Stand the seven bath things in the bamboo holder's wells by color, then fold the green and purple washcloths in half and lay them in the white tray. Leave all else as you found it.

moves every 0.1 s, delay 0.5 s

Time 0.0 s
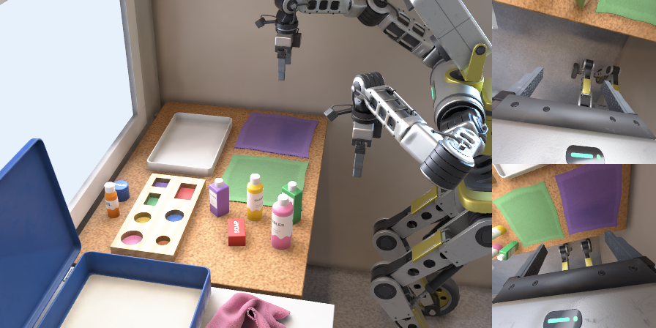C534 R530689664500600500522500598110e598647686 L573706562500600500522500598110e603663498

hold
B501500502
B502500509
B503500517
B505500526
R500500499 B508500534
L500500499 B509500542
B510501549
R500500499 B512501556
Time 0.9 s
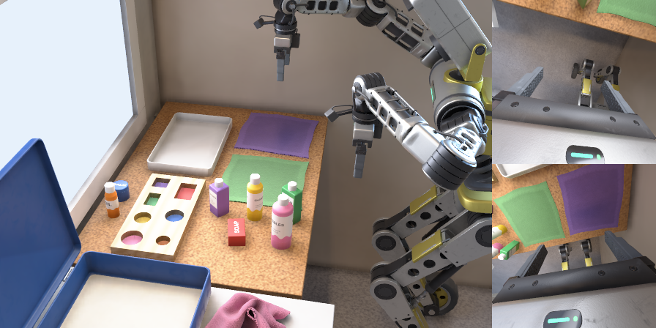C534 R529689662500600500520500598110e597647686 L573706561500600500520500598110e604663497

B514501562
B514501567
B515501571
R501499499 B516501575
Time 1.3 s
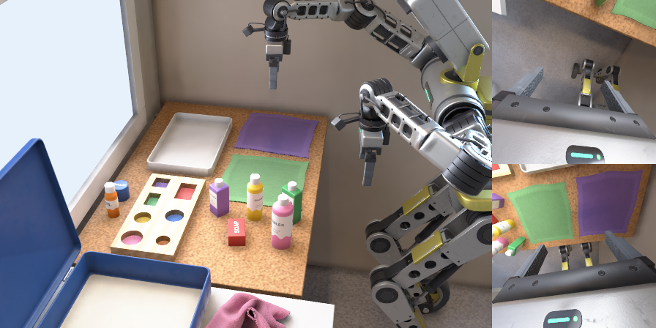C534 R521689647500600500509500600110e587647680 L576706551500600500508500600110e613663492

B516501577
B516501579
L501500500 B517501580
B517501580
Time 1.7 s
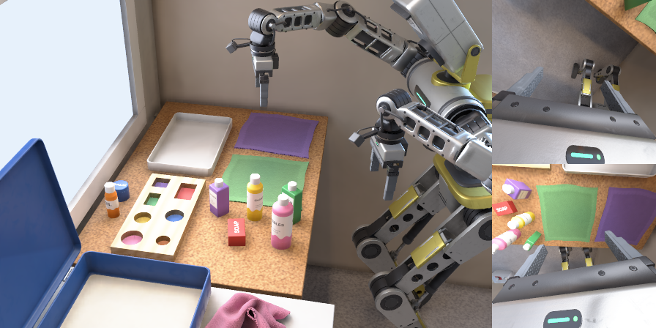C534 R511689620500600500489500599110e569647665 L584706537500600500489500599110e631664486

B517501578
R500500500 B516501576
B516501573
B515501570
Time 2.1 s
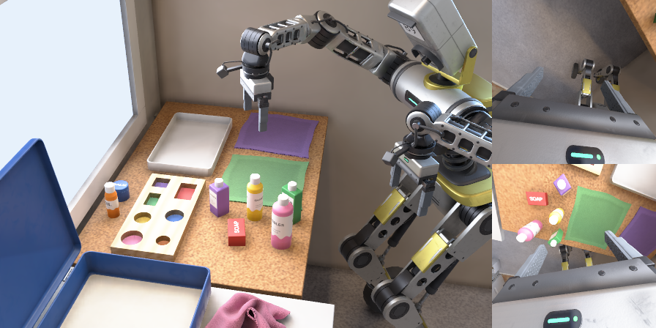C534 R506689579500600500462500593110e549647636 L599706520500600500462500593110e661664484

B514501565
B512501559
B511501553
B510501546
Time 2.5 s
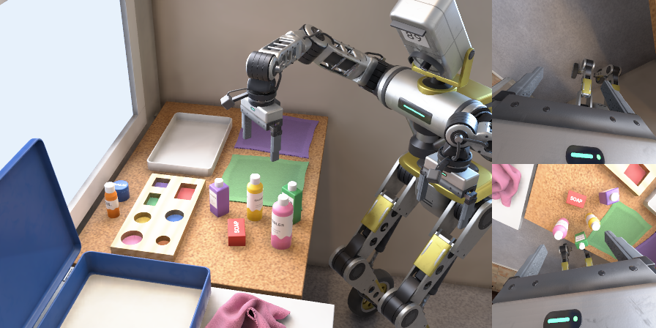C534 R510689549500600500444500583110e541647616 L614706510500600500444500583110e679664487

B509500539
R499500501 L499500500 B507500531
B505500523
B503500515
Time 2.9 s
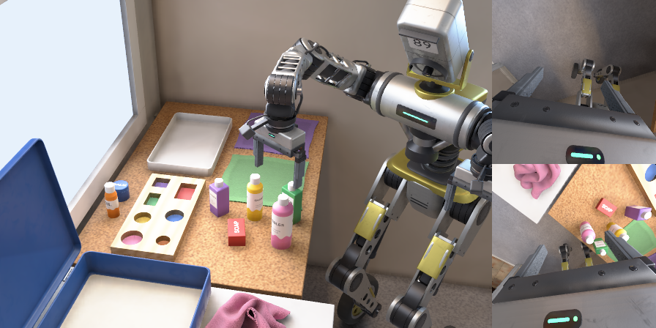C534 R521689519500600500427500569110e536647588 L631706503500600500427500569110e701664496

R499500501
R499500501 B507500501
B519500499
B534500500
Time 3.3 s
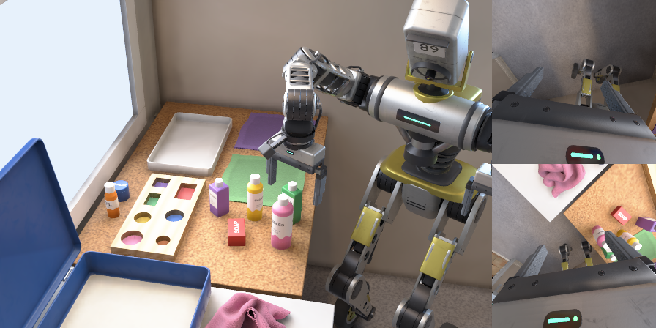C534 R527689506500600500421500562110e536647578 L638706501500600500421500562110e708664500

B546500500
B554500500
B558500500
B556500501
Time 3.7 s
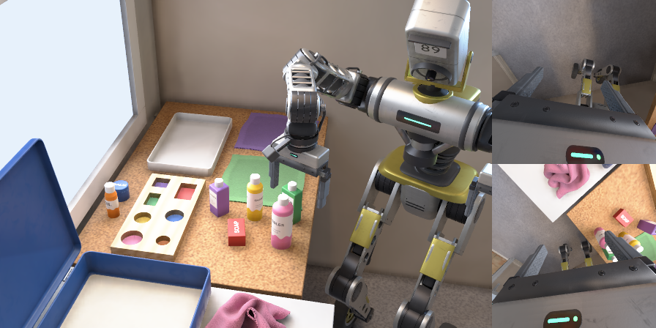C534 R527689502500600500420500560110e534647572 L637705498500600500420500560110e708663499

B550500501
B540500500
B528500500
B513500500
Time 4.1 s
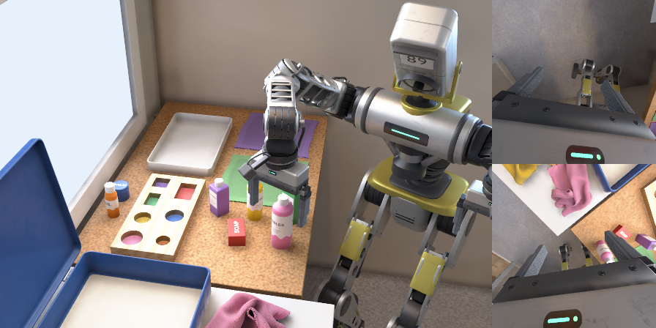C534 R512689483500600500420500560110e520647554 L623706480500600500420500560110e695664481

B502500498
B498500492
B500500485
B502500478
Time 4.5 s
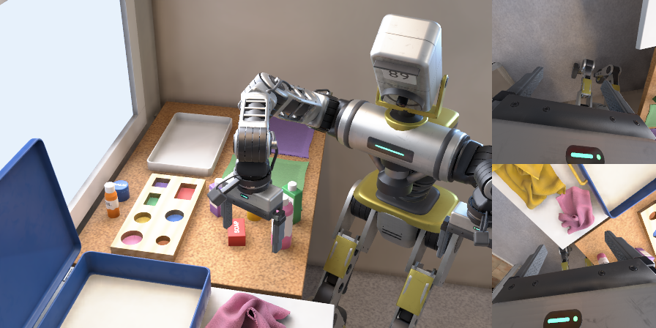C534 R502689469500600500420500560110e511647541 L613706465500600500420500560110e685663468

R499500500 L499500500 B502500471
L499500500 B502500464
B503500458
B504500452
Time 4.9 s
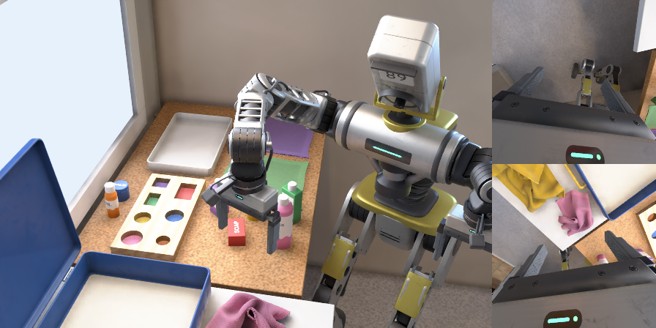C534 R499689470500600500421500562110e508647541 L610706464500600500421500562110e681663463

B504500446
R499500501 B503500441
B503500436
R500500501 B504500432
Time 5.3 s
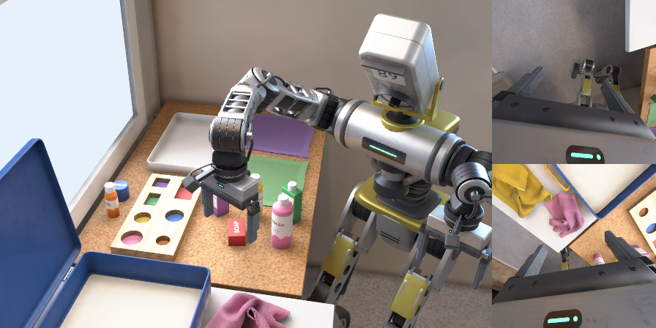C534 R490689480500600500427500569110e506647547 L600706463500600500427500569110e673663457

L499500500 B504499429
B504499426
B505500422
B505500420
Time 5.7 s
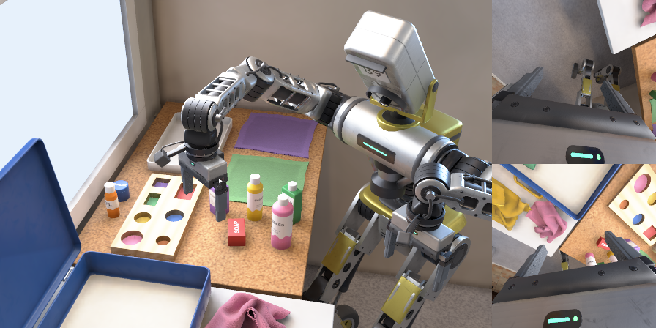C534 R474689502500600500442500582110e503647567 L579706464500600500442500582110e646663443

L500500500 B505500419
R500500501 B505500418
B505499418
B504499419
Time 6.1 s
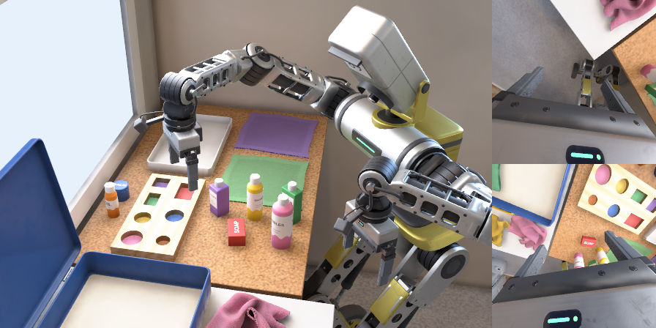C534 R463689528500600500460500592110e504647583 L558706470500600500460500592110e624663437

B504500420
B504500421
B505500423
B505500426
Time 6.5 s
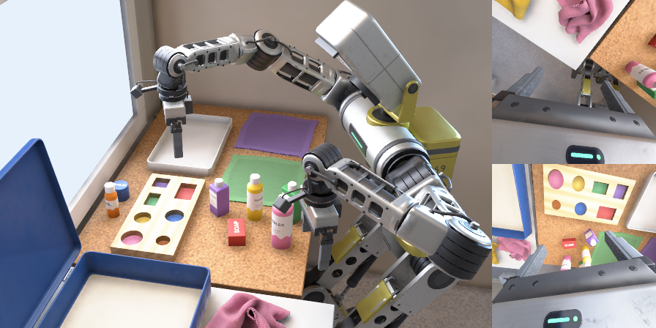C534 R456689567500600500487500599110e512647611 L531706484500600500487500599110e581663434

B504500430
B504499434
B503499438
B503500443
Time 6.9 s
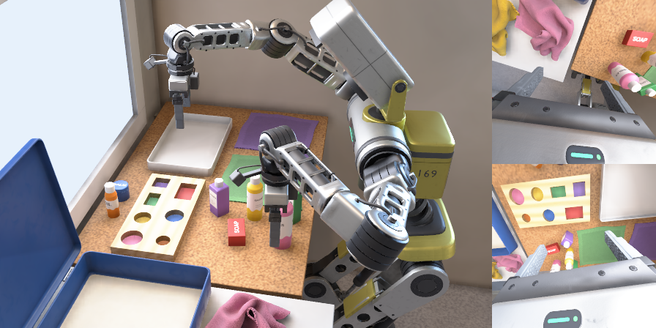C534 R460689601500600500512500599110e525647629 L512706503500600500512500599110e548663442

R500500499 B503500449
B503500455
B502500460
B502500466
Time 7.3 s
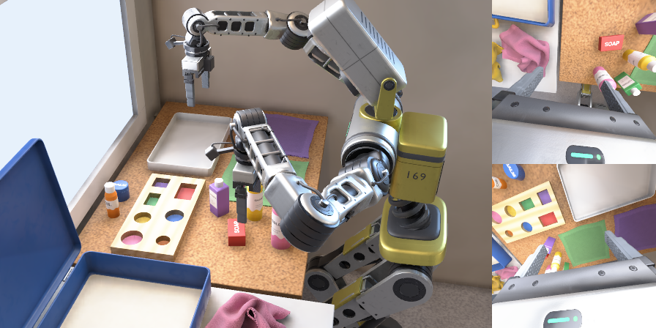C534 R469689628500600500532500595110e539647643 L500706522500600500532500595110e523663454

R500499499 L500500499 B502500473
R499500499 L500500499 B501500481
B500500488
R500500499 L501500499 B500500495
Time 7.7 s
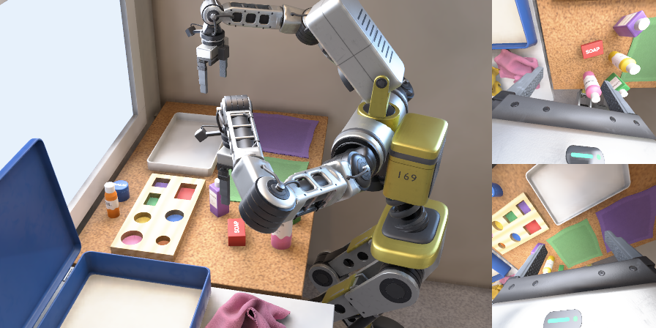C534 R478689644500600500544500590110e548647649 L494706534500600500544500590110e510663463

hold
hold
hold
hold
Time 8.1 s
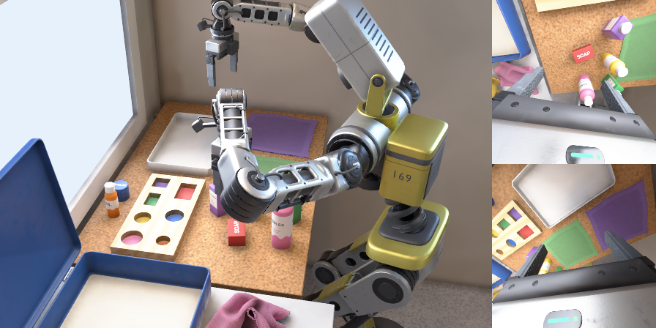C534 R484689652500600500551500586110e555647652 L492706542500600500551500586110e501663471

L501516503499493498497
L502534506498486496492
L502548509498480495500
L503556511498476494496
L504559511498475493500e485516512
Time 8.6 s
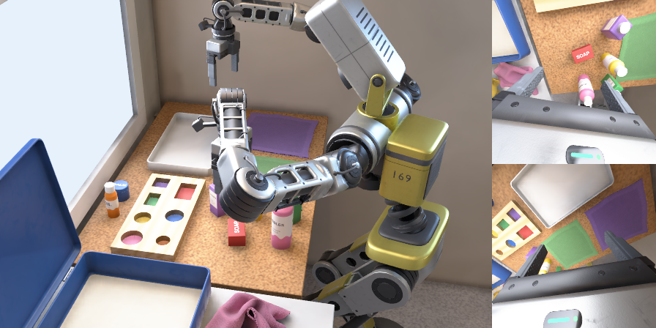C534 R484689653500600500551500586110e555647652 L492706542500600500551500586110e500663471

L504557511499476493500e485522512
L503545509500482494500e489517509
L502531506501488497500e494512506
L500516503501494499500
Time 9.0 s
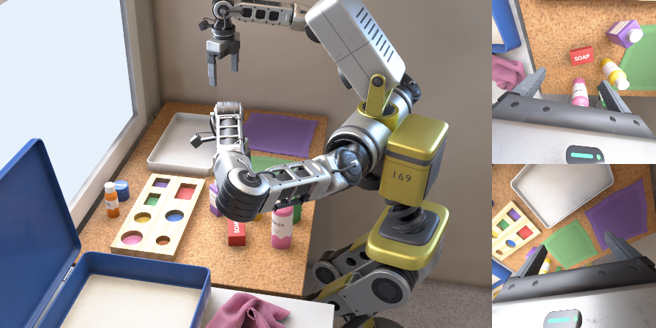C534 R484689653500600500551500586110e555647652 L493719545505600498534500594102e497665474

L500505501501498500497
L500500500500500500497
hold
hold
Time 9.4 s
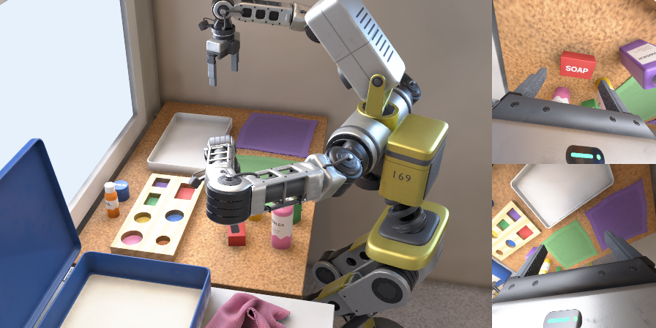C534 R484689653500600500551500586110e555647652 L494743549517599499501501600098e491673479

hold
L500506500
L499512500
L499512500
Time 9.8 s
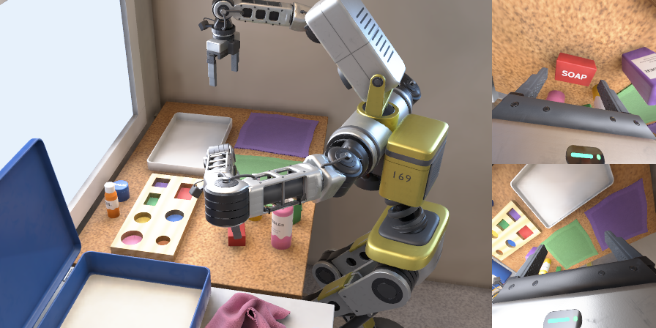C534 R484689653500600500551500586110e555647652 L495747550518598501495500600095e490674480

L500509500500500500477
L501505500
hold
hold
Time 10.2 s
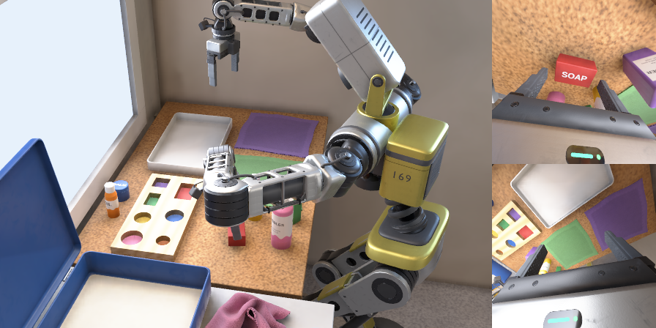C534 R484689653500600500551500586110e555647652 L494749550517598501495500600095e490675480

L499499501
L493489501
L483479501500501500500
L467480503500503500500
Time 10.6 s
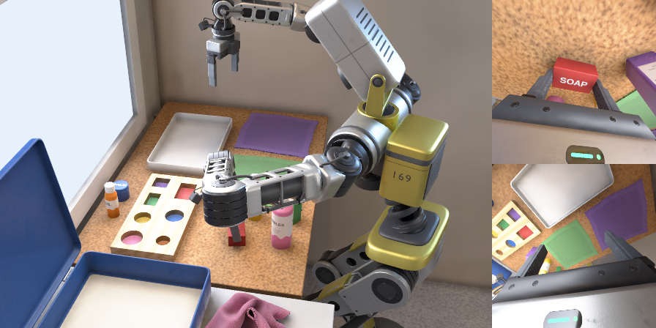C534 R484689653500600500551500586110e555647652 L494752550518598501495500600073e489676481

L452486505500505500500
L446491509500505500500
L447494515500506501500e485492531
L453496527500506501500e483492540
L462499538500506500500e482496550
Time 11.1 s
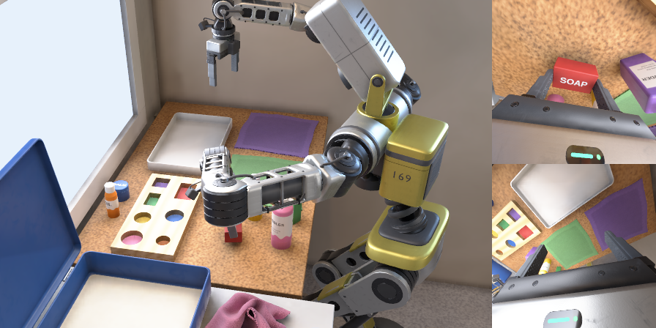C534 R484689653500600500551500586110e555647652 L491748550518598501496500600074e490675481

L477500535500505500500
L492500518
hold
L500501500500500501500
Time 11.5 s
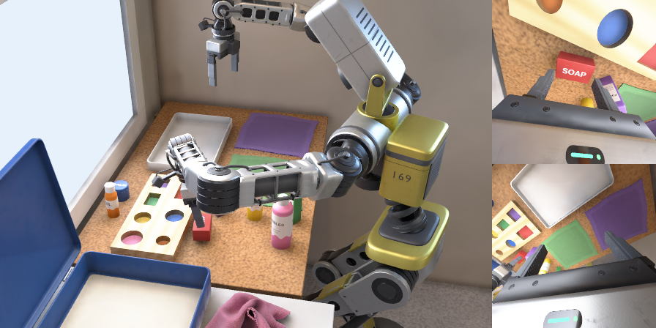C534 R484689653500600500551500586110e555647652 L466743556517598499505500600072e483671495

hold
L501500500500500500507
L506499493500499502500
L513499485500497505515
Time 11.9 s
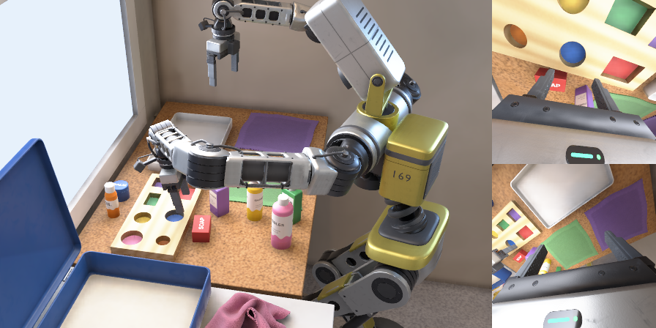C534 R484689653500600500552500586110e555647652 L458742567518598498511500599072e480671506

L521503477501496509500
L526508472501496511504
L523512476501496509500
L516512485500497505500
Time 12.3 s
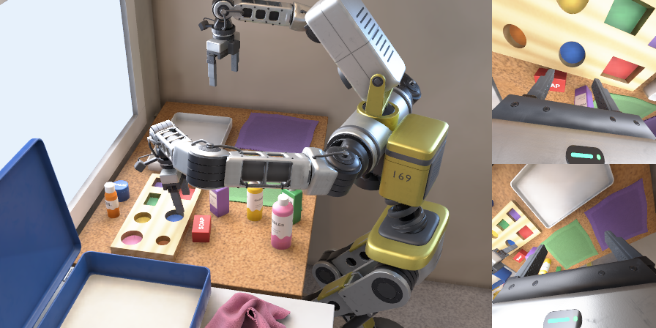C534 R484689653500600500551500586110e555647652 L458742567517598498511500599077e480671506

L508508493500499502500
hold
L500501500
L500501500
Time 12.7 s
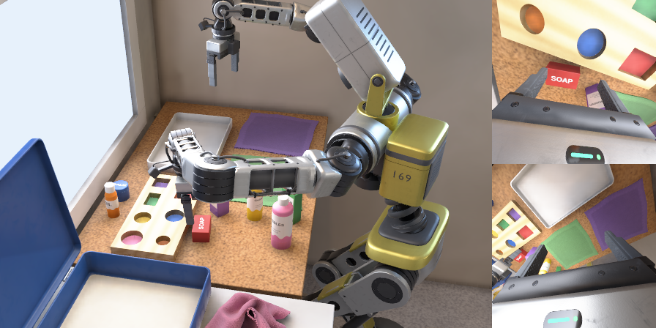C534 R484689653500600500551500586110e555647652 L466744558505600500505500600096e485671491

hold
L500505500
L500512499499500500500e498501503
L500513499e497501506
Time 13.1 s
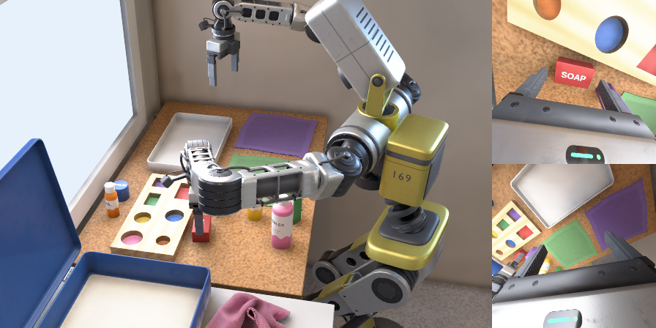C534 R484689653500600500552500586110e555647652 L471747554500600500503500600096e487673486

L500510500e498500504
L500506500e499500502
Le500501500
hold
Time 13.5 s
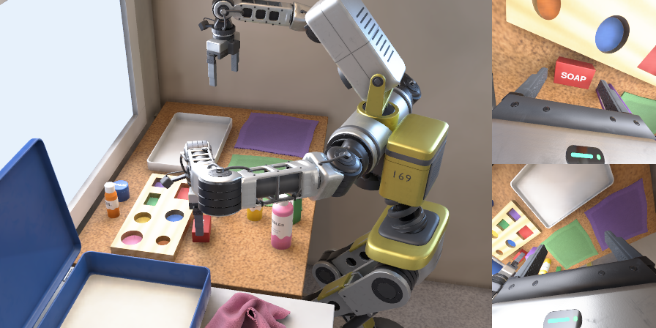C534 R484689653500600500551500586110e555647652 L471749554500600500503500600096e486673487

L500500500500500500476
hold
hold
hold
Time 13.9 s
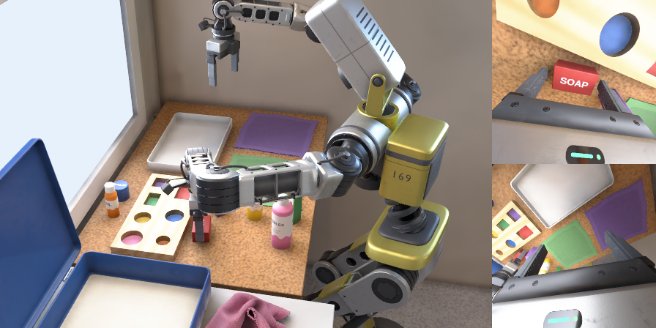C534 R484689653500600500552500586110e555647652 L470753553500600499503501600096e486673488

L500495501
L500482502
L498469506500501500500
L494461515500502500500
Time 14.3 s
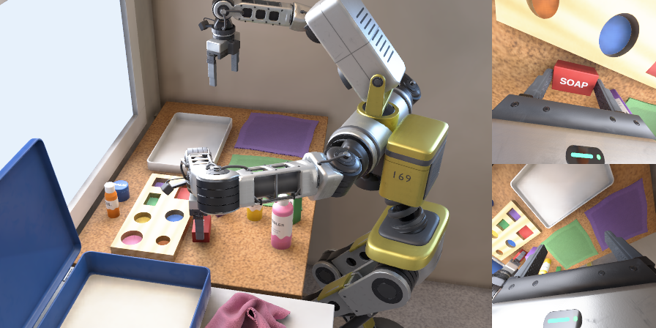C534 R484689653500600500551500586110e555647652 L470753553500600499503501600073e486673488

L491460526500503500500
L487467536500504500500e490481534
L484480543500505500500e488485544
L483500548500506500500e488494549
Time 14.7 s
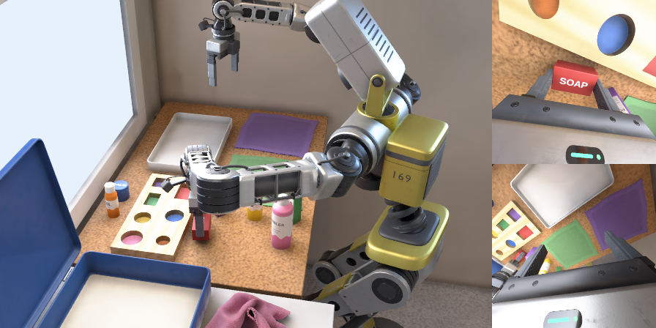C534 R484689653500600500551500586110e555647652 L470750554500600499503501600074e486673487

L484516548500506500500
L484524544500505501500
L486526538501504501500
L490523527501503500500
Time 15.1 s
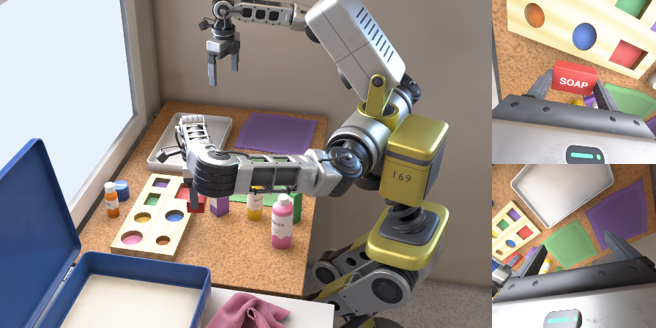C534 R484689653500600500551500586110e555647652 L466733564500600500507500600074e484666496

L494517515500502500500
L497508505500501501500
hold
hold
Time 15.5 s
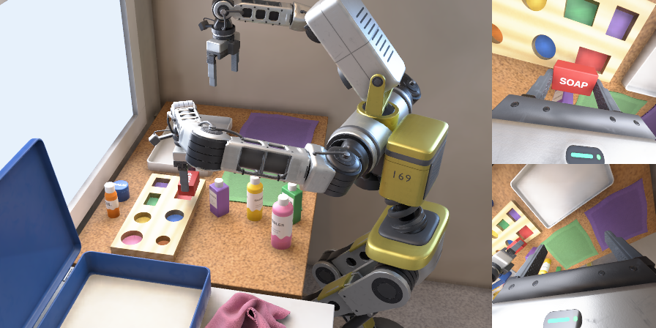C534 R484689653500600500552500586110e555647652 L459738585500600499516501599074e479667518

hold
L500500500
hold
L500505500
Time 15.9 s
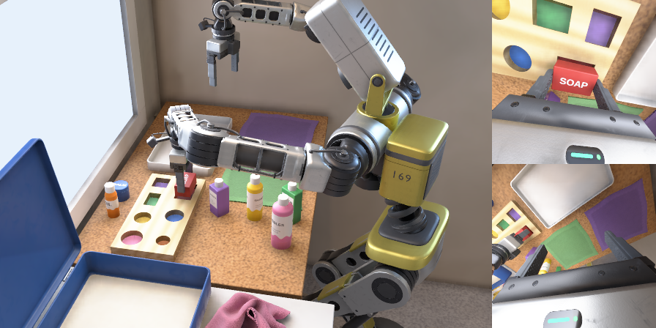C534 R484689653500600500551500586110e555647652 L456745593500600499519501598074e478671527

L499510500501500500500
L499513500
L500512500
L500509500
L500505500500500500514
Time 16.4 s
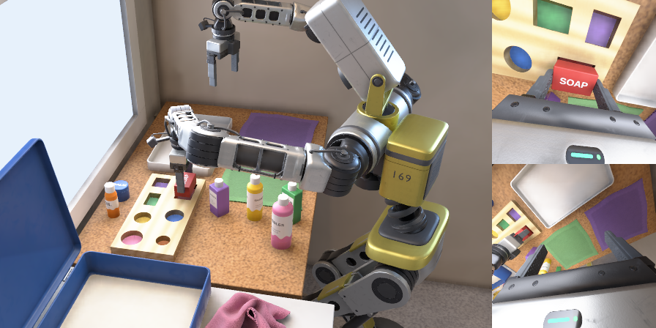C534 R484689653500600500551500586110e555647652 L456745593500600500519501598074e478671527

hold
hold
hold
L500499500
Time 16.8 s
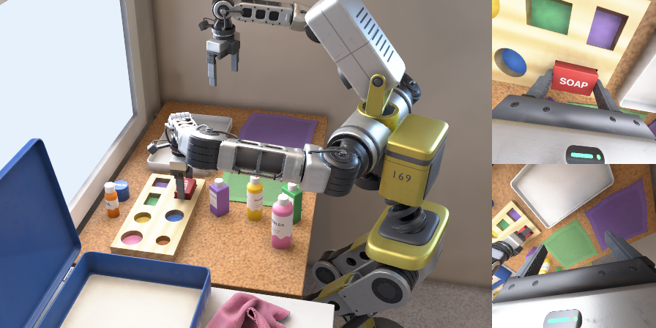C534 R484689653500600500551500586110e555647652 L456751593500600500519500598074e478674527

L497488500
L492474500500500502492e502485499
L473476501502501508500e502486500
L451487502503501515493e501495503
L438495501503501518500e500503506
L436498502504501519497e500506507
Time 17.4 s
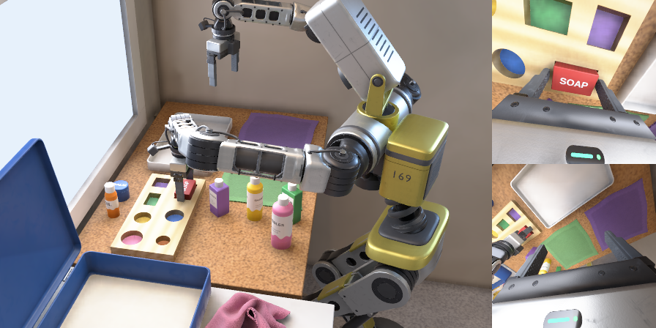C534 R484689653500600500551500586110e555647652 L456751593500600500519500598088e478674527

L437500502504501520500e500508509
L438500502504501520500e500511511
L451503502504501516500e499513511
L466507501502501511500
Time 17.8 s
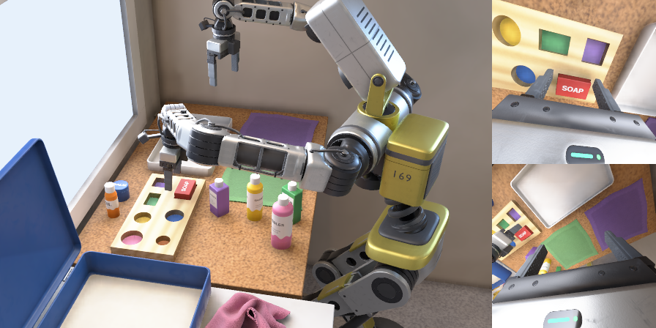C534 R484689653500600500552500586110e555647653 L441742594484599503520500598076e478671528

L482506501501501506500
L494502500501500502497
L499500500500500501497
L500500500500500500500
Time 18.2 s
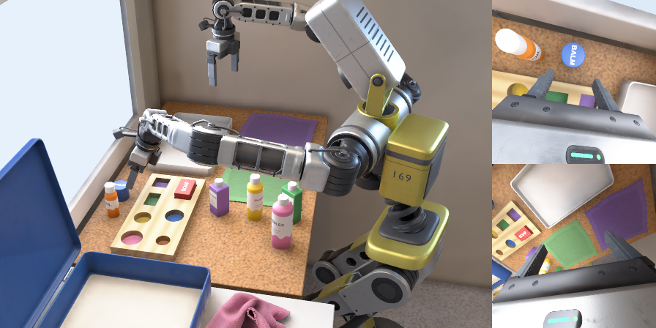C534 R484689653500600500552500586110e555647652 L416742594460591509521500598073e478674532

hold
hold
L501510500
L501518500
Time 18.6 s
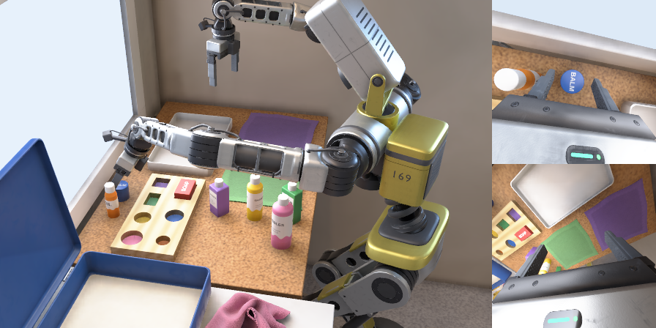C534 R484689653500600500551500586110e555647652 L407744594451587511522500598070e478678535

L500519500
L500514500
L501507500
L500502500
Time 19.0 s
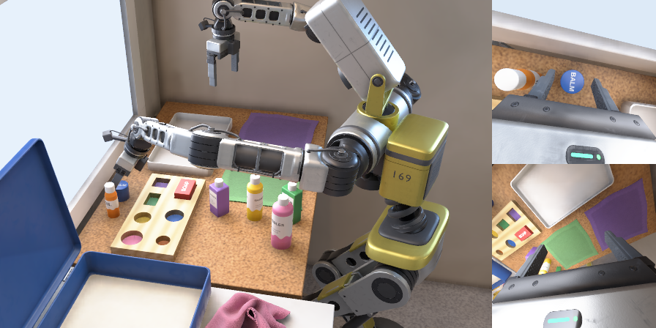C534 R484689653500600500551500586110e555647652 L407744595451587511522500598070e478679535

hold
L500500500500500500475
hold
L500500500
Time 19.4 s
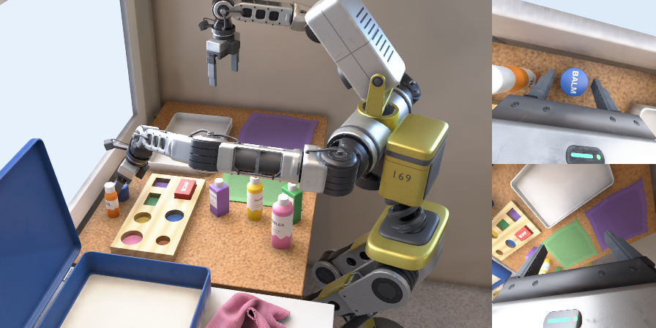C534 R484689653500600500551500586110e555647652 L407751594451587511522500598070e478682536

hold
L500498500
L503488498
L508477495
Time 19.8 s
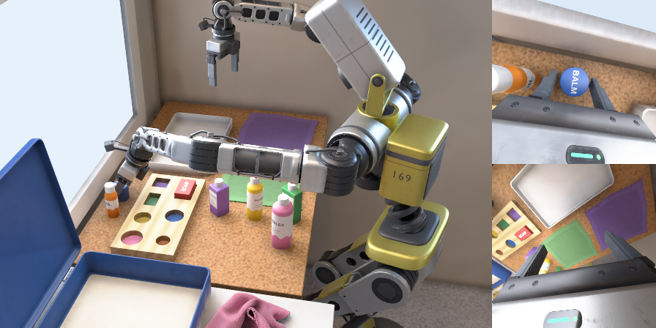C534 R484689653500600500551500586110e555647652 L407752594451587511522500598049e478683536

L521477485e499472471
L534484476e500471460
L542492471e502482453
L544497470e504493453
L544499470
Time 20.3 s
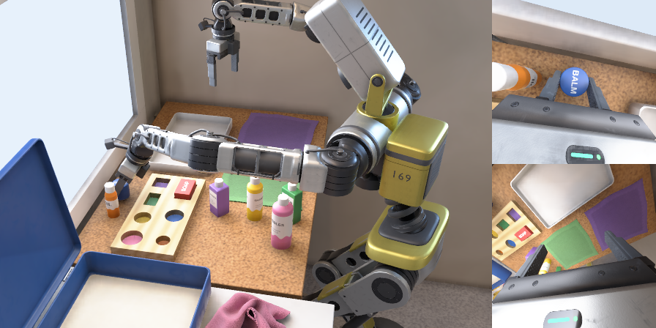C534 R484689653500600500551500586110e555647652 L408748594451587511522500598048e478681534

L544499470
L543500470
L540501473
L530504480e507510476
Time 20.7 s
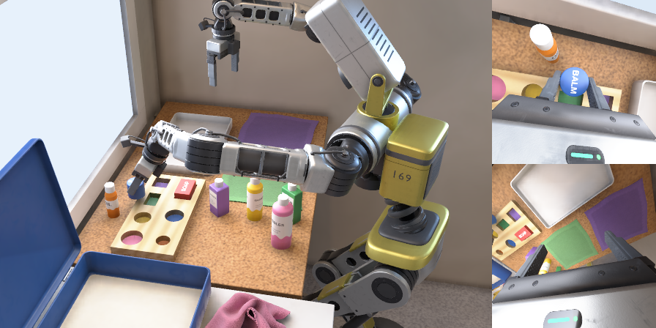C534 R484689653500600500552500586110e555647652 L426742582451586511522500598048e479670513

L519506487e504511486
L510505493e502505494
Le501500498
hold
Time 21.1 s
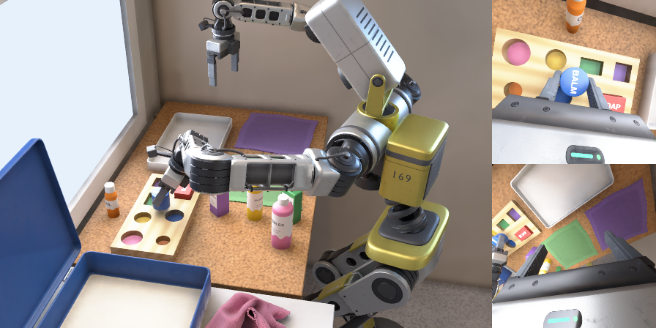C534 R484689653500600500551500586110e555647652 L444742569451586511522500598048e483670496

hold
L499506500
L499512500
L500515499
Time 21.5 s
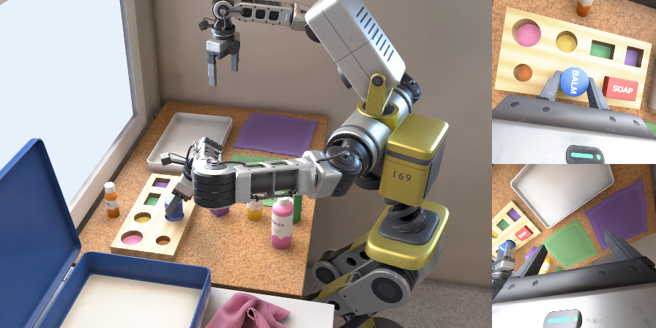C534 R484689653500600500552500586110e555646653 L450743565451587511522500598048e484673491

L500512499
L500508500
L499504500500499500515
hold
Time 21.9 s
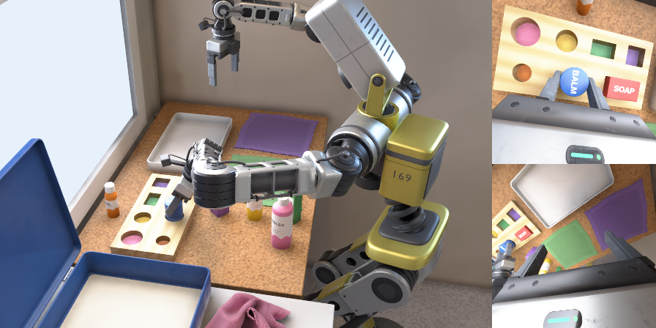C534 R484689653500600500552500586110e555647653 L450745565451587511522500598048e484673492

hold
hold
L501498500
L502486501499501500500
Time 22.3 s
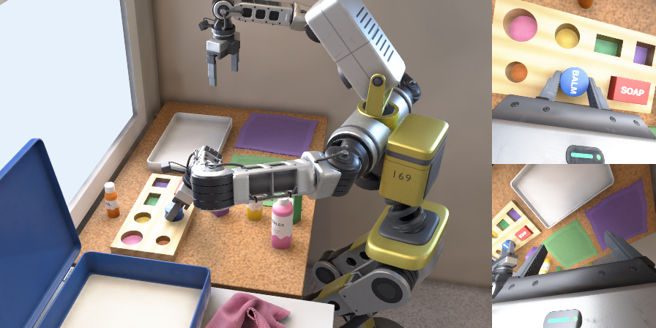C534 R484689653500600500551500586110e555646652 L449750565451587511521500598062e483675493

L504472502499503499500
L514463507499509496500e506484493
L526460512498516492500e507480493
L537464515495522489500
L543471517493527488500
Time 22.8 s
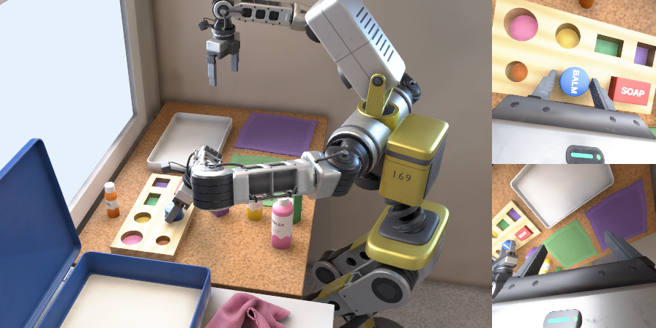C534 R484689653500600500551500586110e555646653 L450747565451587510522500598063e483674492

L545481518492528488500
L543492516492527489500
L534502513493521492500
L523509508494514494500
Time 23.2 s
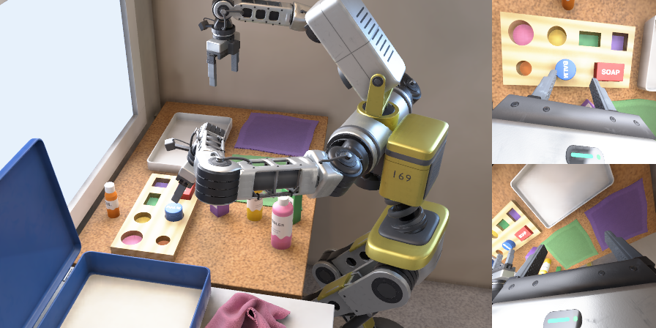C534 R484689653500600500552500586110e555647652 L458733569461591516539500592063e486669490

L511507504497507497500
hold
L500500500
hold
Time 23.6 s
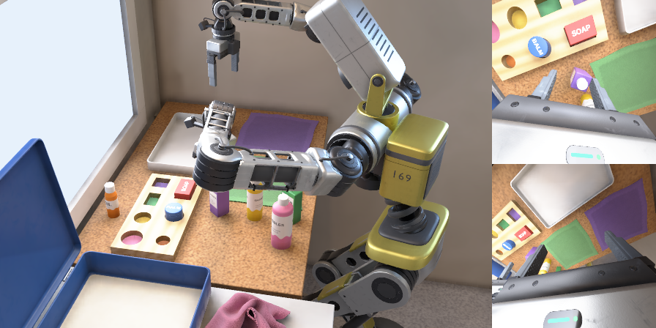C534 R484689653500600500551500586110e555647652 L478726577485598515574501567063e484663497

L500503500
L500513500500500499500e499502501
L500525500e497506503
L500532500e495512504
L501533500e495513504
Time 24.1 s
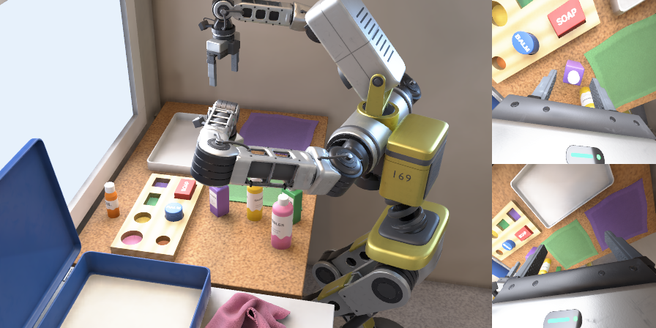C534 R484689653500600500551500586110e555647652 L481728578489598513578501562063e483663499

L500528500e496511504
L500521500501500500475e498507503
L500511500e499504501
L500503500
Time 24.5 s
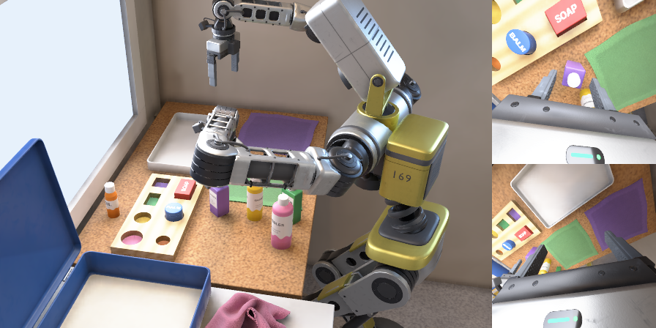C534 R484689653500600500551500586110e555646652 L481736578489599513578500562063e482666500

hold
L499498500
L497486502500499500500
L492473505500497500500
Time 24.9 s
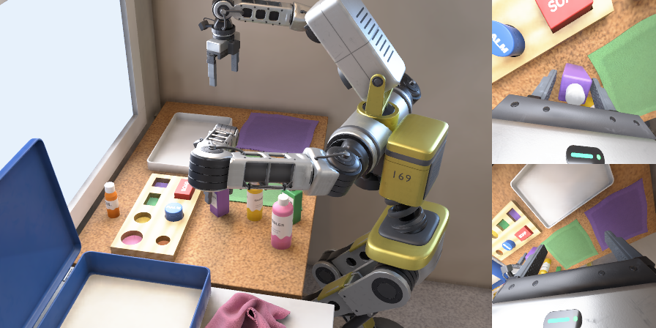C534 R484689653500600500552500586110e555647652 L481746578490598514578500562058e481669502

L479467512500491500500
L466469520500484500500
L457478526500480500500e497488530
L453489529500479500500
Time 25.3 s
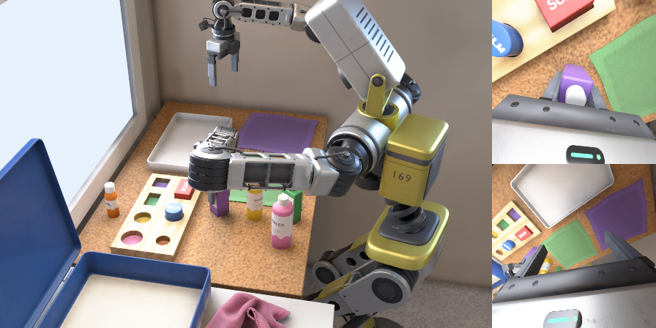C534 R484689653500600500551500586110e555647652 L481745578490598514578499563042e481669502

L450496530500478501500
L450500530500477501500
L452506528500478501500
L456512526500480501500e502515548
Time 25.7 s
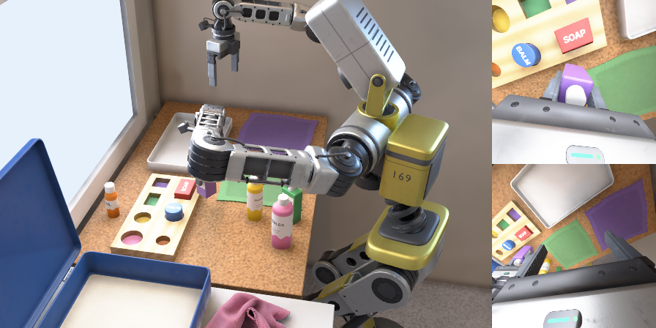C534 R484689653500600500552500586110e555647652 L470733584488599512566499575042e481665505

L469517518500486501500e503515537
L483519510500493501500e502514522
L493513503500497501500
hold
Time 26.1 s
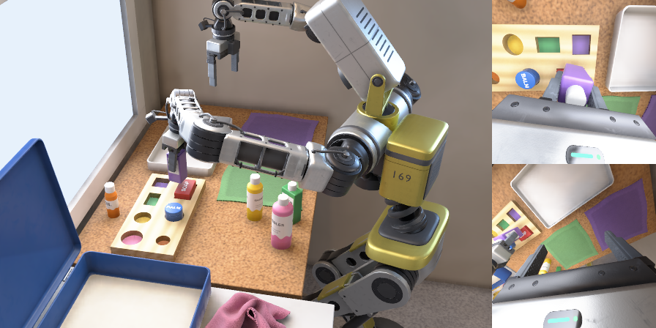C534 R484689653500600500552500586110e555647652 L446732599485599506533500594042e479667529

hold
hold
L499502499
L499504499
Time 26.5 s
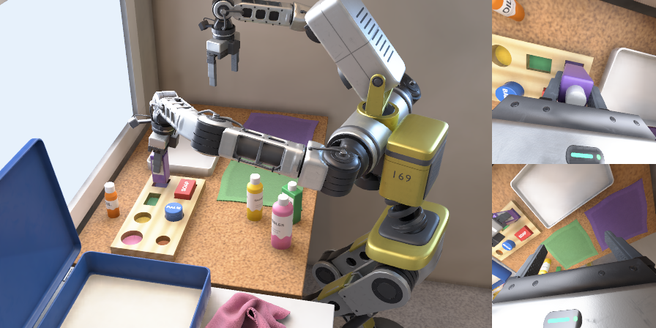C534 R484689653500600500551500586110e555647652 L436739604483599503519500598042e480673540

L500506500
L500508500
L500510500
L500511500
L501508500
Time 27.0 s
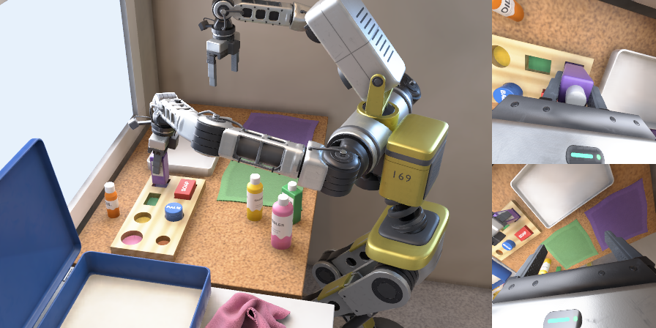C534 R484689653500600500551500586110e555647652 L436739604483599503519500598042e480673540

L500504500501500501514
hold
L500501500500500500500
hold
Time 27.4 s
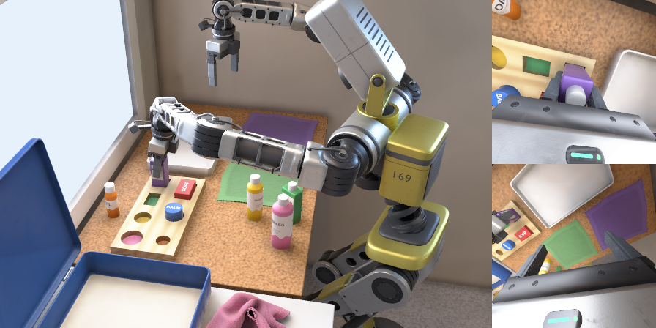C534 R484689653500600500551500586110e555647652 L436743604483599503519500598042e480675540

L501497500
L500484500
L499470500
L499461498
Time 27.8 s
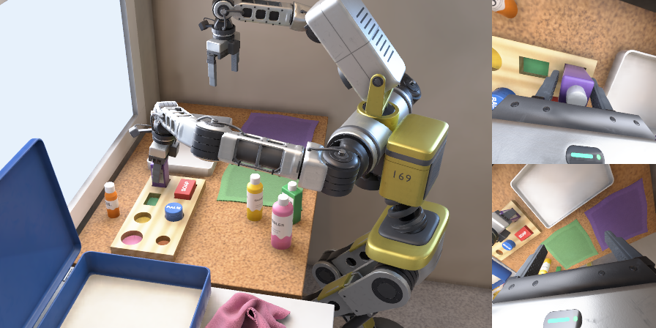C534 R484689653500600500551500586110e555647652 L436745604482598504519499598056e480676540

L495458495500500501500e503478496
L483464483500500503500e502481489
L470474470500501504500e499490481
L460489461501501505500e496499476
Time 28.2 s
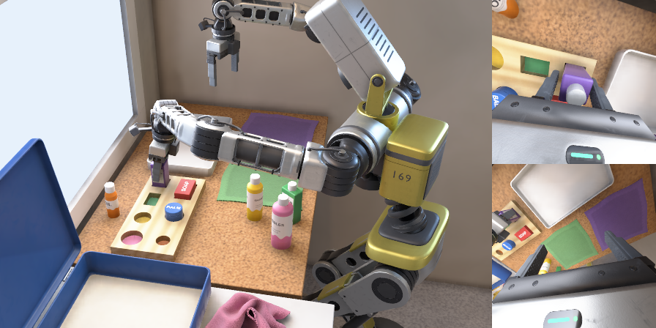C534 R484689653500600500551500586110e555647652 L436742604483598504519499598056e480675540

L456500458502501507500e495504474
L457507458501501507500e496509477
L459510460501501506500e497511482
L470514471501501505500
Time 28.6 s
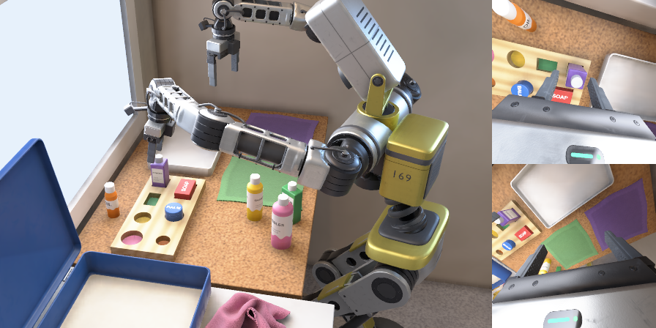C534 R484689653500600500552500586110e555647652 L431724599479598504520500598056e480666534

L482515482
L492510493500500502500
hold
hold
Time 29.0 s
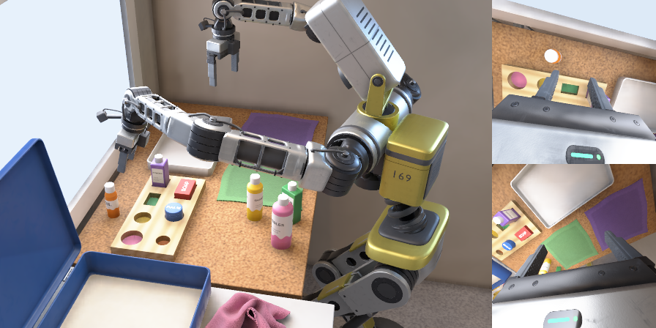C534 R484689653500600500552500586110e555647653 L414723583472596506521500598056e479668526

hold
L500514500
L501528500
L501535500
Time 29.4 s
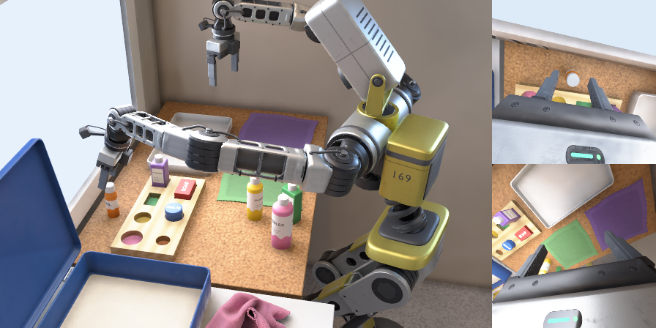C534 R484689653500600500551500586110e555647652 L405729574467594508522500598056e478672523

L500535500
L500531500
L500524500
L500512500
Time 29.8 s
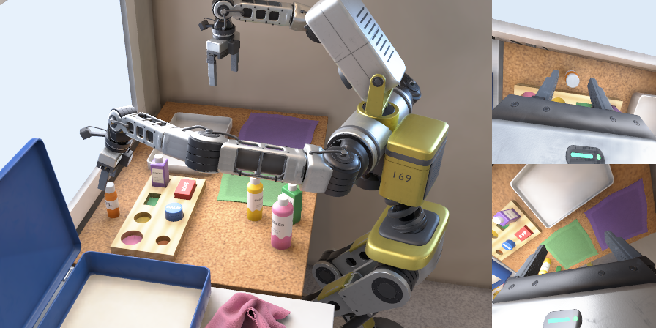C534 R484689653500600500551500586110e555647652 L405731574466594507522500598056e478673522

L500503500
hold
L501500500500500499475
hold
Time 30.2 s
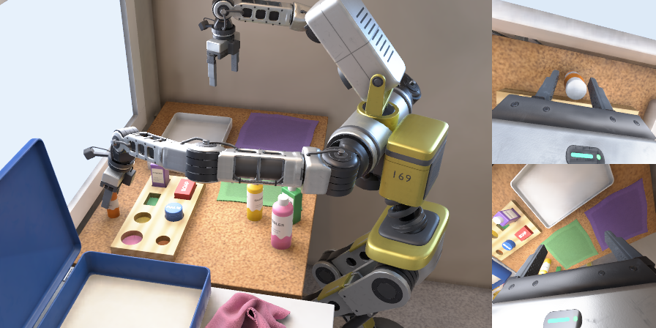C534 R484689653500600500551500586110e555647652 L405746574467594507522500598056e477680523

L500500500500500500500
hold
L500498500e500496501
L502488498e500489496
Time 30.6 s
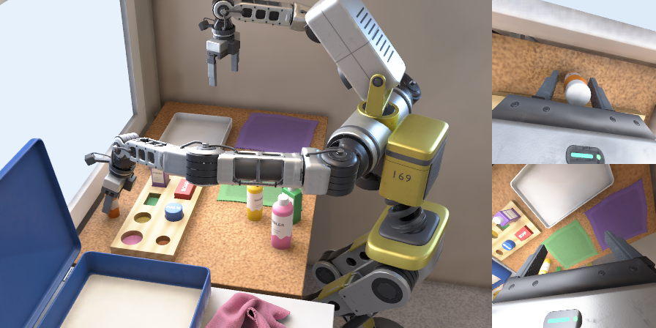C534 R484689653500600500551500586110e555647652 L405749574467594508522500598056e477682523

L507477494
L519477482
L532484472
L539491467e512484446
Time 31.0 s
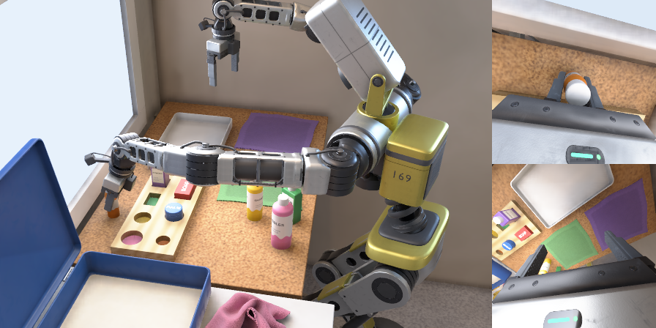C534 R484689653500600500552500586110e555647652 L405749574467594507522500598033e477682524

L541496465e516490447
L541499464e519496449
L541499464
L540500466
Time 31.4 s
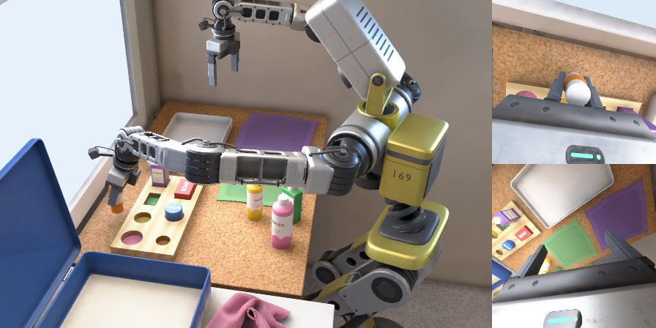C534 R484689653500600500552500586110e555646653 L411741568467594507522500598033e478676516

L537501468
L528504476
L517506484
L508504492
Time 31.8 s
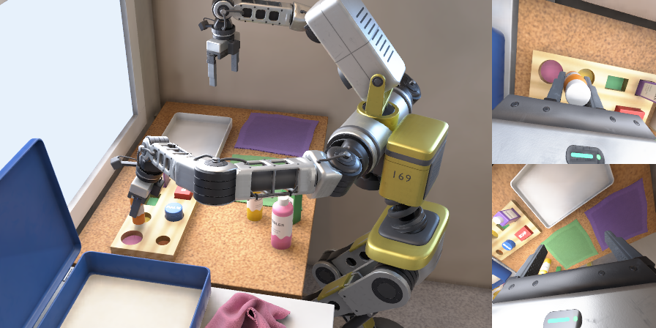C534 R484689653500600500551500586110e555647652 L432739551466594508522500598033e487672487

hold
L500500500
hold
L500501500
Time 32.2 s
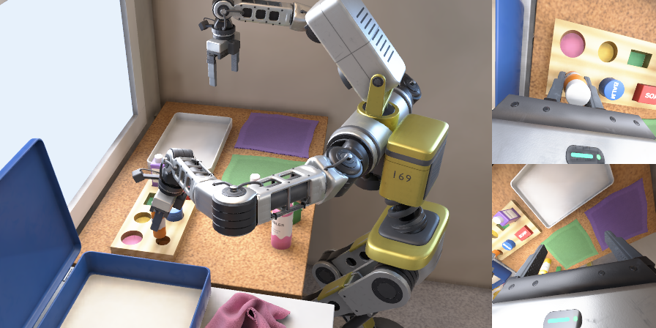C534 R484689653500600500551500586110e555647652 L444741540467594508522500598033e495676473

L500506500
L500512500
L500513499
L500512500
L500508500
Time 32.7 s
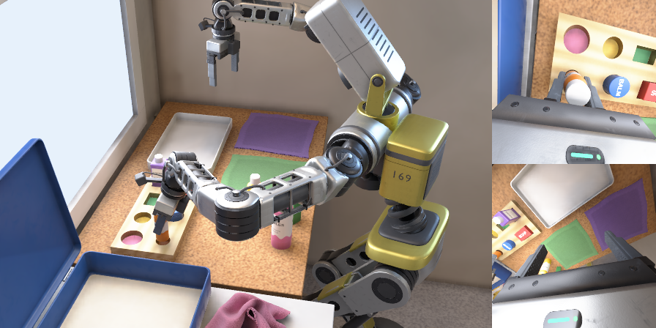C534 R484689653500600500551500586110e555647652 L445741540467594508522500598033e496677472

L500504500500500500515
hold
hold
hold
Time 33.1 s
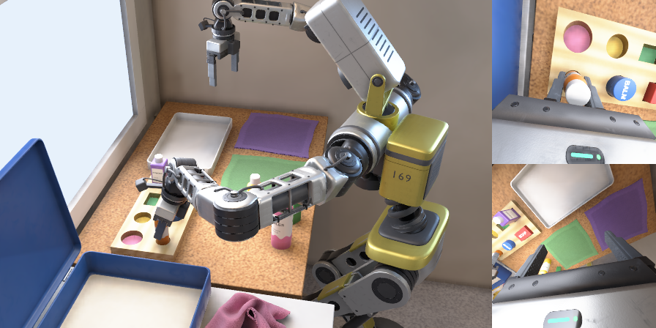C534 R484689653500600500551500586110e555647652 L445746539467594508522500598033e495677473

L500498500
L500486500
L500472500
L501463500
L503460501
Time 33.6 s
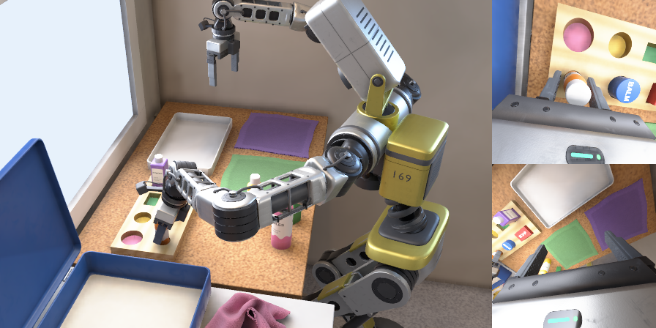C534 R484689653500600500551500586110e555647652 L445748539467594508522500598048e495678473

L513462505499503498500
L527467510498506495503
L542478515498509493500
L552489519497511491500
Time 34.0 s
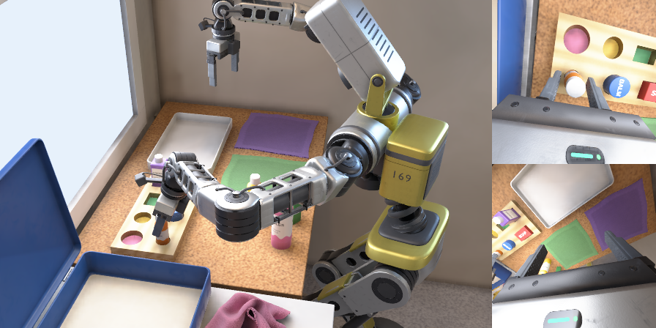C534 R484689653500600500551500586110e555647652 L445739539467594508522500598048e496677472

L557494520496511490500
L558494520496512491500e492487514
L558495520496512491500e491483517
L559495520496512490503e489481523
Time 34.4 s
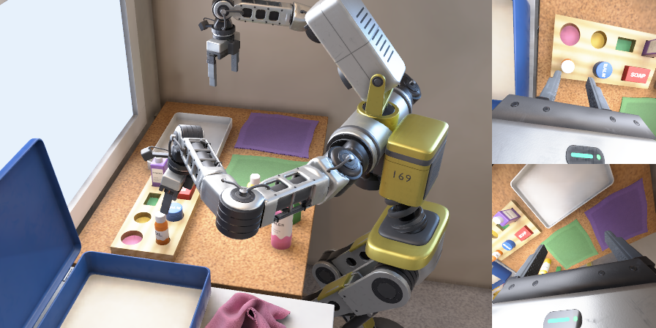C534 R484689653500600500552500586110e555647652 L456723544474596508530500595051e497674472

L559497520495512490500e487480529
L558499520495512491500e486479535
L558503520494512491500e485479541
L558506520494511491500e486480550
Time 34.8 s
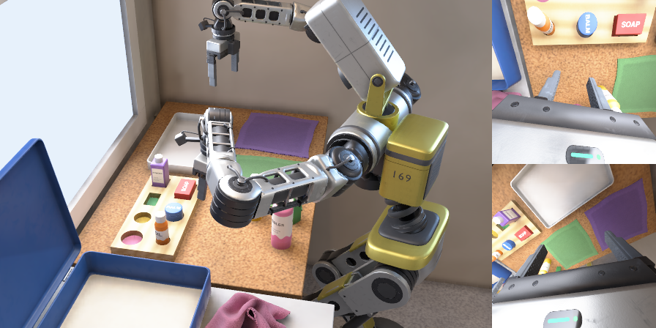C534 R484689653500600500552500586110e555647652 L482720552488599506547501588051e494668477

L556508519494511492500e489483556
L553510518494511493500e491487558
L541512514496508494500e495494549
L527512509498505496500
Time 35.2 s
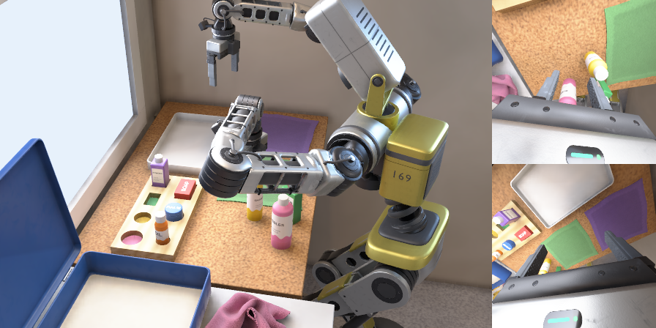C534 R484689653500600500551500586110e555647652 L504719560500600499560501580054e489661487

L513508505499502497500
L504503502
hold
hold
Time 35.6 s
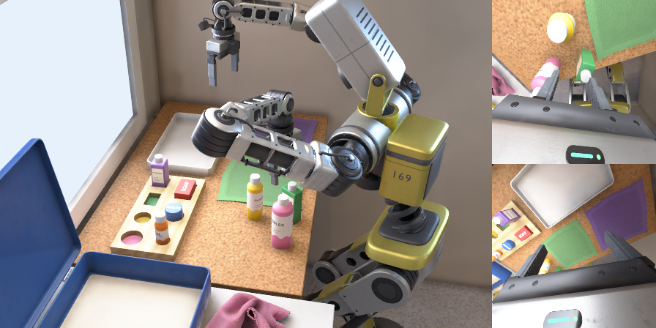C534 R484689653500600500551500586110e555647652 L529723568510599488574501568054e484653516

L500513501
L500526501
L500533501
L500534500
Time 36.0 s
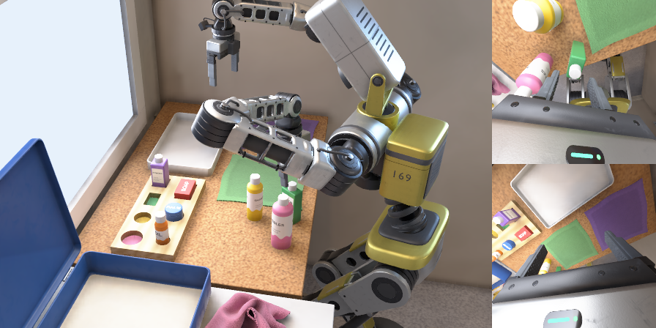C534 R484689653500600500551500586110e555646653 L532725569512598487575500566054e484653521

L500529500
L500521500501500500474
L500511500
hold
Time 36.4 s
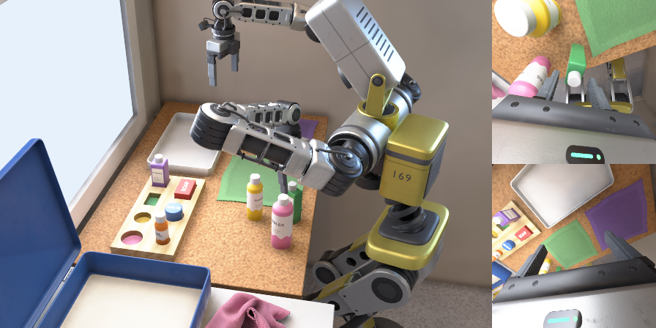C534 R484689653500600500551500586110e555646653 L532733569512598487575500566054e482656523

hold
L500499500
L500486500e504488495
L499471501
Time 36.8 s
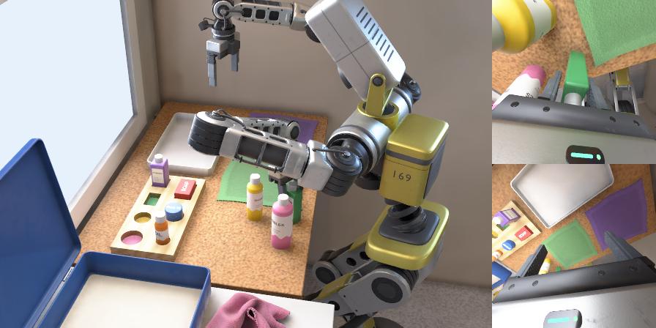C534 R484689653500600500552500586110e555646653 L533744569512598487575499566032e480663527

L496459501500501501500
L491452501500503500500
L486447501500504500500
L480446502499505500500
L473449504499507500500
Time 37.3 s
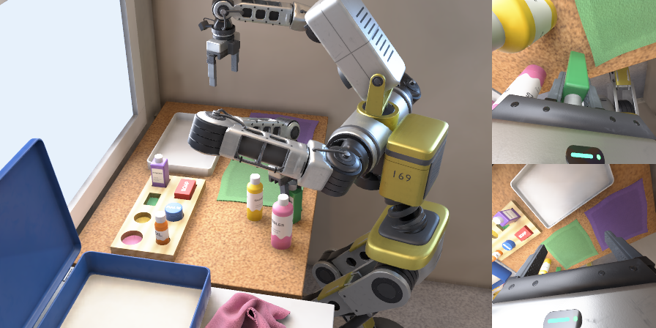C534 R484689653500600500552500586110e555647652 L532740569512599488575499566032e481659525

L466454505500509500500e506492486
L456466506500512500500e502498491
L448479507500514501500e498505497
L443496508500515501500e494512501
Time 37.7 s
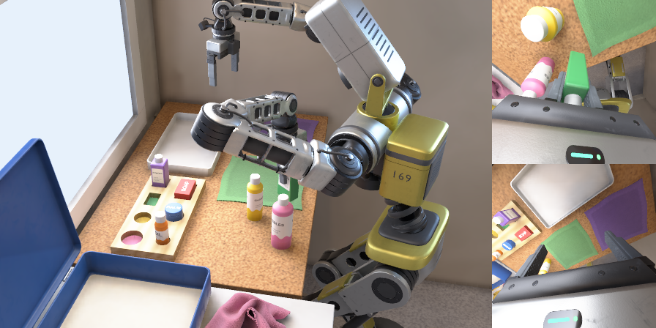C534 R484689653500600500551500586110e555647652 L528718570511599488578499563032e485652515

L442509508500515501500e492516504
L443518508500515501500e492517507
L445524508500515501500e492517509
L445526509500514501500e493515511
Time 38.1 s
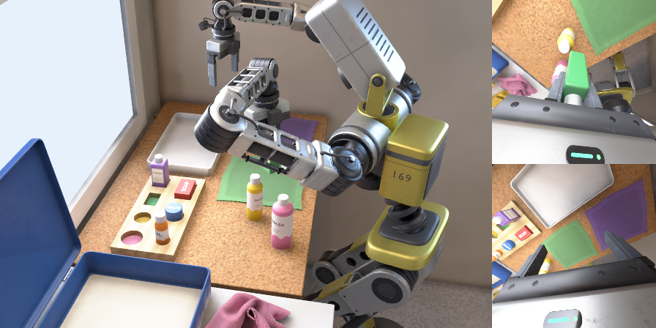C534 R484689653500600500551500586110e555647652 L514702572510599486585499552032e486650511

L445527509500514501500
L445527508500515501500
L446528508500515501500
L446527509500514502500
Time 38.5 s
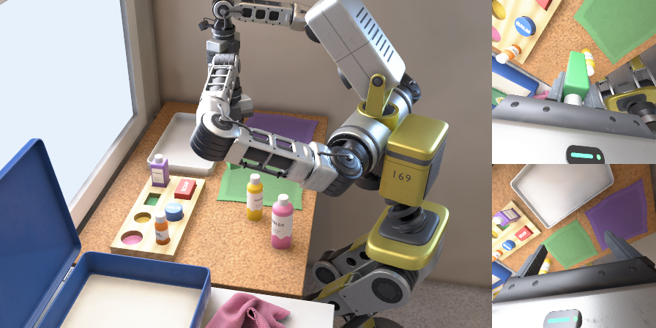C534 R484689653500600500552500586110e555647652 L489703575506599484595499531032e483656512

L446527509500514502500e497514527
L449529508500514501500e499515529
L456531507500512502500
L471530505500508502500
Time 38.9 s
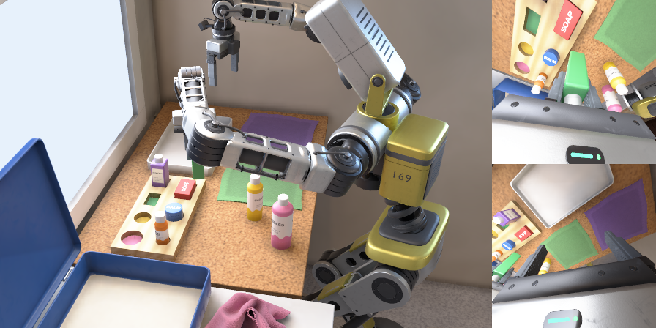C534 R484689653500600500552500586110e555647652 L465714579503599483600498510032e480664518

L485526503500504501500
L495516502500502501500
hold
L500500501
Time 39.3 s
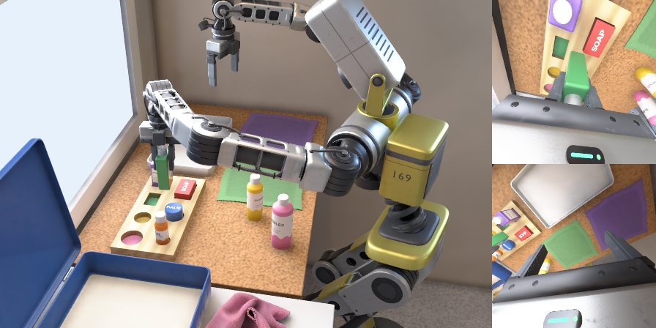C534 R484689653500600500552500586110e555646652 L441726582500599483599498489032e479671529

hold
hold
L500501500
L500503499
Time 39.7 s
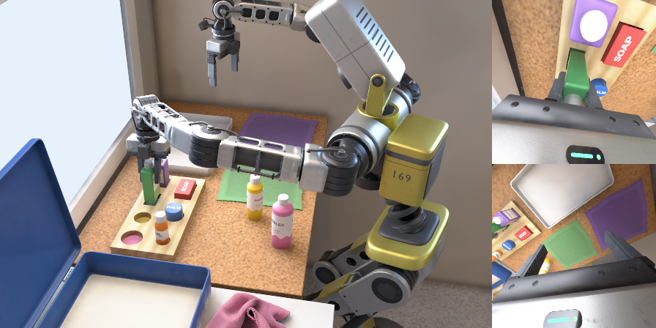C534 R484689653500600500551500586110e555647652 L433736583497599483598499481032e479677535

L500506499
L500508500
L500509500
L500510500500500501500
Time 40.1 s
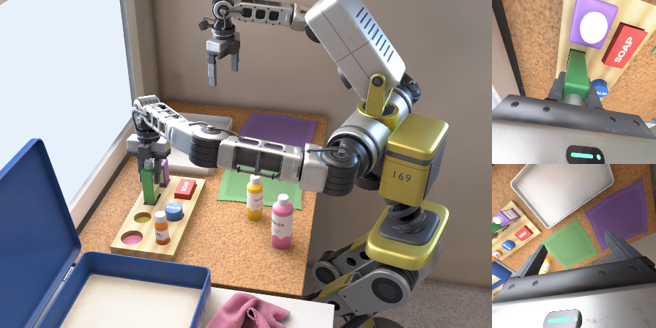C534 R484689653500600500551500586110e555647652 L433736583497599483598500481032e479677535

L500508500
L500504500500500500514
L500501500
hold
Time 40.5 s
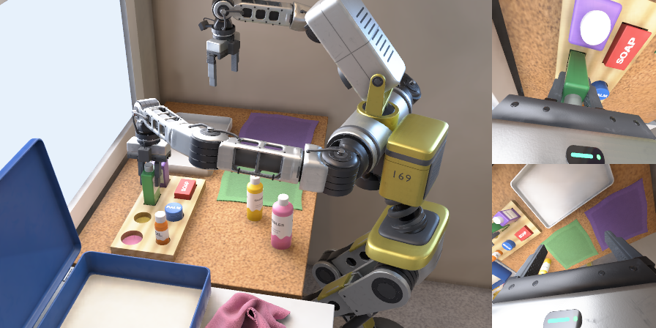C534 R484689653500600500551500586110e555647652 L433740583497599483598500481032e478679535

hold
L500498500
L500486500
L500472500
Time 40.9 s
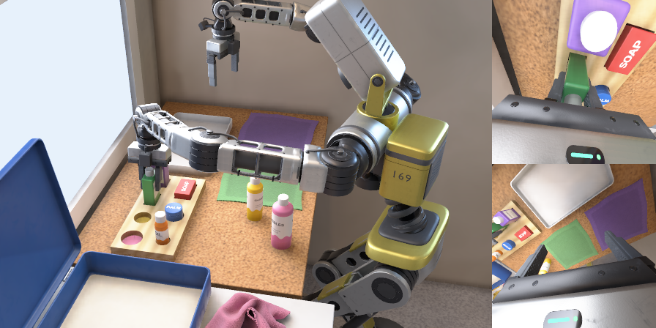C534 R484689653500600500551500586110e555647652 L433742583496599483598500481046e478680535

L500463500e503480499
L502460499500500500503e503477499
L512461498
L525467496500500500505
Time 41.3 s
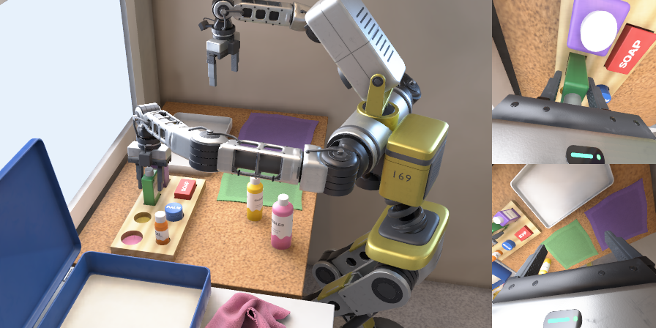C534 R484689653500600500551500586110e555647652 L433740583496599483598500481046e478679535

L540479493
L552491491500501499505
L558497490e502491468
L559498491500500499504
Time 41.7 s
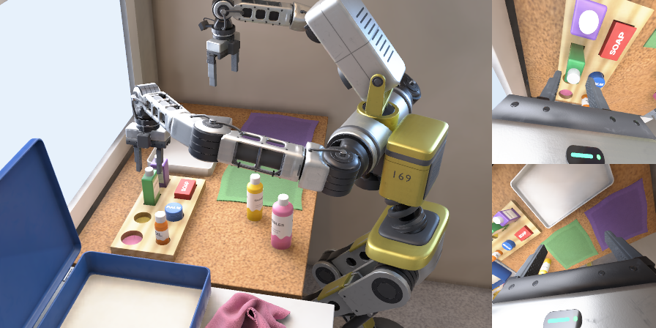C534 R484689653500600500552500586110e555647652 L434725583496599483598501481049e479672535

L559498491
L558498491499501499504
L558499491
L558500491e503492494
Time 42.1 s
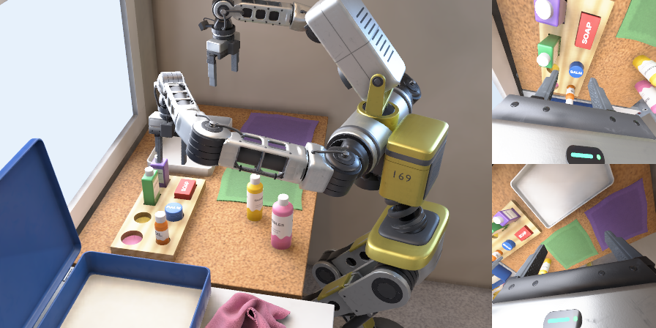C534 R484689653500600500551500586110e555647652 L453717580496599484598501480057e479666522

L557502491
L553505491500500499500
L539510494
L523514497
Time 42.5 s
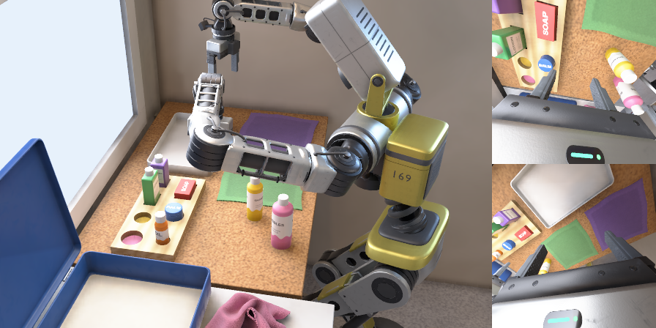C534 R484689653500600500552500586110e555647652 L479716576495598483598501479065e480663513

L511511499
hold
hold
hold
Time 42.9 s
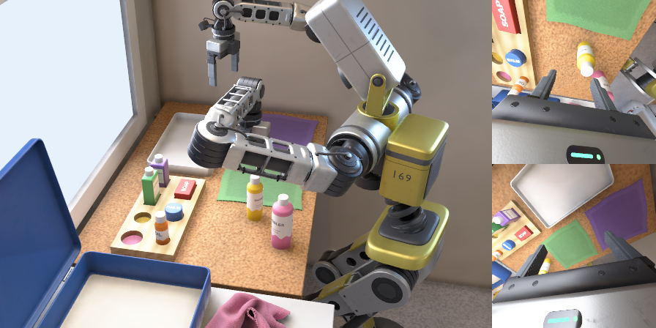C534 R484689653500600500551500586110e555647652 L502717571495598483598501478065e481660512

L500513501500501500500
L500527501
L500535500e496513505
L500535500
L500530500
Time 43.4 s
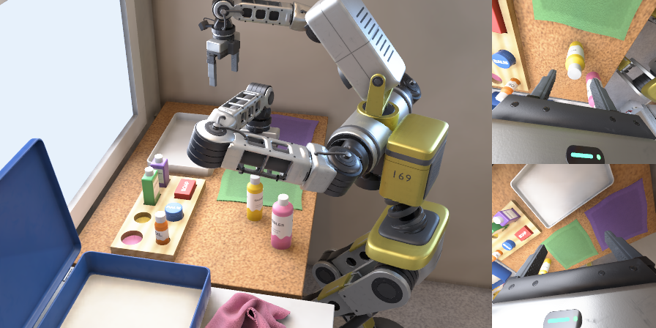C534 R484689653500600500551500586110e555647652 L507721571496599483598500479065e481661514

L500523500500500500475
L500512500
hold
hold
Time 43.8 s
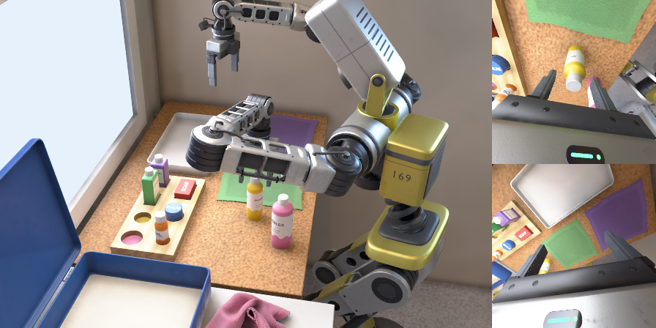C534 R484689653500600500551500586110e555647652 L506731571496598483598500478065e480666515

L499499500
L495487500
L488474499
L472473497
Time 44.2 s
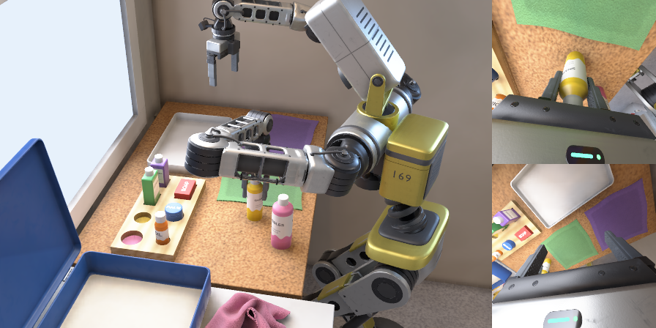C534 R484689653500600500552500586110e555647652 L507741571496598483598500478043e478671517

L456477495
L447481494e504497479
L445484494e504497485
L444487494e502500492
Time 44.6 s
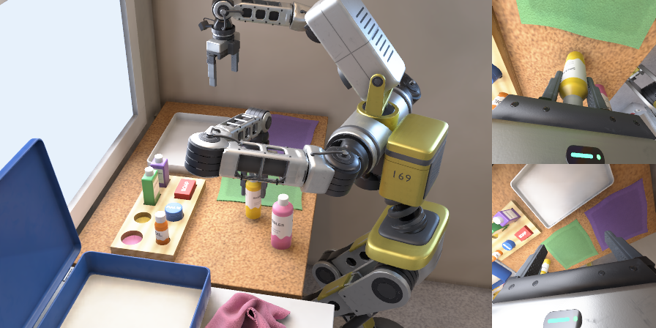C534 R484689653500600500551500586110e555647652 L504735571496598483597500478043e479668515

L443488494e501499497
L443491494
L442493494
L442497494
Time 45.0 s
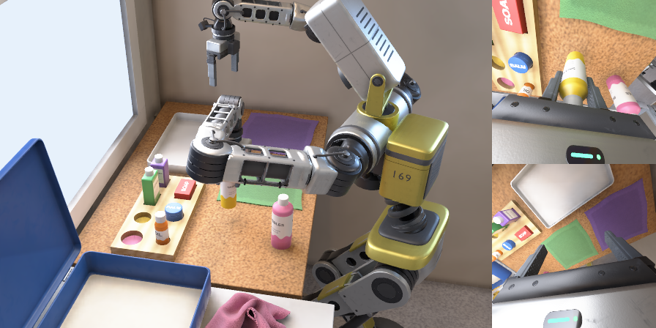C534 R484689653500600500551500586110e555646652 L485727569496599483598500478043e480667507

L443501495
L446510495
L452519496e496508522
L468523497
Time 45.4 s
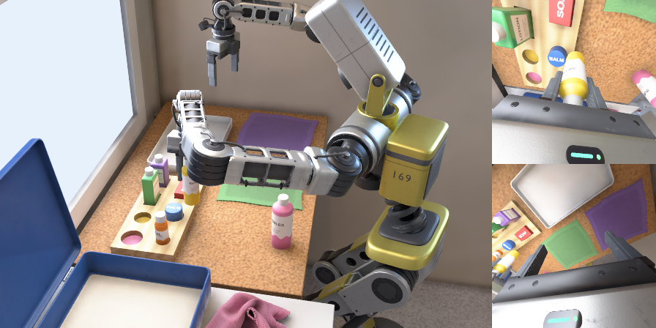C534 R484689653500600500551500586110e555647652 L460723566497599483598499478043e481667505

L484521499
L494513501
hold
L500500501
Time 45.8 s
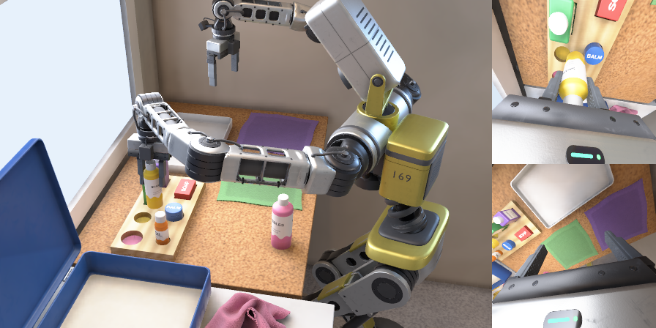C534 R484689653500600500552500586110e555647652 L436725563497599483598499478043e479670512

hold
hold
L500502500
L500504499
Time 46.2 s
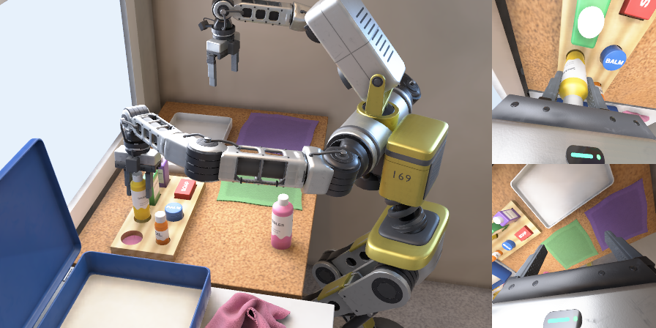C534 R484689653500600500551500586110e555647652 L429733562496598483598500478043e478674517

L500506499
L500507500
L501509500
L501510500
L500508500
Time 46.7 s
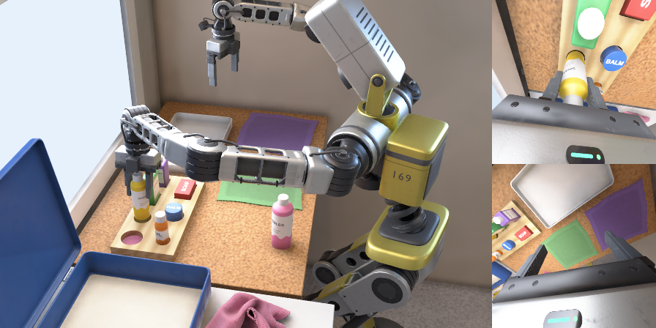C534 R484689653500600500551500586110e555647652 L429733562496598483598500478043e478674517

L500505500500500500515
hold
hold
hold
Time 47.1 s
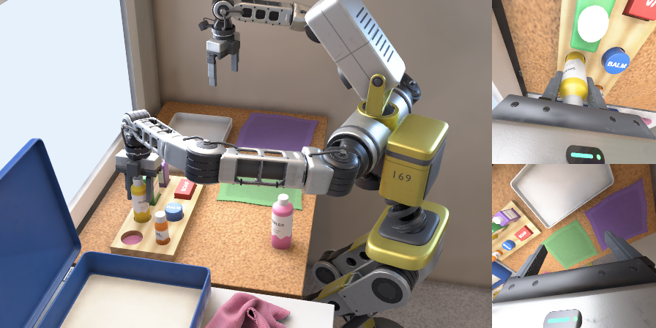C534 R484689653500600500551500586110e555647652 L429737562496598483598500478043e478675517

L500497500
L500484500
L500470500
L501461500
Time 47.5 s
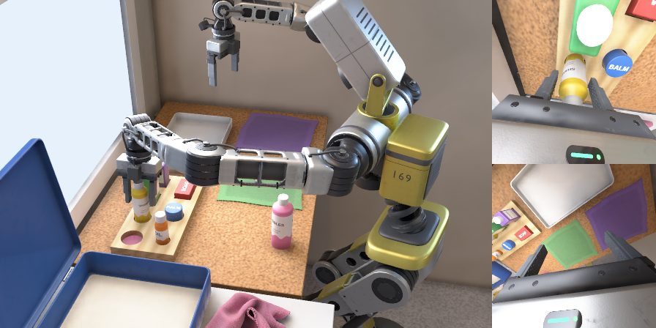C534 R484689653500600500551500586110e555647652 L429739562496598483598500478058e477677517

L504458499499499500503e504479500
L519462495497496500500
L537470491494494501503
L551482488492492501500
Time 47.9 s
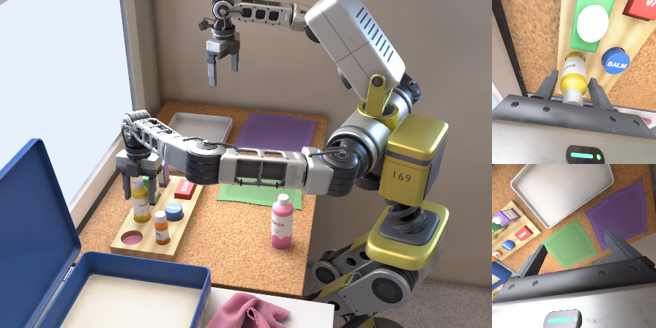C534 R484689653500600500551500586110e555647652 L429734562496598483598500478058e478676516

L559490487491490501503e508485479
L562494486490490500500e511476484
L563495485489490500503e511477489
L563495485489490499500e510480493
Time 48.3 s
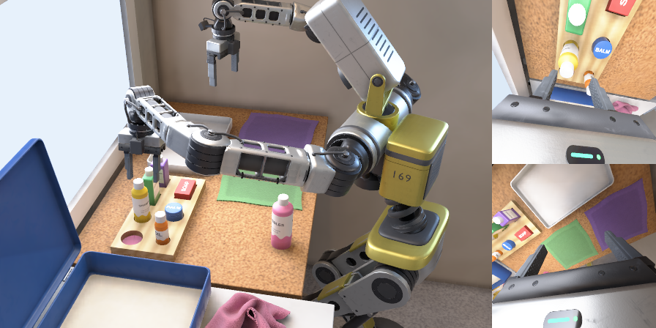C534 R484689653500600500552500586110e555647652 L435717561496598480598500482064e479667515

L563494485490490498503e510479497
L564494486490489498500e509481500
L565494486490489498500e507486503
L565495486490490498500e505488506
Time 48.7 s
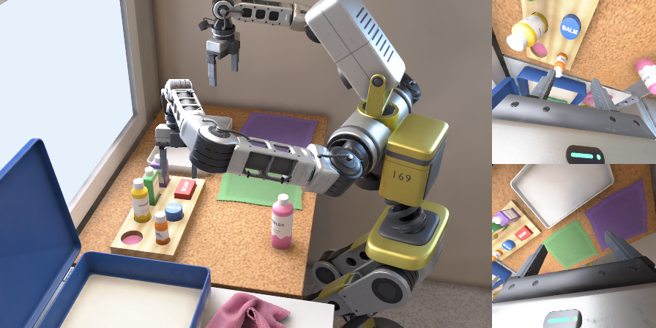C534 R484689653500600500551500586110e555647652 L461712555498594466600501495070e483660505

L564497486490490498503e505487509
L563502487490489497500e504488513
L558508488491490496500e502491517
L541515492494493497500e498498517
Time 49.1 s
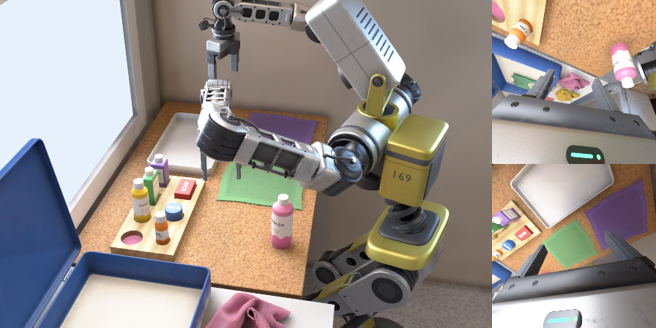C534 R484689653500600500552500586110e555647652 L492709548506587451599500512073e488649504

L522520496497496498500
L509514499
L503505500
hold
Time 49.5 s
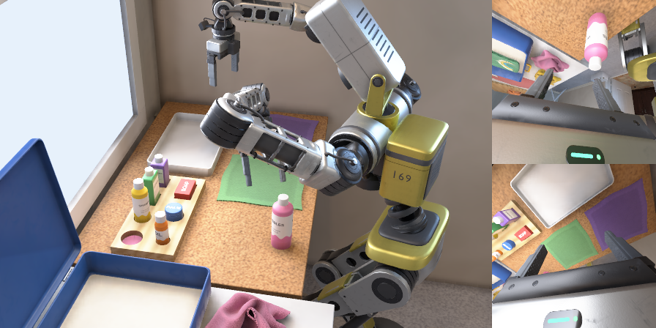C534 R484689653500600500552500586110e555647652 L519710542516579440596500526076e490644509

hold
L500514500
L500529500
L500535500
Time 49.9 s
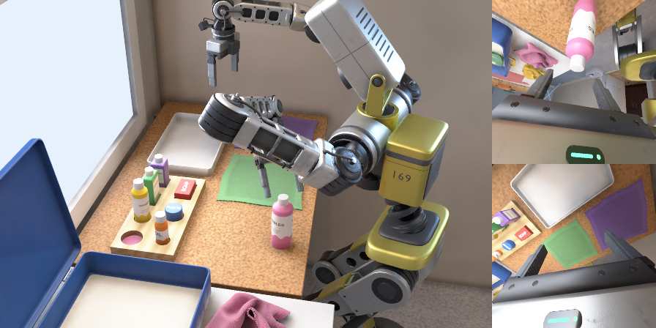C534 R484689653500600500551500586110e555647652 L525715541519577439596500530076e489645513

L500536500
L500531500e493514515
L500524500500500500475
L500513500
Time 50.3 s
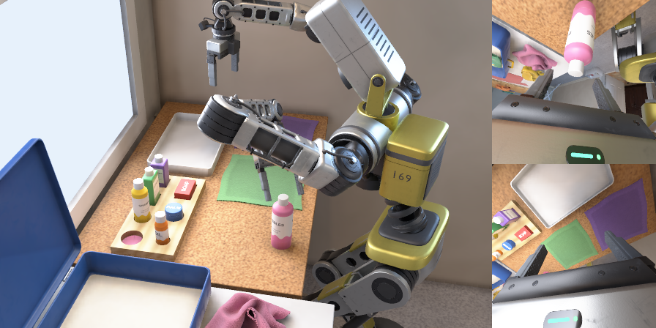C534 R484689653500600500551500586110e555647652 L525720541519577439595500530076e488647514

hold
hold
L499500501
L492489504501503500500
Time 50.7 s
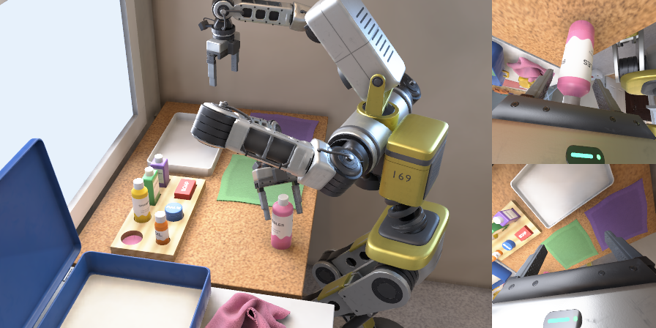C534 R484689653500600500551500586110e555647652 L525736541520576439595499530055e483655522

L482476509501508500500
L466473518500517500500
L451476525500524500500e506488511
L443478527500528500500
L440479524500530500500
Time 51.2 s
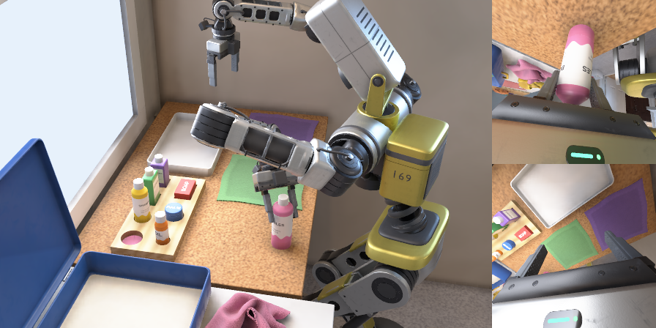C534 R484689653500600500552500586110e555647652 L524736541519576438596500529053e483655522

L438480519500531501500e502496500
L437479515500532501500e503495492
L436478510500533501500e503496483
L435478505500533500500e502497474
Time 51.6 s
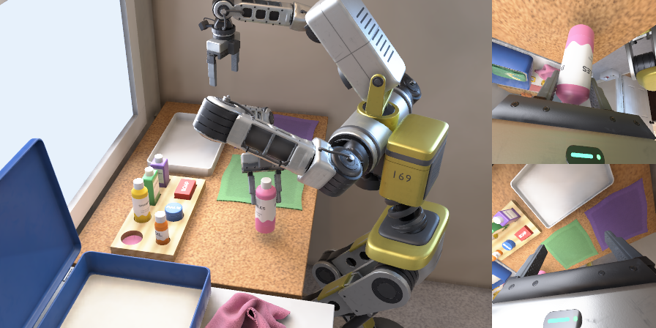C534 R484689653500600500551500586110e555647652 L507725550501577436600499501053e485650524

L436478498500533500500e503499465
L437478492500533501500e505502458
L439479487500533501500e507506453
L442484484500532501500e507514451
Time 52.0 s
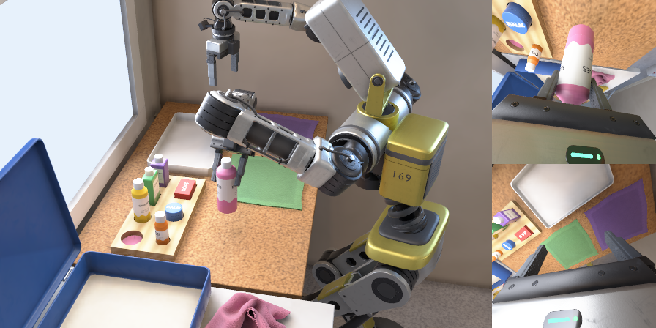C534 R484689653500600500552500586110e555647652 L480716558472577443589500455053e486649521

L449505480500528501500e503530453
L456527478501524501500e502538459
L463542479501520500500e503540465
L471545481500517501500
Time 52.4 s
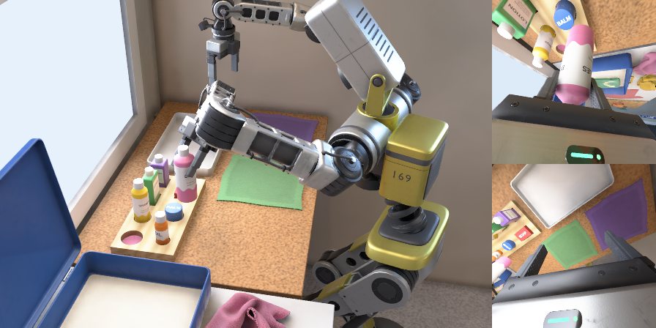C534 R484689653500600500551500586110e555647652 L455708557450577460562499422053e487649509

L480539486500513501500
L488528492500508500500e502520490
L495515497
hold
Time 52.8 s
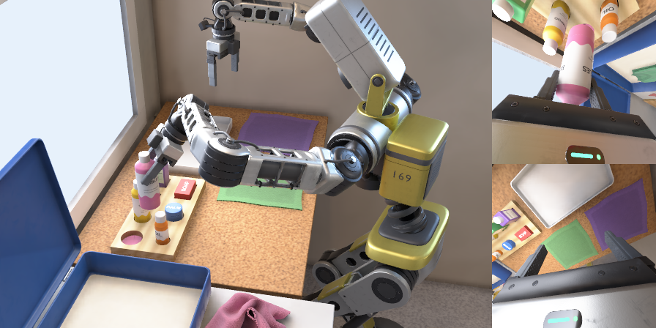C534 R484689653500600500551500586110e555647652 L432710548438577484525500403053e489660489

L500498500501500501500
hold
hold
L500499502500501501500
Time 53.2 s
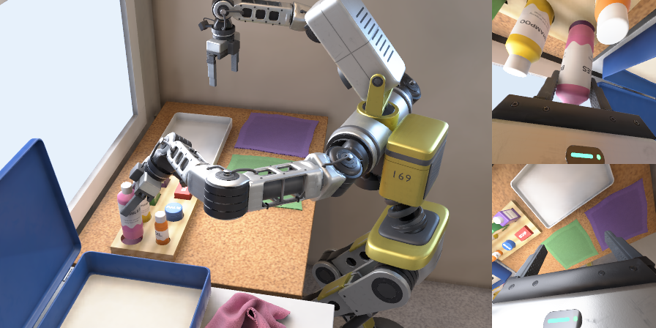C534 R484689653500600500552500586110e555647652 L423727542436577496505500400053e490672481

R501501500500501500497 L499500502
R504506499500503500500 L499504501
R507512498500506500500 L500508500
R509514498500508500500 L501510500
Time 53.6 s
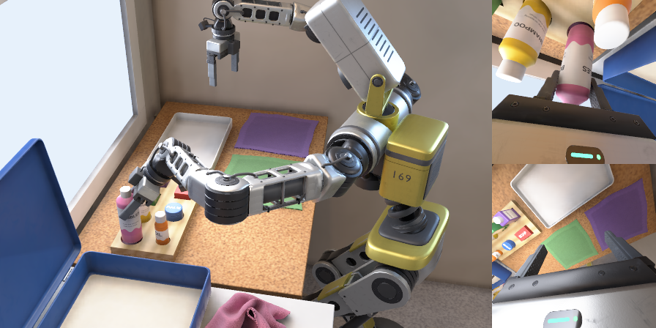C534 R484689653500600500551500586110e555647652 L422728541436577497505500400053e490673480

R510515498500509500493 L501510500
R512518497500511500500 L500507500
R514522496500513500495 L500504500500500500515
R514524496500513500500
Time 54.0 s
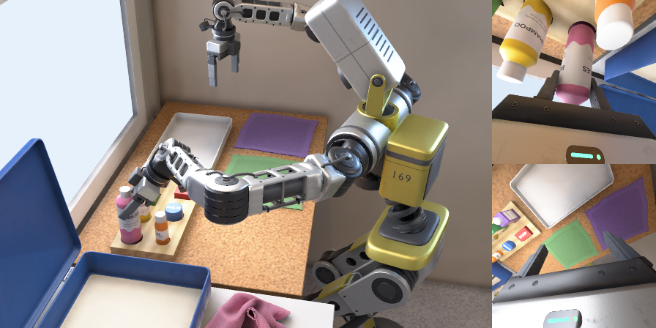C534 R485690652500600500553500585107e556646653 L422729542435576498504500400053e490673480

R514525496499514500496 L501498500
R515525496499514500500e511497508 L500486500
R515524496500514500495e510497506 L502472500
R515523495500514500500e508499507 L514468502500495497500
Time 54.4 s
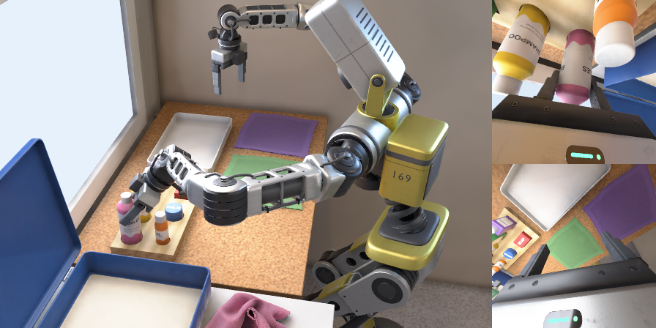C534 R489697651500600500565500576100e561646659 L422734542435576498504500400053e490675481

R515524496500514500495 L527473504500490494496
R515525497500514500500e507507511 L542490507501484492500
R515525496500513500496e506510511 L555509509502479490500
R514524496500513500500 L560518512503477488500
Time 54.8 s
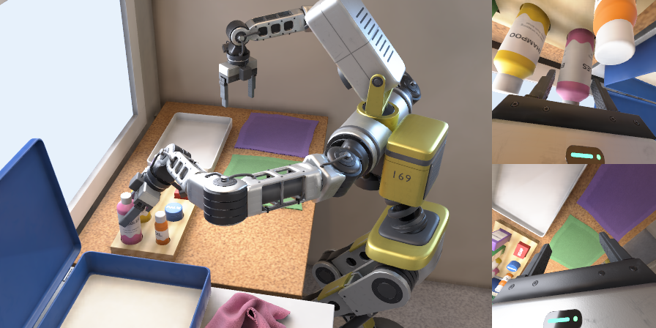C534 R496709650500600500580500561091e566645663 L422731542435576497504500400068e490674481

R514524496500514500495e504506508 L560520515504477488495
R515525496500514500500e504510510 L559521518505476489500
R515525496500514500495e504514511 L558522522506476489500
R515524496500514500500e503512509 L556523525508477489500e489500528
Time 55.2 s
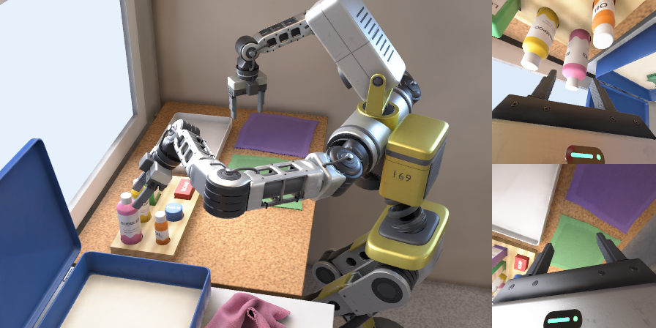C534 R502719648500600500591500542081e569646667 L433721544442581490518500402064e490670482

R514524496500514500496e502511508 L554522529509476490500
R514524496499513500500e502515509 L553522532509476491500
R513524496499512500497e502517509 L551522535510477492500
R512523497500511500500e501514507 L549521539511477493500
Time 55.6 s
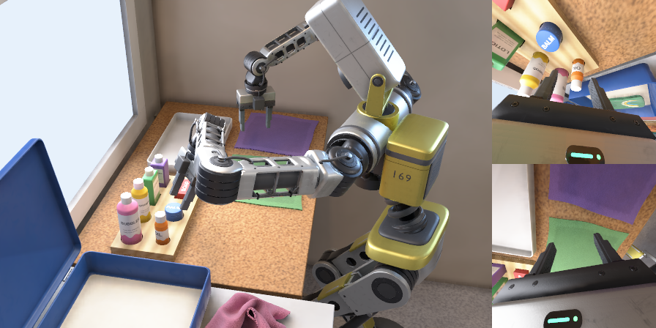C534 R509731646500600500598500522072e571650671 L459729550462590478551501414059e485668491

R511522497500511500500e500514506 L547521541511477493500
R508519498500508500500e499512504 L543522542511478494500
R505514498500504500500 L538522540511479496500
R503512499500502500500 L527523529508485497500
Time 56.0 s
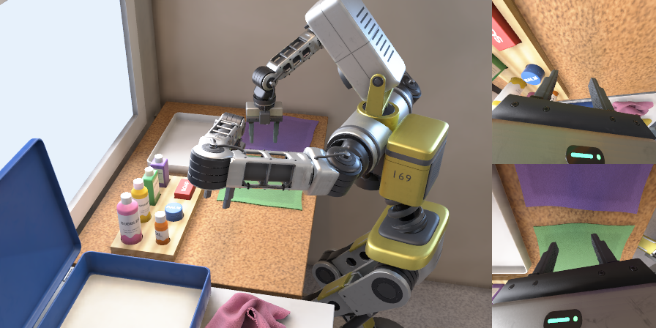C534 R516743644500600500600500499060e573657676 L486739565485597481581501441059e480670508

R502511499500502500497e499510503 L516522516505492498500
R501507500500501500497 L507514507
hold
R500500500 L500501501
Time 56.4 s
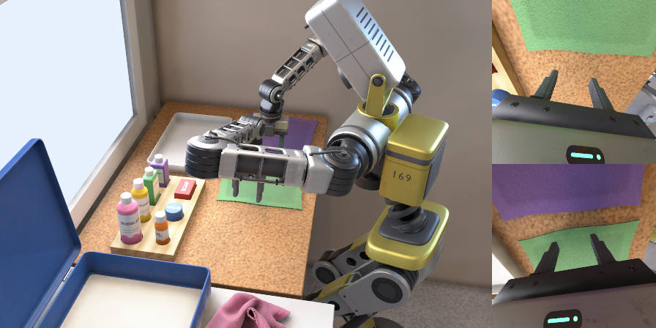C534 R520751643500600500599500485060e573662678 L504747580497600492595501467059e478674520

hold
hold
hold
R500502500 L500502500
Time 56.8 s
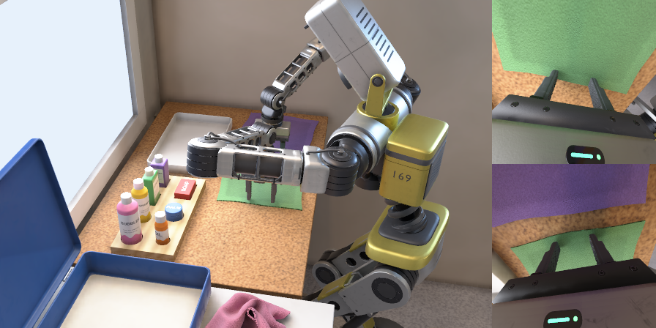C534 R521756642500600500598500483057e572665679 L512756588500600499598500482059e477680528

R500504500 L500505500
R500504500 L500506500
L500505500
R500501500 L500504500
hold
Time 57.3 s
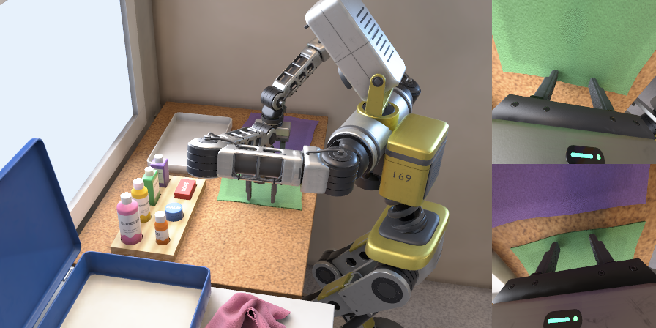C534 R521756642500600500598500483057e572665679 L512756588500600500598500482059e477680529

R500502500500500499490 L500504500500500500490
R500502500500500499490 L500503500500500500490
R500502500500500500490 L500503500500500500490
R500502500500500500490 L500503500500500500490
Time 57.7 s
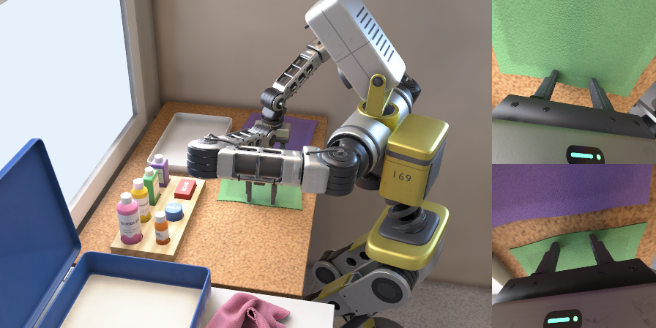C534 R521757642499600500598500483057e572666679 L512757588500600500598500482059e477681529

R500503500500500500490 L500503500500500500490
R500503500500500500490 L500503499499500500490
R500502500500500500490 L500504499499500500490
R500503500500500500490 L500503499500500500490
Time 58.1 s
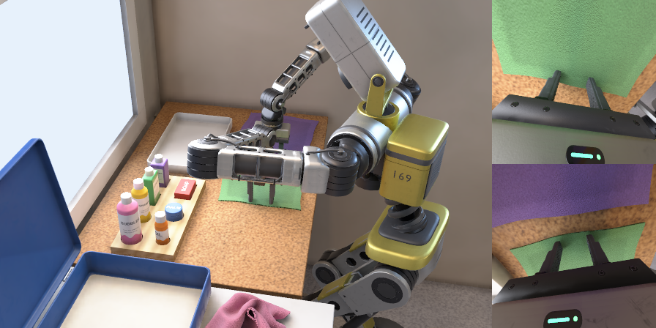C534 R521757642500600500598500483043e572666679 L512757589500600500598500482048e477681529

R500503501500500500490 L500503499500500499490
R500503501500500500490 L500504499499500499490
R500503501500500500493 L500504499499500500490
R501503500500500499497 L500503499500500500493
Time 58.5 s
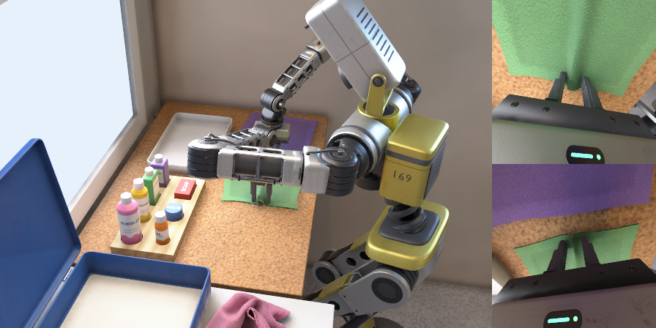C534 R521757642500600500598500483024e571666679 L512757589499600500598501482030e477681529

hold
hold
L500504499499500500500
hold
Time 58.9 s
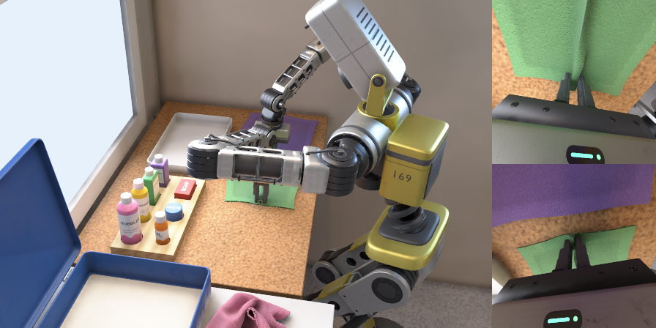C534 R521757642499600500599501483007e571666679 L512757589500600500598500482014e477681529

R501503500500500500509
hold
hold
hold
hold
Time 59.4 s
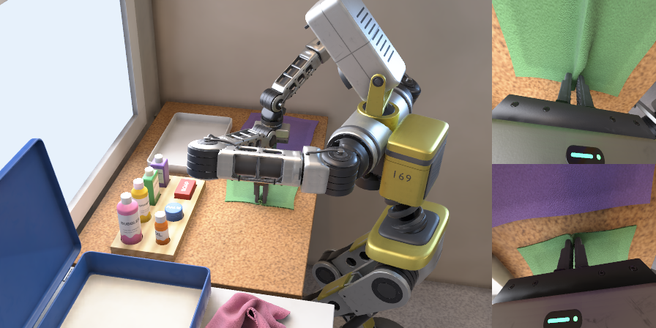C534 R521757642500600500598500483005e571666679 L512757589500600501598501482011e477681529

R501488500499500499490 L500489499
R501472500 L500473499
R500461500 L500462500
R500458500 L500458500
R499457501 L500457501
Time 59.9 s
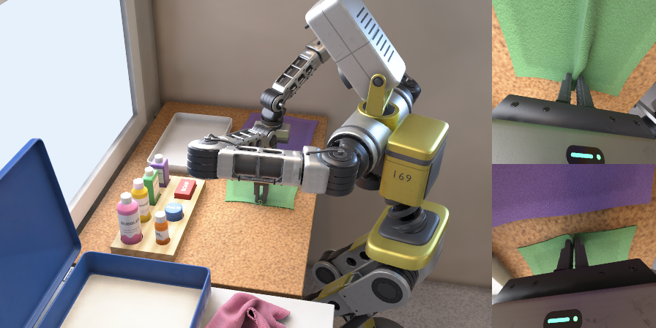C534 R521757642499600501598501483006e571666679 L512757589500600501598500482011e477681529

R498457502e511480497 L499457503e504476497
R494458507501501502500e511481496 L494458508500500501500e505476500
R488461513502501504500e510486497 L488461515501500502500e505480504
R481470524503501506500e508492500 L480470525503501504500e505487509
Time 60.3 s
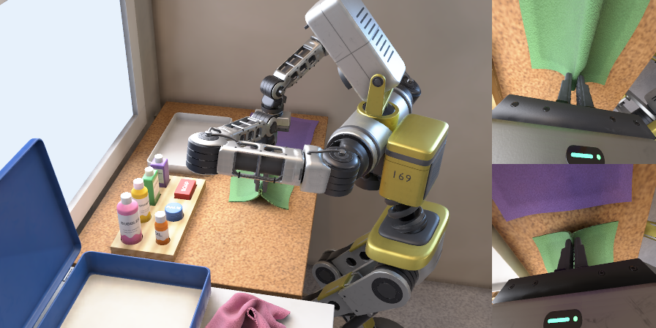C534 R521742642500600500599500483004e576659679 L511742589500600500598500482010e478674526

R474480533504501509500e506497501 L473479533505501505500e504492515
R469490539505501511500 L469489539505501506500e503497519
R467496541506501512500 L466496542506501507500e503500522
R466500542506501512500 L465500542507501508500e504502524
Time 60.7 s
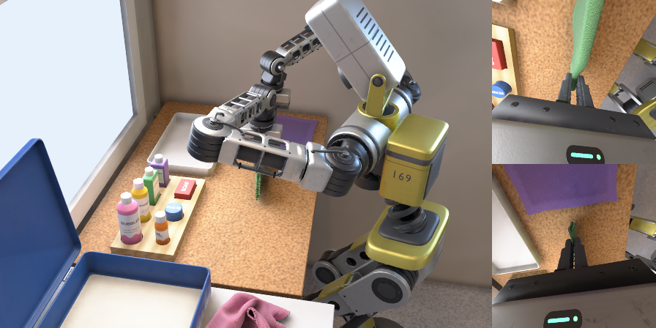C534 R519725644498600501598502482004e580653678 L510726591499600501598501482010e479666526

R466500542506501512500 L465501542507501508500e504505524
R467500542506500512500 L465502543507500507500e505506525
R467502541506500512500 L465503541507500507500e506506525
R469510534507500513500 L468510535507500508500
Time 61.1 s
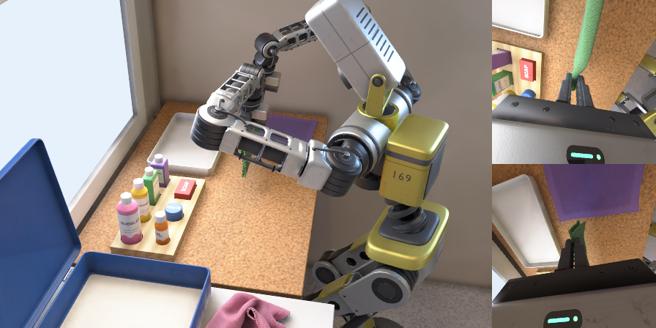C534 R507718659485599507597516481004e583651678 L498717606491599507598510481010e481662532

R473518526507500514500 L472519527507500509500
R478525515506500513500 L477526516507501508500
R482528507505501511500 L481530507506501506500
R480528503504500509500 L480530503505500505500
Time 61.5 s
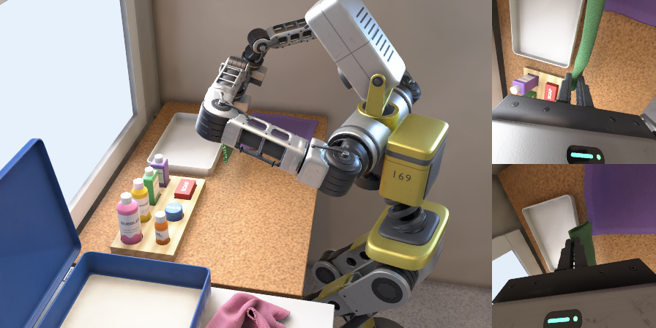C534 R492718678468594515592534483004e581655680 L482718625481597517596522482010e483663543

R478526503503500507500 L478527504503500504500
R476525504503500505500 L476525505502500503500
R474523505502500505500 L475524505502500503500e500514504
R474522505502500505500 L474523504502500503500e501512505
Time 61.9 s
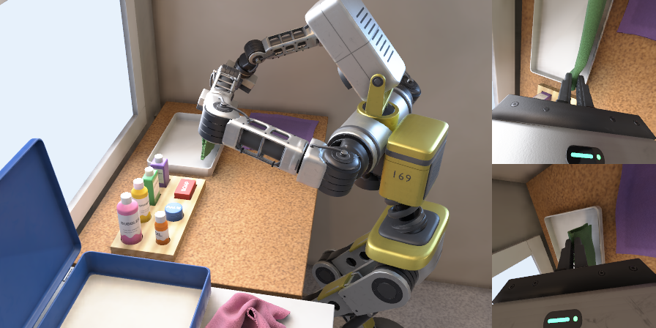C534 R480728688450583525583554487004e577663681 L470728635470591527592535485010e483671549

R474522505502500505500 L474522505502500502500
R474522505502500504500 L474523505503500502500
R475521505502500504500 L475522505503500503500
R478519504502500504500 L478519504
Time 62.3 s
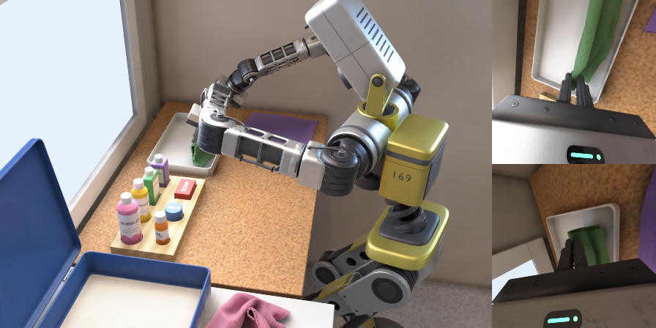C534 R470739690444578528579561489004e568671678 L459739637465589530590541486010e483678550

R482515504502500503500 L482515503501500502500
R490508502501500502500 L490509501
hold
hold
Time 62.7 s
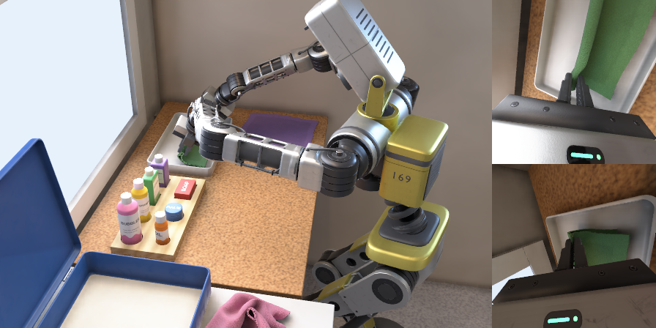C534 R458749692439574530575565491004e559682672 L448749640462586534589544488010e484685552

hold
hold
hold
hold
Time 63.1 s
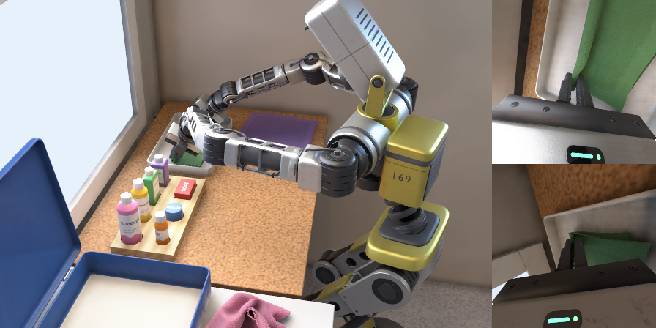C534 R454753693437572531573568492004e555687668 L443753640460585535588546488010e485689554

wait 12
R499501501
hold
hold
R499499501501500501516 L500499500500500500510
R499497501501500501524 L500496501500500500518
R499493501500500500500 L500492501
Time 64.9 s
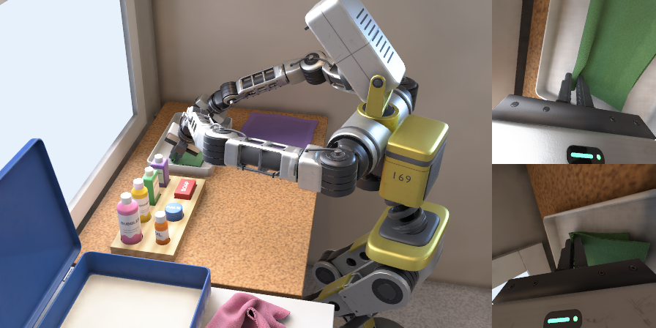C534 R454753693437572531573568492004e555687668 L443753640460585535588546488010e485689554

R499491500499500499504 L499489501500500500504
R498482500 L498481501
R500477501500500500504e501484502 L500477502500500499504
R510480503499501497500 L511481504500501497500
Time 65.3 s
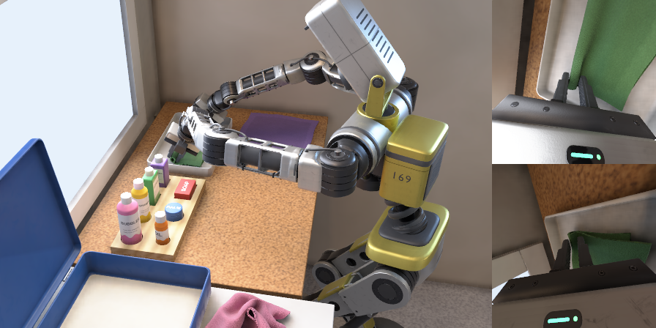C534 R453751693436571531572569493028e555687668 L443752640460585534588546489028e484689554

R524487506498501494508 L526489506500501495507
R540496509497501491500 L539496508500501494500
R551501512495502488505 L548500511501502492505
R556504513494502486500 L553504512501502491500
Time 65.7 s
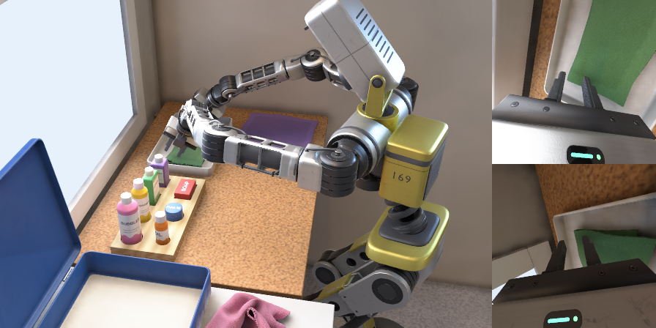C534 R453746693437571530573568492036e555685669 L442746640460585534588546489036e484686554

R557506513494501485504 L555506512500502490504
R558507514495501486500 L556506513501503490500
R558508514495501486500 L556506513501503490500
R558509513495502485500 L556507512501502490500e507499514
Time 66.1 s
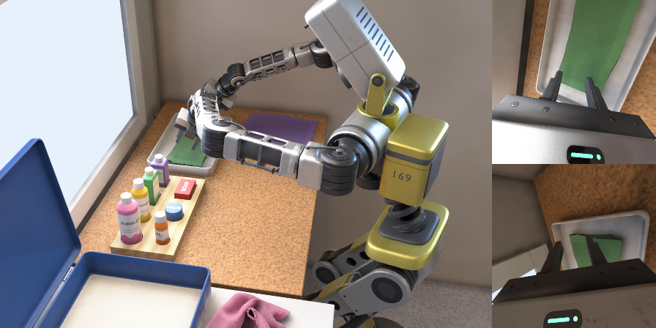C534 R466742696446579529580559488049e562676675 L455742643468588535591539487048e484682554

R557510513495502485503 L555508512501502490504e508499514
R557510513495501485500 L554507512501503490500e509504515
R557510513495501486500 L554508512500503490500
R556510513495501486500 L552508511501503491500
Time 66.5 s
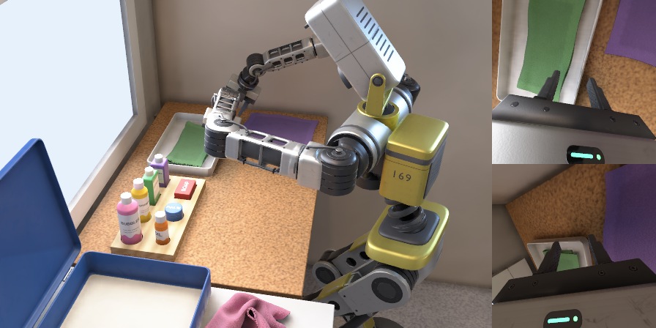C534 R495744703467592522591538482053e581672685 L483745650484591538596523484052e486685558

R551512512495501487500 L547510510501503492500
R535515508497501491500e515512504 L533514507501502494500
R519517504498500495503e509515503 L519516504500501497500
R507512502e503509501 L508511502500501499500
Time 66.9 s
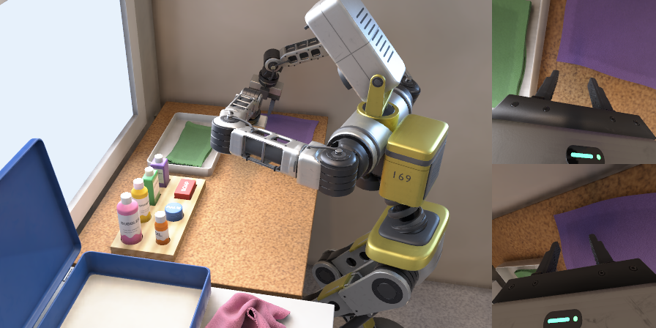C534 R520749709488598516596516478056e594672689 L507748655500592539598509480056e491686565

Re500502500
hold
hold
hold
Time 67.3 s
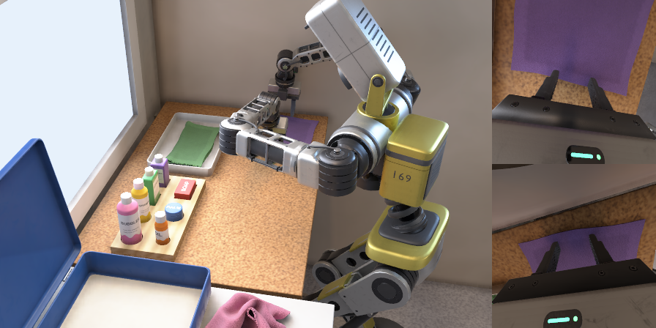C534 R535754712501599511597502477056e601675690 L522753658509591540597501478056e494690569

hold
L500500500
hold
hold
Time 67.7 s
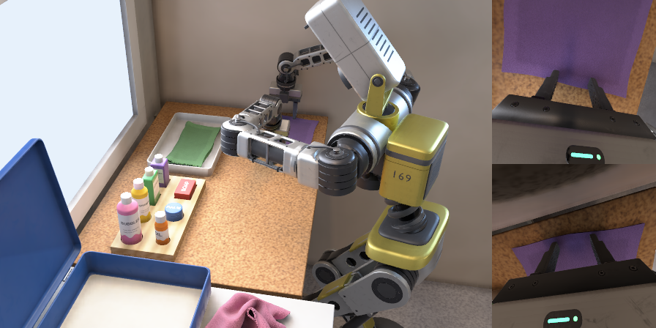C534 R536756712502599510597501477059e601677691 L523755659509591540597500477056e495692570

R500501500 L500502500
R500504500 L500506501
R500505501 L501508501
R500504501 L501506502
R500504501
hold
R500504501500500500490 L500504501500500499490
R500505501500500500490 L500504501500500499490
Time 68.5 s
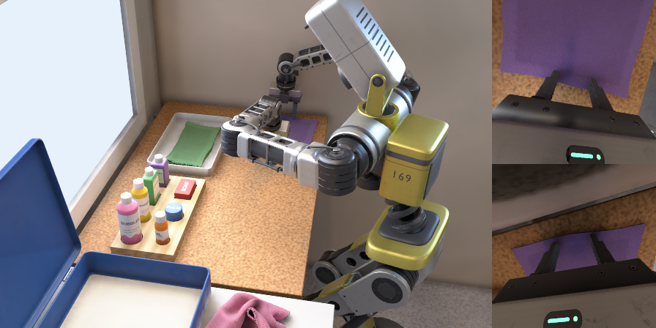C534 R536757712502599510597501477059e601678691 L523756659509591540597500477056e495693570

R500504501500500500490 L500504501500500500490
R500504501500500500490 L500504501500500500490
R500504501500500500490 L500504501500500500490
R500504501500500500490 L500504501499500500490
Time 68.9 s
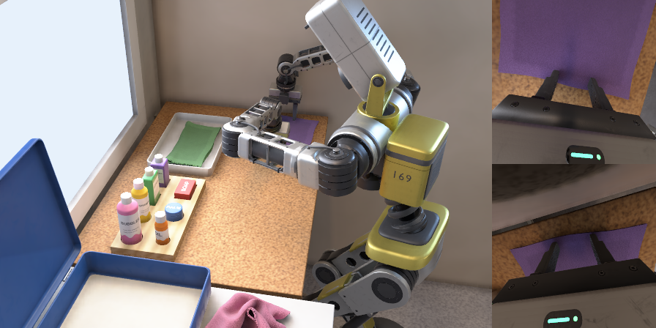C534 R536757712502599510597501477059e601678691 L524757659509591540597500477056e496693570

R500504501500500500490 L500504500499500500490
R500504500500500500490 L500504500500500500490
R500504500501500500490 L500504500500500500490
R500504500500500500490 L500505500499500500491
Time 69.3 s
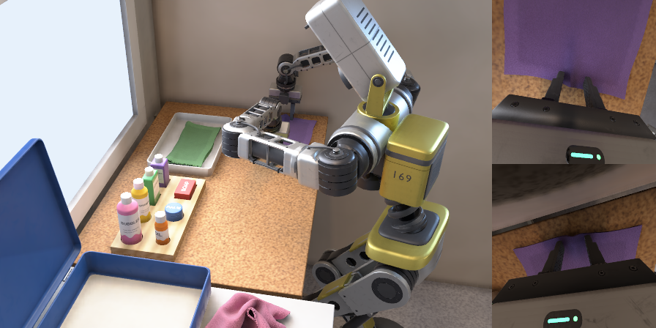C534 R536757713502599510597500477036e601678691 L524757659510591540597500477033e496693570

R500504501500500500491 L500505500499500500493
R500504501500500500494
L501505500499500499497
hold
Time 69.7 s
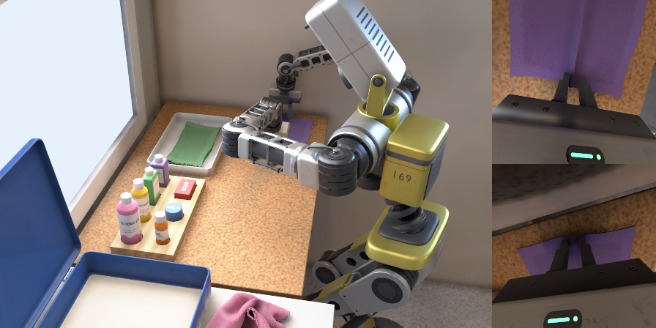C534 R536757713502599510597501477018e601678691 L524757659509591540597500477015e496693570

hold
L501505500500500500500
R501504500500501500508
L501505500499500500509
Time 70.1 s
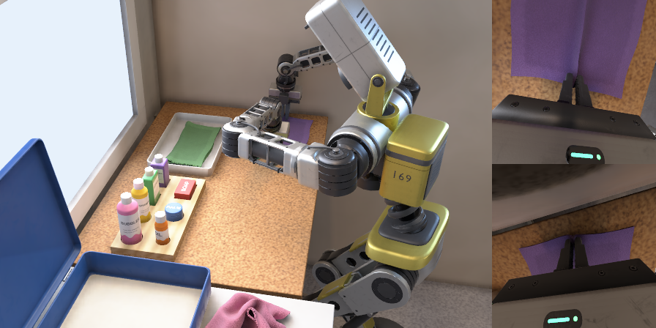C534 R536757713502599511597501477006e601678691 L523757659509591540597500477005e496693570

hold
hold
hold
R501490500499500499490 L501491500500500500490
R501475500 L501476500
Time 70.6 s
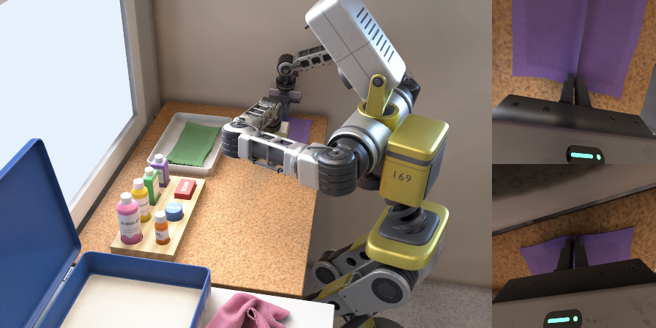C534 R536757713502599511597501476006e601678691 L523757659509591540597500477005e496693570

R500463500 L500464501
R499458500 L500459500
R499457500e503493500 L500458500499501500500e499476500
R498457498e502484497 L498458500e499475500
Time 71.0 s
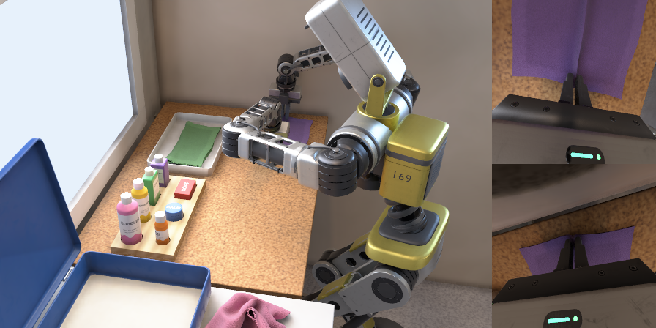C534 R536757713502599511597501476005e601678691 L523756659509591540597500477006e496693570

R493459496501500501500e497480496 L493459497500500502500
R484460492501499503500e493484496 L485461493499499503500
R473468487502499506500e489488496 L475468487498498505500
R463477483503499509500e485489495 L465478483498497507500
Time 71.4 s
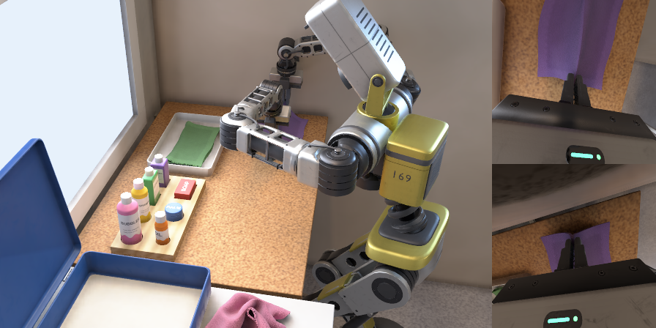C534 R536740713502599510597500477004e604673690 L524740659510591540597500477004e495686570

R456487478504498511500 L459487479498497508500
R453495477504498512500 L456494477498497509500
R452499477504498512500 L454498476497497510500
R452498477504498512500 L454499476497497510500
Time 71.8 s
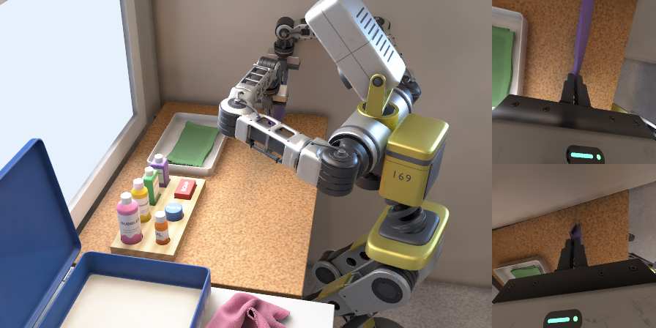C534 R529721709497599512597505477004e601665688 L517721656505592538597504478004e493673566

R452498476504498513500 L454499476497497510500e491492478
R453499477505498513500 L455500477497497510500e493491480
R458507482504498514500 L459506481496497511500
R463515487504498514500 L464515486494497512500
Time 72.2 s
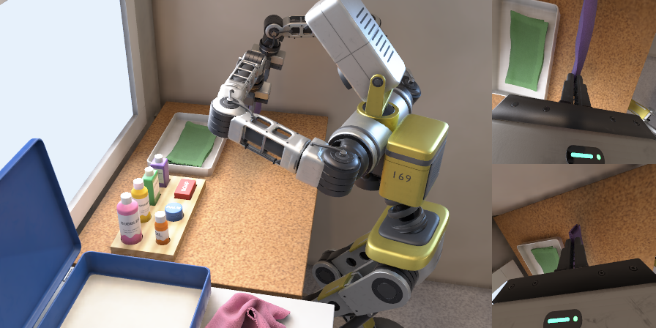C534 R512717700483597517596520480004e594663687 L501717648493593536597514482004e489670559

R472522495503498513500 L473522494493497511500
R479526501503499512500e495512501 L479526501493497510500
R481527505502500509500 L480527504496498508500
R478525504502500507500 L478525505499499505500
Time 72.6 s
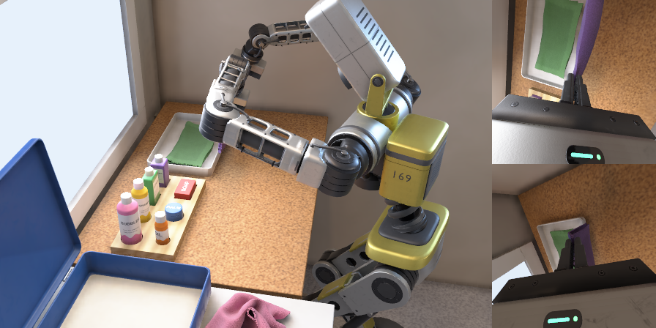C534 R491717690465591522591539485004e583663683 L480717637478592531595528485004e484667549

R475524504502500506500 L475524505501500504500
R475523505502500505500 L475522506501500504500
R475522506502500504500 L475522505501500503500
R475521506503500504500 L475522505502500503500
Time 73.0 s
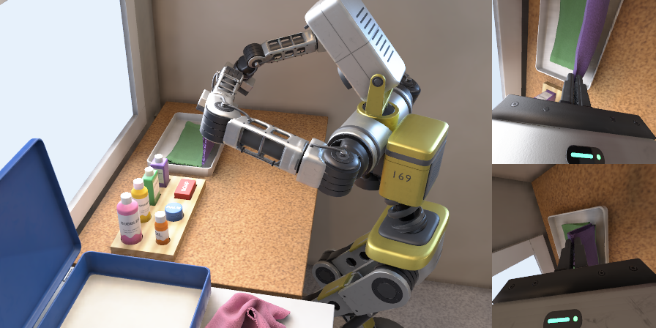C534 R479727688449582525583555489004e578668682 L469727635462590520590541485004e485670552

R475522505503500504500 L474522505502500503500
R475521505502500504500 L475521505502500503500
R478518504502500504500 L478519504501500503500
R483515503502500504500 L483515504501500503500e505510508
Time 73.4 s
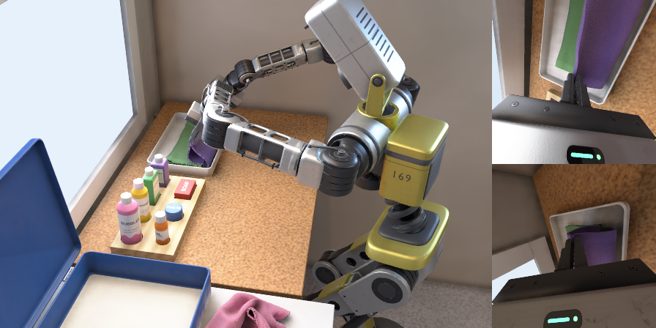C534 R466739691442577528578562491004e567677678 L456739638457588521588546486004e485678556

R491508502 L491508502e503502504
Le500501502
Re500499500
L499500500
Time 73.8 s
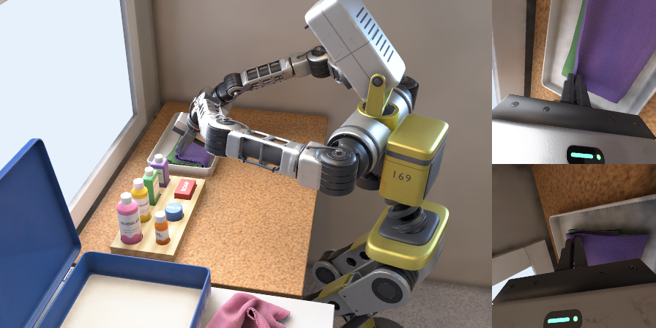C534 R456748693438573530574566493004e558686671 L445749640454586522586550487004e487686559

hold
hold
L500500500
hold
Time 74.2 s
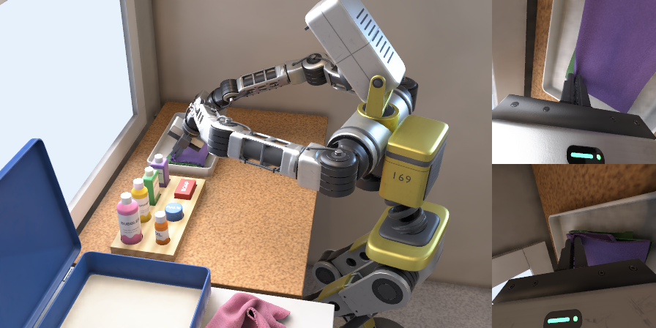C534 R453750693437571531573568493004e556689670 L443751640452585523585551487004e488687560

R499499501500500500516 L500499500500500500516
R499498501 L500497500
R499495500500500500508 L499494500500500500508
R499490500 L499490501
R499485501500500500504 L498485501500500500504
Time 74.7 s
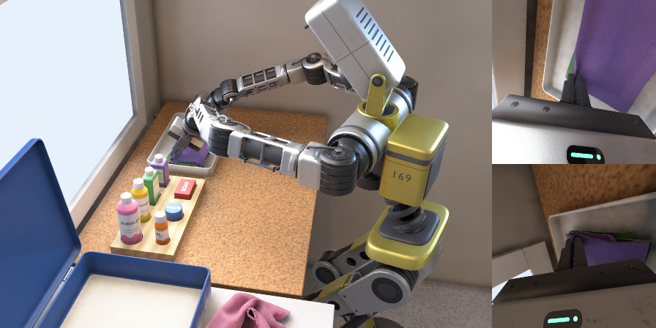C534 R453750693437571531573568493004e556688669 L443750640453585523585551487004e488687560

R498479501 L498479501
R499474500500500500505 L499474500500500500506
R502470499 L502471499
R509469498498500498508 L509470496499500498507
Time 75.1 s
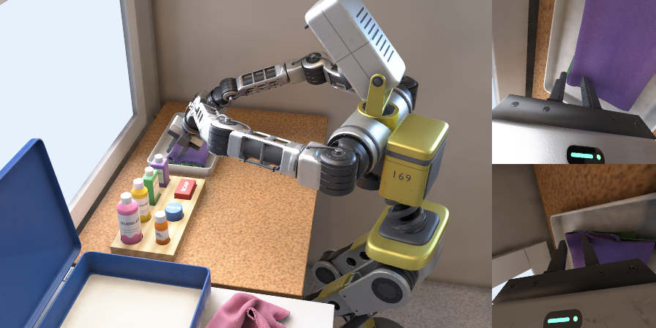C534 R453749693437571531573568493028e556688669 L443749640453585523585551487028e488686560

R520469497497501495500 L519469492498501496500
R530472495496502493507 L529472489497501495508
R539478493494502491500 L538478486496501494500e497479486
R544482492493502490508 L543482484496501493507e497481486
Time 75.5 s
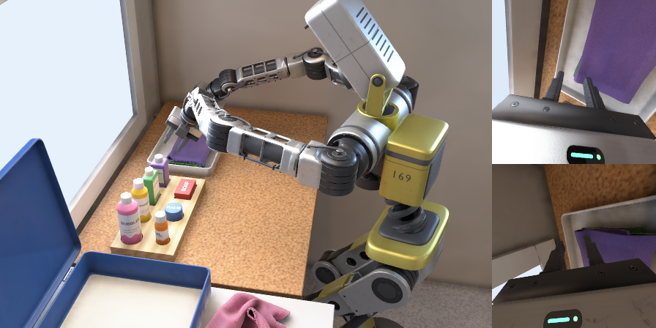C534 R452740693437571531573568493037e557683670 L442740641453585523585551487038e487682559

R545483491493502489500 L543483483496501492500e498483487
R545483491493502489506 L543483483495501492507
R545484491493502489500 L543484483495501492500
R539486493494501491504e523487506 L538486486496500493503
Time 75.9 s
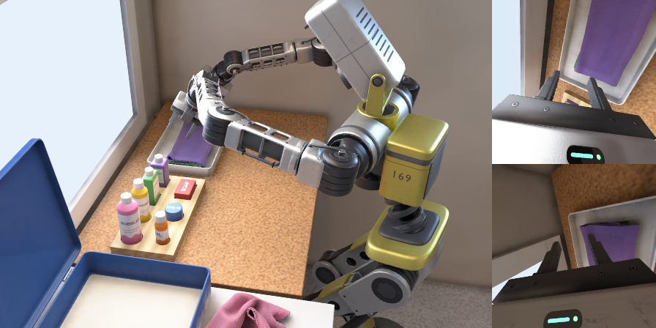C534 R461727692442576529577563490052e564674675 L450727637457588521587546485053e486674555

R529489494496501493500 L529489489497500494500
R518494496497501495500 L518494493
R508498498 L507497497499500498500
hold
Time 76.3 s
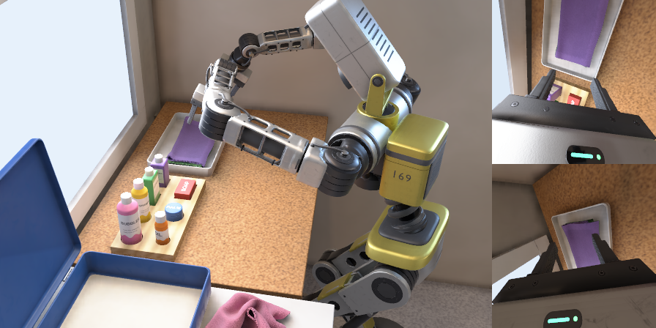C534 R483718688457588521586547481066e580665682 L472718629468594516592534480067e485665548

hold
hold
hold
hold
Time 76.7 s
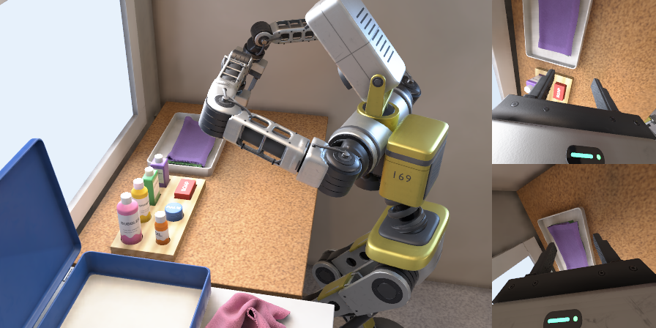C534 R494713685465592517590538477070e585662683 L482714625474596513594528479070e485663547

hold
hold
hold
hold
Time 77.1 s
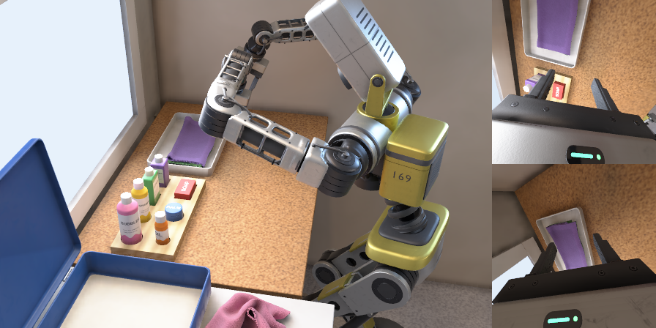C534 R494713685465592517590538477070e585662684 L482713625475596512594527479070e485663547

hold
hold
hold
hold
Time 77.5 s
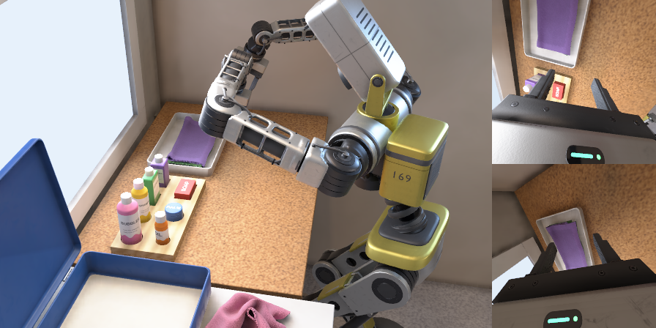C534 R494713685466592517590538477070e585662684 L482713625475596512594527479070e485663547

hold
hold
hold
hold
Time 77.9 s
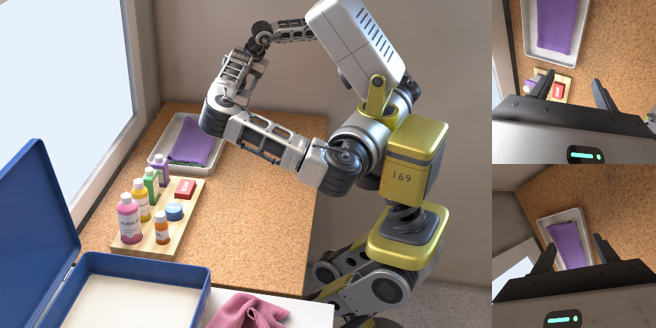C534 R494713685466592517590538477070e585662684 L482714625475596512594527479070e485663547

done
